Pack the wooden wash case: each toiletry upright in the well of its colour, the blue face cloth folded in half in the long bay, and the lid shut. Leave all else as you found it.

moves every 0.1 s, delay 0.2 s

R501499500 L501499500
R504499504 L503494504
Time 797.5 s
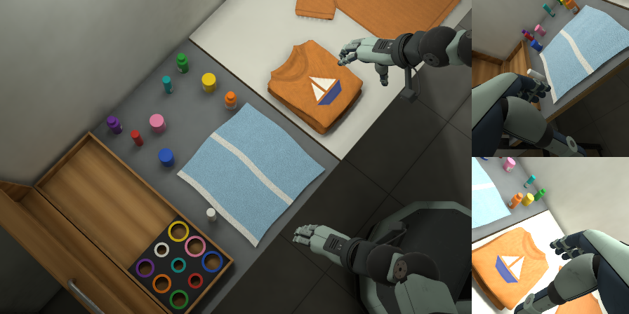C573 R567750374501600500413501550081t513490603i518589604m503590605r489590602e652676372 L545770286500600500587501450081t513510603i518411604m503411605r489410602e578689215

R508499510 L505487511
R512498518 L508479519501501502500
R516497524500499500500 L511472525502502503500
R520497527500497500500 L513468529505504506500
R522497528500496500500 L514465530509507509500
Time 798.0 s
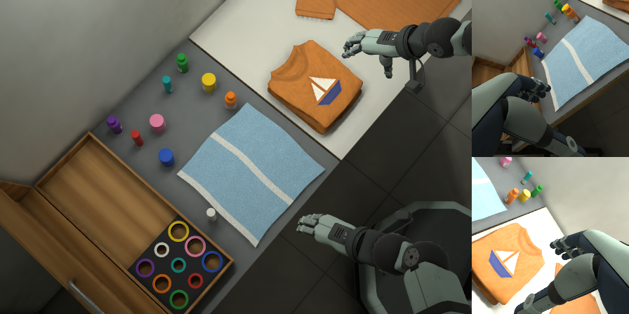C573 R570749379501600500413501550081t513490603i518589604m503590605r489590602e655676374 L547763292498600502586503449081t513510603i518411604m503411605r489410602e580685218

R521498527500495501500 L514466528511508511500
R520499524500494500500 L513469526511508512500
R518500521500494500500 L512472524511509512500
R518500520500495500500 L511474522512509512500e497504497
R518500519500495500500 L510475521512508512500e490510497
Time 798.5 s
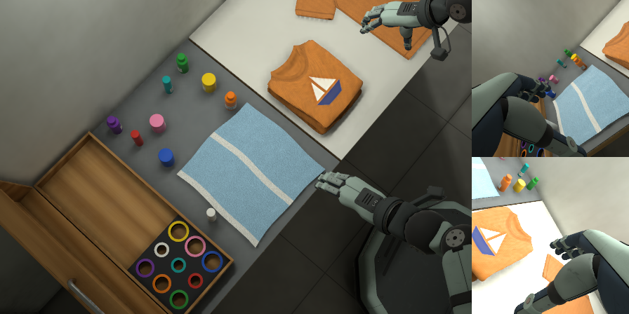C573 R581749394501600500409501542081t513490603i518589604m503590605r489590602e668678384 L553745309480596520576528441081t513510603i518411604m503411605r489410602e586678222

R519500519500495500500 L510475521511508512500e491508499
R521501520500494500500 L510473523512509512500e495504502
R523502520500494500500 L511472525512509512500e496501504
R526502523500495500500 L513469527511508511500e497498510
R530503525500496500500 L514465530509507510500e500495515
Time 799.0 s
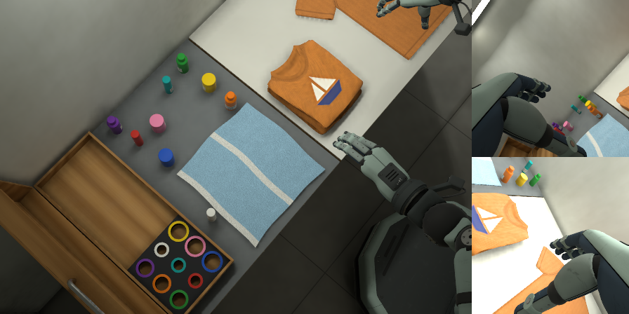C573 R592750407500600500405500530081t513490603i518589604m503590605r489590602e683684392 L558728324464580547553559440081t513510603i518411604m503411605r489410602e583680222

R531505524500497500500 L513464532507505508500e505490520
R529505521 L512466530504503504500
R524504517 L510472524
R518503512501500500500e514511505 L507480516
R511501506 L504487508501500500500
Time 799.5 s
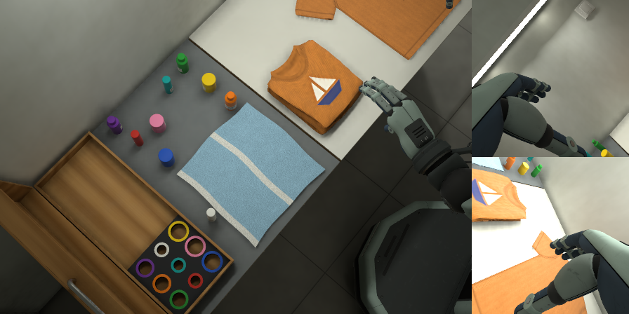C573 R607753419500600499403500526081t513490603i518589604m503590605r489590602e697691396 L564710341459571557541571442081t513510603i518411604m503411605r489410602e587674232

R504499501 L502495502
hold
hold
hold
hold
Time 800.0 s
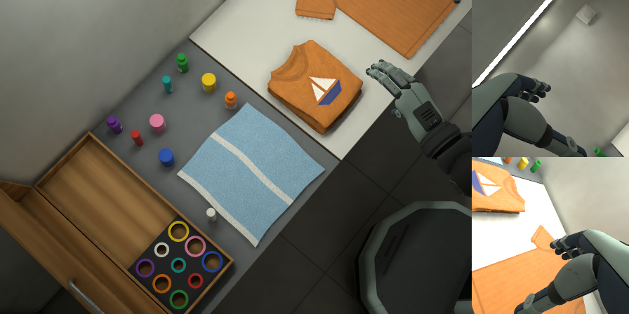C573 R610753421500600500403500526081t513490603i518589604m503590605r489590602e699693397 L565707344459571558541571443081t513510603i518411604m503411605r489410602e589672235

L501499498
R501498498
L501499497
R501499498
hold
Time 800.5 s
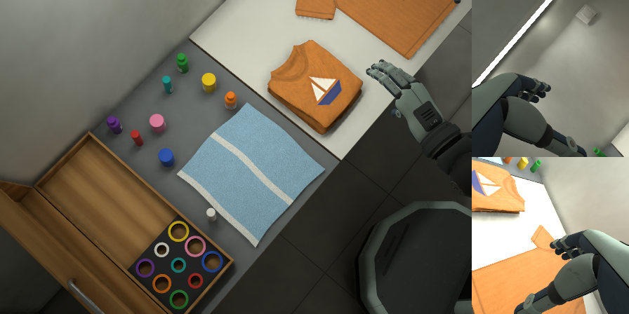C573 R610753421500600500403500526081t513490603i518589604m503590605r489590602e700693397 L566707344459571558541571443081t513510603i518411604m503411605r489410602e589672235

hold
B501500501
B505502506
B514505514
B523509524
B532513533
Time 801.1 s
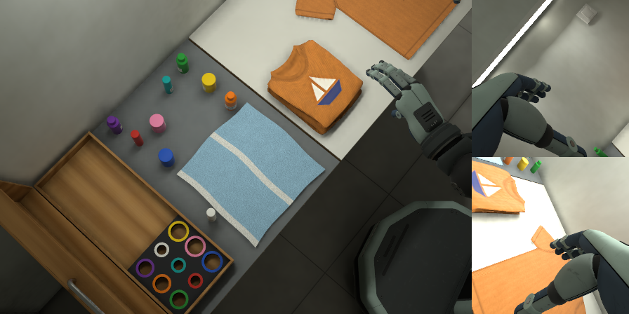C573 R609753421500600500403500525081t513490603i518589604m503590605r489590602e698693397 L565707343458570558541571443081t513510603i518411604m503411605r489410602e588672234

B539516540
B545518546
B548520551
B551521554
B553522556
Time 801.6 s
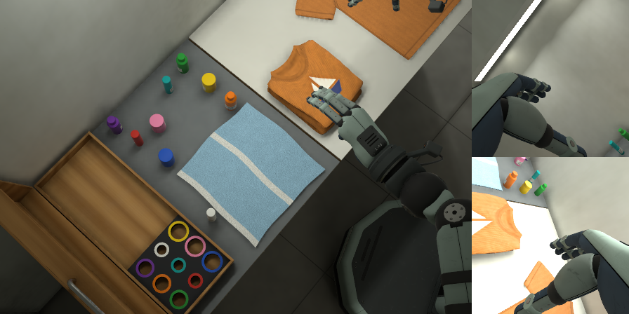C573 R570753413500600500401500512081t513490603i518589604m503590605r489590602e662693401 L537707330451571552549571449081t513510603i518411604m503411605r489410602e575672225

B553522556
B551521554
L501499498 B547519549
B542517544
B536515538
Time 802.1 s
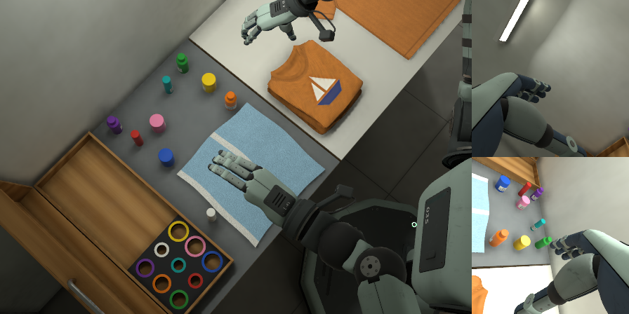C573 R513753391501600500400501491081t513490603i518589604m503590605r489590602e606693399 L498707303442571540558571460081t513510603i518411604m503411605r489410602e558672208

B529511530
B520508521
B511504512
hold
hold
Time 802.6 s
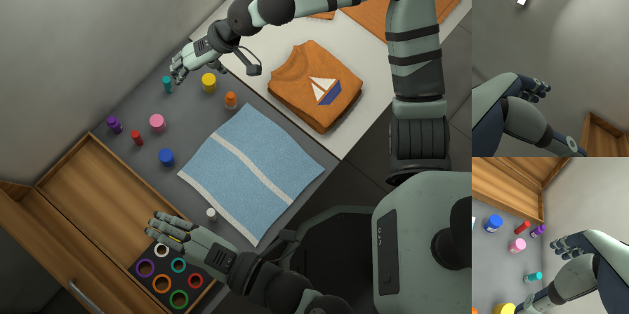C573 R480753371500600500403501477081t513490603i518589604m503590605r489590602e571694391 L477707281437571532563571468081t513510603i518411604m503411605r489410602e550672196

hold
hold
L497501498500500500500
hold
hold
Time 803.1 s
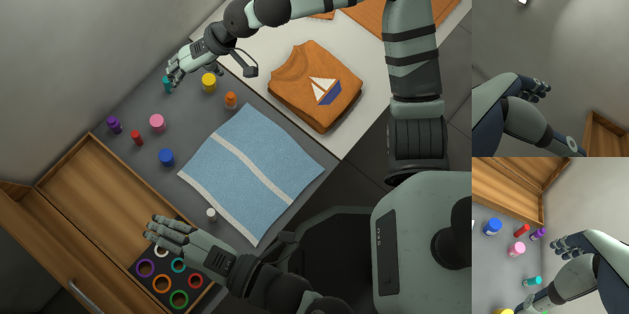C573 R480753370500600500403500477081t513490603i518589604m503590605r489590602e570693391 L477707281436570532563571469081t513510603i518411604m503411605r489410602e549672196

L503499499
hold
hold
hold
Li501500500r500506501
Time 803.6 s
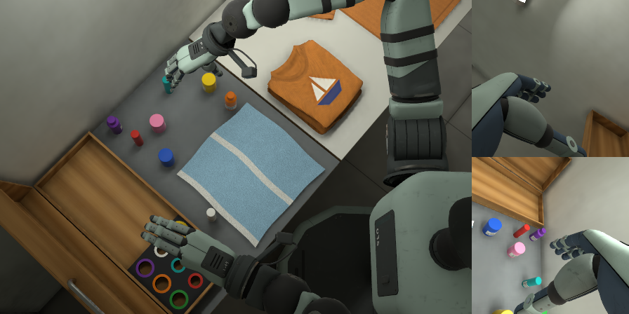C573 R479753370500600500403500477081t513490603i518589604m503590605r489590602e570693391 L477707281436570531563571469081t513510603i518411604m503411605r489410602e549672196

Lm501500500r500528499
Li502500500r501552479
Lm502500500r502549457
Lr501529458
Lr500506474
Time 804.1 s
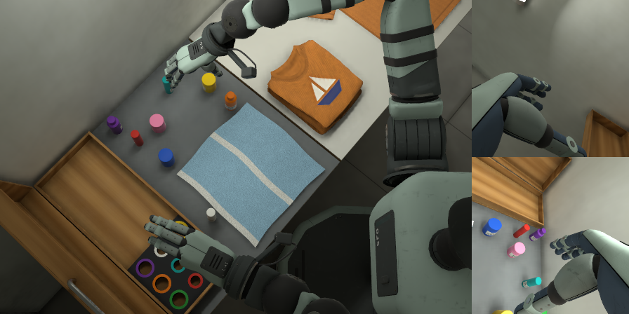C573 R479753370500600500403500477081t513490603i518589604m503590605r489590602e569693391 L477707281436570532563571469081t513510603i519411604m504411605r492450594e549672196

Lr501499491
Lr500500495
hold
Rr500495501
Ri501500500m501500500r500472498
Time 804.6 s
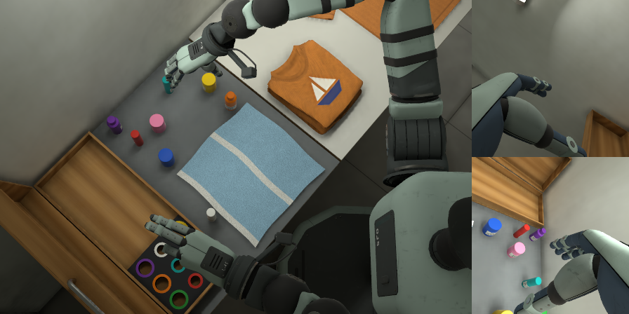C573 R479753370500600500403500477081t513490603i518589604m503590605r489590602e569693391 L476707281436570532563571469081t513511603i520411604m505411605r491466557e549672196

Ri502500500m502500500r501448478
Rr502452460
Rr501472457
Rr501492475
hold
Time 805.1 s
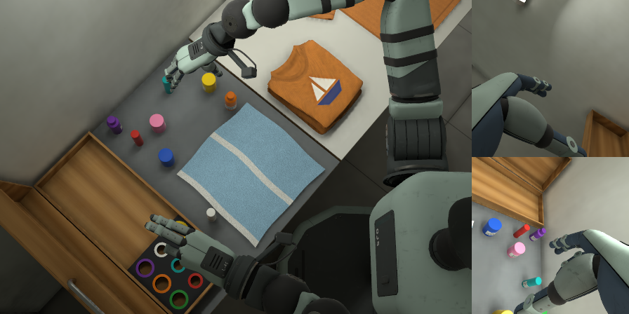C573 R479753370500600500403500477081t513490603i519589604m505590605r491541584e569693391 L476707281436570532563571469081t513511603i520411604m505411605r491467555e549672196

Rr500500495
R502503501500501500500t500503501i500494501m500497500
R503511506500504500500t500506501i500491501m500493500
R504520512500508500500t500509501i500489501m500490500
R506529517500511500500t500511501i500490500m500489500
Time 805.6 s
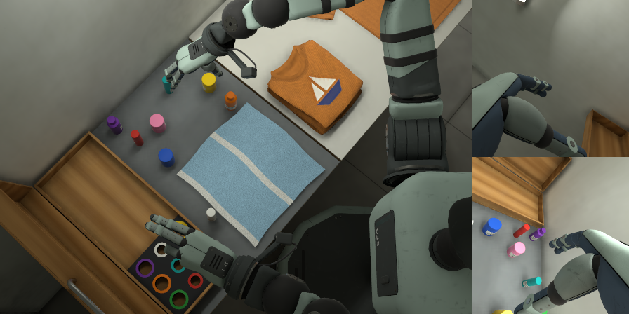C573 R479755371500600500402500478081t513491604i520586605m505588605r491534556e570695392 L477707280436570532563571469081t513511603i520411604m505411605r491467555e549672196

R508536521500513500500t500510500i500496500m500494500
R508538522500514500500t500504500i500496500m500495500
R508536521500513500500t500503500m500496500
R507533518501511500500t500506500i500496500m500496500
R505528513501509500500t500501500i501500500m500499500
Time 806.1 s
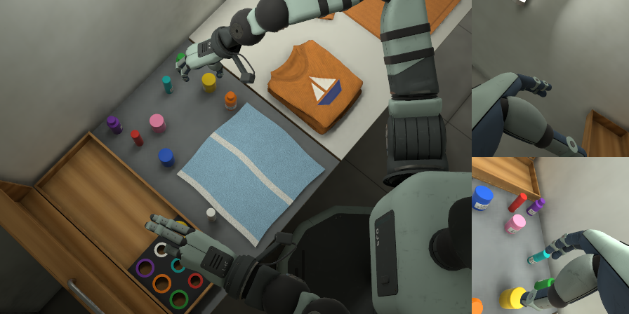C573 R482771380501600499400501498060t513503605i520575605m505577605r491534555e571702396 L477707281436570532563571469081t513511603i520411604m505411605r491467555e549672196

R504521508500506500500t500504500i500498500m500498500
R503514504t500499500i500501500m500499500
R502505501m500499500e499507502
Rm500501500
hold
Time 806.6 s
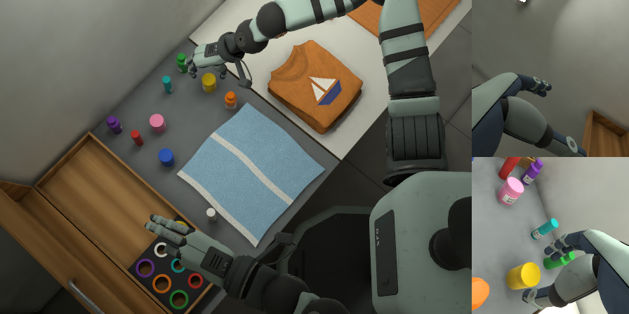C573 R484785387501600500401501512054t513507605i520572606m505573605r491534555e571709399 L476707281436570532563571469081t513511603i520411604m505411605r491467555e549672196

hold
hold
hold
R500499499
hold
hold
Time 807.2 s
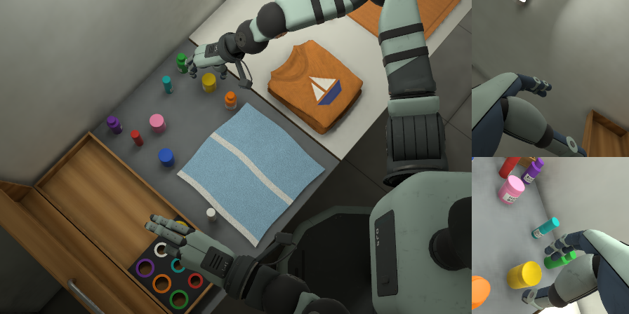C573 R484786387501600500401501512055t513506605i520573605m505574605r491534555e571710399 L476707281436570532563571469081t513511603i520411604m505411605r491467555e549672196

R501504498i500499500m500499500
R501510497t500504500i500496500m500495500
R501513498
R501512499i500496500m500495500
R501510499t500504500i500495500m500495500
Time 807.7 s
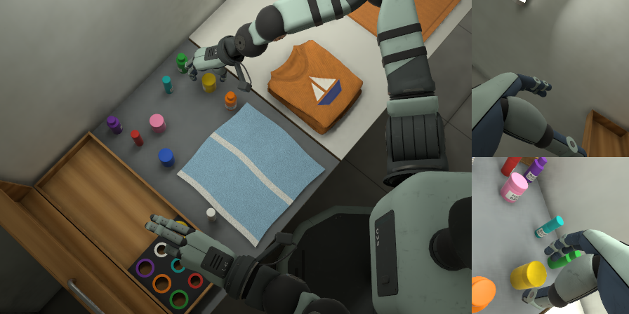C573 R484789387501600500401501512052t513507605i520571605m505571605r491534555e570711399 L477707281436570532563571469081t513511603i520411604m505411605r491467555e549672196

R501508499t500504500m500495500
Ri500495500m500495500
Rt500504500i500495500m500495500
Rt500504500i500495500m500495500
Rt500504500i500494500m500495500
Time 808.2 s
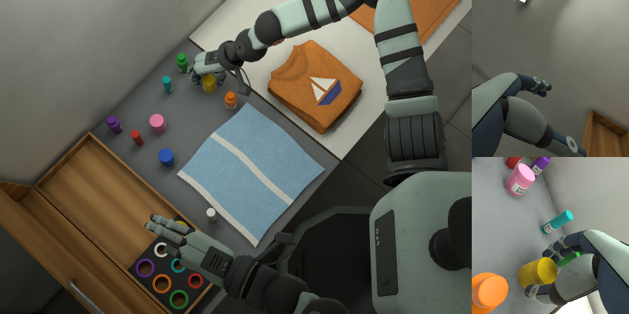C573 R484793387501600500401501512040t513512605i520565606m505564605r491534555e568713399 L476707281436570532563571469081t513511603i520411604m505411605r491467555e549672196

Rt500505500i500494500m500495500
Rt500505500i500494500m500495500
Rt499500500i500496500m501500500
R501498499t500509498i500496498m500496498
R501492498t501518496i499493498m500493497r500500498
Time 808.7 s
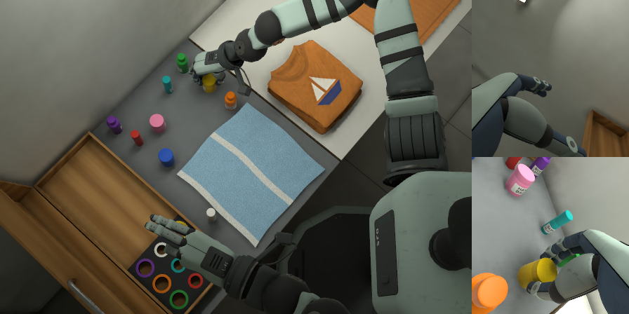C573 R484793387501600500401501512030t513516605i520558606m505558606r491534555e569713399 L476707281436570532563571469081t513511603i520411604m505411605r491467555e549672196

R501484494t502525493i499490497m499489496
R499479482r500500497
R495478468t502523493i498488497m500488496
R493482457m500488496r500500498
R492487450r500500498
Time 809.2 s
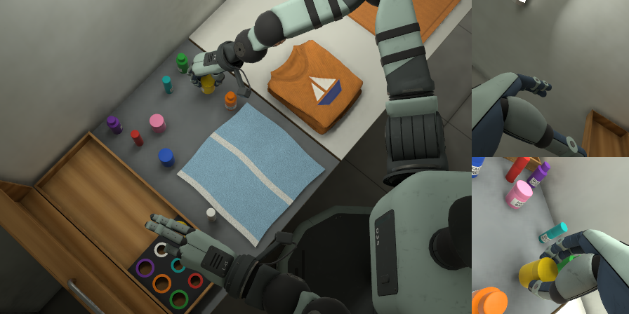C573 R483786382501600500401501512027t513519604i520557605m505558605r491534553e568709398 L477707281436570531563571469081t513511603i520411604m505411605r491467555e549672196

R492491447t503523493r500500498
R492493447e465480472
R492495447r500501498e465483469
R492496447e465484464
R492497447
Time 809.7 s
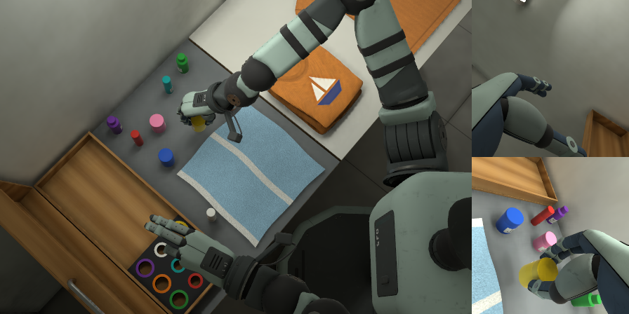C573 R478781354501600500401501513027t513518605i520557605m505558605r491534550e552695385 L476707280436570531563571469081t513511603i520411604m505411605r491467555e549672196

R492497447r500501498
R492498447
R491499446
R491500447
R492501449
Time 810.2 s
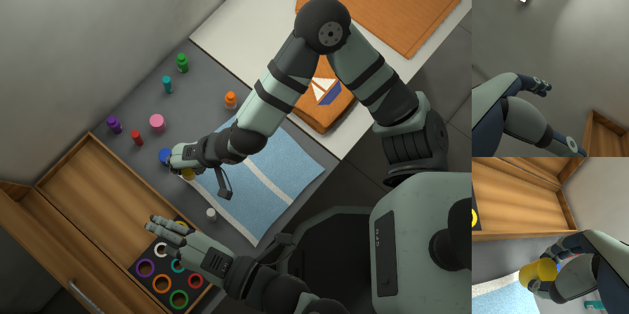C573 R473780325501600501401501513026t514518605i520557605m505558605r491536547e535687362 L476707280436570531563571469081t513511603i520411604m505411605r491467555e549672196

R493502453
R494504458e485510465
R496507470
R498510483
R499506493
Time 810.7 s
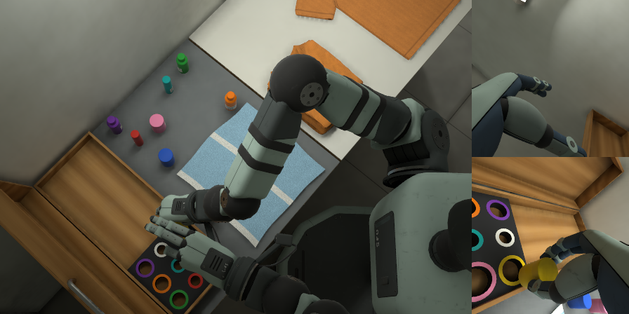C573 R469781299501600501401501513026t514518605i520557605m505558605r491536547e525689338 L477707280436570532563571469081t513511603i520411604m505411605r491467555e549672196

hold
hold
hold
hold
R501500501
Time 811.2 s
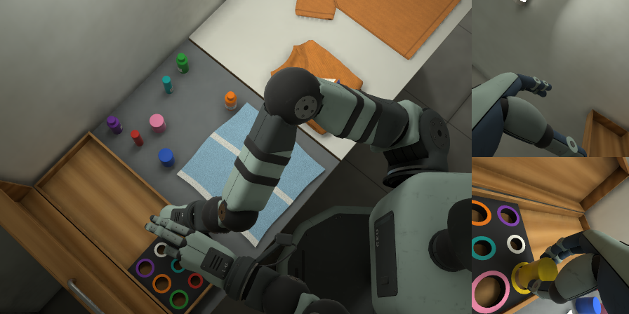C573 R468784296500600501401500513026t514518605i520557605m505558605r491536547e523691333 L477707280436570532563571469081t513511603i520411604m505411605r491467555e549672196

R501500502t501523493r500501500
hold
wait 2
R500500500499500499500
R499502501498500498500
R499504502498500498500
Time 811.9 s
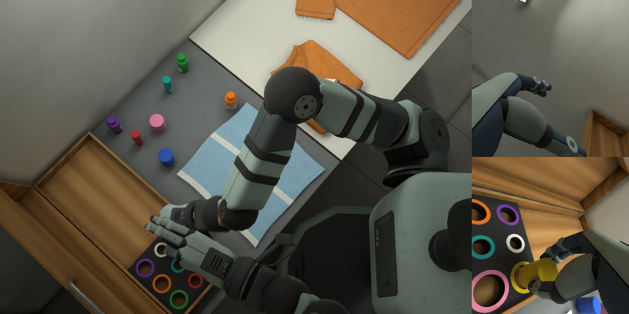C573 R468784296500600501401500513026t513518605i520557605m505558605r491537547e523691334 L476707280436570532563571469081t513511603i520411604m505411605r491467555e549672196

R500504502498500499500
R501503501
R501503500
R501504499
R501505500
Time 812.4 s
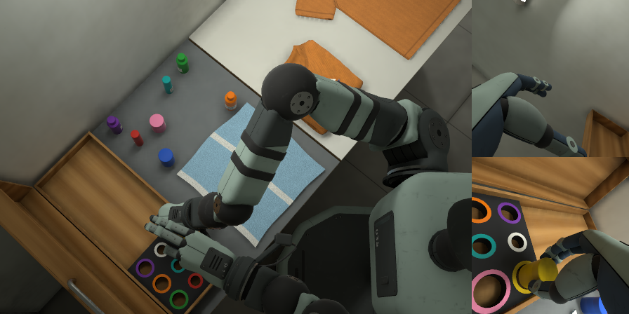C573 R468786296503600497401503513026t513518605i520557605m505558605r491537547e522693336 L476707280436570532563571469081t513511603i520411604m505411605r491467555e549672196

R501505500
R501505500
R501504500
R501504500
R501505500
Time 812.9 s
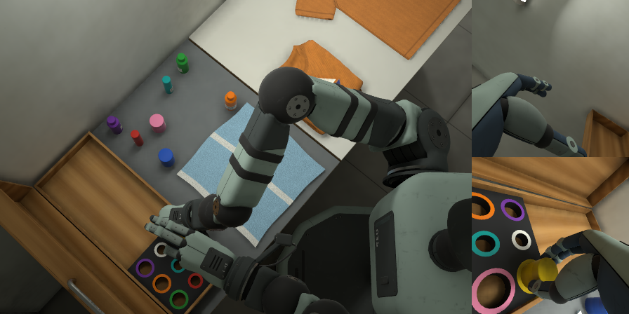C573 R468789296503600498401503513026t513518605i520557605m505558605r491537547e521694335 L476707280436570532563571469081t513511603i520411604m505411605r491467555e549672196

hold
R501501501
hold
hold
Rt501520495i499490497m500490497
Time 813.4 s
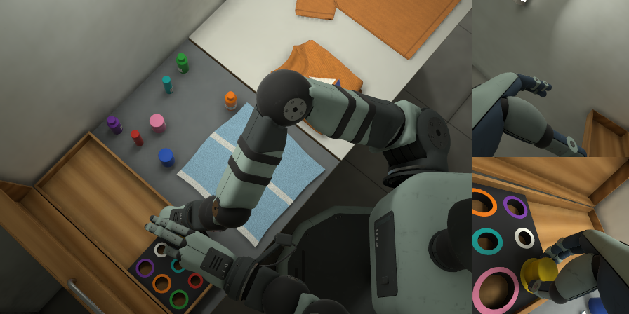C573 R468791296503600498401503513026t513518605i520557605m505558605r491537547e520696335 L476707280436570532563571469081t513511603i520411604m505411605r491467555e549672196

Rt500508498i500496499m500496499
Rt500499500i500501500m500501500
hold
Ri499501500m500501500
Rt500499500i500501500m500501500
R501499500t500498500i500502500m500502500
R501498500t500495500i500507500m500506500r500499502
R501497500t500493500i500510500m500509500r500498505
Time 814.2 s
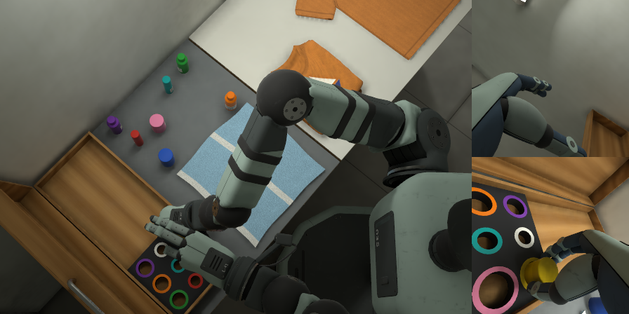C573 R468791296503600498401503513031t513516605i520559606m505560605r491537547e520696335 L476707280436570532563571469081t513511603i520411604m505411605r491467555e549672196

R501495500t500491500i500511500m500511500r500498505
R501489501t500493500i500509500m500509500r500498505
R500483505r500499504
R497480517500499500500
R495479530500498500500
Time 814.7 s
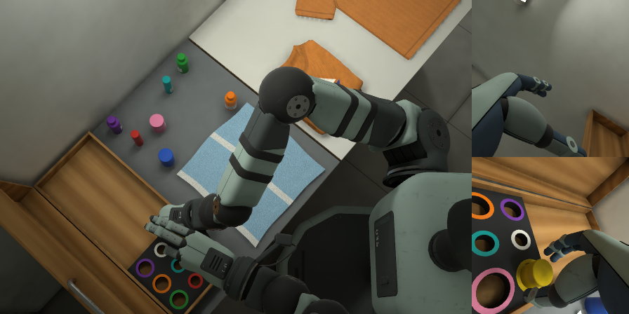C573 R468788297503600498401503513053t513506605i520572606m505572605r491534553e521694335 L476707280436570532563571469081t513511603i520411604m505411605r491467555e549672196

R492482541501498501500
R491488548501497501500
R490492550500497501500
R490494551500497501500e513507539
R490495551501497501500e513509535
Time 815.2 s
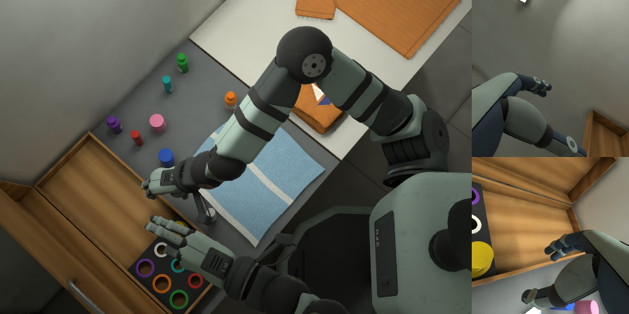C573 R463779317502600498400503509056t513505605i520573606m505573605r491534555e528689350 L477707280436570532563571469081t513511603i520411604m505411605r491467555e549672196

R491497551501497500500
R491500551501497500500
R490502550501497501500
R491504546500498501500
R493507539500498501500
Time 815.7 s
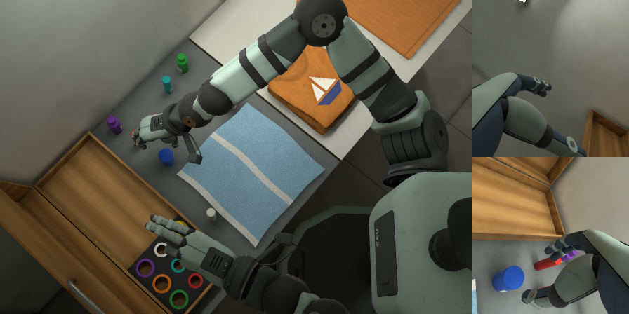C573 R457778345502600500400502503056t513505605i520573606m505573605r491534555e535693369 L477707280436570532563571469081t513511603i520411604m505411605r491467555e549672196

R496511526
R498514513
R499508504
R501502501
hold
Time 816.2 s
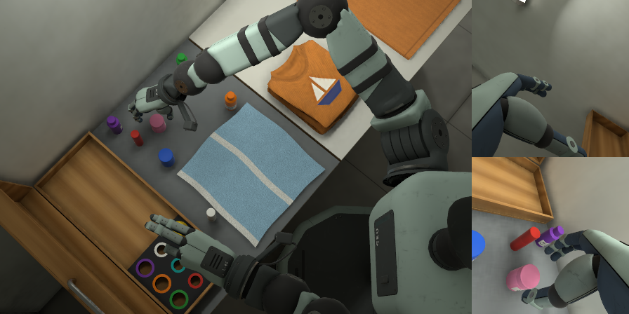C573 R454784361501600500400501500056t513505605i520573606m505573605r491534555e537700376 L476707281436570532563571469081t513511603i520411604m505411605r491467555e549672196

hold
R501499499
hold
R500499498
R501499497
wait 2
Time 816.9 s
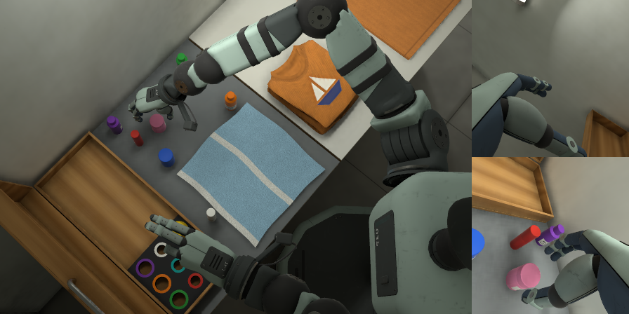C573 R454784361501600500400501500056t513505605i520573606m505573605r491534555e537700376 L476707280436570532563571469081t513511603i520411604m505411605r491467555e549672196

hold
R501505500t500504500i500498500m500496500
R501512500t500505500i500497500m500495500
R501514499i500497500m500495500
R501513499t500504500i500496500m500495500
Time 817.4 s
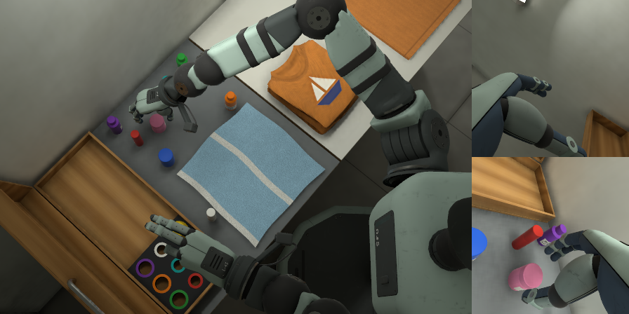C573 R454786360501600500400501500053t513507605i520573606m505572605r491534555e537700376 L477707280436570532563571469081t513511603i520411604m505411605r491467555e549672196

R501511499t500504500i500496500m500495500
R502509499i500496500m500495500
R502504500t499504500i500495500m500495500
R501501500t499504500i500495500m500495500
Rt500504500i500494500m500495500
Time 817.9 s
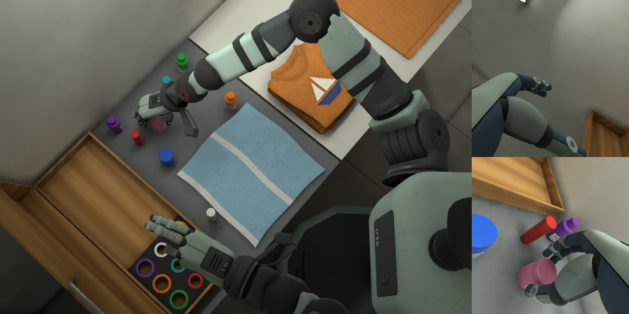C573 R454793360501600500400501500041t513513605i520567606m505564605r491534555e534703376 L476707280436570532563571469081t513511603i520411604m505411605r491467555e549672196

Rt500504500i500494500m500495500
Rt500504500i500494500m500495500
Rt500500499i500493500m500499500
Ri500493500
R501498499t500507499i500497499m500496499
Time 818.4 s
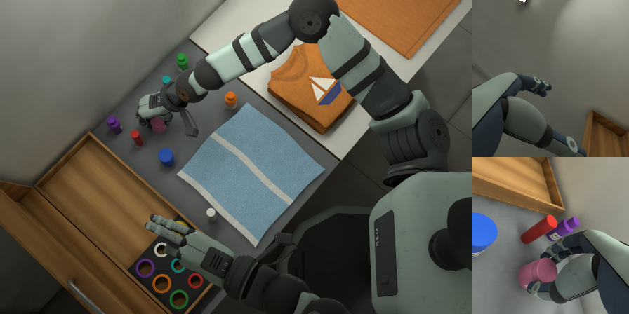C573 R454793361501600500400501500030t513516605i520558606m505559606r491534555e534704376 L476707280436570532563571469081t513511603i520411604m505411605r491467555e549672196

R501491499t501517497i499495498m500492497r500500498
R502483497t502521496i499494498m500491497
R505475490t502519496i499493498r500500497e506489499
R507469480500499500500i499492498
R510470469500498500500m500491497r500500498
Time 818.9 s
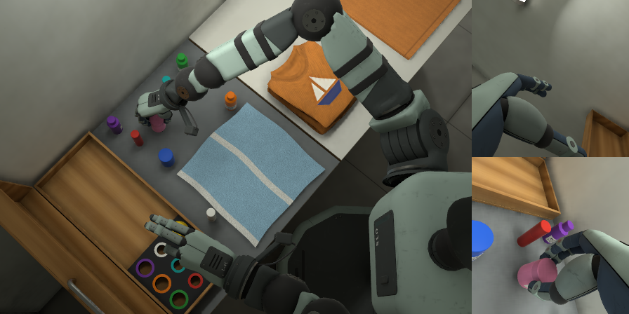C573 R454788360501600500400501500027t513518604i520557606m505557605r491534553e535702376 L476707281436570532563571469081t513511603i520411604m505411605r491467555e549672196

R514475459501498500500t502519495i499491497r500500498
R515480454501498500500r500500498
R515484453500497500500t502520495m499490497r500500498
R516487452t502521494i498490497m499490496r500501498
R517490452500498500500t502522494m499489496r500501498
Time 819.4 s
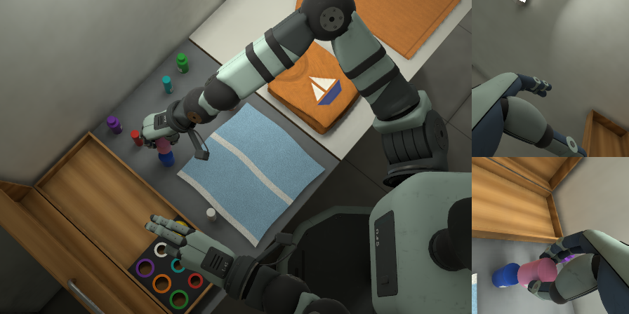C573 R460775340500600500400500497027t513518604i521557605m506557605r491534550e538692371 L477707280436570532563571469081t513511603i520411604m505411605r491467555e549672196

R516492452500497500500t502523493e492490476
R516494451500497499500i498489497r500501499e491492475
R517497451500497499500t502524493m500489496r500501499
R517501452500497500500
R516505452500497500500r500501499
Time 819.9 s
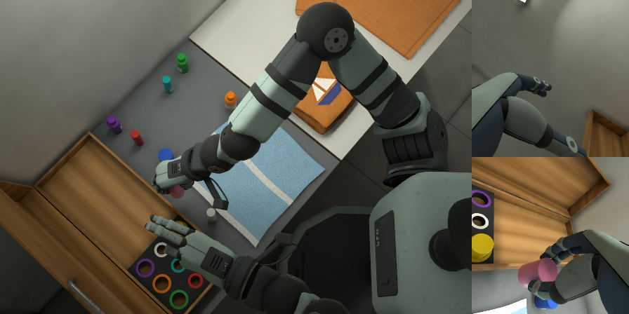C573 R469770313501600500400501492026t513518604i520557605m505557605r491535548e535684358 L476707280436570532563571469081t513511603i520411604m505411605r491467555e549672196

R515510454500498500500
R513519463500498500500
R509526475
R505525487
R502519496
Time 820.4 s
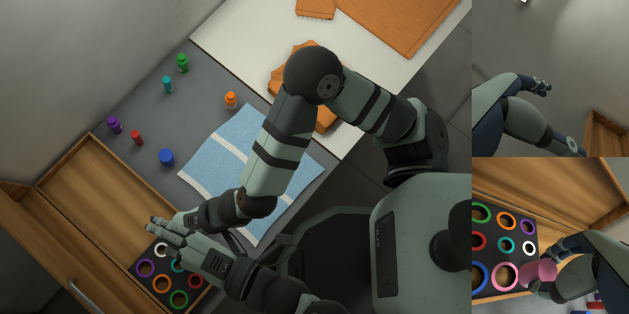C573 R477777290501600501401501487026t513518605i520557605m505557605r491536547e530683339 L477707280436570532563571469081t513511603i520411604m505411605r491467555e549672196

R502510500
R501503501
hold
hold
hold
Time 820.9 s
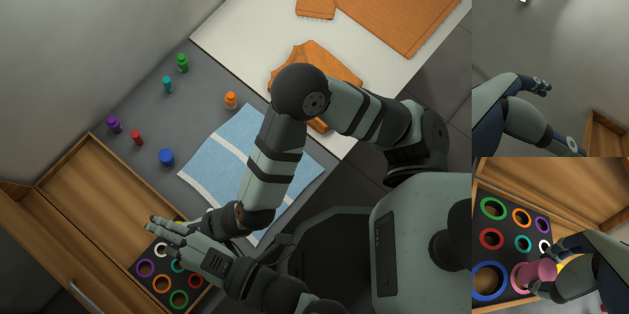C573 R478784288501600501401501487026t513518605i520557605m505557605r491536547e525688334 L477707280436570532563571469081t513511603i520411604m505411605r491467555e549672196

hold
R501499501
R502499502
hold
R501499501
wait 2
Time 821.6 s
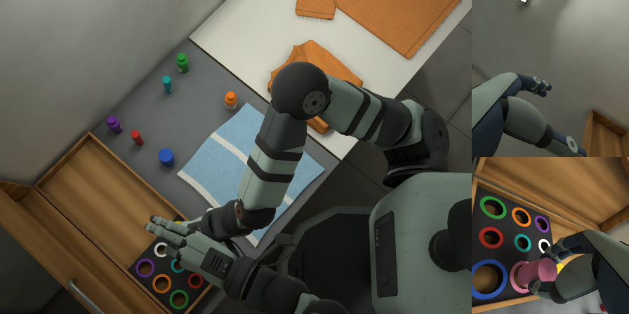C573 R478784288501600501401501487026t513518605i520557605m505557605r491536547e525688334 L476707280436570532563571469081t513511603i520411604m505411605r491467555e549672196

R500500500501500499500
R499503499502500498500
R499504499503500497500
R500503500t501523493i499489497
R501503500
R501504501
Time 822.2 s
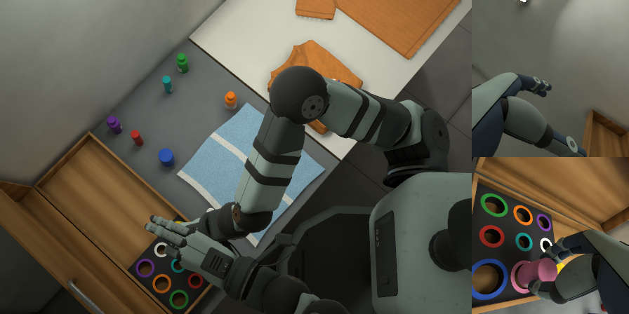C573 R477785288504600504401504487026t513518605i520557605m505557605r491536547e525688332 L476707280436570532563571469081t513511603i520411604m505411605r491467555e549672196

R501505501
R501505500
R501504500
R501504500
R501505500
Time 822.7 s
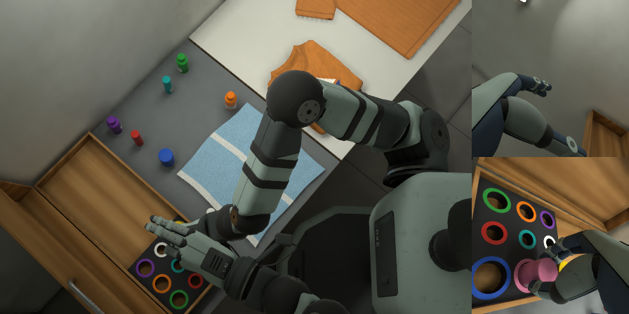C573 R477788288504600504401505487026t513518604i520557605m505557605r491536547e524690331 L476707280436570532563571469081t513511603i520411604m505411605r491467555e549672196

R501505500
R501504500
hold
hold
Rt501520494i499491497m500490496
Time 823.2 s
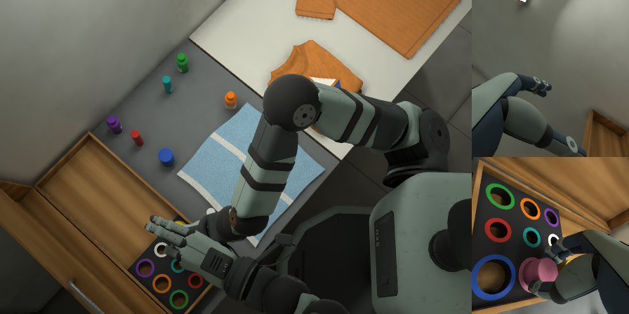C573 R477791288504600504401505487026t513518604i520557605m505557605r491536547e522692331 L476707280436570532563571469081t513511603i520411604m505411605r491467555e549672196

Rt500509498i499496499m500496498
Rt500499500i500501500m499500500
Rm500501500
Ri500501500
Rt500499500i500501500m500501500
Rt500498500i500502500m500502500
R501498500t500495500i500507500m500507500r500499502
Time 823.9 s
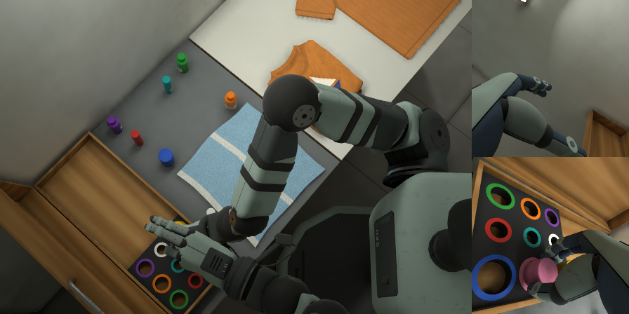C573 R477791288504600504401505487031t512515605i520559605m505559605r491536547e522692331 L476707280436570532563571469081t513511603i520411604m505411605r491467555e549672196

R501497500t500493500i500509500m500509500r500499504
R501495501t500491500i500511500m500511500r500499504
R501490502t500493500i500509500m500509500r500499505
R500484504r500499504
R496480515500499500500r500499504e507493520
R492480528499498501500
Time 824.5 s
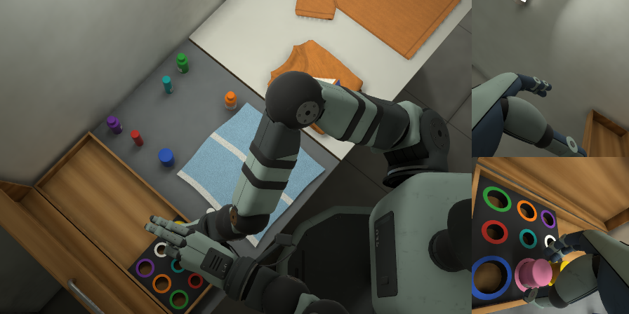C573 R477788288504600504401504487053t512506605i520571605m505572605r491535552e523690331 L476707280436570532563571469081t513511603i520411604m505411605r491467555e549672196

R488485539499497501500
R486491546499496501500
R485495549499496501500
R485498549499496501500
R485500548499497501500
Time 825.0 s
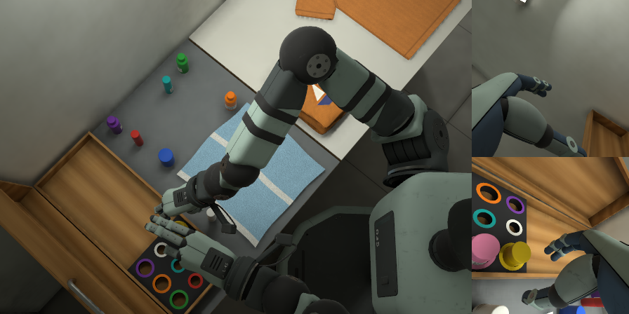C573 R470780307503600503402503482056t512505605i520573605m505574605r491534555e529687349 L476707280436570532563571469081t513511603i520411604m505411605r491467555e549672196

R486501548499497501500
R487503544499497501500
R489504538499497501500
R492507528499498501500
R495508518e500512511
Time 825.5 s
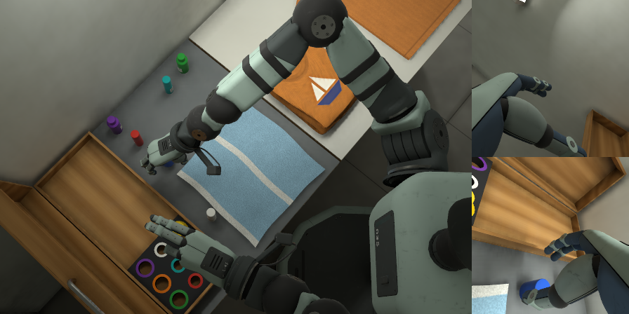C573 R462781333501600500403501476056t512505605i520573605m505574605r491534555e535693368 L477707280436570532563571469081t513511603i520411604m505411605r491467555e549672196

R498505508500499500500
hold
hold
hold
hold
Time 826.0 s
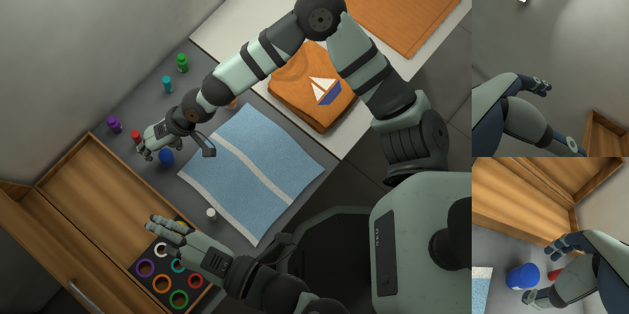C573 R460784340501600499404501473056t512505605i520573605m505574605r491534555e536697374 L476707280436570532563571469081t513511603i520411604m505411605r491467555e549672196

hold
R501499498
hold
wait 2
R501505500500501500500t500503500i499497500m500496500
R501512500t500505500i499495500m500495500
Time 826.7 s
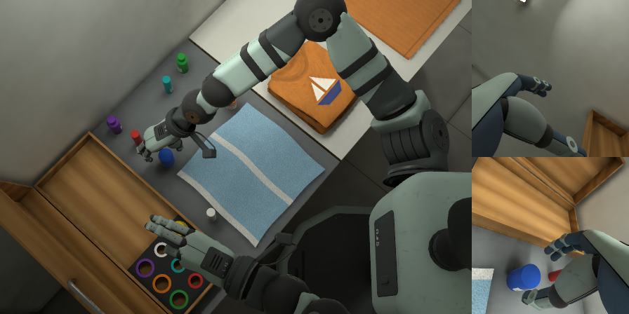C573 R460784339501600500404501474056t512505605i520573605m505574605r491534555e536697373 L476707280436570532563571469081t513511603i520411604m505411605r491467555e549672196

R501515500m500495500
R501514499t500504500i500495500m500495500
R501512499t500504500i500495500m500495500
R501509499t500504500i500495500m500495500
Rt500504500i500495500m500495500
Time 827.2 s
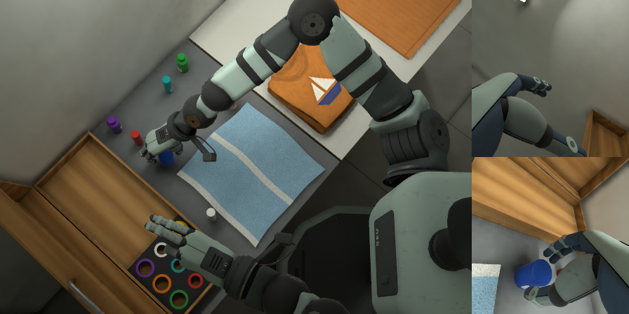C573 R460791339501600500403501474045t512510605i520567605m505567606r491534555e534700373 L476707280436570532563571469081t513511603i520411604m505411605r491467555e549672196

R501501500t500504500i500495500m500495500
Rt500504500i500495500m500494500
Rt500504500i500495500m500494500
Rt500505500i500495500m500494500
Rt500500499i500495500m500499500
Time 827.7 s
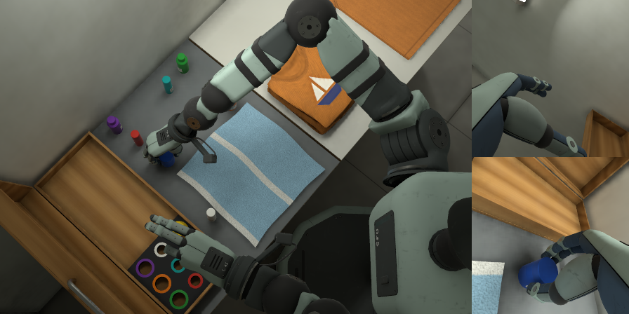C573 R460793339501600500403501474031t513516605i520559605m505559606r491534555e533702373 L477707280436570532563571469081t513511603i520411604m505411605r491467555e549672196

Rt500505499i500498499m500497498
R502498499t501514497i499495498m500494497r500500499
R502492497t502523494i499492497m500490496r500500497
R503485494t502524493i499490497m500489496
R507479485t502523494i499489497
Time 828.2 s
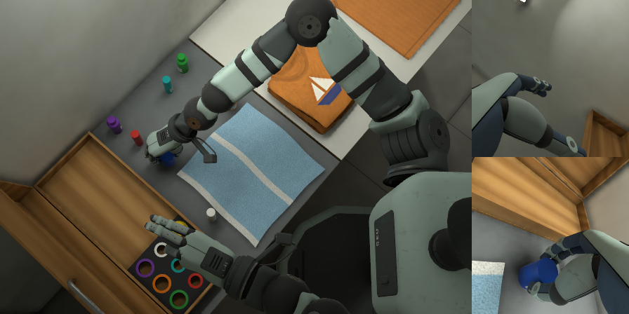C573 R460792339501600500403501474027t513517604i520557605m505557605r491534554e533701373 L476707280436570532563571469081t513511603i520411604m505411605r491467555e549672196

R512477475500498500500r500500498
R516478466r500500498
R519479459501498500500r500500498
R520482457501497500500e499485482
R520484457500497500500r500501498
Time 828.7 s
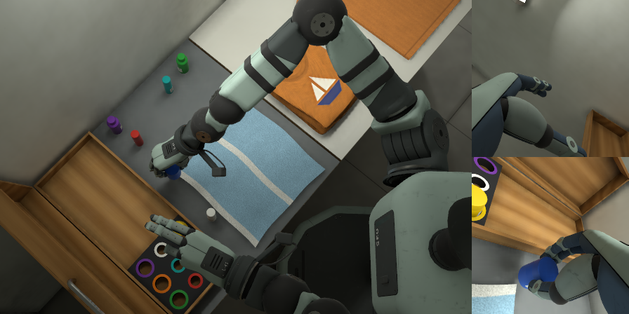C573 R467781324501600500404501472026t513518604i520557605m506557605r491534551e535691367 L477707280436570532563571469081t513511603i520411604m505411605r491467555e549672196

R520486457500497500500
R520487457500497500500
R520490456500497500500r500501498
R521493456500497500500
R521498456500497500500
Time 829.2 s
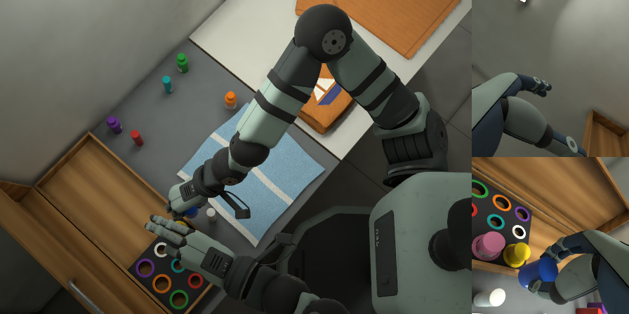C573 R477773300500600500406500466026t513518604i520557605m506557605r491535548e534683354 L477707280436570532563571469081t513511603i520411604m505411605r491467555e549672196

R520503458500497500500
R516514466
R512523476499498500500
R507524488
R503520497
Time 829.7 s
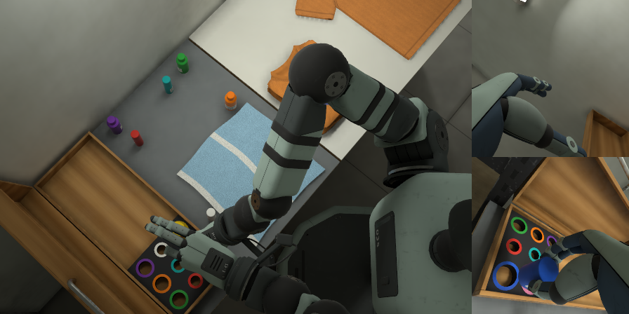C573 R486777281500600501407500463026t513518604i520557605m506557605r491536547e532681339 L477707280436570532563571469081t513511603i520411604m505411605r491467555e549672196

R501510500
R501502501
hold
hold
hold
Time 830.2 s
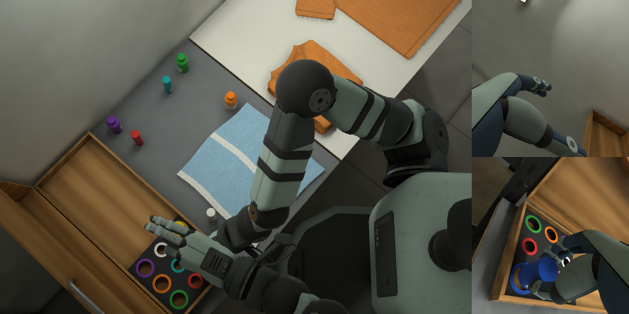C573 R487784279500600500408500462026t513518604i520557605m506557605r491536547e527686334 L476707280436570532563571469081t513511603i520411604m505411605r491467555e549672196

hold
hold
R501500501
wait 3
R501500501
R500502500
R500504500
R500504500e495507502
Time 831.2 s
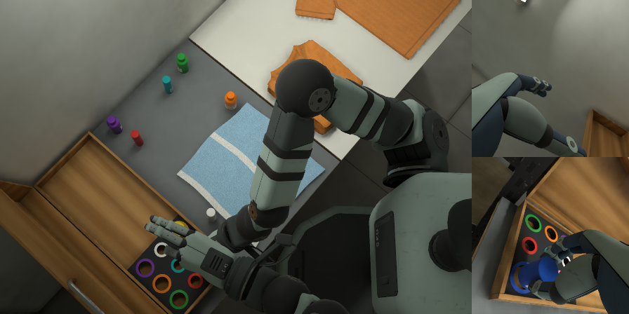C573 R487785280500600500408500462026t513518604i520557605m506557605r491536547e527686334 L476707280436570532563571469081t513511603i520411604m505411605r491467555e549672196

R500503500e495506503
R501504501e496504501
R501504501e497504499
R501504500e497504499
R501505500e497504499
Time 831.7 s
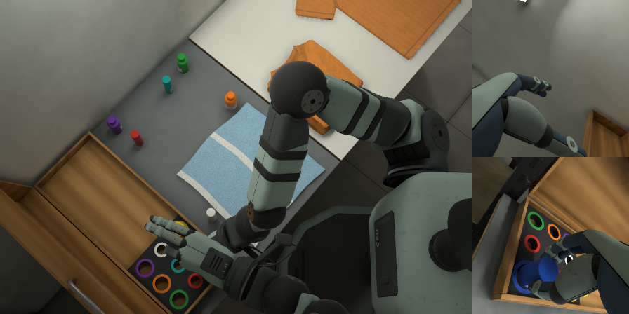C573 R487787280500600500408500462026t513518604i520557605m506557605r491536547e525688335 L476707280436570532563571469081t513511603i520411604m505411605r491467555e549672196

R501505500
R501505500
R501505500
R501504500
R501502501
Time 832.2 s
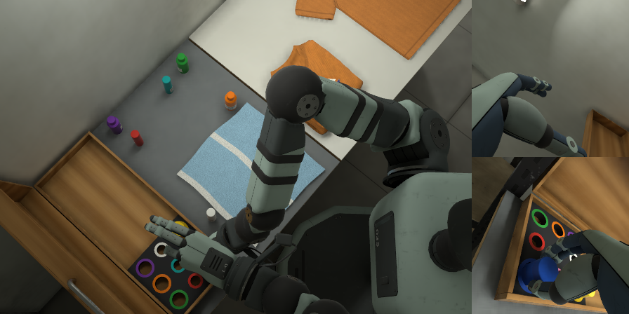C573 R487790279500600500408500462026t513518604i520557605m506557605r491536547e524690334 L476707280436570532563571469081t513511603i520411604m505411605r491467555e549672196

R501501501
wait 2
Rt501519495i499491498m499491497
Rt500508499i499496499m500496499
Rt500499500i500501500m501500500
Rm500501500
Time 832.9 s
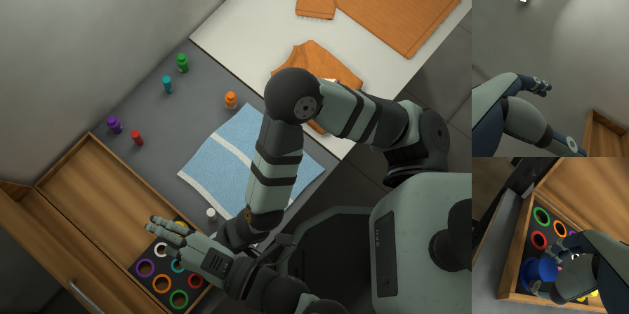C573 R487791280500600500408500462026t513518604i520557605m505557605r491536547e523691333 L476707280436570532563571469081t513511603i520411604m505411605r491467555e549672196

Ri500501500m500501500
Rt500500499i500501500m500501500
R501499500t500498500i500502500m500502500
R501498500t500494500i500507500m500507500r500499502
R501497500499500500500t500491500i500510500m500510499r500499504
R501495501t500490500i500512500m500512500r500499504
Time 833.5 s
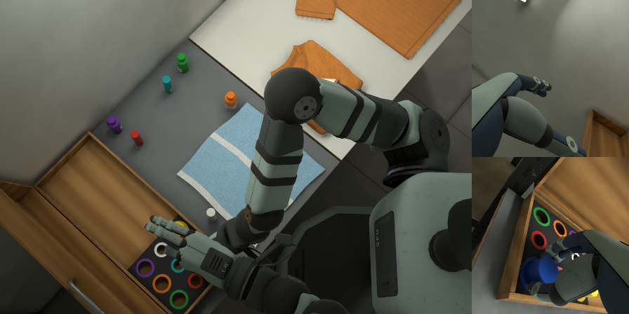C573 R487791280500600500408500462031t513516604i520559605m506560605r491536547e523691333 L476707280436570532563571469081t513511603i520411604m505411605r491467555e549672196

R499491504500500500500t500494500m500508500r500499505
R495486509r500499504
R486485519501499501500r500499504
R478487530
R473488539501498501500
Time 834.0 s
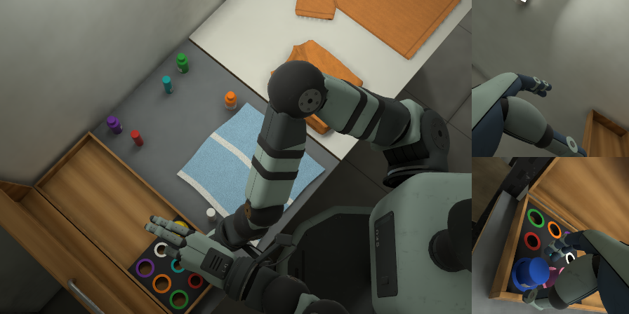C573 R486787281500600500408500462054t513506604i520572605m506572605r491534553e525689336 L476707280436570532563571469081t513511603i520411604m505411605r491467555e549672196

R470490544502498501500
R470492544502498502500
R469492544501498502500
R469492544501498501500
R469494544501498501500
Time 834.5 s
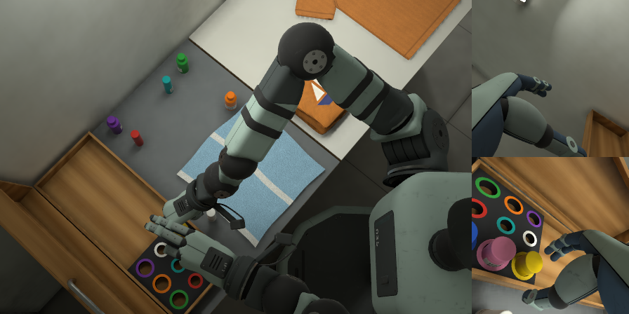C573 R470782302498600502409499458055t513505604i520573605m506573605r491533555e529689353 L476707280436570532563571469081t513511603i520411604m505411605r491467555e549672196

R468495544501498502500e500514517
R469495544502498502500e498515514
R469495544502498501500
R469495544501498501500
R469496544501498502500
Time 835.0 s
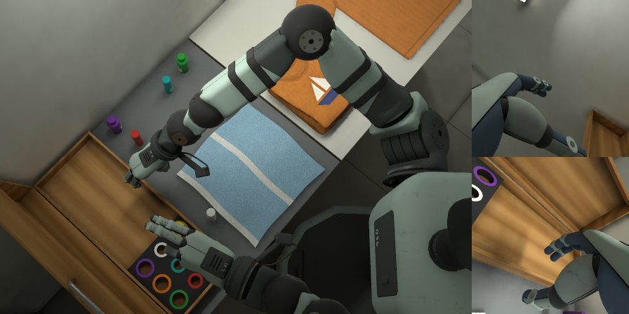C573 R452779327496600504411498455055t513505604i520573605m506573605r491533555e530695364 L476707280436570532563571469081t513511603i520411604m505411605r491467555e549672196

R469497543502498502500
R472498540
R475499535501499502500
R482502526
R489504517501499501500
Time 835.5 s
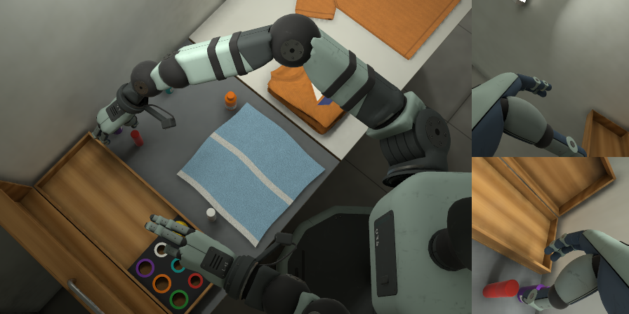C573 R433778353494600506413498451055t513505604i520573605m506573605r491533555e523708364 L476707280436570532563571469081t513511603i520411604m505411605r491467555e549672196

R495502508
hold
hold
hold
hold
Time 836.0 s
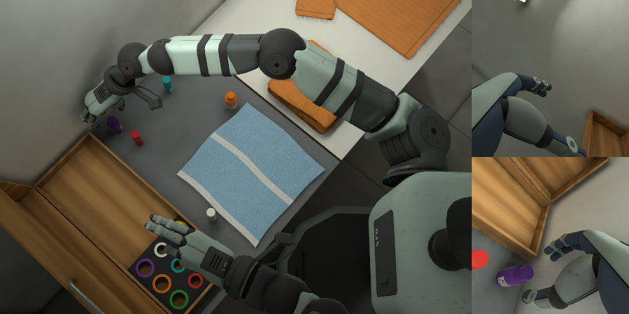C573 R428779360493599507414497450055t513505604i520573605m506573605r491533555e521713363 L476707280436570532563571469081t513511603i520411604m505411605r491467555e549672196

R501499499
hold
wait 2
R502505498t500505500i500496500m500496500
R503512498t500506500i500495500m500495500
R503515498t500506500i500495500m500495500
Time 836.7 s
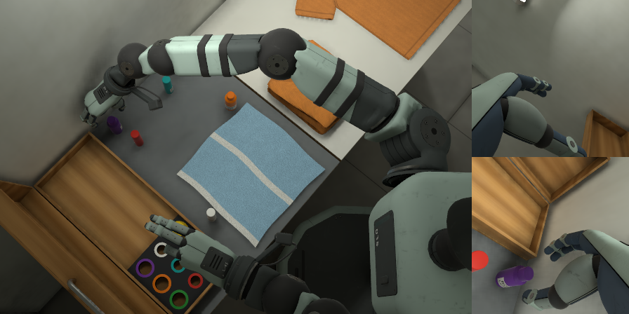C573 R428779360492599507413497450055t513505604i520573605m506573605r491533555e521713363 L476707280436570532563571469081t513511603i520411604m505411605r491467555e549672196

R502515499t500505500i500495500m500495500
R502515499t500504500i500495500m500495500
R502514499t500504500i500495500m500495500
R502512499t500504500i500495500m500495500
R501509500t500504500i500495500m500495500
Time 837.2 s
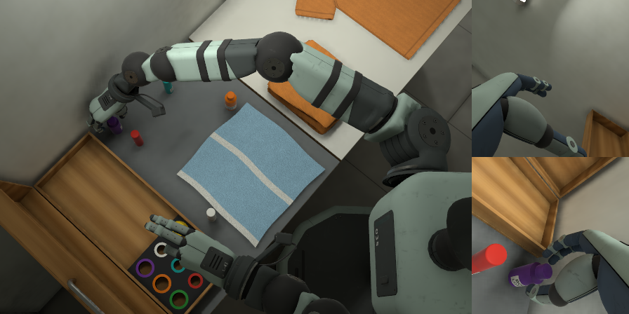C573 R428788359493599507413497450039t513513604i520565605m506565605r491533555e520717363 L476707280436570532563571469081t513511603i520411604m505411605r491467555e549672196

Rt500504500i500495500m500495500
Rt500504500i500495500m500495500
Rt500504500i500495500m500495500
Rt500504500i500495500m500495500
Rt500499500i500495500m500495500
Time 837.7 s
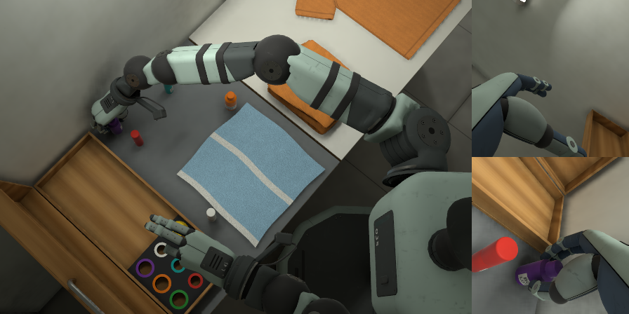C573 R428791359493599507413497450026t513519604i520557605m506557605r491533555e519719363 L476707280436570532563571469081t513511603i520411604m505411605r491467555e549672196

R502498499t500505499i499498499m500498499
R502492499t501514496i499495498m499495497r500501498
R502484497t502524493i498492497m499492496r500500497
R504476487t502523493i499491497m499491496
R507472476i498489497m500490496r500500498
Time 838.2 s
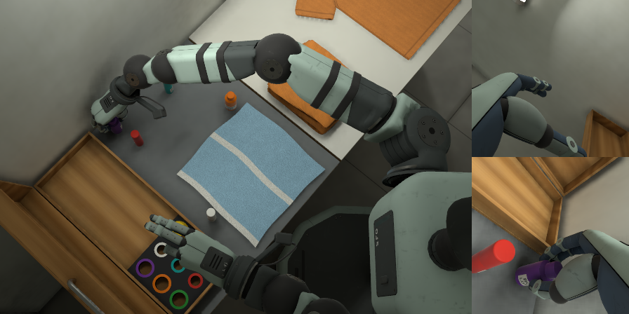C573 R428789359492599507413497450022t513520604i520555605m505555605r491534554e520718363 L476707280436570532563571469081t513511603i520411604m505411605r491467555e549672196

R510476464m500489496r500500498
R513482455r500500498
R513489451r500500498e503483490
R513493450
R514495450r500501498
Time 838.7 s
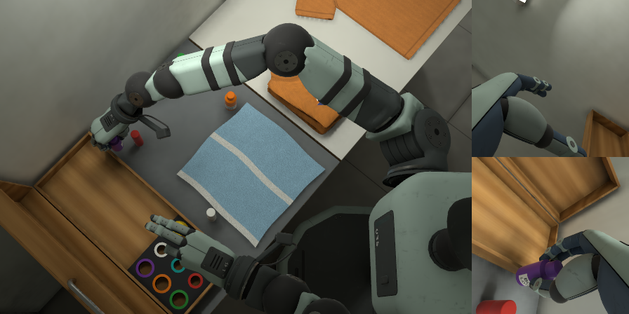C573 R434778339492599507413497450021t513521604i520555605m505554605r491534551e523703360 L477707280436570532563571469081t513511603i520411604m505411605r491467555e549672196

R514496450
R514498450
R514499450t501521493r500501498
R514501450
R514502450
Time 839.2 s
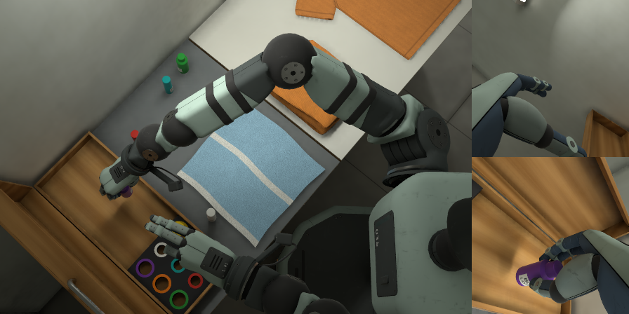C573 R441776311492599507413497450021t513521604i520555605m505554605r491535548e522697349 L476707280436570532563571469081t513511603i520411604m505411605r491467555e549672196

R514503450
R513504451
R512505456
R511507462e494508476
R508509473
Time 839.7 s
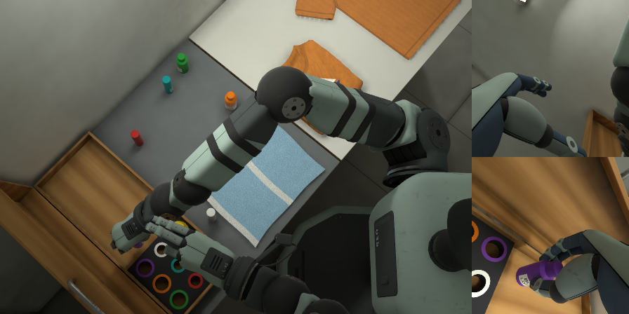C573 R448779284492599508413497450021t513521604i520555605m505554605r491535547e520696333 L476707280436570532563571469081t513511603i520411604m505411605r491467555e549672196

R505510484
R503506493
hold
hold
hold
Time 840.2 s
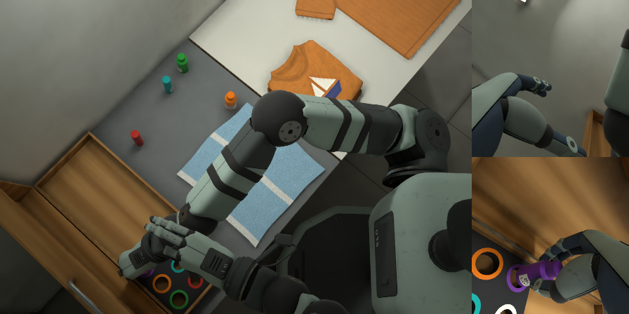C573 R450783276492599508413497450021t513521604i520555605m505554605r491535547e518699327 L476707280436570532563571469081t513511603i520411604m505411605r491467555e549672196

R501499500
R501501500
R501503501498500498500
R500504502498500497500
R500504502499500498500
R501503501
R501503501
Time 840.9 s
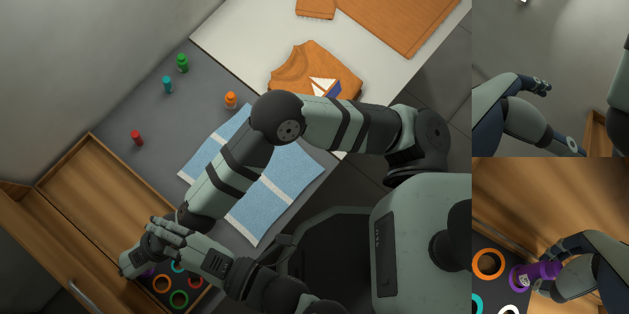C573 R450784276495600506413499450021t513521604i520555605m505554605r491535547e517700328 L476707280436570532563571469081t513511603i520411604m505411605r491467555e549672196

R501504501
R501504500
R501505500
R501505501
R502505501
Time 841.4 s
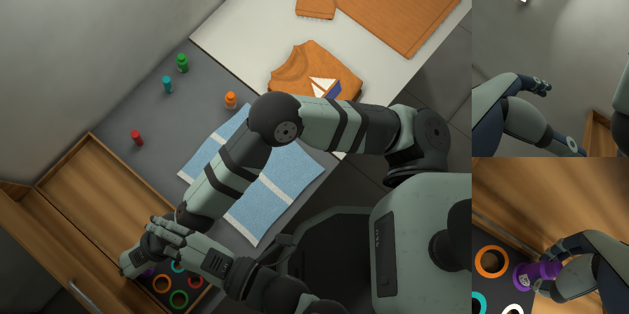C573 R450786276495600506413499450021t513521604i520555605m505554605r491535547e517701328 L476707280436570532563571469081t513511603i520411604m505411605r491467555e549672196

R502504500
R501503500
hold
R501500500
hold
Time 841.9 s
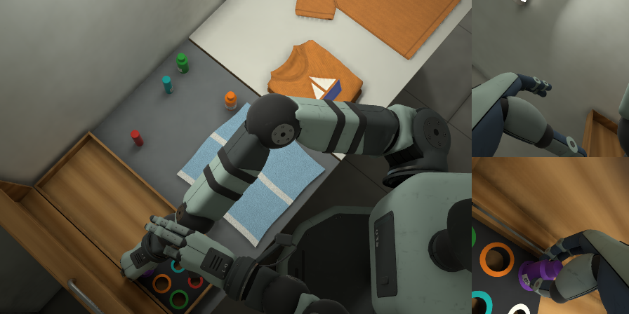C573 R450789276495600506413499450021t513521604i520555605m505554605r491535547e516703327 L476707280436570532563571469081t513511603i520411604m505411605r491467555e549672196

hold
hold
Rt500521493r500501500
R501500501
R501500502
hold
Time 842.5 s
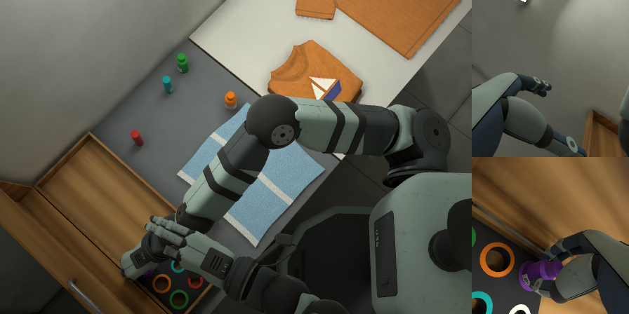C573 R450790276495600506413499450021t512521604i520555605m505555605r491536547e516703327 L476707280436570532563571469081t513511603i520411604m505411605r491467555e549672196

hold
Rt502519494i499490497m500490496
Rt501509498i500496499m500496498
Rt500499500i500501500m500500501
Rm500501500
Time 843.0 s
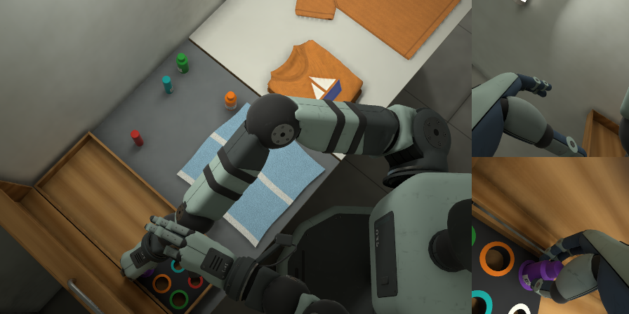C573 R450790276495600506413499450021t511521604i520554605m505555605r491536547e516703328 L476707280436570532563571469081t513511603i520411604m505411605r491467555e549672196

Ri499501500
Rt500500499i500501500m500501500
R501499500t500499500i500502500m500502500
R501498500t500495500i500506500m500507500r500499501
R501497500t501491500i500510499m500510499r500499504
R501495500t501490501i500511500m500511500r500498505
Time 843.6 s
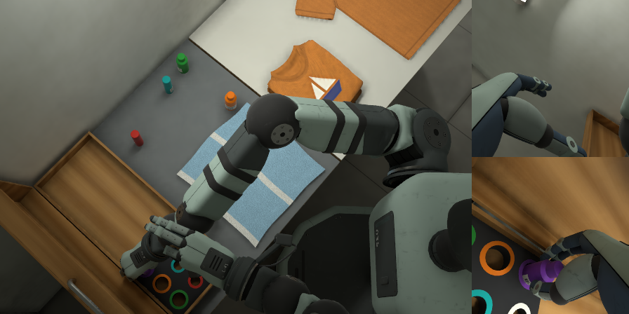C573 R450790276495600506413499450026t511519604i520557605m505557606r491536547e516703328 L476707280436570532563571469081t513511603i520411604m505411605r491467555e549672196

R502489501t501490500i500511500m500511500r500498506
R503483504m500507500r500499504
R507478513t500497500r500500503
R513475524
R518478535499501500500
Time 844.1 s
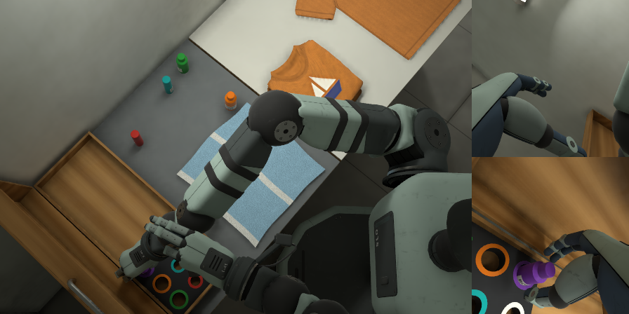C573 R450785277495600506413499450052t512507604i520571605m505571605r491534553e518700329 L476707280436570532563571469081t513511603i520411604m505411605r491467555e549672196

R521484542499502499500r500500501
R522489545499502499500e518488542
R523491546499502499500e520492543
R523493546499502499500
R523495546500502499500
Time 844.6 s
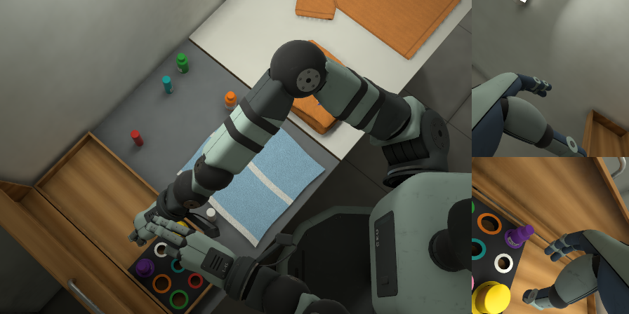C573 R460775296496600504412498452054t512506604i520572605m505573605r491534555e526690347 L477707280436570532563571469081t513511603i520411604m505411605r491467555e549672196

R523496546500502499500
R523496546
R523497546499502499500
R523498547
R523498547500502499500e536513536
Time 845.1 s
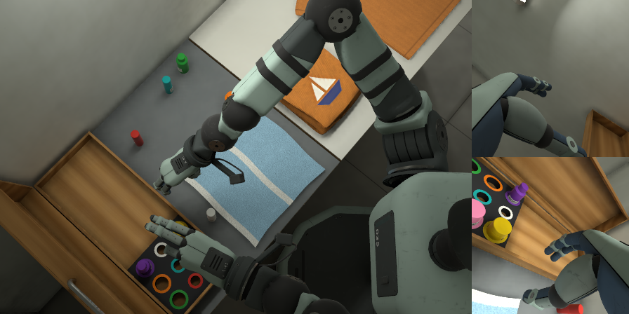C573 R472773322497600503411499455054t512506604i520572605m505573605r491534556e542687370 L477707280436570532563571469081t513511603i520411604m505411605r491467555e549672196

R523499546500502499500
R523500546500502499500
R523500545500502499500
R520501540500502499500
R517502533e527537522
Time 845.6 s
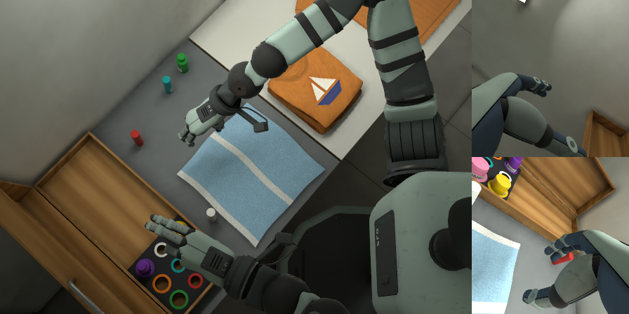C573 R484772348498600501409499458054t512506604i520572605m505573605r491534556e562695390 L477707281436570532563571469081t513511603i520411604m505411605r491467555e549672196

R515502531500501499500
R516504534500502499500
R517507534500502499500
R514511524
R509511513e506522500
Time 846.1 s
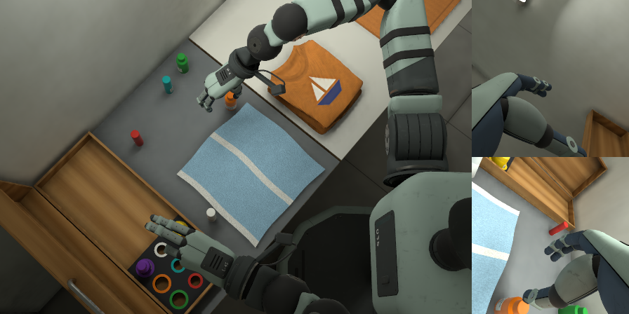C573 R493774368500600499408499460054t512506604i520572605m505573605r491534556e578723403 L476707280436570532563571469081t513511603i520411604m505411605r491467555e549672196

R505506505e503506500
R502502501
hold
hold
hold
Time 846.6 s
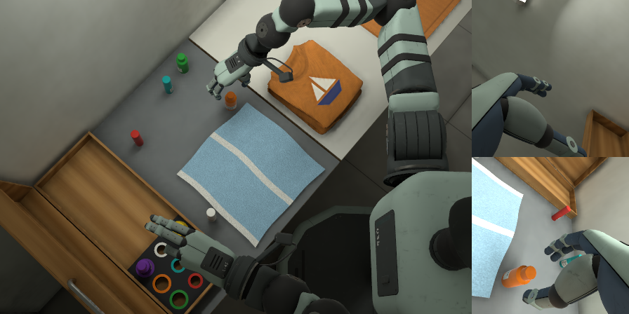C573 R497779375500600499408500461054t512506604i520572605m505573605r491534556e581737404 L477707280436570532563571469081t513511603i520411604m505411605r491467555e549672195

hold
R501498498
hold
hold
R501500499
R501506497t501504500i500496500m500496500
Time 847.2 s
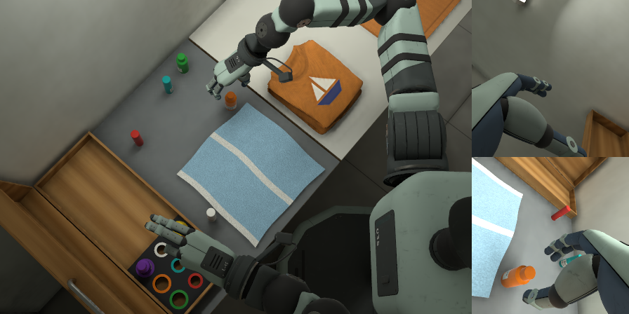C573 R497779375500600500408500461054t512506604i520572605m505573605r491534556e581736404 L477707281436570532563571469081t513511603i520411604m505411605r491467555e549672196

R501512496t501505500i500495500m500495500
R501515497i500495500m500495500e504502500
R501515498t500505500i500495500m500495500e504500500
R501515499t500504500i500495500m500495500e503500500
R501514499t500504500i500495500m500495500e502501500
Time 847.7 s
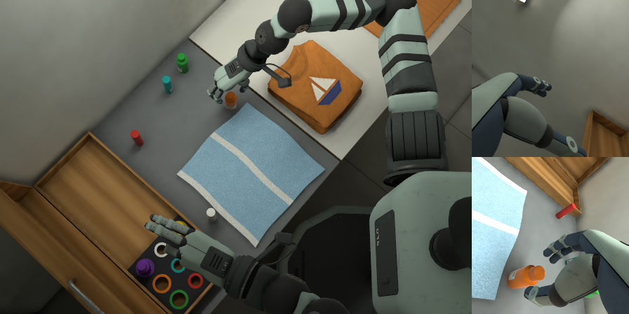C573 R497785374501600500408500461045t513510604i520568605m505568605r491534556e581738404 L476707281436570532563571469081t513511603i520411604m505411605r491467555e549672196

R501513499499501500500t500504500i500495500m500495500e502499501
R501509499t500504500i500495500m500495500e501499500
R501504499t500504500i500495500m500495500e500500500
Rt500504500i500495500m500495500e499500500
Rt500504500i500495500m500495500
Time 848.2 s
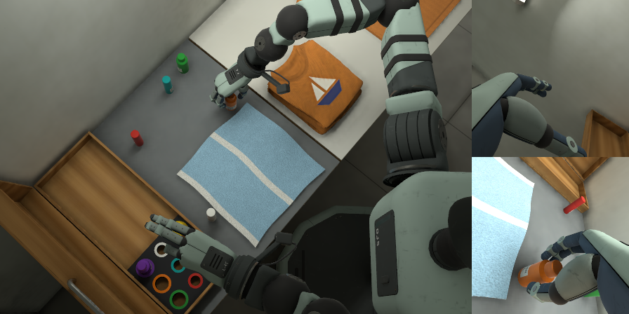C573 R497792374501600499408500462032t513516605i520560605m505560605r491534556e583738404 L477707281436570531563571469081t513511603i520411604m505411605r491467555e549672196

Rt500504500i500495500m500495500
Rt500505500i500495500m500497500
R501499499500499500500t500502500i500499500m500499500
Rt500510498i499496499m500496498r500500499
R501499499t501519494i499492497m500491496r500500497
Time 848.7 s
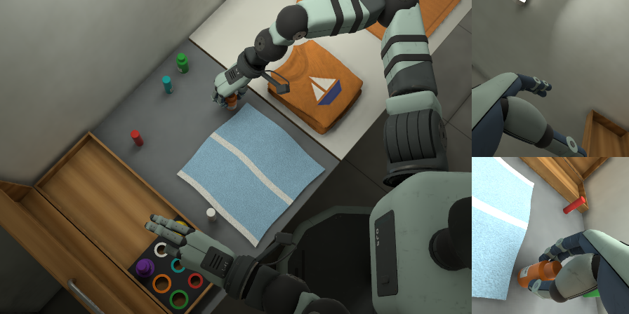C573 R497792374501600499408500462024t513519605i520554606m505556606r491534556e583738404 L477707280436570532563571469081t513511603i520411604m505411605r491467555e549672196

R501492498t502524492i498489496m500489495
R499484494
R495478483501499500500t501516496i499491498m500490497r500500498
R490477470501498500500r500500498
R486480459500496500500r500500498
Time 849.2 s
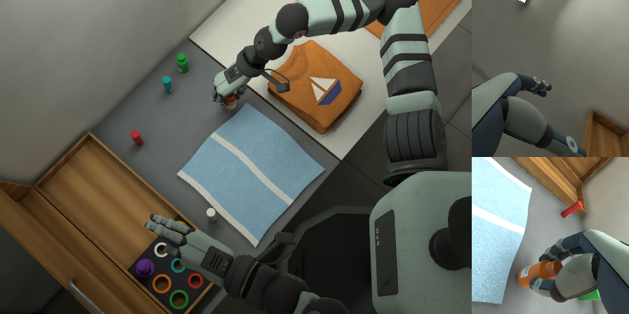C573 R497787372501600499408500461021t513521604i520554605m505555605r491534553e582737404 L477707281436570531563571469081t513511603i520411604m505411605r491467555e549672196

R484484453500495500500r500500498
R484487450500494500500t502519495r500500498e464454485
R484489449499494501500t502521494i498491497m499490496r500501498e462458479
R484491449499495501500t502523492i498490496m499488495r500501498e461466476
R483492449500495500500t502524492i498489496r500501498e460474473
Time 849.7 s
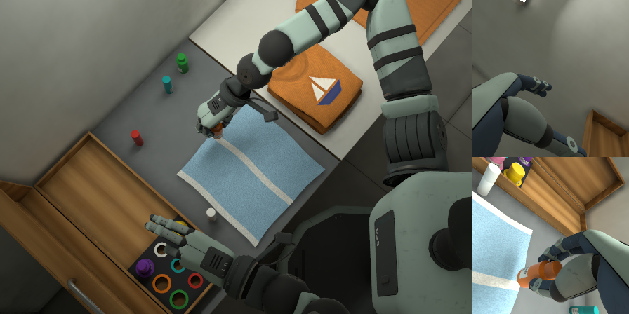C573 R488778349501600500412501453021t513520605i520553606m506555606r491534550e566715399 L476707280436570531563571469081t513511603i520411604m505411605r491467555e549672196

R483492449500494500500e460478469
R483493448500494501500t502520494i498490497m499489496r500501499e462482467
R484494449499495501500t502517495i498492497m499491496r500501499
R484495449499495500500
R483496450500495500500
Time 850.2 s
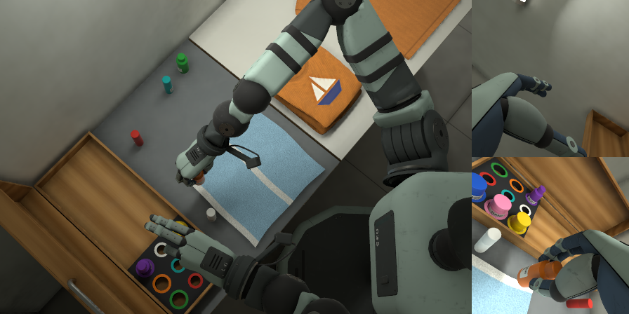C573 R478774320501600500417501444021t513521605i520553605m505555606r491536547e545699383 L476707280436570531563571469081t513511603i520411604m505411605r491467555e549672196

R483497450500495501500
R483498450500494501500i499492498
R483499450500494500500t501517495
R483502450500495500500t501518495i499491498e476508458
R484504450500495501500t501517495e478512458
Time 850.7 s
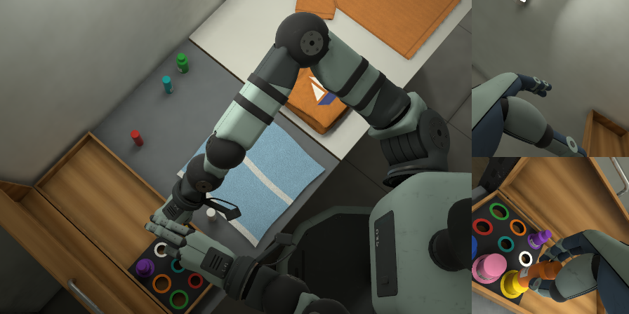C573 R469773292501600500423501436021t514521605i520554605m505555605r491536547e528695360 L476707280436570532563571469081t513511603i520411604m505411605r491467555e549672196

R486509457500495501500t501518495i499491497
R488514464500496501500t501519494m500490496
R493517479t501520494i498490497
R497517492t501521493i498490496
R500510499t501522492i498489496m500489495
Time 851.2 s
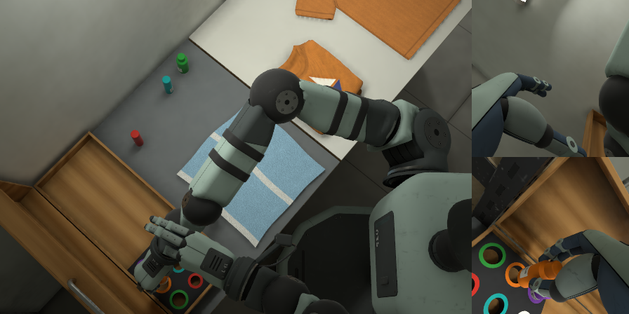C573 R460779268500600501429501430021t514521605i520553605m505555605r491536547e518701338 L476707280436570532563571469081t513511603i520411604m505411605r491467555e549672196

hold
Rt500517496i499492498m500491497
R501499500
hold
R500502500499500500500t501517495
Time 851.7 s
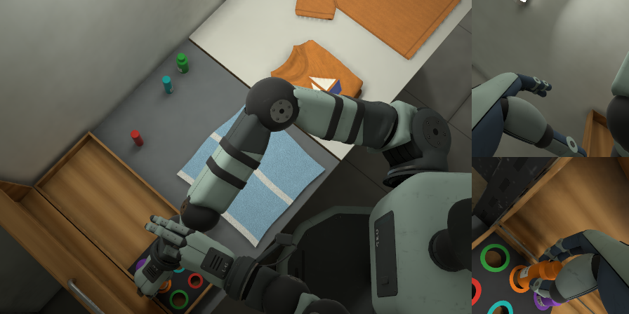C573 R460783267500600501429500430021t513520604i520553605m505555605r491536547e516704335 L477707280436570532563571469081t513511603i520411604m505411605r491467555e549672196

R501504500498500500500
R501504501
R501504501499500501500
R501503500
R501503500
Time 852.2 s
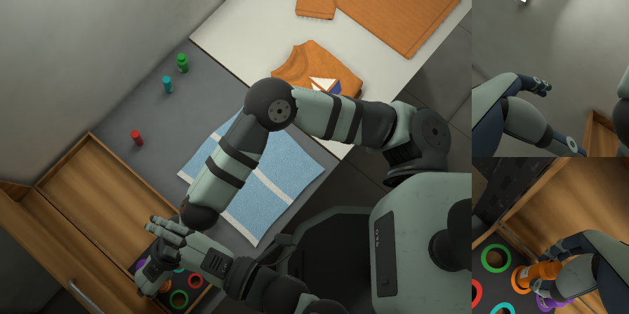C573 R460784267500600499429499430021t513521605i520553606m505555606r491536547e515705336 L476707280436570532563571469081t513511603i520411604m505411605r491467555e549672196

R501504500
R501505500
R501505501
R501505501
R501505500
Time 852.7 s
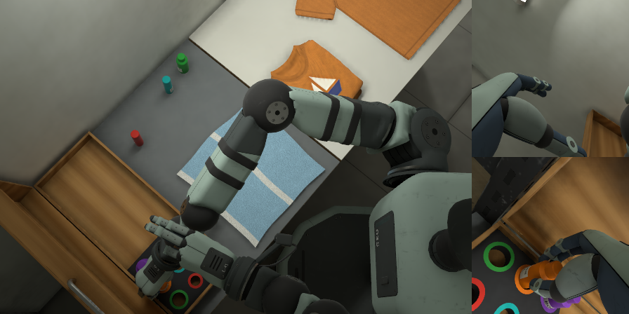C573 R460787267499600498429498430021t513521604i520553606m505555606r491536547e515707336 L476707280436570532563571469081t513511603i520411604m505411605r491467555e549672196

R501504500
R501503500
hold
R501499500
Rt502518495i499491497m500490496
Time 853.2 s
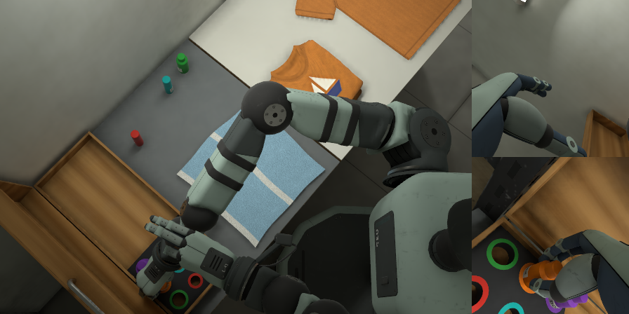C573 R460790267499600499429498430021t513520604i520553605m505555606r491536547e514708335 L476707280436570532563571469081t513511603i520411604m505411605r491467555e549672196

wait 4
Ri498492497m499491496
Rt501509498i499496499m500496498
Rt500499500i501500500m501500500
Ri500501500m501501500
Ri500501500m500501500
Rt500500499
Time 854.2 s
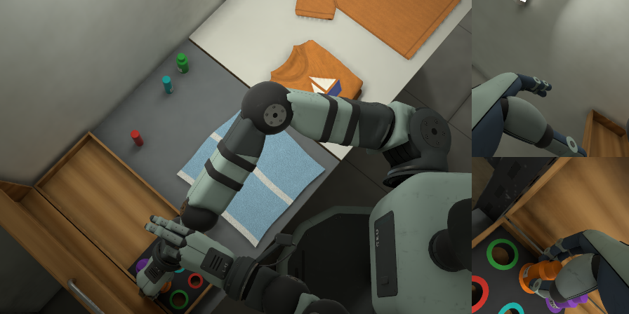C573 R460790267499600499429498430022t513520605i521554606m505555606r491536547e514708335 L476707280436570532563571469081t513511603i520411604m505411605r491467555e549672196

Rt500499500i500502500m500502500
R501499501t500495500i500506500m500506500r500500501
R501498501t500492500i500510500m500509500r500499504
R501497501t500491500i499512500m500510500
R501495501t500490500i499512500m500511500r500499504
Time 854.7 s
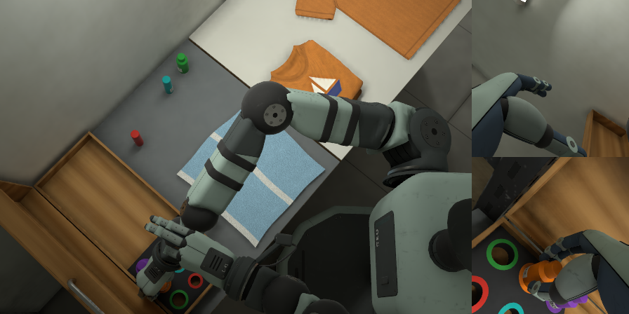C573 R460789267499600498429498430034t513514605i521560606m506561606r491536548e514708335 L476707280436570532563571469081t513511603i520411604m505411605r491467555e549672196

R501490501i499509500r500499504
R501484504t500497500r500499504
R502479515500501500500r500499504
R503476528500502500500
R504480540500503500500
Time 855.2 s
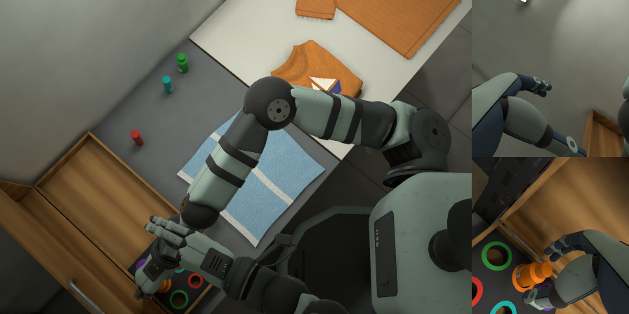C573 R460784268499600498429498430054t513505605i520572606m506572606r491534554e515706336 L476707280436570532563571469081t513511603i520411604m505411605r491467555e549672196

R504485548501504500500
R504490550501504501500
R504492550500504501500e517498537
R504493551500505500500e518500536
R504495551501505500500e519500533
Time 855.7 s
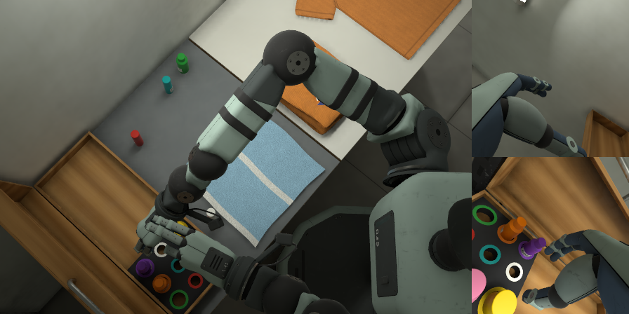C573 R461775295498600499424498436054t513506604i520573606m506572606r491534556e525698358 L476707280436570532563571469081t513511603i520411604m505411605r491467555e549672196

R505496551501504500500e520502531
R505496551501504500500e521503529
R504496550501504500500e521504526
R504497550501504500500
R504498550501505501500
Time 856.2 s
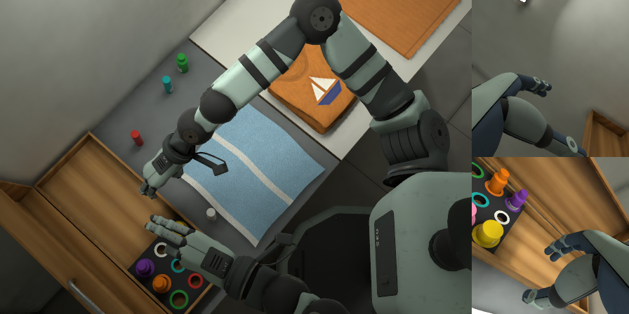C573 R463773321498600500419498442054t513506604i520573606m506572606r491534556e534698373 L477707280436570532563571469081t513511603i520411604m505411605r491467555e549672196

R504498551501505501500
R504499551501504500500
R504499551501504500500
R504499550501504500500
R504500550501505501500e515511514
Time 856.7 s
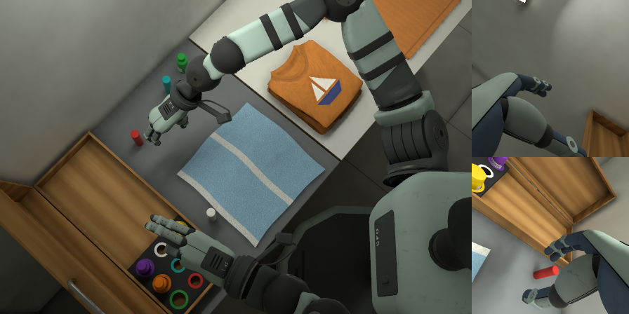C573 R464773350497600501414498448054t513506604i520573606m506572606r491534556e547702386 L477707281436570532563571469081t513511603i520411604m505411605r491467555e549672196

R504501550501505501500e513511512
R504501550501504500500e510510509
R504502550501504500500e508509507
R505503549501505500500
R504504545501505501500
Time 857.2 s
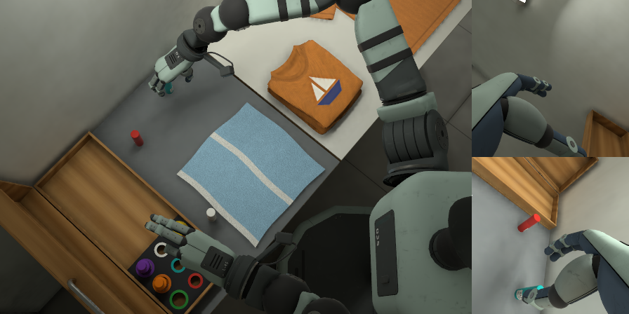C573 R466774378496600502410498456054t513506604i520573606m506572606r491534556e555707393 L477707281436570532563571469081t513511603i520411604m505411605r491467555e549672196

R503506539501504501500
R503510527
R502512514
R502507505
R501501501
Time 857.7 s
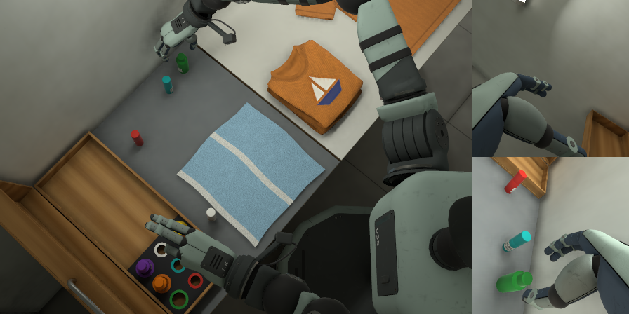C573 R467779400496600503408497462054t513506604i520573606m506572606r491534556e557712395 L476707281436570531563571469081t513511603i520411604m505411605r491467555e549672196

hold
hold
R502505498t500502500m500498500
R502512497t500505500i500496500m500495500
R502515497t500505500m500495500
R501514498499500500500t500505500m500495500
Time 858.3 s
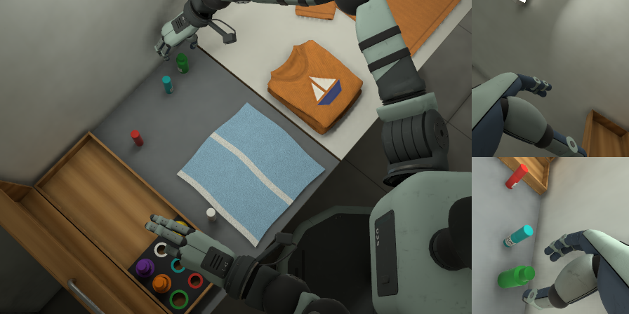C573 R467781400496600504408497462053t513507604i520573606m506571606r491534556e557713396 L477707280436570532563571469081t513511603i520411604m505411605r491467555e549672196

R502515499t500505500i500496500m500494500
R501514499i500495500m500494500
R501512498t500504500m500494500
R501508499t500504500i500495500m500494500
R501504499t500504500i500494500m500494500
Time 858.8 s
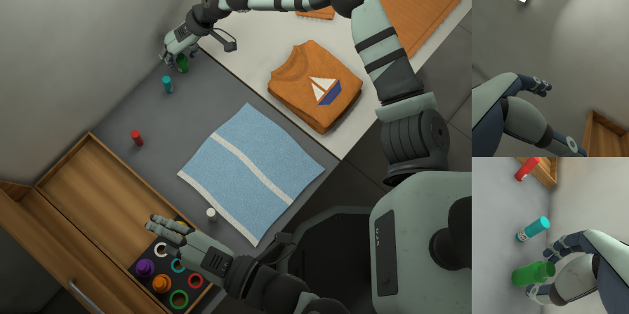C573 R467789400496600503408497462040t513513605i520567606m506563606r491534556e555716396 L476707281436570532563571469081t513511603i520411604m505411605r491467555e549672196

Rt500504500i500494500m500494500
Rt500504500i500494500m500494500
Rt500504500i500494500m500494500
Rt499500500i500494500m500499499
Ri500494500
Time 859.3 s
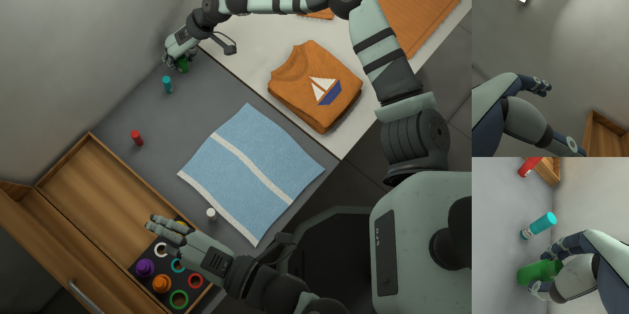C573 R467792399496600503408497462026t513518605i520558606m506555606r491534556e555717396 L476707281436570532563571469081t513511603i520411604m505411605r491467555e549672196

Rt500502500i500498500m500497499
R501497499t501512497i500496498m499493498r500500499
R501490499t502521495i499493497m499489497r500500497
R501481498t502523493i499491496m499489495
R502469496i498490497m500489495
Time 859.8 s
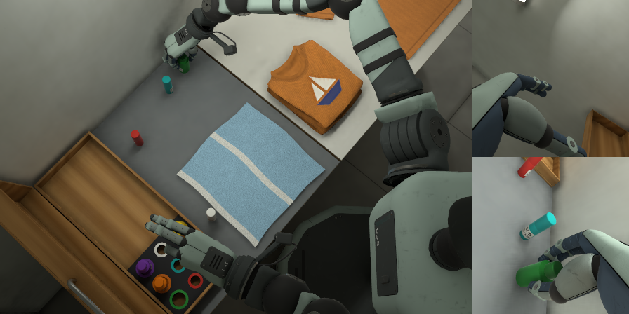C573 R467792399496600503408497462023t512518605i520554606m506553606r491534555e555717396 L476707281436570532563571469081t513511603i520411604m505411605r491467555e549672196

R502459493501500500500m500489495r500500498
R501454482t502521494r500500498
R501456471500499500500r500500498
R501464460500498500500t502519495i499491497m499490496r500500498e502486495
R501474451500497500500t502521494i499490497m499489495r500500498
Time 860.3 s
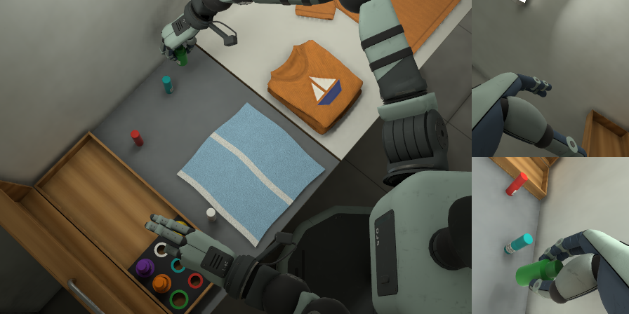C573 R467772394495600503408497461021t513520604i520553605m506553606r491534551e559707395 L477707281436570532563571469081t513511603i520411604m505411605r491467555e549672195

R501483447500497500500t502522493m499488495r500501498
R501489445500497500500t502524492i498489496r500501498
R502493444500497500500
R502496444500497500500m499487494r500501498
R501499443500497500500
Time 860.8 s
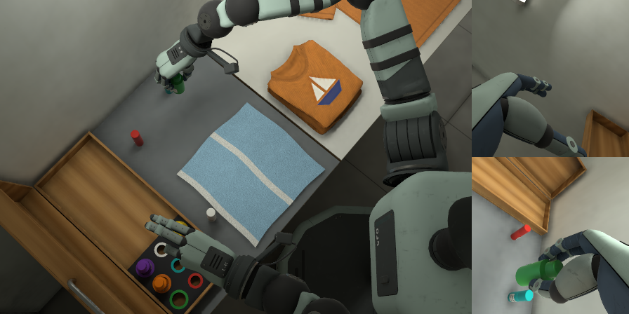C573 R468762370495600503410497457021t513520604i520553605m505552606r491535549e559702392 L476707281436570531563571469081t513511603i520411604m505411605r491467555e549672196

R501501443500497500500e480491485
R502502444500496500500
R502504444500496500500
R501505444499497500500
R501506445499497500500
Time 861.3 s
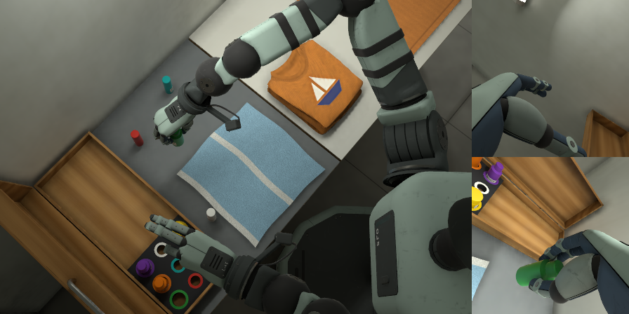C573 R468762336495600504413498451020t513520604i520554605m505552606r491536547e547694381 L476707281436570531563571469081t513511603i520411604m505411605r491467555e549672196

R502507445500497500500
R502508446500497500500
R502508445500497501500
R501509445500497501500e475502463
R501511445500497500500
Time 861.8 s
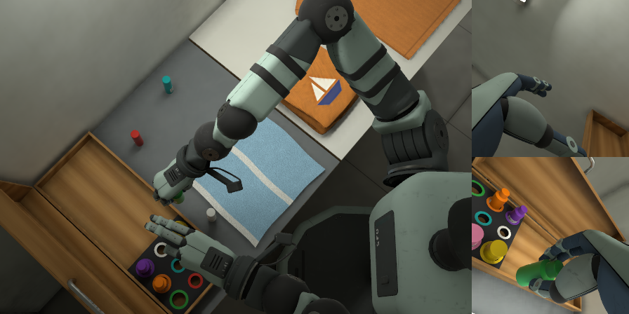C573 R469766308496600503415498447020t513520604i520554605m504552606r491536547e536690366 L476707280436570531563571469081t513511603i520411604m505411605r491467555e549672196

R501511447500497500500
R502512448500497501500
R502515448500497500500
R502516452499497500500
R501517461499498501500
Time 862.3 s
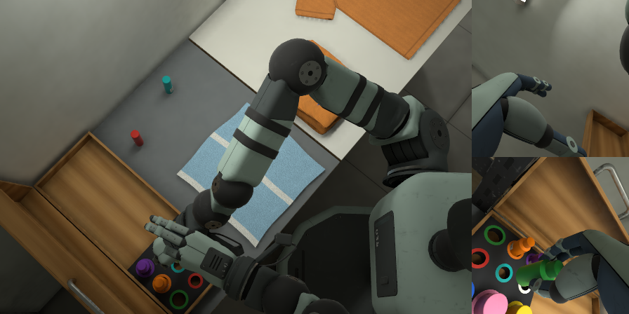C573 R469773275495600504419498442020t513520604i520554605m504552606r491536547e522692338 L476707280436570532563571469081t513511603i520411604m505411605r491467555e549672196

R501517475500499501500
R501516487
R501510496
hold
hold
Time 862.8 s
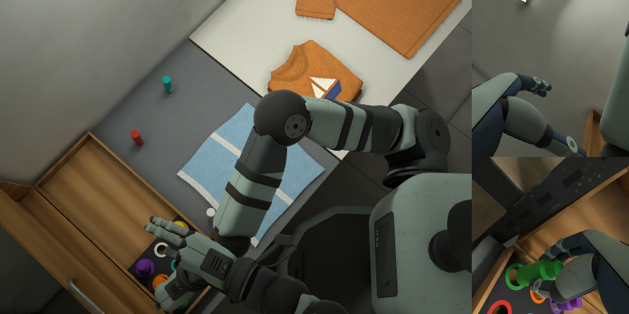C573 R469782259495600504420498440020t513520604i520554605m504552606r491536547e519698326 L476707280436570532563571469081t513511603i520411604m505411605r491467555e549672196

hold
R501499500t501523493r500501500
Re498504502
hold
hold
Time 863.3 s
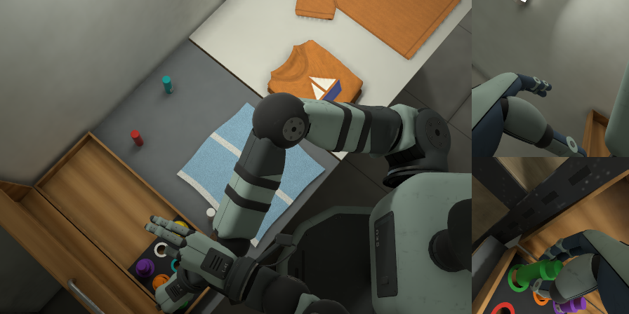C573 R469783259494600503420497440020t513520604i520553605m504552606r491536547e519698326 L477707280436570532563571469081t513511603i520411604m505411605r491467555e549672196

R501500501
R500502500500500499500
R499504500
R499504500501500499500
R500504500
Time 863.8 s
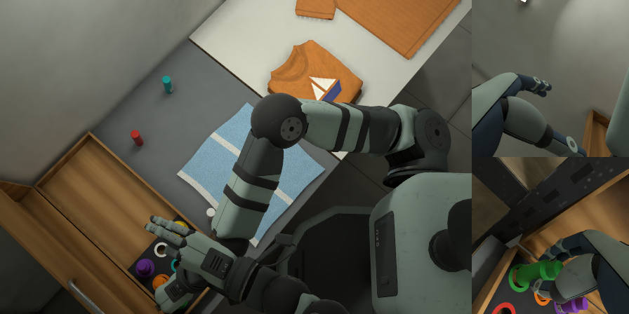C573 R469784259495600504420498440020t512520604i520553605m504552606r491537547e518700326 L477707280436570532563571469081t513511603i520411604m505411605r491467555e549672196

R500503500
R501503500
R501504501
R501505501
R501505501
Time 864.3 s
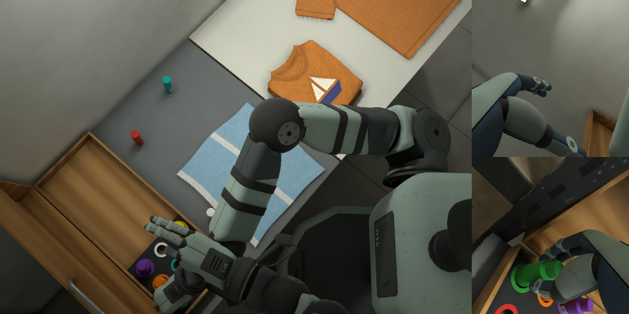C573 R469786259496600504420499440020t512520604i520553605m504552606r491537547e517701325 L476707280436570532563571469081t513511603i520411604m505411605r491467555e549672196

R501504501
R501504500
R501505500
R501505501
R501503501
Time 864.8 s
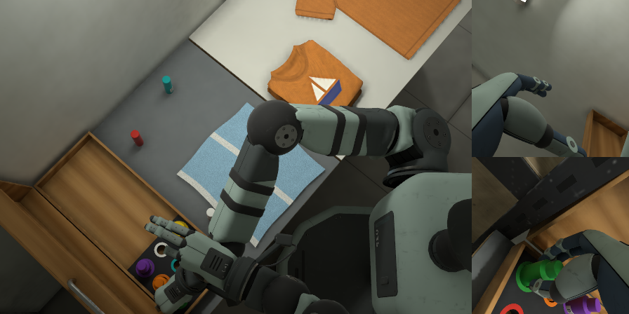C573 R469789259496600505420500440020t512520604i520553605m504552606r491537547e517703324 L476707280436570532563571469081t513511603i520411604m505411605r491467555e549672196

hold
R501499501
hold
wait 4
Rt500512497i499494498m500493497
Rt500501500i500499500m500499500
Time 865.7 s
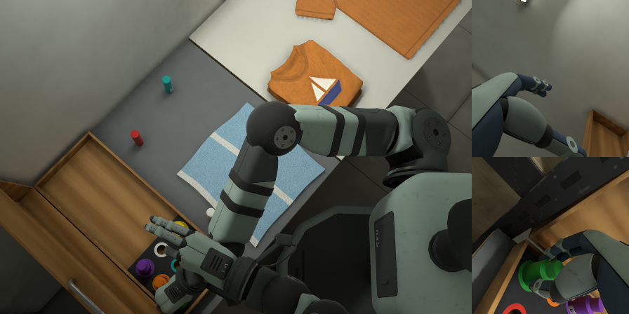C573 R469790259496600505420499440020t512520604i520553605m504552605r491537547e516703324 L476707280436570532563571469081t513511603i520411604m505411605r491467555e549672196

Rt500499500i500501500m500501500
hold
Rt500500499i500501500m500501500
Ri500501500m500501500
Rt500496500i500506500m500505500
R501498500t500493500i500510500m500512499r500499504
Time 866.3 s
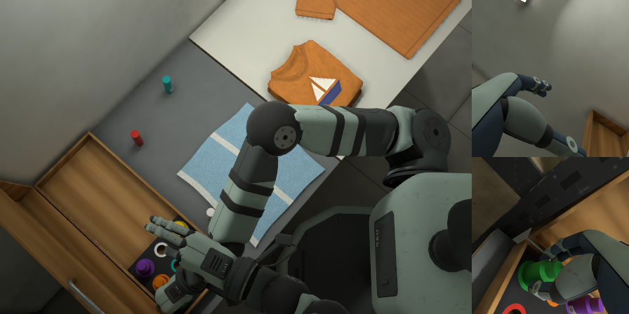C573 R469790259496600505420499440025t512517605i520555605m504554606r491537547e516703324 L476707280436570532563571469081t513511603i520411604m505411605r491467555e549672196

R501497500t500492500i500510500m500513499
R501495501t500496500i500507500m501508500r500499504
R502490501t501500500r500499504
R502483502t500502500r500499504
R505476509r500499504
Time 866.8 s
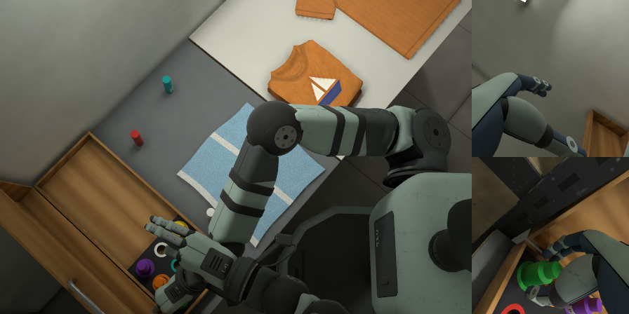C573 R469789259496600505420499440043t512510604i520565605m505566605r491535550e517703324 L476707280436570532563571469081t513511603i520411604m505411605r491467555e549672196

R509472519499501499500
R513476532499503499500
R517484541499504499500
R518491545499504499500
R519496547499503498500e514496545
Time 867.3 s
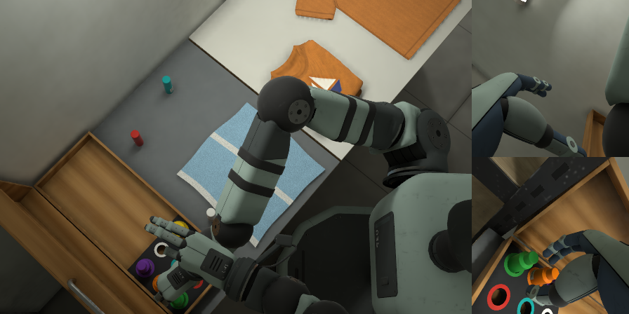C573 R472777267497600504419499441042t512512604i520567605m505567606r491534555e521694334 L477707280436570532563571469081t513511603i520411604m505411605r491467555e549672196

R519499546499503498500e515500546
R518501545499504499500
R517503541499504499500
R516505536499503499500
R512507527499502499500
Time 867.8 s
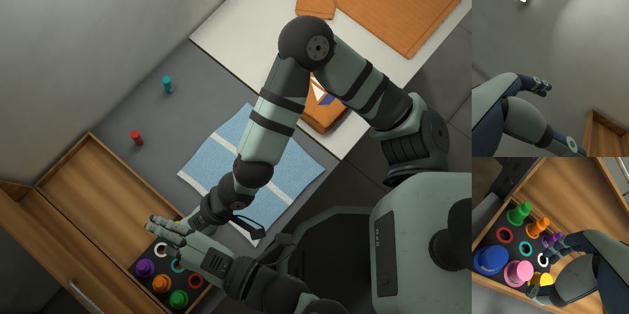C573 R482775293499600501415500447042t512512604i520567605m505567606r491534555e530691358 L476707280436570532563571469081t513511603i520411604m505411605r491467555e549672196

R507508517
R504505507
R502501501
hold
hold
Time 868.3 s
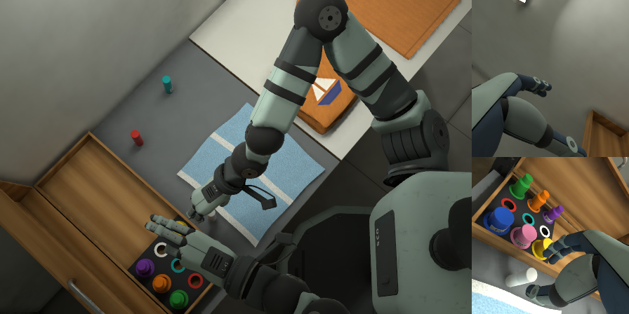C573 R487779305500600500413500450042t512512604i520567605m505567606r491534555e536694370 L476707280436570532563571469081t513511603i520411604m505411605r491467555e549672196

R501506499t500502500i500498500m500498500
R501513499500501500500t500505500i500495500m500494500
R500516499i500495500
R500516499t500504500i500495500m500494500
R501513500t500504500i500495500m500494500
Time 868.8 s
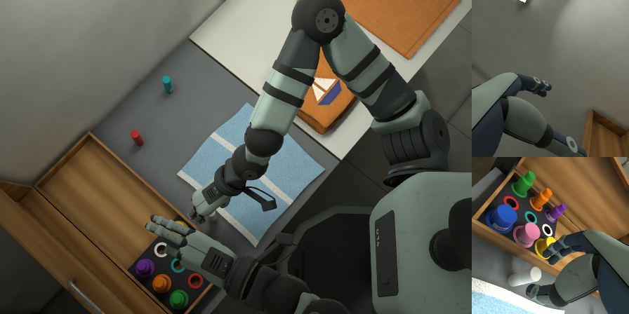C573 R487782305500600500413500450039t512514604i520565605m505565606r491534555e534695370 L477707280436570532563571469081t513511603i520411604m505411605r491467555e549672196

R502509500i500495500m500494500
R502504500t500503500i500495500m500494500
R501501500t500504500i500495500m500494500
Ri500495500m500494500
Rt500504500i500494500m500494500
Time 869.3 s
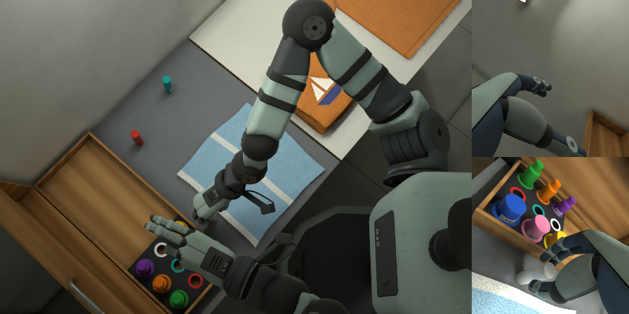C573 R487788305500600500413500451025t513519604i520557605m505555606r491534555e531698369 L476707280436570532563571469081t513511603i520411604m505411605r491467555e549672196

Rt500504500i500494500m500494499
Rt500499500i500494500m500499499
Rt500499500i500494500
R501498500i500494500
R501491499t500506499i499498499m500497499
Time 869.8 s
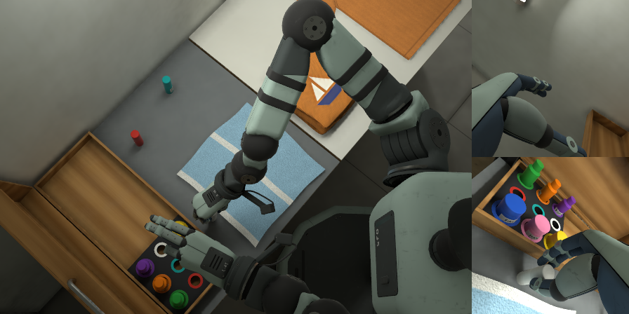C573 R487788305500600500413500451016t513521605i520548606m506550606r491534555e531698369 L476707280436570532563571469081t513511603i520411604m505411605r491467555e549672196

R500483498t501515497i498495498m499494498r500500498
R495473495t502517496i498495497m499493497e507488497
R487465491500501500500t502517495i498493497m499493497r500500498e505485491
R476467484501504500500t502517495i498492496m500492496r500500498e497484478
R466473476501505500500t501516495r500500498e487489467
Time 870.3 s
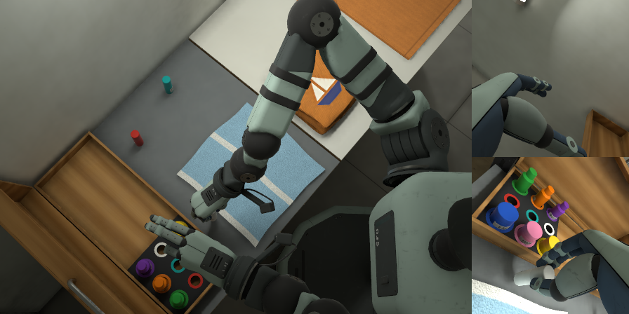C573 R486781304500600500413500451013t513522605i520547606m505549605r491534554e534695369 L477707280436570532563571469081t513511603i520411604m505411605r491467555e549672196

R460484471500505500500r500500498
R458495471500506500500r500500498
R464510475500505500500t501517495i499491497r500500498
R475520482500504501500t501519494i499490496m499491496r500500498
R486523491t501521493i498489496m499490495r500501498
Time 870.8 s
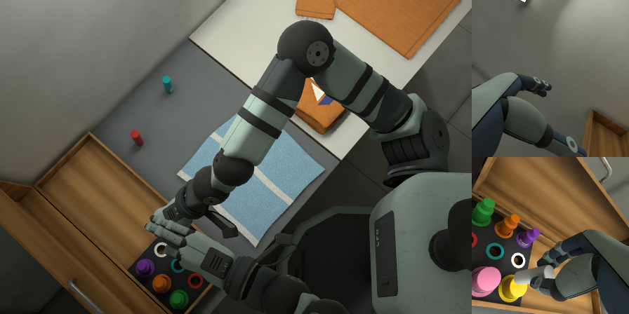C573 R466770291501600500409501459013t513523604i519547605m505549605r491534551e527691351 L476707280436570532563571469081t513511603i520411604m505411605r491467555e549672196

R496520497t501519494i498491496m499491496r500501498
R501512500t501517495i498492497r500501498
R501503501t501515495i498493497m500492496
Rr500501499
Rt501516495
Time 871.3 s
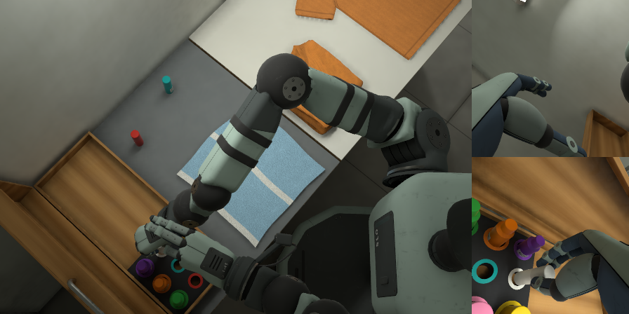C573 R459780286500600501407501462012t513523604i520546605m504549605r491535548e520697343 L476707280436570532563571469081t513511603i520411604m505411605r491467555e549672196

hold
hold
hold
R502500501
hold
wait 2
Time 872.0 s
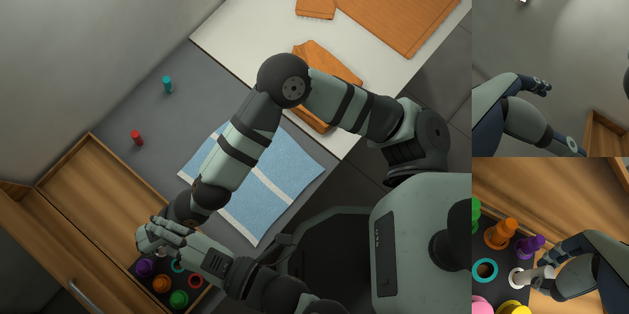C573 R459780286500600501407500462012t513523604i519547605m505549605r491536547e520697343 L476707280436570532563571469081t513511603i520411604m505411605r491467555e549672196

R500500499501500500500
R499502498503500500500
R499503496505500501500
R500503497504500501500t500516495
R501502499
R501503501
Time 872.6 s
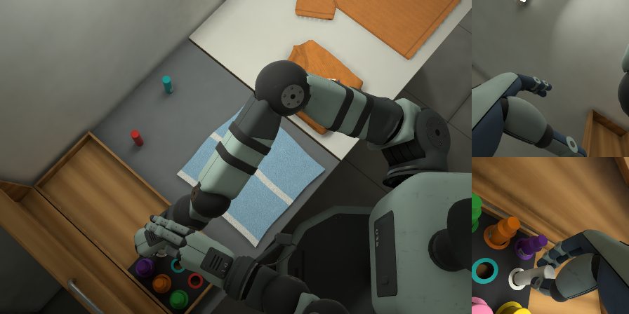C573 R458781285500600505407502462012t513523604i519547605m505549605r491536547e520698339 L476707280436570532563571469081t513511603i520411604m505411605r491467555e549672196

R501504501
R501505500
R501505500
R501505500
R501505501
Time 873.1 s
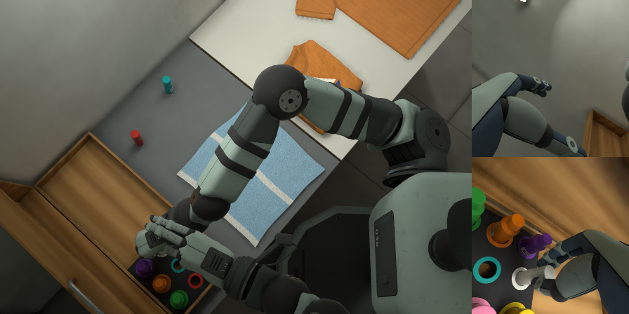C573 R458784285500600506407502462012t512523604i519547605m505549605r491536547e519699338 L476707280436570532563571469081t513511603i520411604m505411605r491467555e549672196

R501505501
R501504500
R501502500
R501499500t500517495m500491496
Rt501518495i499492497
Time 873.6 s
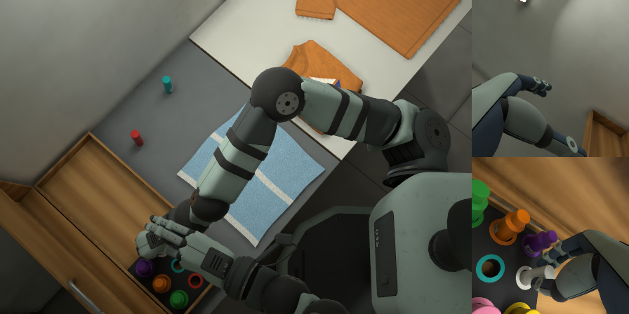C573 R458787285499600506407502462012t512523604i519547605m505549605r491536547e518700338 L477707280436570532563571469081t513511603i520411604m505411605r491467555e549672196

hold
hold
hold
hold
Rt501514496i499495498m499492497
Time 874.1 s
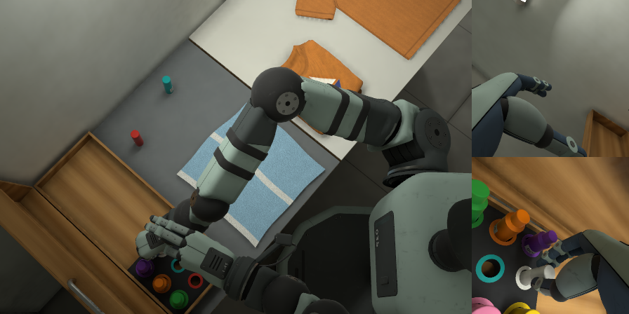C573 R458786285500600506407502462012t512523604i520546605m506549605r491536547e518700338 L476707280436570532563571469081t513511603i520411604m505411605r491467555e549672196

Rt500505499i499498499m500497499
Rt500499500i500501500m500501500
hold
Rt500499500i500501500m500501500
Ri500501500m500501500
Rt500497500i500503500m500503500
R501498500t501494500i500509500m500509500r500499502
R501497500t501492500i500514500m500511500r500498505
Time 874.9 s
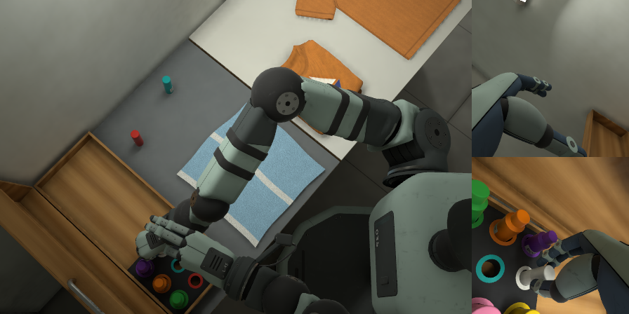C573 R458786285500600506407502462017t512520605i520548605m506551605r491536547e518700338 L476707280436570532563571469081t513511603i520411604m505411605r491467555e549672196

R501495501t501491500i500515500m500512500r500498506
R501491505i500511500m500509500r500499505
R501487511t500497500r500500504
R502487525500501500500t500501500
R502489539499501500500i499501500
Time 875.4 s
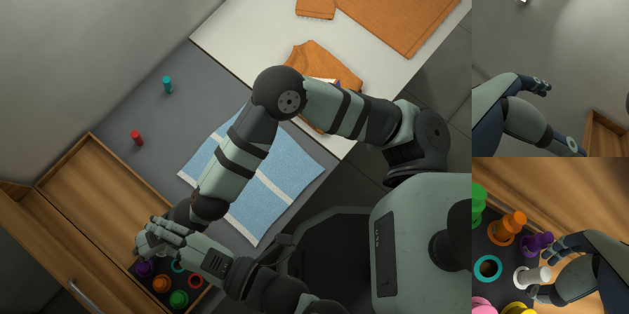C573 R458784286499600506407502462041t513511605i521564605m506564605r492534553e519699339 L476707280436570532563571469081t513511603i520411604m505411605r491467555e549672196

R502491549499502500500
R502493554499502500500
R501494556499502500500e518503541
R501496556499502499500e519506539
R502497556499502499500e520506535
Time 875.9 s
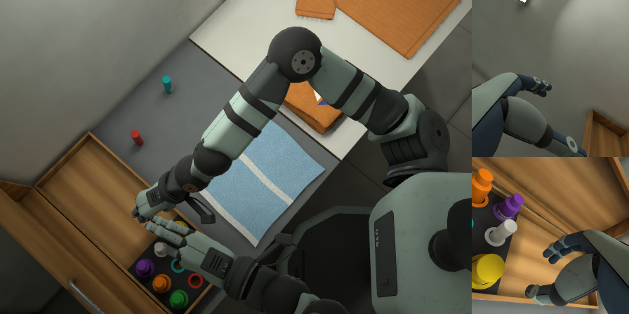C573 R458779311500600504406501465042t513512605i520566605m506567605r491534555e528696361 L477707280436570532563571469081t513511603i520411604m505411605r491467555e549672196

R502497554499502500500e520506532
R502497555499502500500e520508529
R502498556500503500500e519509525
R501498555500503500500
R501498554499502500500
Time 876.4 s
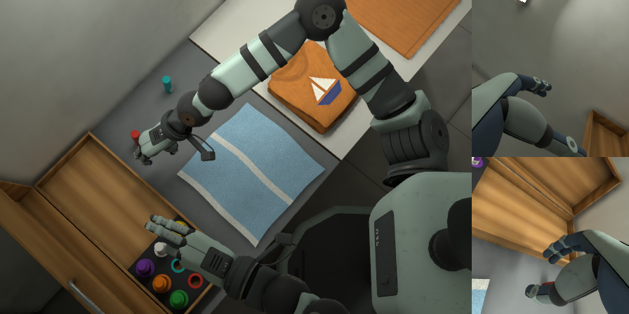C573 R459778342501600502405501469042t513512605i520566605m506567605r491534555e540699379 L477707280436570532563571469081t513511603i520411604m505411605r491467555e549672196

R501498554499502500500
R502500553500502500500
R502500550500502500500
R502501543499502500500
R501504533
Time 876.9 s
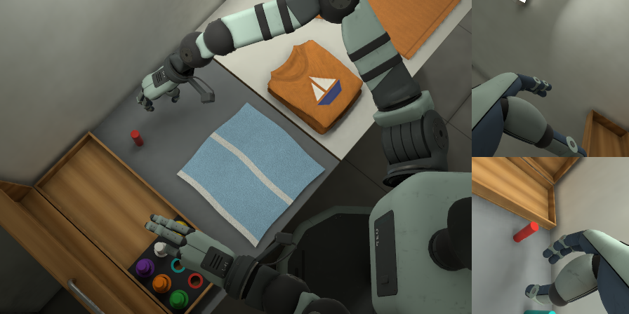C573 R459778369501600500404501472042t513512605i520566605m506567605r491534555e547703386 L477707281436570532563571469081t513511603i520411604m505411605r491467555e549672196

R501506521
R501503509
hold
hold
hold
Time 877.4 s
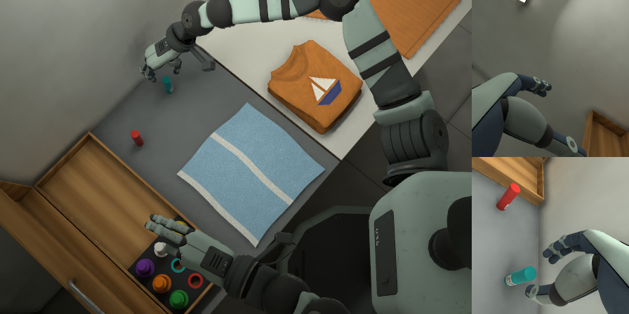C573 R459780385501600499403501474042t513512605i520566605m506567605r491534555e548707389 L476707281436570531563571469081t513511603i520411604m505411605r491467555e549672196

hold
hold
R501498498
hold
hold
R501499499
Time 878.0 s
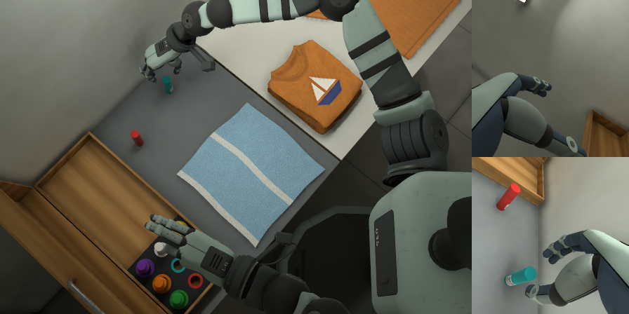C573 R459780385501600499403501474042t513512605i520566605m506567605r491534555e548707389 L476707281436570532563571469081t513511603i520411604m505411605r491467555e549672196

hold
R501503498t500504500i500497500m500496500
R502509497t500505500i500495500m500495500
R502514497500501500500t500505500m500495500
R502515498t500505500i500495500m500495500
R501514499t500504500i500495500m500495500
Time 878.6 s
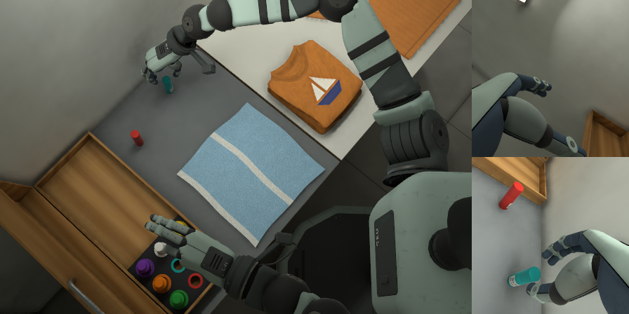C573 R459783384501600499403501474035t513515605i520563605m506563605r491534555e548707389 L477707280436570532563571469081t513511603i520411604m505411605r491467555e549672196

R501511499t500504500i500495500m500495500
R501507499t500504500i500495500m500495500
R501502499t500505500i500495500m500495500
Rt500505500i500495500m500495500
Rt500505500i500495500m500494500
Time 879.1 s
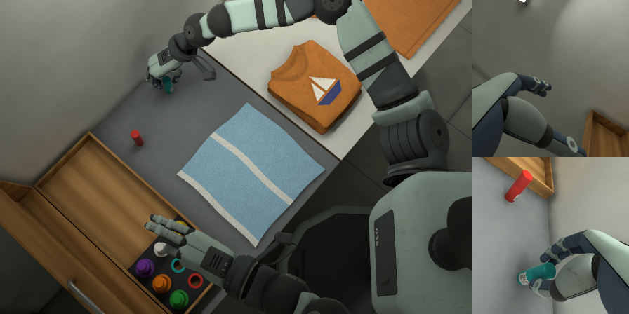C573 R459789384501600499403501475023t513521605i520556605m506556605r491534555e546710389 L476707281436570532563571469081t513511603i520411604m505411605r491467555e549672196

Rt500505500i500495500m500494500
Rt499500500i500495500m500499500
Rt500506498i500498499m499497498
Rt501515495i499495498m499493496r500500498
R501495499t502524491i499492496m499489495
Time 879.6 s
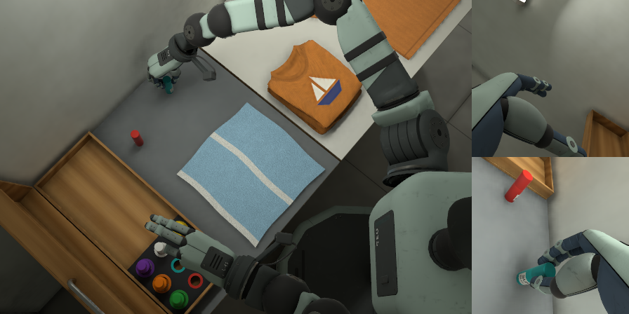C573 R459789384501600499403501475016t513523605i520550606m506552606r491534555e546710389 L477707280436570532563571469081t513511603i520411604m505411605r491467555e549672196

R501488497t502524491i498490496m499488495r500500498
R502481489r500500498e504494500
R503477476500499501500r500500498
R504478465r500500498
R504481456500498500500r500500498
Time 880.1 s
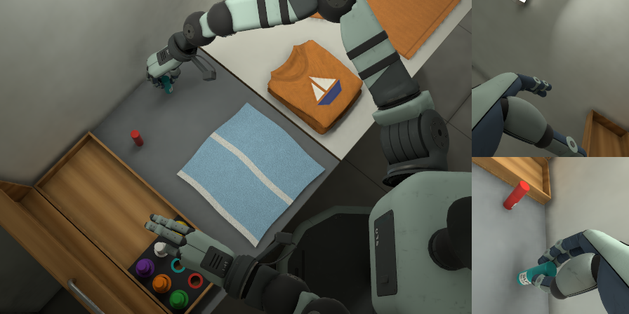C573 R459784381501600499403500475012t513526604i520550605m504551605r492534553e548709390 L476707281436570532563571469081t513511603i520411604m505411605r491467555e549672196

R504485450
R505488449501498500500r500500498
R505490450500498500500
R505491449500498500500
R506492448500498500500r500501498e485490483
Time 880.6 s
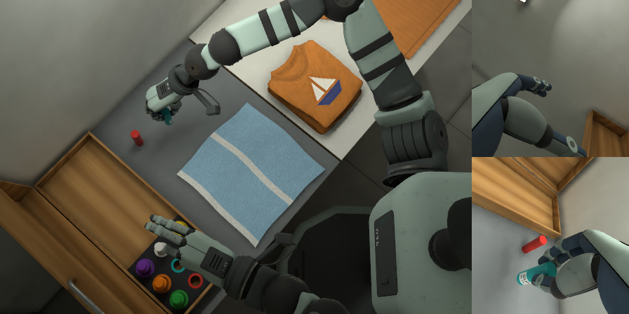C573 R462775356500600500404500472012t513526604i519550605m504551605r492534550e547701385 L476707280436570532563571469081t513511603i520411604m505411605r491467555e549672196

R506493449500498500500
R505495449500498500500
R505495448500498500500
R505496449500498500500
R505497449500498500500
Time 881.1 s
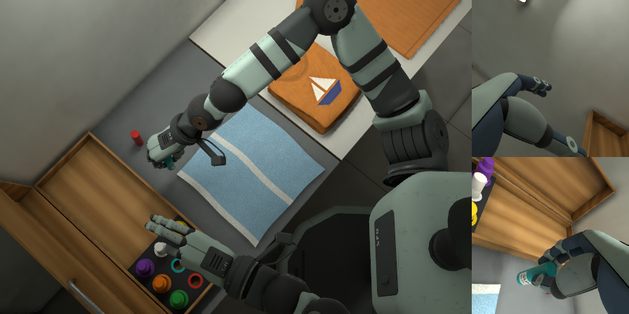C573 R464772328500600500405500468012t513526604i519550605m504551605r492535548e540694375 L476707280436570531563571469081t513511603i520411604m505411605r491467555e549672196

R506497448499498500500
R506498449499498500500t501522491r500501499e483497467
R505501449500498500500e483499464
R505503450500498500500e484500461
R505507453e485503463
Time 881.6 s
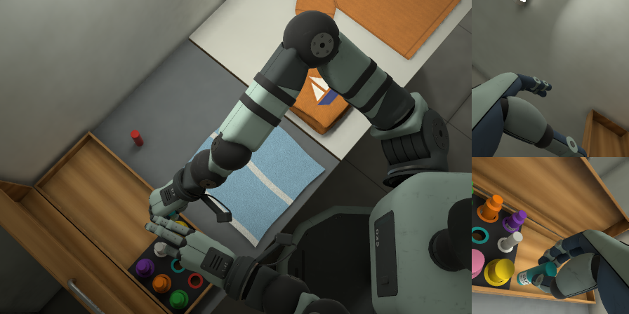C573 R467771297500600500407500464012t513526604i519550605m504551606r491536547e529689353 L477707280436570532563571469081t513511603i520411604m505411605r491467555e549672196

R505513459500499501500e485508466
R503516471500499501500
R502518485500499500500t500521492i498489496m501488494
R501514496
R501506500
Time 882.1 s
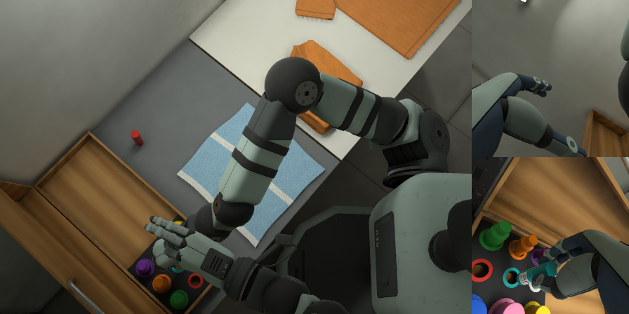C573 R469777278500600501407500463012t513527604i519550605m504551606r491536547e523691338 L476707280436570532563571469081t513511603i520411604m505411605r491467555e549672196

hold
hold
hold
hold
R501499501
R501499502
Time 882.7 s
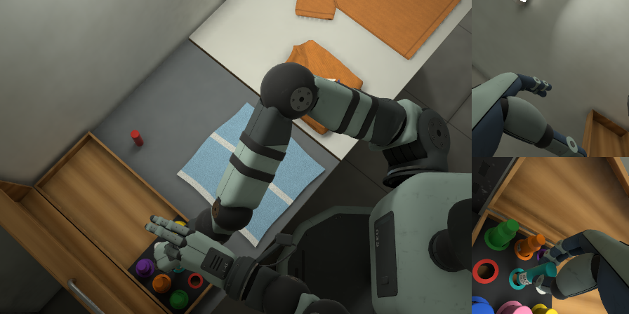C573 R469780277500600501407500462012t512526604i519550605m506551606r491536547e522694337 L477707280436570532563571469081t513511603i520411604m505411605r491467555e549672196

R501499502
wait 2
R501500500
R501502500500500501500
R501504499500500502500
R501504499
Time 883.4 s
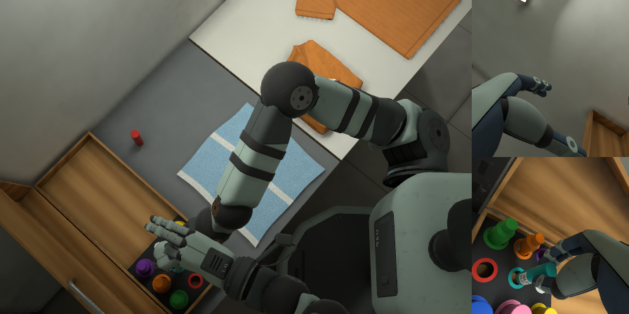C573 R469780278500600500407500462012t512526604i519550605m506551606r491536547e522693337 L476707280436570532563571469081t513511603i520411604m505411605r491467555e549672196

R501504500t502522491i499490496
R501504500
R501504500
R501504501
R501505501
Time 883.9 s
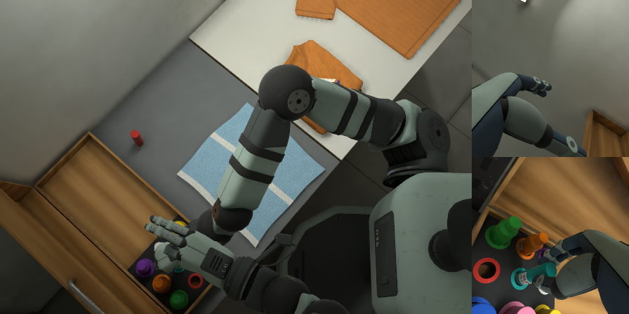C573 R468782277498600501407499462012t512526604i519550605m506551606r491536547e521695336 L476707280436570532563571469081t513511603i520411604m505411605r491467555e549672196

R501505500
R501504500
R501504500
R502505500
R501504500
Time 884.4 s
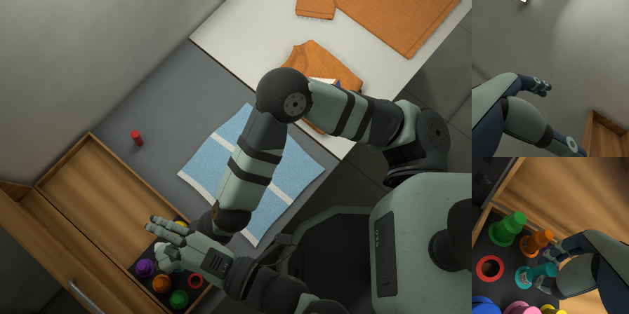C573 R468785278498600501407499462012t512526604i520550605m506551606r491536547e520696336 L476707280436570532563571469081t513511603i520411604m505411605r491467555e549672196

R501502500t503522492
hold
hold
hold
hold
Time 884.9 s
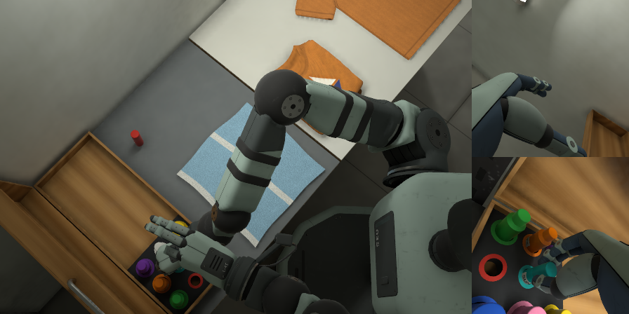C573 R469787277498600501407499462012t513526604i520550605m506551605r491536547e519697336 L477707280436570532563571469081t513511603i520411604m505411605r491467555e549672196

Rt502515496i499494498m499492497
Rt500504499i500498499m500498499
Rt500499500i500501500m500501500
hold
Rt500499500i500501500m500501500
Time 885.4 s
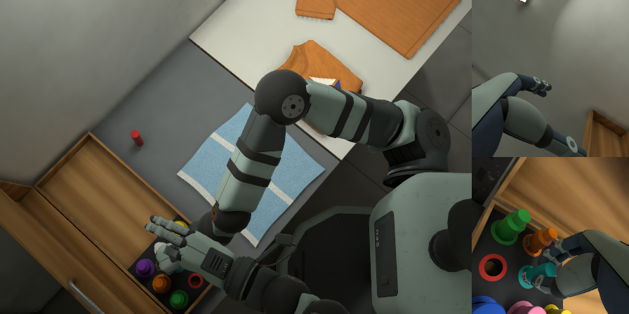C573 R469787277498600501407499462014t513525605i520550605m506552606r491536547e519697335 L477707280436570532563571469081t513511603i520411604m505411605r491467555e549672196

Ri500501500m500501500
R501499501t500497500i500504500m500504500
R501498501t500493499i500509500m500509499r500499503
R501497500t500490499i500511500m500511499r500499504
R501495500t500490500i500511500m500511500r500499504
R501490501t500494500m500506500r500499505
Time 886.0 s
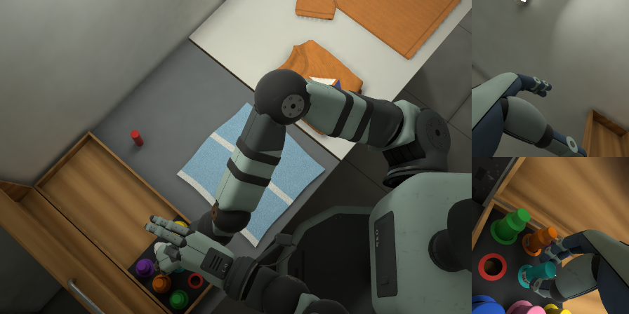C573 R468787278498600501407499462026t513520604i520557605m506558605r492536548e519697336 L476707280436570532563571469081t513511603i520411604m505411605r491467555e549672196

R500484505r500499504
R495481517500501500500i500502500r500499504
R491481529
R487485540500502500500
R485490546500503499500e508503533
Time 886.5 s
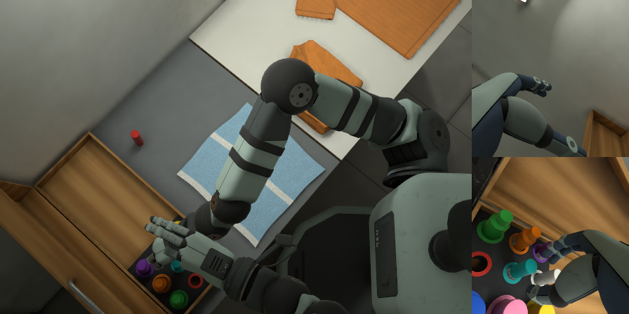C573 R467780282498600501407499463042t513512604i520566605m506566605r492534554e522694339 L477707280436570532563571469081t513511603i520411604m505411605r491467555e549672196

R484493548e507506533
R484496549500502500500
R483497549500503500500
R484499548500503500500
R484499548500503500500
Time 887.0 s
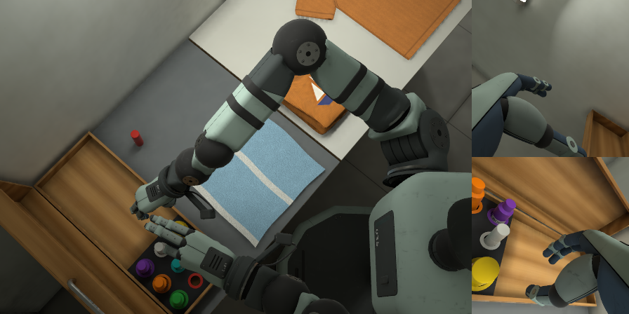C573 R458776308499600500406500467042t513512604i520567605m506566605r492534555e527694356 L476707280436570532563571469081t513511603i520411604m505411605r491467555e549672196

R484500548
R484501547500502500500
R484502547500503499500
R486502544500503499500
R488503538500502500500
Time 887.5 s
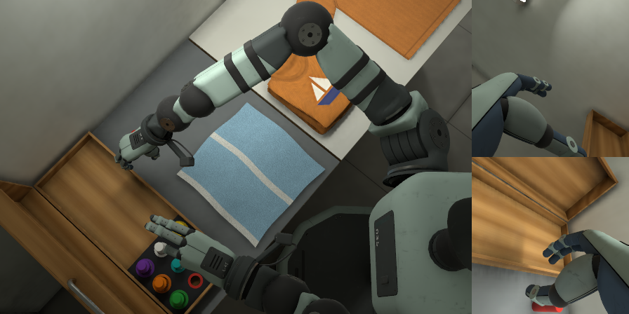C573 R448776335500600500404500472042t513512604i520567605m506566605r492534555e530698367 L476707280436570532563571469081t513511603i520411604m505411605r491467555e549672196

R492505528
R495506518500501501500
R498504509
hold
R501499498500500500500
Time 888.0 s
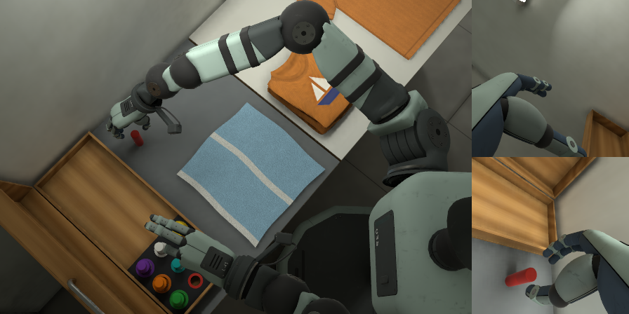C573 R442779351501600500403501475042t513512604i520567605m506566605r492534555e530703371 L476707280436570532563571469081t513511603i520411604m505411605r491467555e549672196

R501499498
hold
hold
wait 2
R502499498
hold
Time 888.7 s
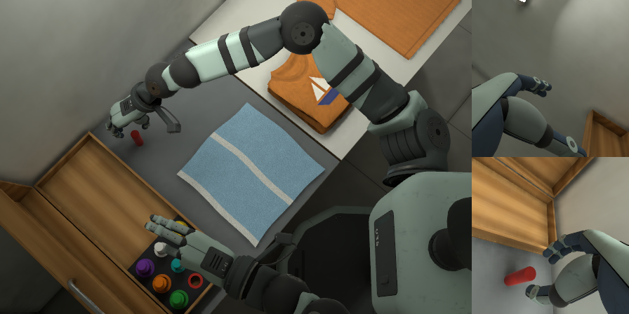C573 R442780351501600499403501475042t513512604i520567605m506566605r492534555e530703371 L476707280436570532563571469081t513511603i520411604m505411605r491467555e549672196

hold
hold
R501506498t500504500i500497500m500497500e497507501
R501513497t500505500i500495500m500495500e495511501
R502516498
R501515499t500504500i500496500m500495500
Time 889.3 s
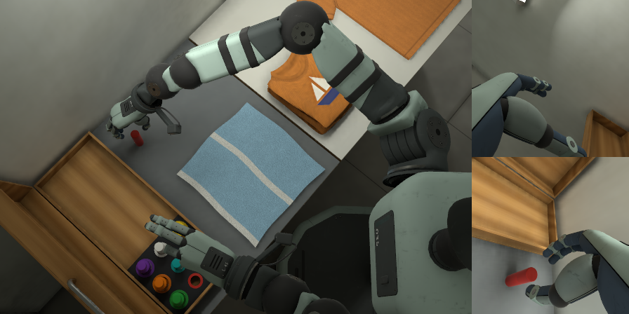C573 R442780351501600499403501475041t513512604i520566605m506566605r492534555e530704371 L477707280436570532563571469081t513511603i520411604m505411605r491467555e549672196

R501513499t500504500i500496500m500495500
R501509499i500496500
R502505499t500503500i500496500m500495500
Rt500503500i500496500m500495500
Rt500503500i500496500
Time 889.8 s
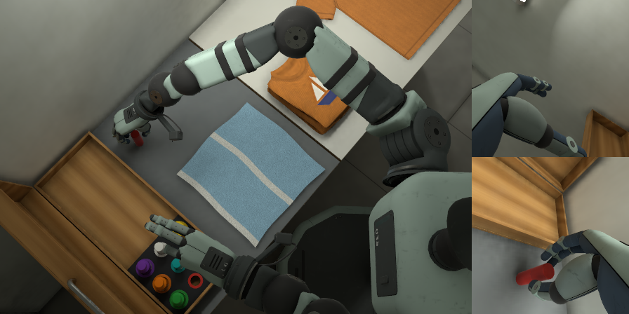C573 R442789350501600499403501475027t513519604i520559605m506558605r492534555e528708371 L476707280436570532563571469081t513511603i520411604m505411605r491467555e549672196

Rt500503500i500496500m500495500
Rt500503500i500496500m500495500
Rt500504500i500496500m500495500
Rt500499500i500496500m499500500
R501498500i500496500
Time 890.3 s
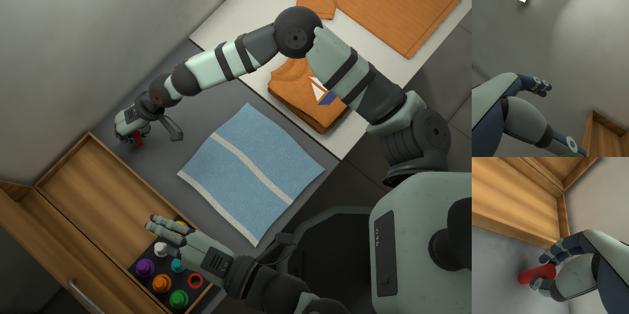C573 R443789350501600499403501475018t513522604i520553605m506552605r492534555e528709371 L476707280436570532563571469081t513511603i520411604m505411605r491467555e549672196

R501491500i500496500
R501482499i500496500
R503471494i500495500
R506462488i500495500
R511461477500499500500i500495500
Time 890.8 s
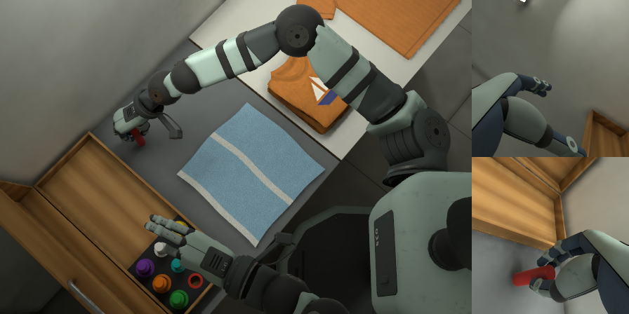C573 R442785350501600499403501475017t513521604i520548605m505552605r492534555e529707371 L476707280436570532563571469081t513511603i520411604m505411605r491467555e549672196

R516465466t500510498i499497498m500496498
R519473458501498500500t500502500i500498500m500499500
R520480453501497500500t500504500i500499500m500496500
R521487452t500502501e500488487
R522491451500498500500m500496501
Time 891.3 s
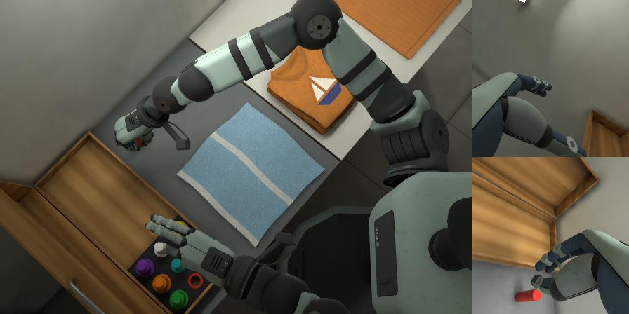C573 R449767336500600500404500473007t513526603i520542605m505550604r492534555e534694368 L477707280436570532563571469081t513511603i520411604m505411605r491467555e549672196

R522494451500497500500t500504500m500495500
R522496451t500505500m500495500
R523499450500498500500t500505500m500495499
R523501450500497500500t500505500
R522503450t500505500
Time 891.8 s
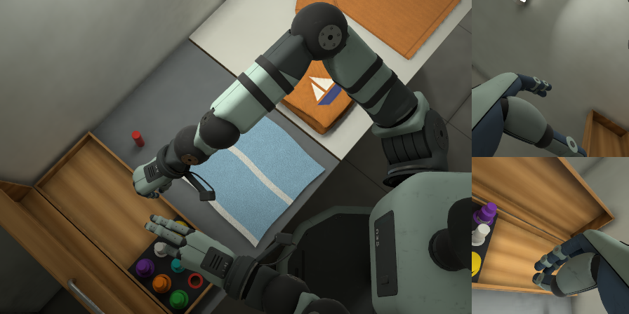C573 R462762306500600500405500468000t513530604i520541605m505544605r492534555e533685355 L476707280436570532563571469081t513511603i520411604m505411605r491467555e549672196

R522506452500498500500t500505500
R522512453500497500500t500507498i499496499m500497499e489503469
R521517455t501516493i497492497m500493496r500500498
R517523463499498500500t501507497i498496498m500496498
R512528473t500502499i499498499m500499499r500500497
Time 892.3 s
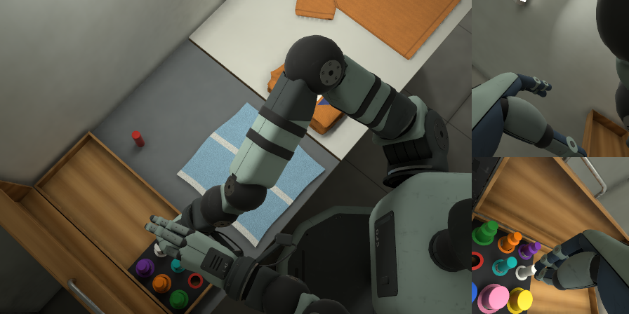C573 R474766279500600501407500464000t513535605i520542605m505541605r492534555e529684337 L477707280436570532563571469081t513511603i520411604m505411605r491467555e549672196

R507527486t500502499m499499500
R503521496500500500500r500500498
R501511501i501500500r500501498
hold
R501499501i500501500
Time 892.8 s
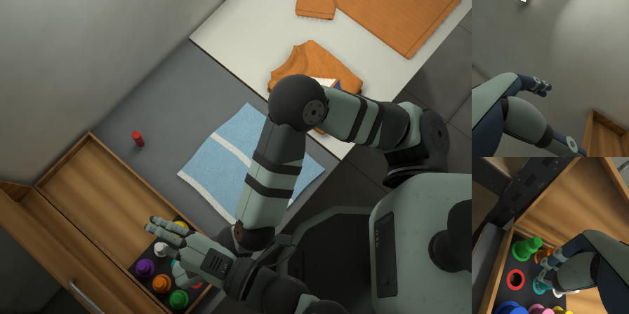C573 R478780269500600501407501463000t512534604i519539605m505541605r492534552e524690329 L476707280436570532563571469081t513511603i520411604m505411605r491467555e549672196

Ri500501500
hold
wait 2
R501500502
hold
R501499501
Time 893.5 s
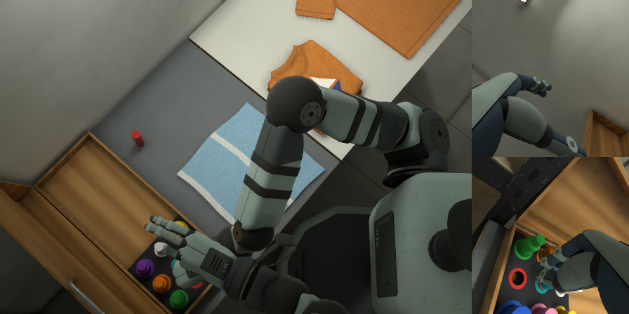C573 R478780269500600500407500463000t512534604i520540605m505541605r492535550e524690329 L476707280436570532563571469081t513511603i520411604m505411605r491467555e549672196

R501499500
hold
R499497505t500501499i501503501m500501500r500500501
R496493513t500491500i502512502m501511501r500499502
R490491526500501500500t500481501i503522502m501522502r500499504
R484493540500502500500t500478500i501523501m500522500r500499504
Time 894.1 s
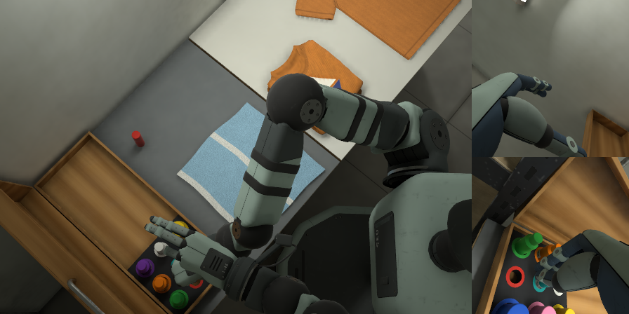C573 R477779272500600500407500463000t512533604i520542605m505543605r492535551e524689332 L476707280436570532563571469081t513511603i520411604m505411605r491467555e549672196

R482496547500502500500t500484500i499519499m500517500
R481497548500502500500i498511498m500508499e504507537
R480498548500503500500t500498500i499504499
R480499549500503500500
R481499548500502500500
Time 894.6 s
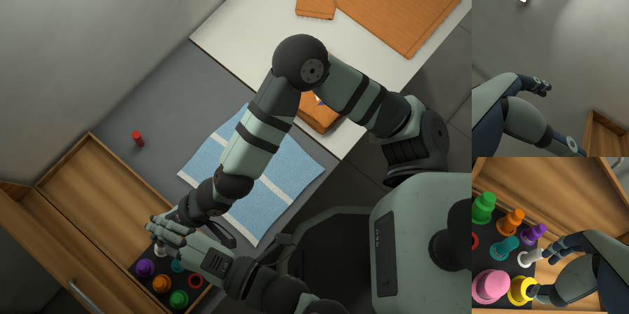C573 R467776294500600500406501466041t512512604i520566606m505566606r492534555e526690347 L476707280436570532563571469081t513511603i520411604m505411605r491467555e549672196

R481500548500502500500
R480500548500502500500
R480500549500502500500
R480501548500502500500
R480501547500503500500
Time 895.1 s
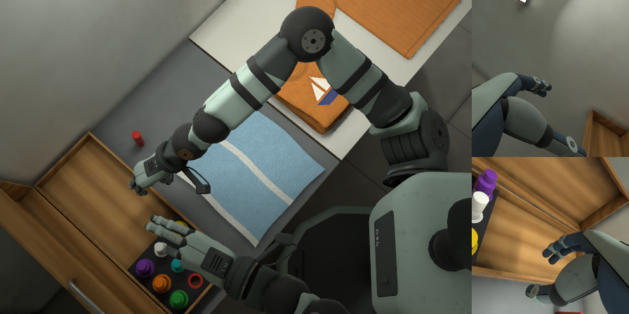C573 R456777321501600500405501470042t512512604i520566606m506566605r492534555e530694362 L477707280436570532563571469081t513511603i520411604m505411605r491467555e549672196

R482502545
R484503541500502501500
R487504534
R491505523500501500500
R495505513
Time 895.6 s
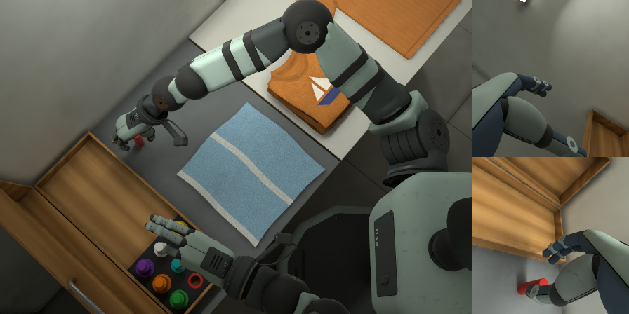C573 R445779346501600499403501474042t512512604i520566606m506566605r492534555e531700369 L476707280436570532563571469081t513511603i520411604m505411605r491467555e549672196

hold
hold
hold
R501499499
Re499504501
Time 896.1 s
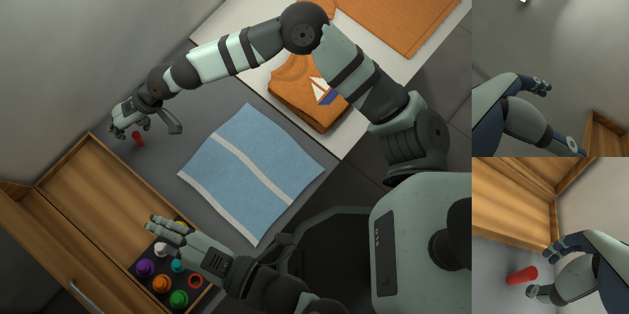C573 R443780351501600499403501474042t512512604i520566606m506566605r492534555e530703370 L476707280436570532563571469081t513511603i520411604m505411605r491467555e549672196

hold
hold
R501505498t500503500i500497500m500498500
R502511498t500506500i500494500m500495500
R502514498
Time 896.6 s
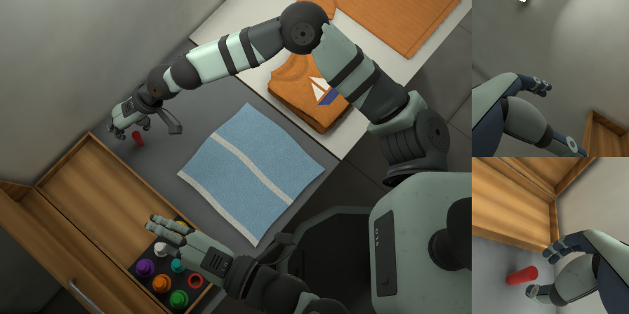C573 R443781351501600499403501474042t512512604i520566606m506566605r492534555e530704371 L476707280436570532563571469081t513511603i520411604m505411605r491467555e549672196

R502514499t500505500i500493500m500495500
R501511499t500504500i500493500m500495500
R501508500t500504500i500493500m500495500
R501504499t500504500i500493500m500495500
Rt500504500i500493500m500495500
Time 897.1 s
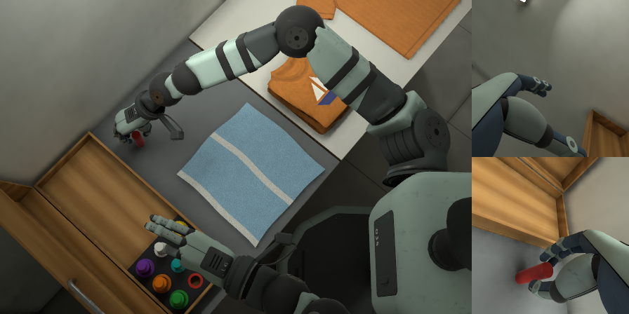C573 R443788350501600499403501474026t512519605i520557606m506559605r492534555e528707371 L476707280436570532563571469081t513511603i520411604m505411605r491467555e549672196

Rt500505500i500493500m500495500
Rt500505500i499493500m500495500
R501499500t500499500i499498499m500494500
Rt500499500m500494500
Rt501508498i499493498m500498499
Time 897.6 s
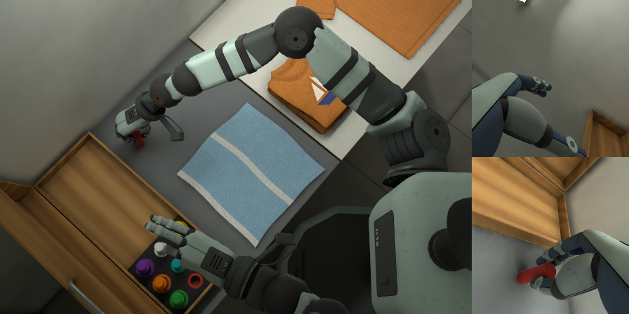C573 R443789350501600499403501474015t512523605i521549607m506552606r492534555e528708371 L477707280436570532563571469081t513511603i520411604m505411605r491467555e549672196

Rt502519494i499490497m499497497r500500498
Rt502522493i498490497m499496496
Rt502520494m499494497r500500497
Rt503518495i497490496m500493497
Rt503517495i498489496r500500498
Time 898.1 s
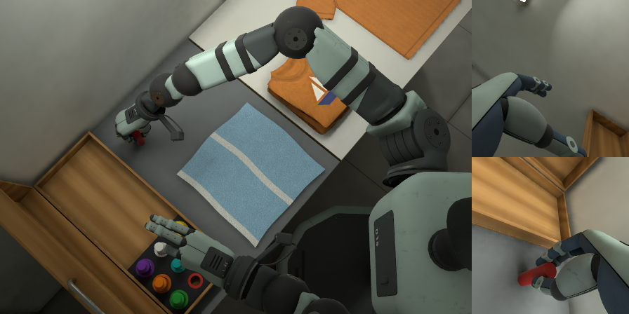C573 R443789350501600499403501474012t511525604i520548606m505551605r492534553e528708371 L476707280436570532563571469081t513511603i520411604m505411605r491467555e549672196

Rr500500498
R502498498
Rr500500498
hold
Rt504517495m499492497r500501498
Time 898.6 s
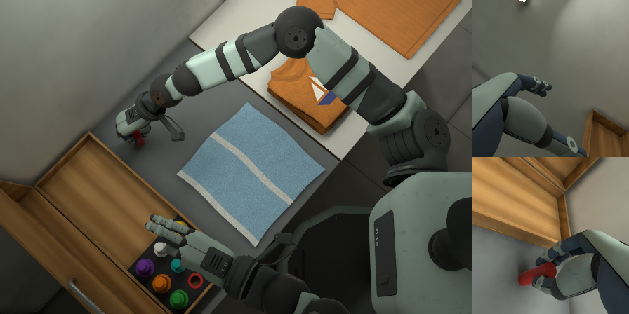C573 R443789350501600499403501474012t511525604i521547606m506551605r492534551e528708371 L476707280436570532563571469081t513511603i520411604m505411605r491467555e549672196

hold
R501495499
R501487499t504518494r500501499
R502477496
R505467491
R509462482t504519494i496488496r500501499
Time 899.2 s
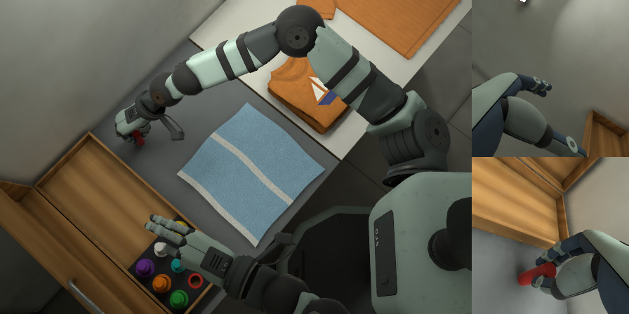C573 R443786350501600499403501474012t512525604i521547606m505551605r492535548e529706371 L476707280436570532563571469081t513511603i520411604m505411605r491467555e549672196

R514465470500499500500i496488495m500492496
R517471461501498500500t503520493
R519478455501498500500i497487495e503484489
R520485453500498500500t504521493
R521489452500497500500t504522492i497487495m500491496
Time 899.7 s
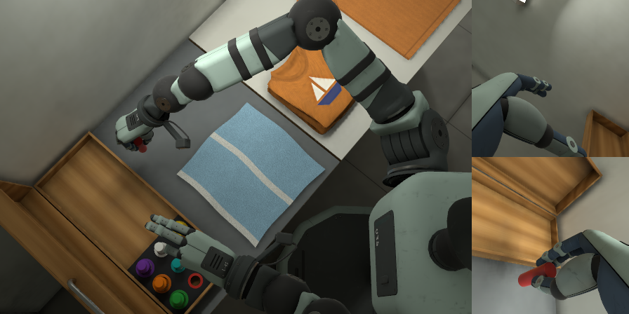C573 R449769337501600500404501473012t512525604i520547606m505551605r492536547e534694368 L477707280436570532563571469081t513511603i520411604m505411605r491467555e549672196

R522492452500497500500t504524491i496486494m500490495
R522494451500498500500
R522497451500498500500
R521499451500497500500
R522502451
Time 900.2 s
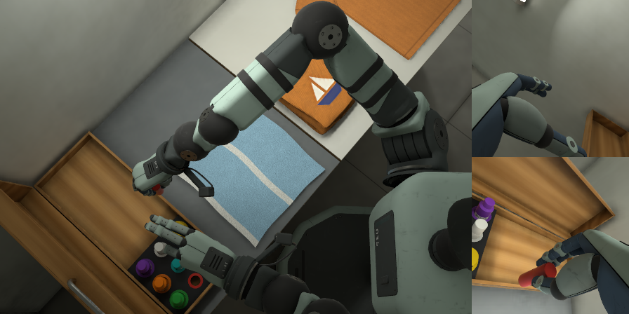C573 R460763311500600500405500469012t512525604i519547606m506551605r492536547e534687359 L476707280436570532563571469081t513511603i520411604m505411605r491467555e549672196

R522504451500498500500
R521508452500497500500e490500469
R521513454e489504468
R518519460500498500500
R514525469
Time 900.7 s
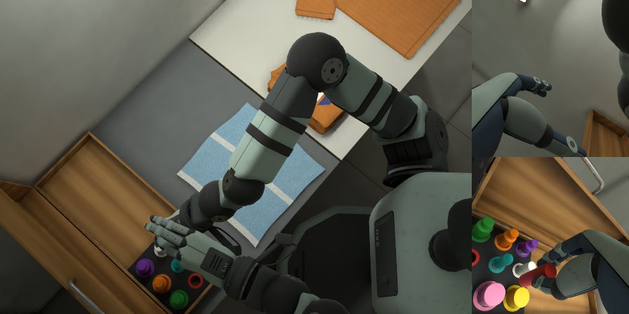C573 R472765284500600501407500464012t511525605i519547606m506551605r492536547e531683342 L477707280436570532563571469081t513511603i520411604m505411605r491467555e549672196

R510527480499499500500
R505524491
R502516499
R501507501
hold
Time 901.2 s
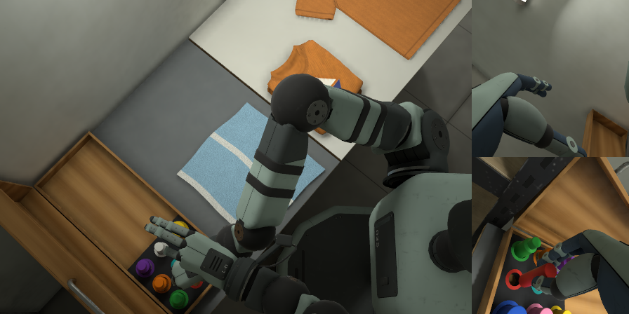C573 R478778269500600500407501462012t511525605i519547606m506551605r492536547e525688329 L476707280436570532563571469081t513511603i520411604m505411605r491467555e549672196

hold
hold
hold
R500499502
hold
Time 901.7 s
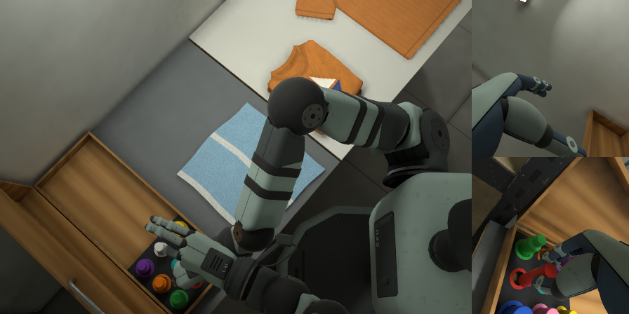C573 R478780269500600500407500462012t511525605i519547606m506551605r492536547e524689329 L477707280436570532563571469081t513511603i520411604m505411605r491467555e549672196

hold
R501499501
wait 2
R500500500499500499500
R500502499495500498500
R500504499493500498500
R500504500495500498500
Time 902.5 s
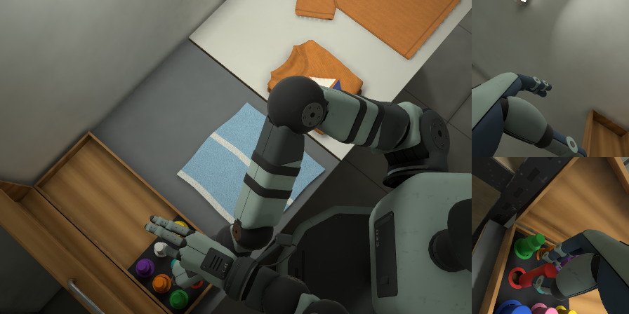C573 R478780269501600500407501462012t511525605i519547606m506551605r492536547e524690329 L477707280436570532563571469081t513511603i520411604m505411605r491467555e549672196

R500503500
R501503500
R502504500
R502505500
R501505500
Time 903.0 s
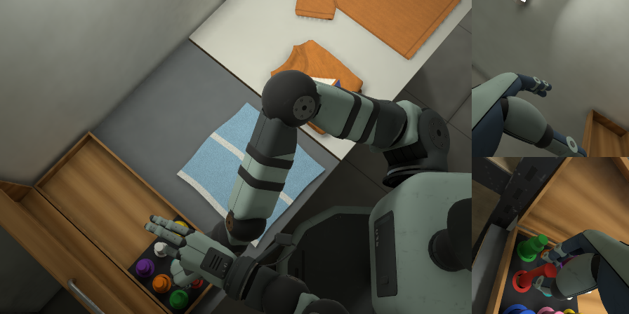C573 R478783269504600493407501462012t511525605i519547606m506551605r492536547e522693333 L476707280436570532563571469081t513511603i520411604m505411605r491467555e549672196

R500505500
R500505501i498487495m499490496
R501504501
R502504500
R502503500
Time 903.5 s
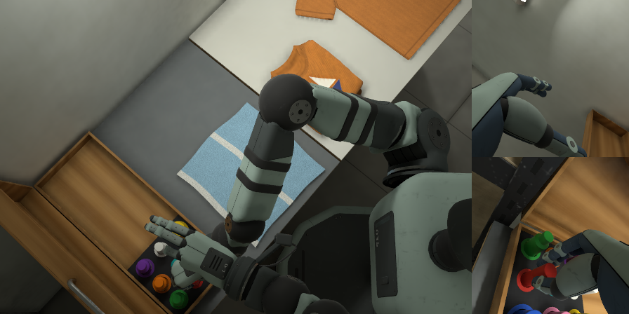C573 R477786269504600493407501462012t511525605i519547606m506551605r492536547e521694332 L476707280436570532563571469081t513511603i520411604m505411605r491467555e549672196

R501501501
hold
hold
Rt504522492i498488495m499491496 Lt500499500i500503501m500501500
Rt502510497i500494498m500496498 Lt500496501i500507501m500504500
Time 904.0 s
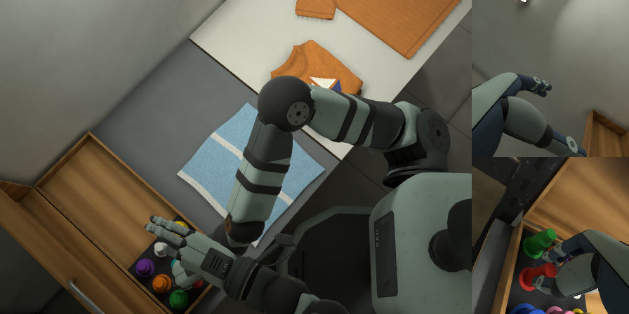C573 R478787269504600493407501462012t512525604i519548606m505551605r492536547e520695332 L477707280436570532563571469081t513511603i520411604m505411605r491467555e549672196

Rt500499500i500501500m501500500 Lt500496501i500507501m500505500
R501500500m501501500 Lt500494501m500505500
Rt500499500i499501500m500501500 Lt500497501i500499500m500501500
Ri499501500 Lt500490502i500503501m500503501
R501499501t500499500i499502500m500502500 Lt500499500i500501500m500501500
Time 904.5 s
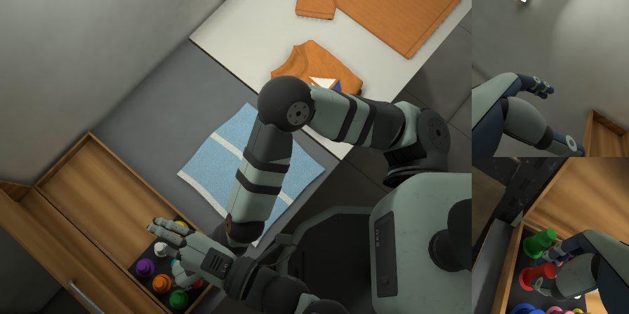C573 R478787269504600493407501462016t511523605i520549607m506552605r492536547e520695332 L476707280436570532563571469076t513505604i520418605m505416605r491467555e549672196

R501498501t500495499i499506499m500506499r500499501 L501498501t500496501i500502500m500503500
R501497500t501492500i500514499m500510500r500499504 L501497501t500488501i500505501m500507500r500499498
R501495500t501490500m500511500r500498505 L502496501t501476500i499511501m500512500r500500497
R501487502t501490500i501513499m500511500r500498506 L502497500t501479500
R502480506t501490500i501510499m500510500r500499504 Lt500512498i500494499m500496500r500500502
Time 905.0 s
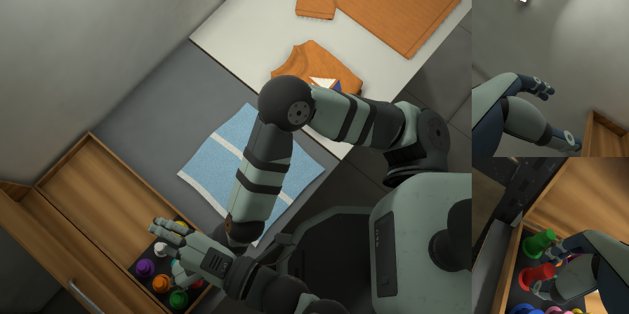C573 R478786269504600493407501462029t512517604i519558606m505560605r492535549e521695332 L476706280436570532563571469062t513496606i520422606m505421606r491466554e549672196

R504476517t500489500i501510500m500511500r500500503 L502500502
R507477530500499500500t500489500i500511500m500511500r500500502e514488533 L503502504
R509481542500497501500t500488500i500511500m500511500e516491543 L505506509m500496499
R510487549501496501500t500492500i500508500e519494548 L507509513
R510492552501495500500t500497500e522500549 L508510515
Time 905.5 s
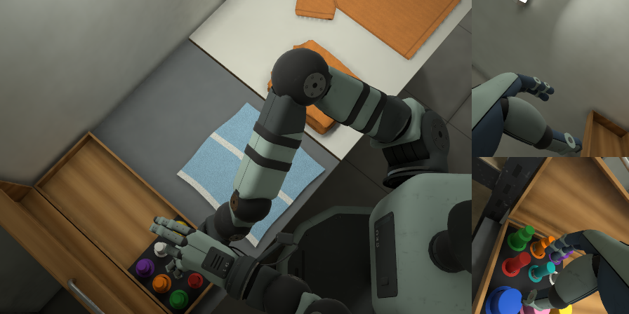C573 R480775281503600493408500461065t512500605i520577605m505578605r492534555e528687346 L477707282436570532563571469071t513502605i520418606m505419606r491466556e549671198

R511496552502495500500e524505549 L509511514
R511497551502494501500 L509512513
R510499552502494501500 L509511513
R510502552502494501500 L509512513
R511504551502493501500 L510513514499501500500
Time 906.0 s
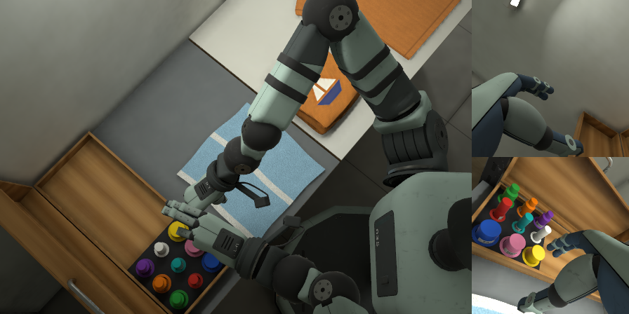C573 R484773307502600495412500452072t512497605i520582605m505582605r492534555e539689368 L481713289436570532563571469072t513503605i520418606m505418605r491466556e548669205

R511506550502493501500 L512515515498503499500
R510509549502493501500 L513517516497505499500
R510514548502493501500 L515521518496507498500
R510518545503494501500e525530522 L518525521494510497500
R508523534502495500500 L522530523493512497500
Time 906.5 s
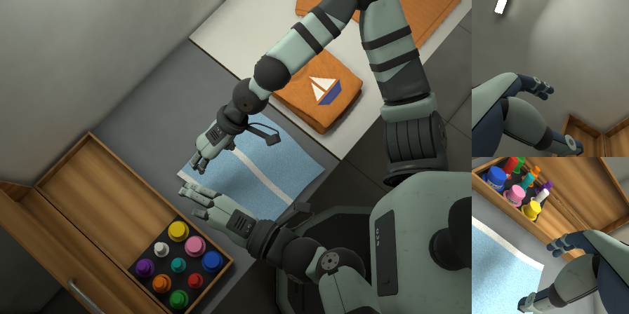C573 R490777336501600498419499441072t512497605i520582605m505582605r492534555e557700390 L487722298439572533562569462072t513503605i520418606m505418605r491466556e546668216

R505525522501497500500 L524532524492514497500
R503521511 L524532521491515496500
R502516503 L523531517491516496500
R502509499 L522530514491516496500
R501503498 L521528512492515496500e479517500
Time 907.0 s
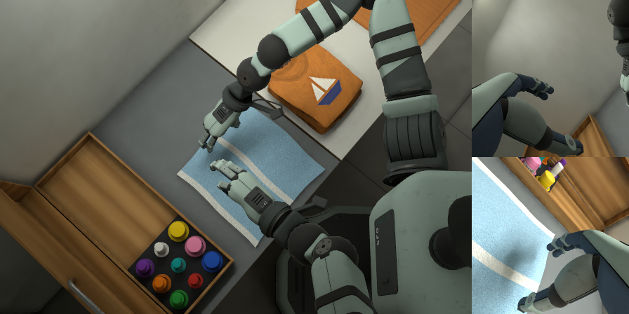C573 R493790350500600500423500436072t512497605i520582605m505582605r492534555e565713399 L500741312455582534552556435072t513503605i520418606m505418605r491466556e537673224

R501500498 L521527510492516496500
L519526509491516496500
L518525507491515496500
L518525506491515496500
R502500499 L517525504491515496500
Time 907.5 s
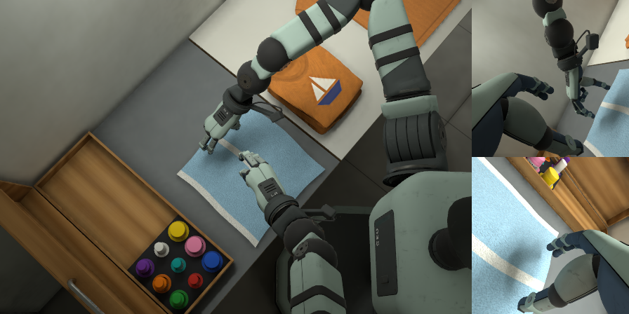C573 R493791350500600500423500436072t512497605i520582605m505582605r492534555e565713399 L510756318469590531535541416072t513503605i520418606m505418605r491466556e529680224

R502500498 L515524503491515496500
L514523502492516496500
L514523502492516496500
L514523501491515496500
L513523500491515496500
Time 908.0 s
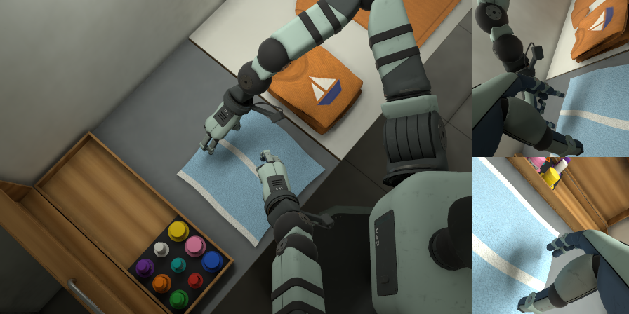C573 R493791349500600500423500436072t512497605i520582605m505582605r492534555e565713399 L519770320484596522511524403072t513503605i520418606m505418605r491466556e523687228

L511523500491515496500
L509523500491514496500
L508521499492513497500
L506519499493512497500
L504517499495509498500
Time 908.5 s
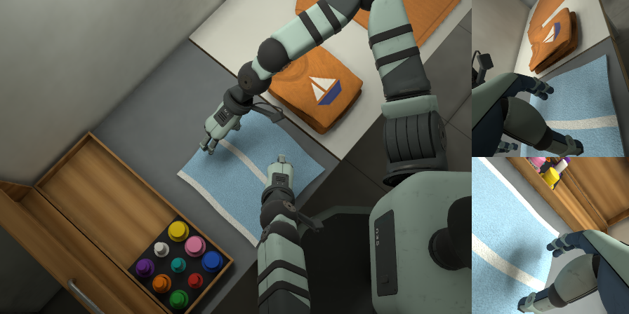C573 R493791349500600500423500436072t512497605i520582605m505582605r492534555e565713399 L525784321497600506481505402072t513503605i520418606m505418605r491466556e519695237

L502513499497506499500
L501507499498503499500
hold
hold
hold
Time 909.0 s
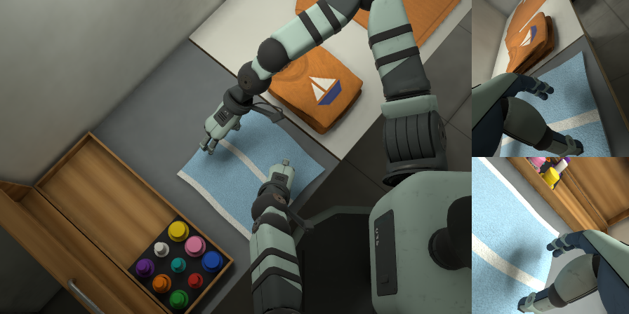C573 R493791349500600500423500436072t512497605i520582605m505582605r492534555e565713399 L526790320500600500471500404072t513503605i520418606m505418605r491466556e518699241

hold
R501499498
R502499497 L500499499
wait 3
R501504499 L501504499
R501513499499500499500 L500513499501501500500
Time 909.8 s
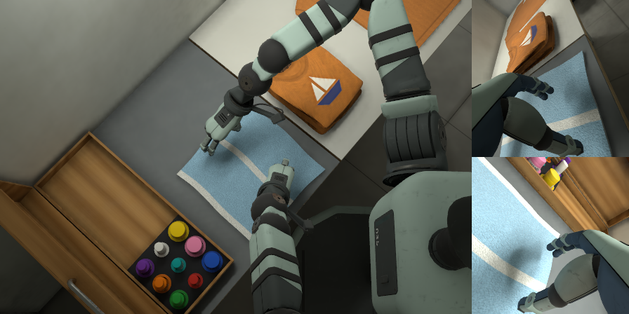C573 R493791349500600500423500436072t512497605i520582605m505582605r492534555e565713399 L526790320500600500471500404072t513503605i520418606m505418605r491466556e518699241

R501517500 L500518498
R500516500 L500516498500501500500
R501511499 L501511499
R502505499 L501506499
R502502499 L501503499
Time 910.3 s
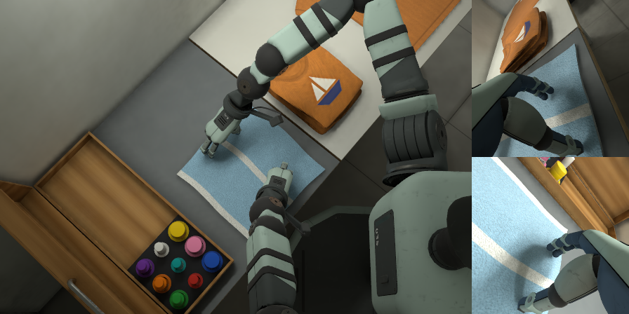C573 R493799349502600499423501436072t512497605i520582605m505582605r492534555e562715398 L526798320500600500470500405072t513503605i520418606m505418605r491466556e516704243

hold
R501502499t501500500 Lm500500501
L501502499i501500499
Lt500499500
hold
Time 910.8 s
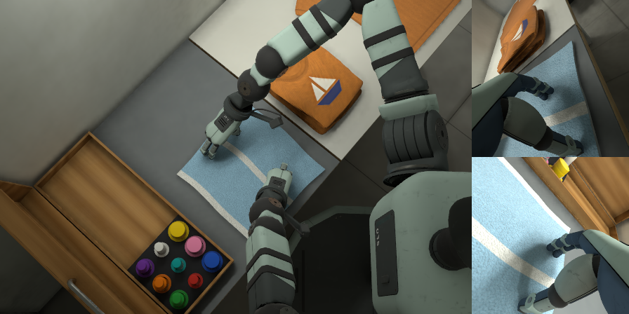C573 R493799349501600499423500436072t512496604i520581606m505581605r492534555e562715398 L526798320500600501470501405072t513504604i519418606m505418605r491466556e516704243

Rt501501500
hold
Rt502502500i500501499
Lt500498500
Rm500501501 Lm500499500
Rt501505500i500497500m500496500 L501501498t500495500i500506500m500503500
Rt500507500i500493500m500495500 Lt500493501i500507501m500505500
Rt500507500i500493500 Lt500493500i500508500
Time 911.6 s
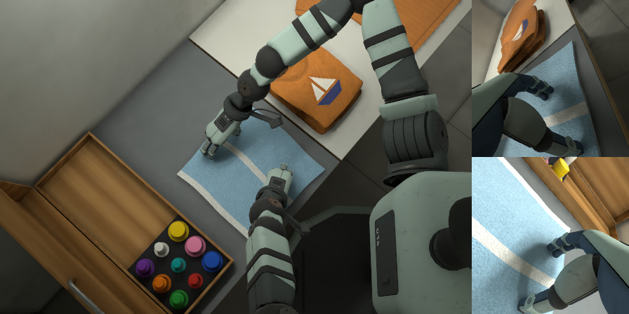C573 R493799349501600499423500436072t513497604i520581605m505581605r492534555e562715398 L526798320500600501470501405073t513504604i520418605m505419605r491466556e516705243

Rt500507500i500493500m500495500 Lt500493500i500507500
Rt500507501i500493501m500495501 Li500506500m500505500
Rt500507501i500493501 Lt500493500i500506500m500505500
R503502500t500507500i500493500m500495500 L501502498t500493500i500507500
Rt500505500i500495500 Lt500493500m500505500
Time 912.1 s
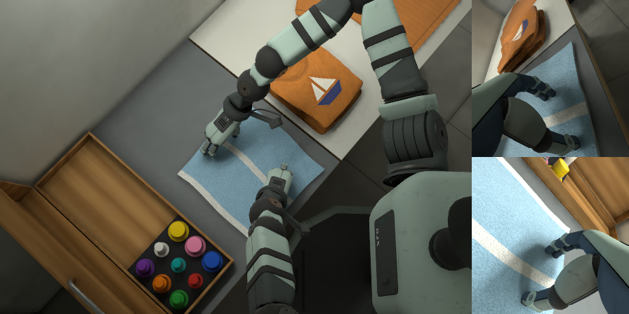C573 R493799349501600499423500436060t513504604i520573605m505579605r492534555e561715398 L526798320500600501470501405061t513498604i520427605m505420605r491466556e516705243

Ri500495500 Li500506500m500505500
R502502500t500505500i500495500m500495500 Lt500493500i500505500m500505500
Rm500495500 Li500505500m500505500
Ri500495500 Li500505500m500505500
Rt500505500i500495500m500495500 Lt500494500m500505500
Rt500505500i500495500m500495500 Li500505500m500505500
Ri500495500m500495500 Lt500494500m500505500
Rt500505500i500494500m500495500 Li499505500m500505500
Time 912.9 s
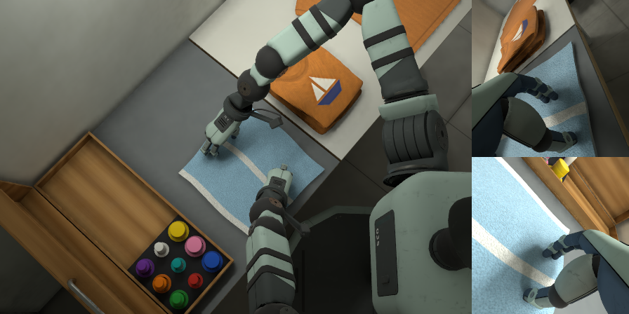C573 R493799349501600499423500436050t513508604i520564606m505576605r492534555e562715398 L526798320500600501470501405049t512492604i521435605m505426605r491466556e516705243

Rt500505500m500495500 L500502498i499505500m500505500
Rt500505500i499494499m500495500 Lt501495500m500505500
Rt500505500i499493499m500495500 Lt501495500i500505500m500505500
Rm500495500 Li500506500m500505500
Rt500505500i500495500 L500502498t500495500m500505500
Ri500495500m500495500 Lt500495500i499507499m500505500
Ri500495500m500495500 Li499502499m500505500
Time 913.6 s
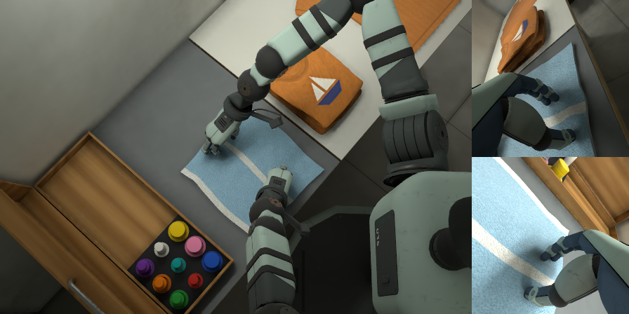C573 R493799349501600499423500436044t513509605i520558605m505572605r492534555e562715398 L526798321500600501470501405044t512489604i520437606m505430605r491466556e516705243

Rt500505500i500494500 Lt500495500m500505500
Rt500505500i500493500m500495500 Lm500505500
Rt500506500i500492499m500495500 Lt500495500m500501500
Ri500495499m500495500 L501501498t500495500i500499500
Rt499505500i499497499m500495500 Lt500495500
Rt499506500m500495500 L501502498t500495500m500501499
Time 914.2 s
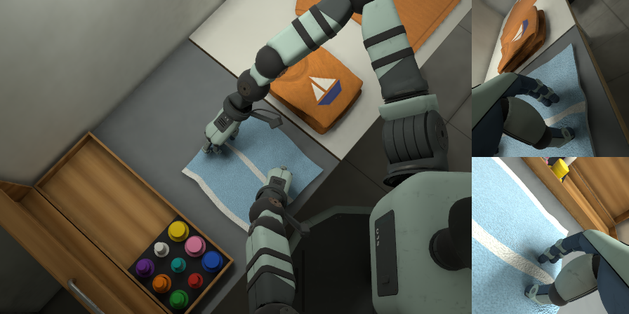C573 R493799349501600499423500436036t513512605i521553606m505567605r492534555e562715398 L526798320500600501470501405040t512487605i520438605m505431606r491466556e516704243

R503502500m500495500 Lt500495500
Rt499507500m500495500 Lm500501500
R502502501t500507499m500494499 Lt500494500m501500500
Rt500508499
Rt500508499m500494499
Rm500495500 Lt501486497i499506499m500507499r500500499
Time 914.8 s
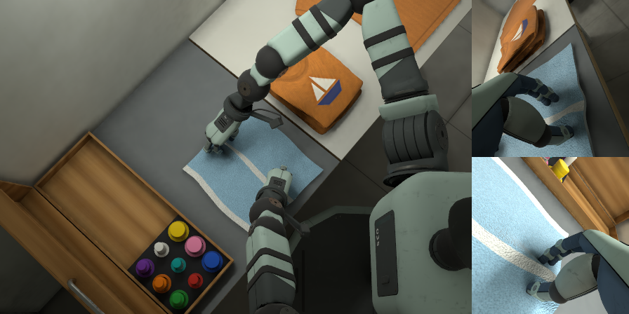C573 R493799349501600499423500436030t513515605i520553606m505564606r492534555e562715398 L526798320500600501470501405039t512485605i520437605m505430605r491466556e516704243

Rt499506499 Lt503473491i499513497m499513497r500500497
Rm500495500 Lt504464485i498518495m499519495
Rt499506500m500495500 Lt504471487i499516496m499516496
Rm500494500 L500500499t502484493i499512497m500511497r500500498
Rt499505500m500499499 L500500499t502485493i499513496m500507498r500500498
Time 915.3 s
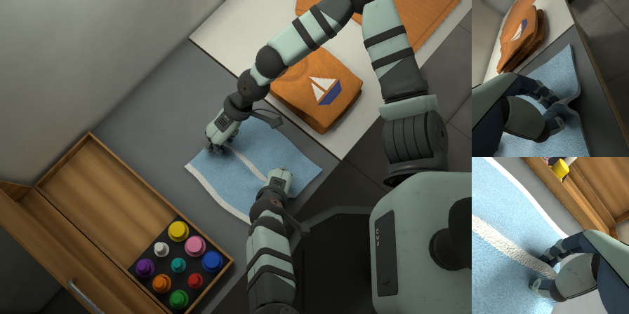C573 R493799349501600499423500436023t513521604i520553606m506559606r492534555e562715398 L526799320500600501470501405007t514463599i519447603m505441603r491466553e516705243

Rt499506499 L501501499t502484492i498515496m500508498r500500498
R502502500t499507499 L501502499t502483491i498516495m500508498r500500498
Lt502482490m500509497r500499498
Rm499500500 Lt502480489i498517494r500499498
Rt500506499 Lm499509496r500499498
Rt500503499 L501502499i497518494r500499498
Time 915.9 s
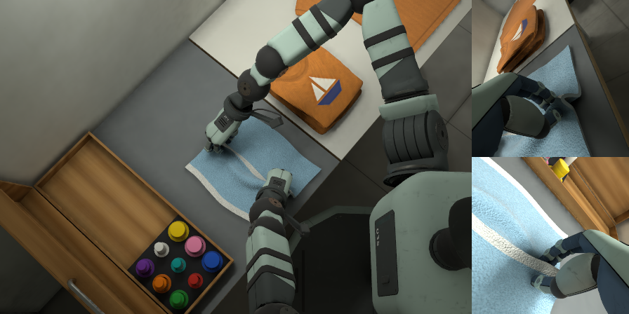C573 R493799349501600499423500436018t513526605i520552606m506559605r492534555e562715398 L526799320500600501470501405000t515461600i520448605m505448603r491466550e516705243

Rt501512496i499493498m500495499r500500499 Lt502479488i497518493m499510496
Rt502524490i498487495m500489496r500500498
Rt504532483i497482492m500483493 Lt503478488
Rr500500497 L500502499i499518493
R501500500500499500500i498484493m499492497
R501501501i499483493r500500498 L501501499500499500500t503478487i498519492m500510495
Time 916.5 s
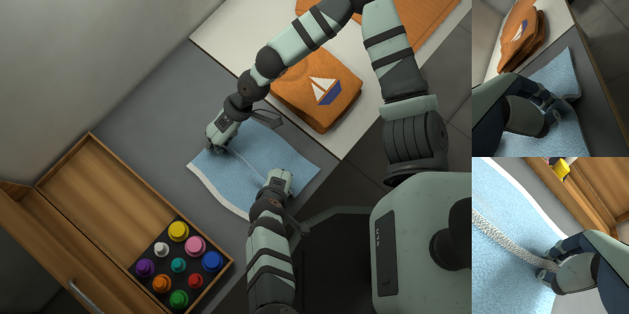C573 R493799349501600499423500436002t514535602i519549605m505551602r492534554e561715398 L526798320500600501470501405000t514461601i518448605m504450603r491464547e516705243

Rt503525485m499493497r500500498 Lt502477487
Rt503526485i497482493m500492497r500500498
Rr500500498 L502502498m501510495
Rr500501498 Lm501511495
Rt502527485i496481492m499492496r500501498 Lt502477486i494519493
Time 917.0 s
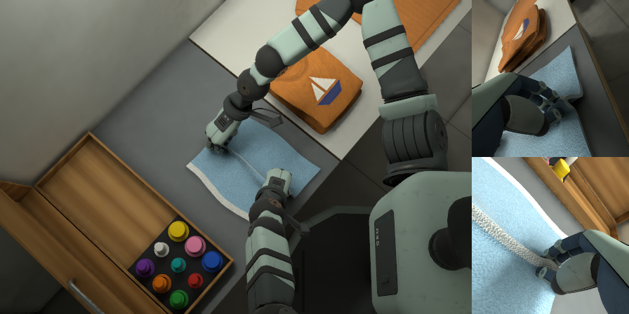C573 R493799349501600498424500435000t515536602i521549605m505549602r492534550e562715398 L525798320500600501471501404000t515461601i522449605m504450603r491464547e516705243

hold
Rr500501499
Ri500480491m500492496r500501499 Lt504476486i499520491
Rt505527484 Li500521491
R499499501r500501499 L499500499
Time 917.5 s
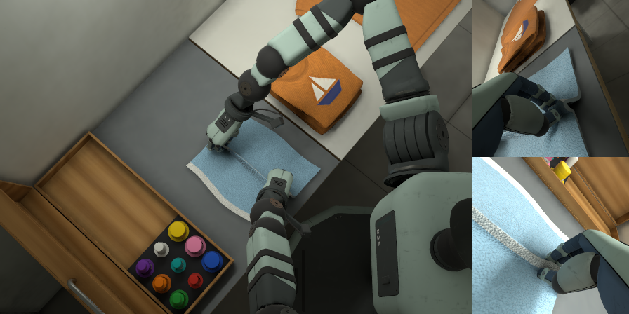C573 R494799348501600498424500435000t512536602i515550606m504548602r492535548e562715398 L526798320500600501470501404000t513461601i517449606m505451603r491464547e516705243

R500495500 L499496499
R501490500 L500491499t505475485
R501485500 L501485499
R501482499 L502482499
R502481499 L502482499
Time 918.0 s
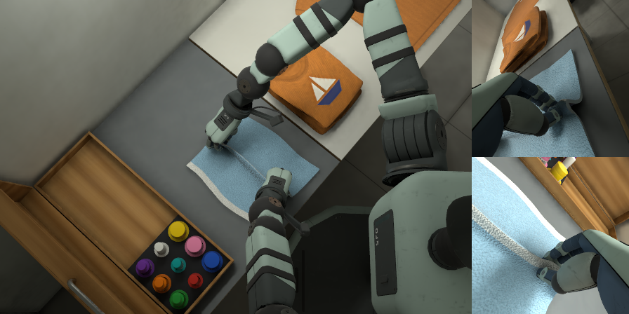C573 R493797349501600499424500435000t513536603i518550606m504548602r492536547e563715398 L525796320500600501471501404000t512461602i515449606m504451603r491464547e516703242

R501485499 L501485499
hold
R501498499
hold
L501499499
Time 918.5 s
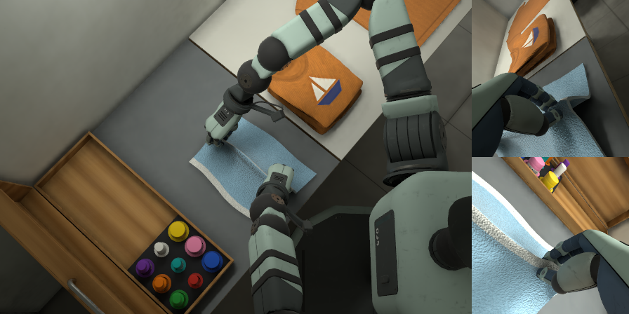C573 R493790349501600499424500435000t513536603i518550606m504548602r492536547e565712398 L526789320500600501471501404000t512461602i515449606m504451603r491464547e518698240

hold
hold
hold
R493490503 L494490503501498501500
R485480507500501500500 L486480507502497502500
R480472509 L480473510502495503500
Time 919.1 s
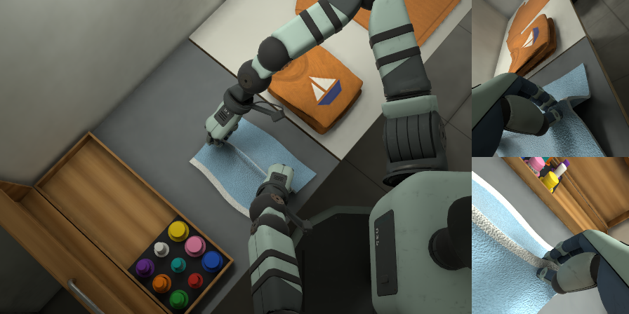C573 R493789349502600498424500435000t513536603i518550606m504548602r492536547e565712398 L525788320500600501471501404000t513461602i516449606m504451603r491464547e518698240

R475468510501501500500 L475469513503494504500
R467471511501501500500 L468472513504494505500
R459477511501501500500 L460477512504494505500m500511495
R452485509500502501500 L453486510504494505500
R449494508 L450494508503495505500
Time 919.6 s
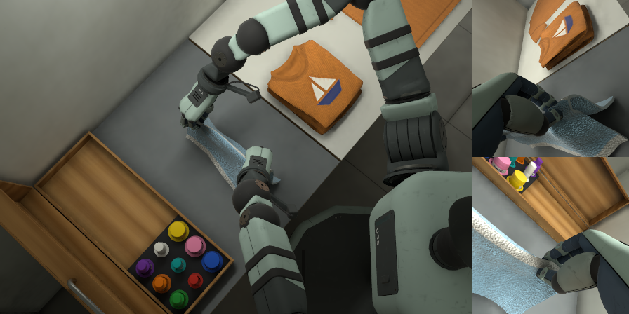C573 R478775355501600499422501437000t513536603i518550606m504548602r492536547e559703393 L510774327493600506481504402000t512461602i516449606m504451603r491464547e521693240

R449498507500501500500 L449498507503495505500
R449497507 L450498506503495506500
R449497504500502502500 L451498503503495506500
R451498498500503503500 L451498498502495506500
R456500484498504506500 L456501484499494506500
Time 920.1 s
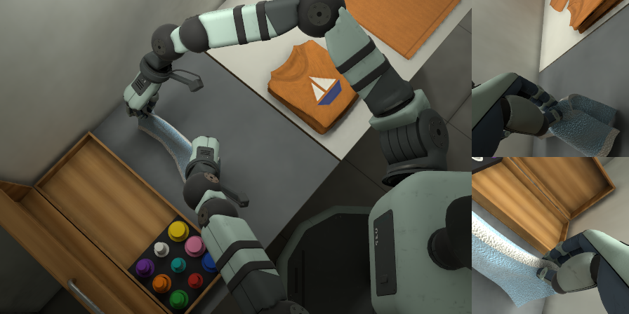C573 R449772360502600499421501439000t513536603i518549606m504548602r492536547e537702378 L481771332483598510490508401000t512461602i516449606m504451604r491464547e519699244

R461503470497504510500 L461503470497494507500e493509492
R466506464497505512500 L466506463496495507500
R469509463496507513500 L469510462494495507500
R473514467497508514500 L472514466494495508500
R477517471498508513500 L476517471494495507500
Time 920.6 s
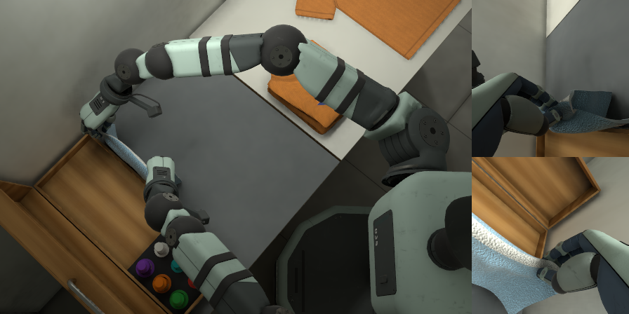C573 R425774346487599494417486445000t513537602i518550606m504548602r492536547e522713365 L458773318471596503499503400000t512462602i516449606m504451604r491464547e515705242

R479518473498507512500m500491496 L479518474495496507500
R481517476498507511500 L480518475496496506500m500511494
R484517478498507509500 L483518478497496505500
R487516481498507508500t505527484 L486516481498496505500
R490514484498506507500 L489514484498497505500
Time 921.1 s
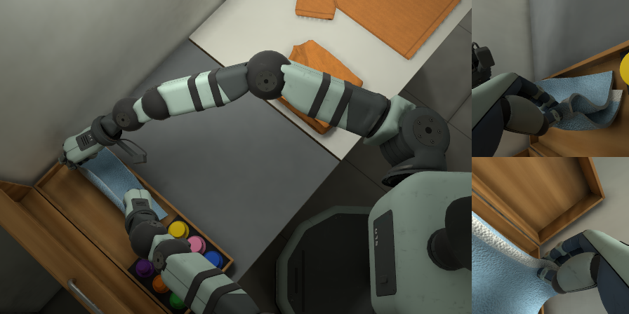C573 R412784331465593494416466458000t512537602i518550606m504549603r492536547e516724357 L444783303460591491507494400000t512462602i515450606m504451604r491464547e513708240

R492511488499505506500 L492511487499498504500
R496506493499503504500m501490495 L496506492
R500501497i498479491
hold
hold
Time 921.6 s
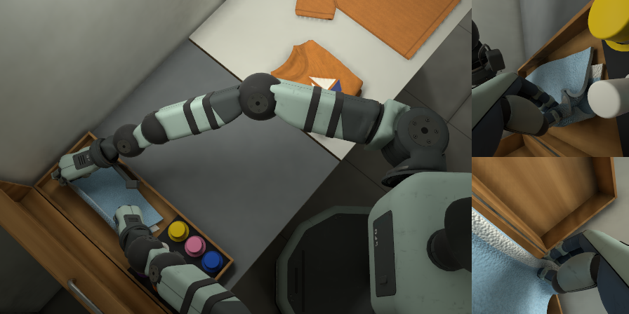C573 R406790325456589494416456467000t512537602i518550606m504549603r492536547e513733351 L438790296455588488512492401000t511462602i515450606m503451604r491464547e512712238

Rt504527484
Rm499489495
Rt503524487i495485493m499492496r500500501 Lt505477487i502518492m501509495
Rt501506497i497498498m500501499r500499504 Lt503494497i503507497m502500499r500501503
Rt500484502i497513500m500512502r500498506 Lt501515502i503492500m502490501r500502507
Rt500475502i497517500m501516502r500500506 L501499499t500522502i500487500m501488501r500501506
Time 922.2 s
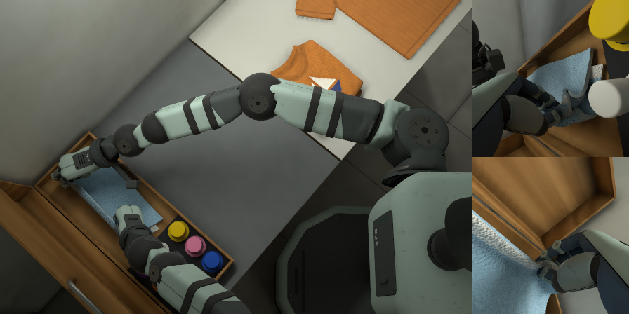C573 R406790325455589494416456467000t513538602i524546605m505549603r492536547e513733351 L439789296455588488512492401000t513462602i518450606m504450604r491464547e512712238

Rt500472502i498519500m500516502r500499505 Lt500525502i500486500m501488501r500500505
Rt500484501i499511500m500508501 Lt500515501i501491500m500493501r500500503
Rt500494500i499505500m500502500 Lt500505500i501497500m500498500
R502498499t500501500 L502498499
R502497499t500501500i500499500 L502497499i500501500
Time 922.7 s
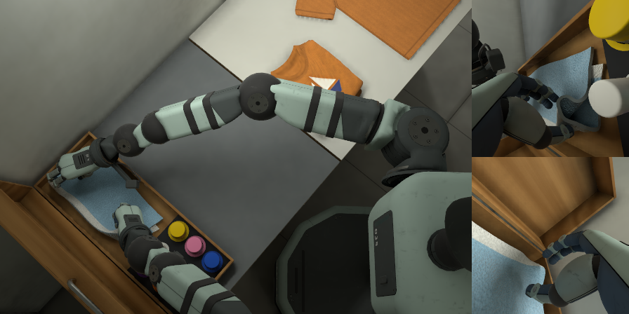C573 R406790325455589494416456467042t513512604i520566605m505567606r492534555e513733351 L438789296454588488512492401037t513486604i520436605m505436605r491466555e512712238

R502496499 L501496499500499500500
R502492499 L502494499
R502487499e500498501 L504490499500499500500
R502479499 L506485498499497499500
R502471499 L508480498499496499500
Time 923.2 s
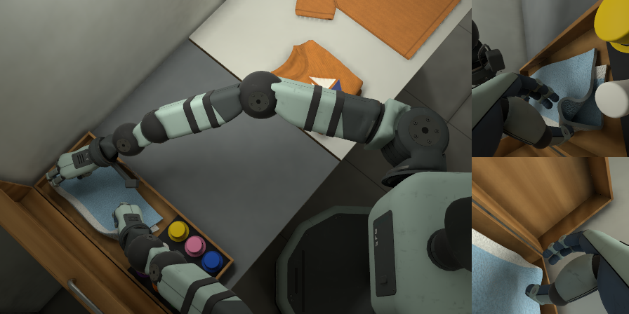C573 R406788325455589494417456467041t513513605i520566605m505566605r492534555e513732351 L439787296455588487513492401036t513485604i520437605m505437605r491466556e512711238

R504463498500498499500 L510476498499495499500
R508457494500496498500 L511474496499494498500
R513452489499494497500 L513474496499495498500
R518451484498491496500 L516477495499495497500e506482495
R522453481498489495500e508475505 L520481494500494496500
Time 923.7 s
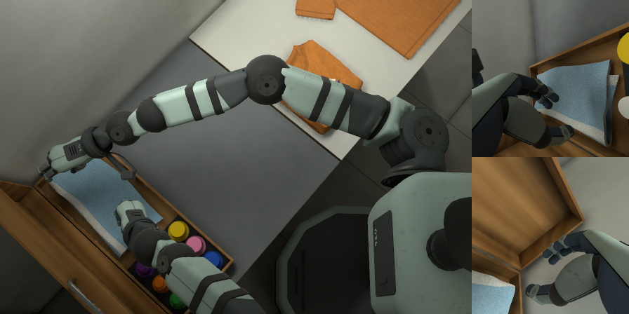C573 R408769323457590492417458464041t513513605i520565605m505566605r492534555e515721354 L443776295458589482521490403036t513485604i520437605m505437605r491466556e516701238

R523453479498488495500 L525482493501493496500
R523456475498488495500 L529483491501493495500
R523460470498489496500 L530483490501493494500
R523467463499490497500 L530483490501492494500
R522473457501491498500 L530484491501492495500
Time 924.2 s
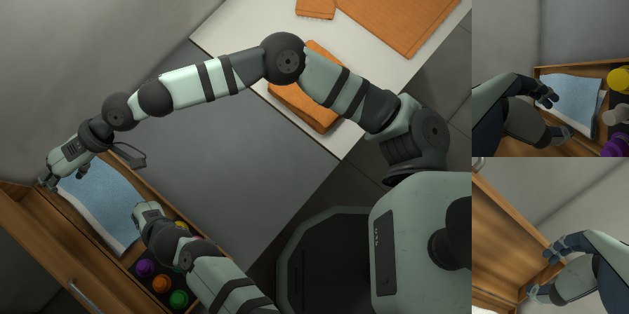C573 R421742310469593479424463447041t513513605i520565605m505566605r492534555e522703356 L458765291470593478533488406036t513485604i520437605m505437605r491466556e524687231

R522478453501491498500 L532484491502493494500
R521479452501491499500 L536484490504495494500
R519483453501492499500 L542484489505495494500
R516490454501494499500 L548484489507496493500e516488468
R511498458500495500500 L551484489508497492500e516491463
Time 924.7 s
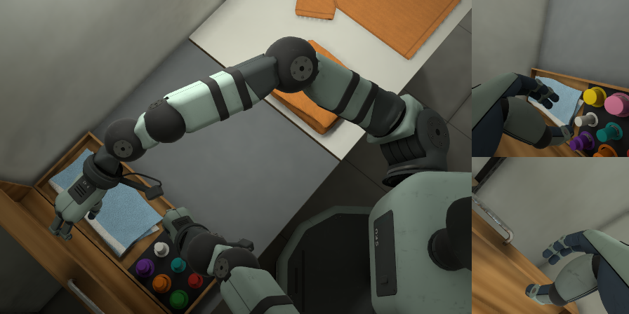C573 R433730285476594476433466434041t513513605i520565605m505566605r492534555e523694346 L478756287482596481543490410036t513485604i520437605m505437605r491466556e533677221

R506505462500496500500 L551484488508497492500e518493464
R504509466500498500500 L549485490508497493500
R504509470500498500500 L546486491507498494500
R503507475 L538488493506498495500
R502505482499499500500 L528492495504498496500
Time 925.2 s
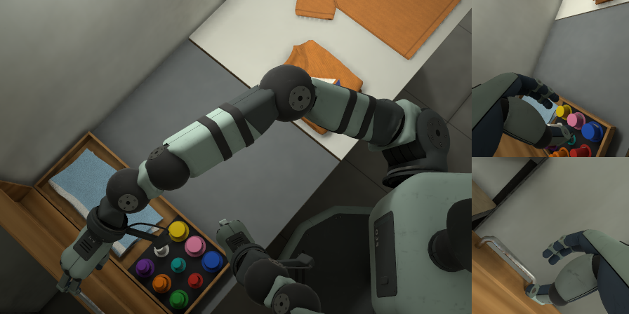C573 R436733264478594475437467430041t513513605i520565605m505566605r492534555e520695334 L506748282495600495547498412036t513485604i520437605m505437605r491466556e545672202

R502504490 L517495497502499497500
R501502497 L507498500501500498500
L502499501
hold
hold
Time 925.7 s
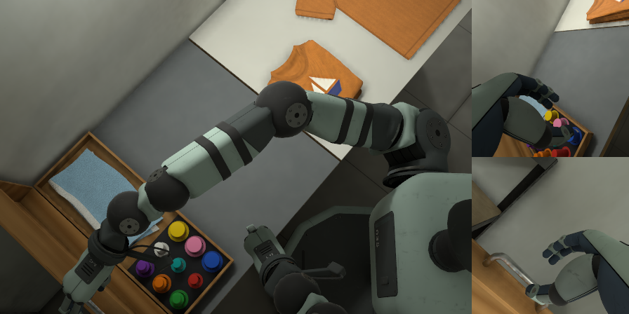C573 R437734258479594474438467429041t513513605i520565605m505566605r492534555e519697330 L514746280500600500549500413036t513485604i520437605m505437605r491466556e549672196

hold
hold
R502499502 L502500502
hold
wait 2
R501499501
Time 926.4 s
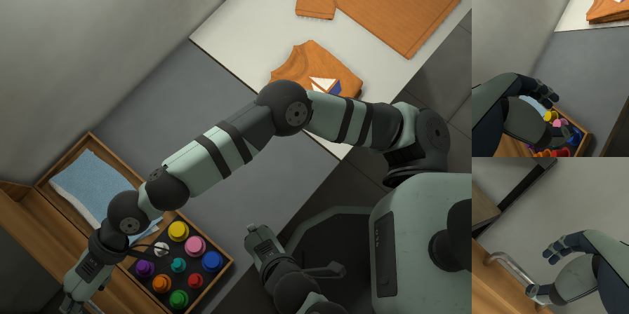C573 R437734259479594474438467429041t513513605i520565605m505566605r492534555e520696331 L514746281500600500549500413036t513485604i520437605m505437605r491466556e548672197

R501500501t500502500i500498500m500498500
R500506499t500505500i500495500m500495500
R498513498m500495500
R497516497t500505500i500495500m500495500
R497516497t500504500i500495500m500495500
R498514497t500504500i500495500m500495500
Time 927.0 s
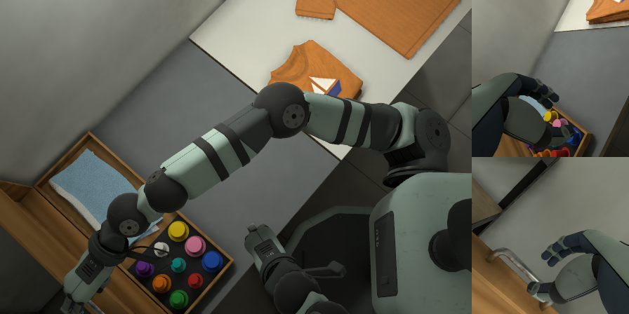C573 R436738258479594474438467429032t513517605i520561605m505561605r492534555e519698330 L514746281500600500549500413036t513485604i520437605m505437605r491466556e548672197

R499511498t500504500i500495500m500495500
R500506499t500504500i500495500m500495500
Rt500505500i500495500m500495500
Rt500505500i500495500m500495500
Rt500505500i500495500m500495500
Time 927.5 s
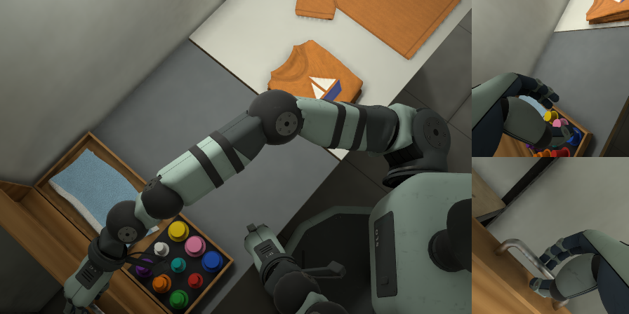C573 R434744257479594474438467429020t513522605i520554605m505554605r492534555e517702329 L514746280500600500549500413036t513485604i520437605m505437605r491466556e548672197

Rt500505500i500495500m500495500
Rt500505500i500495500m500494500
Rt500505500i500495500m500494500
R502499502500500501500t499505500i500495500m500496500
R507497508t500503499i499498499m500498499e501500513
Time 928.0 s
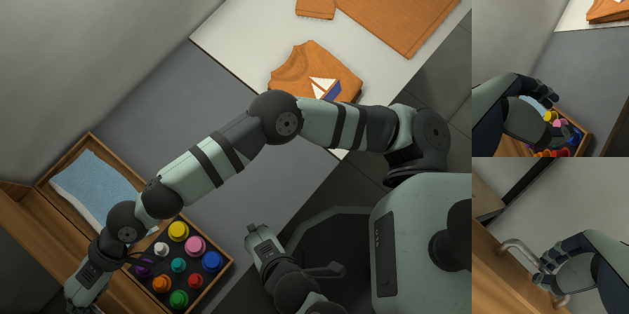C573 R434744257479594474438467429006t513529605i520547606m505547606r492534555e517702329 L514746280500600500549500413036t513485604i520437605m505437605r491466556e548672197

R514495515498500502500t500508497i499496498m500497497r500500499
R521494524496500503500t501512495i498494497m499494496r500500497
R527493531496500504500t501512495
R532496536495500504500t501511496i499493497m499494497
R535500538494500505500r500500498
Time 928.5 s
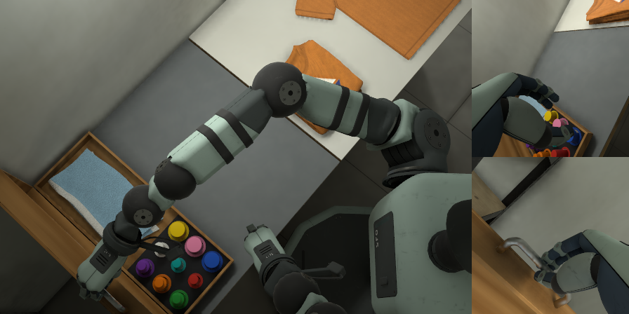C573 R441743264475592471439462431000t513533604i520545605m505545605r492534553e519700340 L514746280500600500549500413036t513485604i520437605m505437605r491466556e548672197

R535505539494500505500r500500498
R535510538494500505500m500496498r500500498
R534517536494500505500
R532522535494499505500i498495498r500500498
R530528532495499505500e523533538
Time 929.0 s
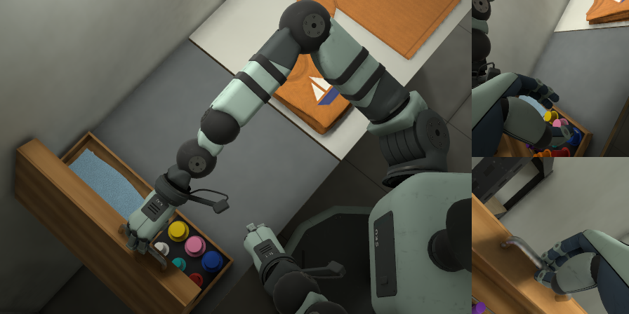C573 R458748284466586462443449436000t513532604i520544604m505543604r492534550e531701370 L514746281500600500549500413036t513485604i520437605m505437605r491466556e548672197

R527533529495500505500
R524537526494500505500r500501498
R521540523495500504500
R517540518496500504500
R513537513496499504500
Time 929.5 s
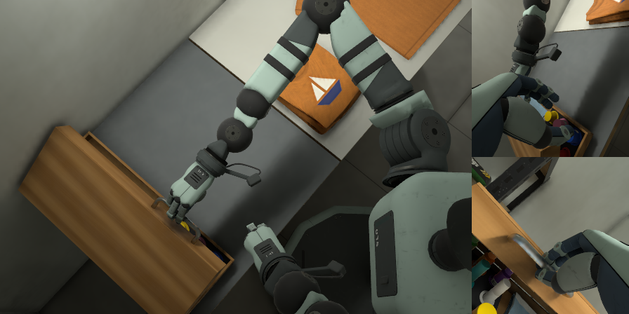C573 R473768301458577452449436442000t513535603i520544605m505542604r492535547e545722392 L514746281500600500549500413036t513485604i520437605m505437605r491466556e548672197

R510531509496499503500
R507525506497500502500
R505519504
R503513502499499501500
R502509501
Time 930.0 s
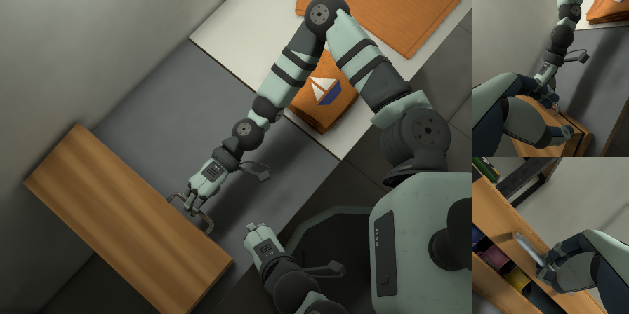C573 R477783306454572448452430447000t513535603i520544605m505542604r492535547e546733393 L514746281500600500549500413036t513485604i520437605m505437605r491466556e548672197

R502507500t499507497i499494498m500498499r500501500
R501506499
R501504499m500497499
R501503500
R501502499
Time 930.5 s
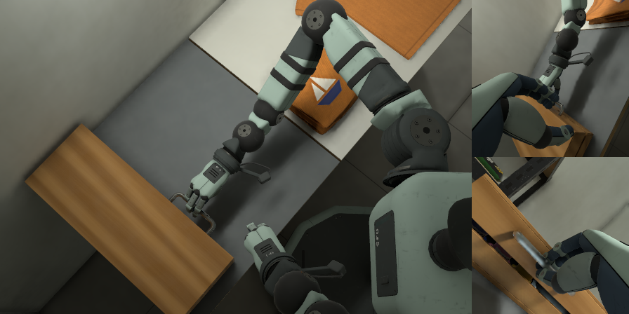C573 R478787306454571447453430447000t513535603i520543605m505541604r492536547e545735392 L514746281500600500549500413036t513485604i520437605m505437605r491466556e548672197

R501502499
R501502500
R501502499t500508497
R501501499
R501501499
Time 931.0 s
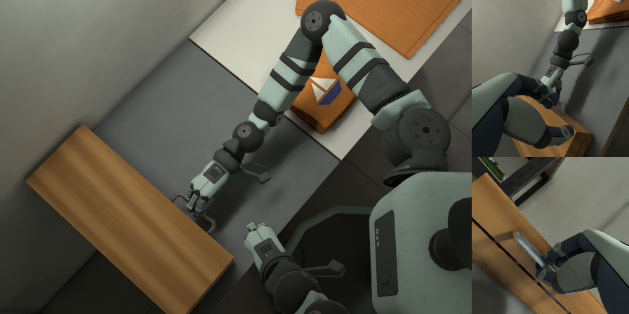C573 R478789306454571447453430447000t513535603i520542604m505541604r492536547e544735392 L514746281500600500549500413036t513485604i520437605m505437605r491466556e548672197

R501502499
hold
R501501499t501509497
R501501500
Rt501508497
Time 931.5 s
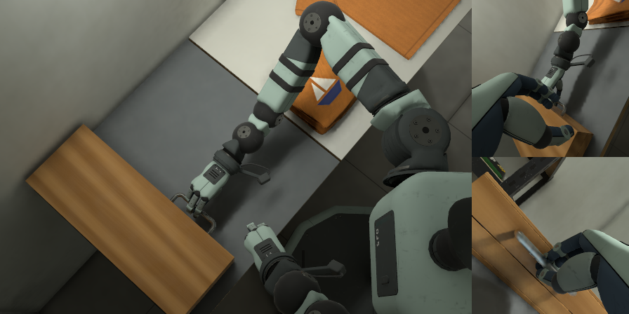C573 R478789306454571447453430447000t513536603i520542604m505541604r492536547e544736392 L514746281500600500549500413036t513485604i520437605m505437605r491466556e548672197

Rm500497498
hold
R501498500
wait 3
R501499499t500507497i499496498m500498499
R501501499t500503499i499498499m500499499
Rt500499500i500501500m500501500
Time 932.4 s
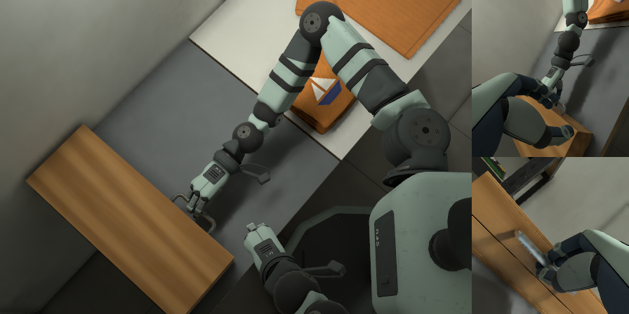C573 R478790306454571447453430446000t513536603i520543605m505541603r492536547e544736392 L514746281500600500549500413036t513485604i520437605m505437605r491466556e548672197

hold
Rt500499500i500501500m500501500
R501498500t500499500i500501500m500501500
R502496501t500498500i500502500m500502500
R503495501t500493500i500507500m500508500r500499502
R504495502t499488501i500511500m500512501r500499504
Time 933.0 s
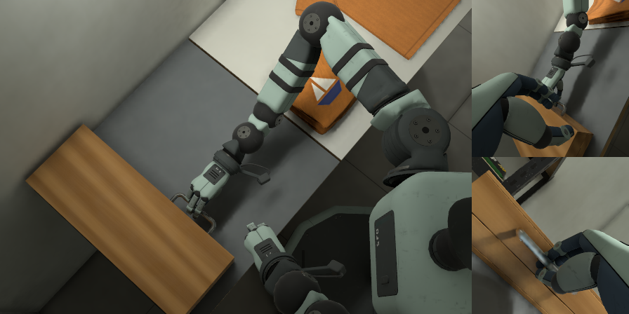C573 R478790306454571447453430447000t514535603i520545605m505543604r492536547e544736392 L514746281500600500549500413036t513485604i520437605m505437605r491466556e548672197

R505493504t499485501i500513500m500515501r500498505
R508488508m500511501r500498505
R511482511i500506501m500507501r500499504
R515472515r500500503
R516463516
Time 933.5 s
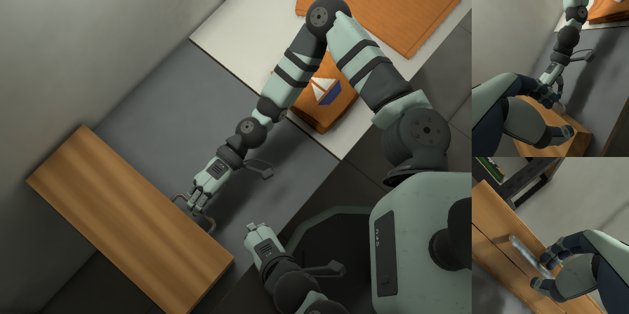C573 R480785310454571447453430447026t512520604i520559605m505559605r492534553e551733396 L514746281500600500549500413036t513485604i520437605m505437605r491466556e548672197

R513456512
R508454507r500500501
R504463503
R502476500501500500500
R501487499
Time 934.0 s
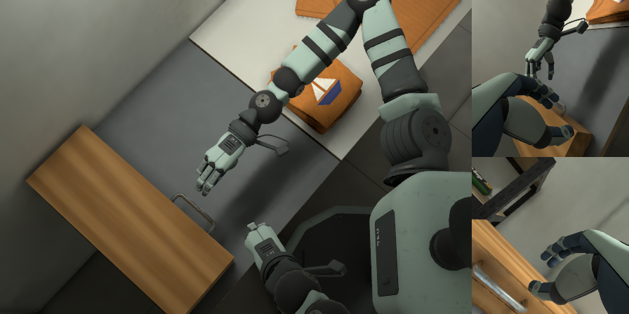C573 R486766316454571446453429447030t512518604i520561606m505560605r492534555e567729402 L514746281500600500549500413036t513485604i520437605m505437605r491466556e548672197

hold
hold
hold
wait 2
R500500498
hold
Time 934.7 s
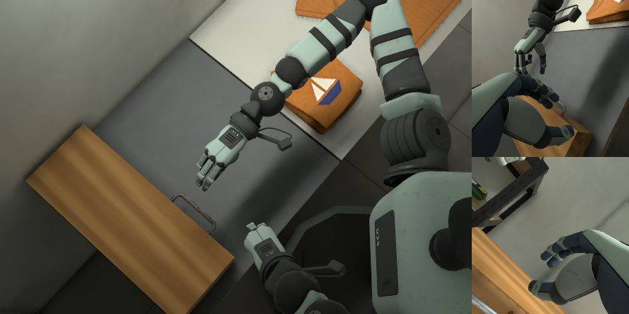C573 R487759316454571447453430446030t512518604i520561606m505560605r492534556e570729402 L514746281500600500549500413036t513485604i520437605m505437605r491466556e548672197

R500499498
hold
hold
hold
hold
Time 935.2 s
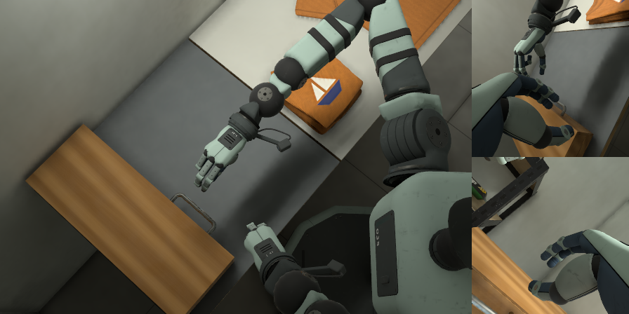C573 R486759316454571447453430446030t512518604i520561606m505560605r492534556e569728402 L514746281500600500549500413036t513485604i520437605m505437605r491466556e548672197

hold
hold
hold
hold
hold
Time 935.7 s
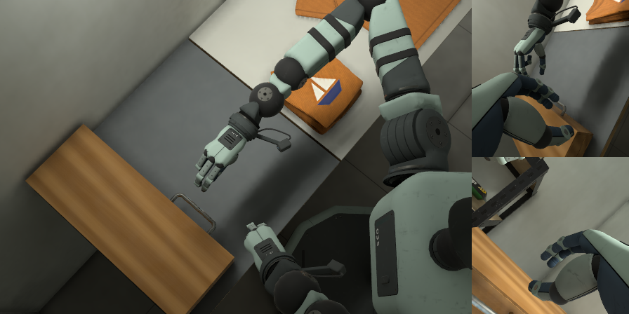C573 R486759316454571447453430446030t512518604i520561606m505560605r492534556e569728402 L514746281500600500549500413036t513485604i520437605m505437605r491466556e548672197

done
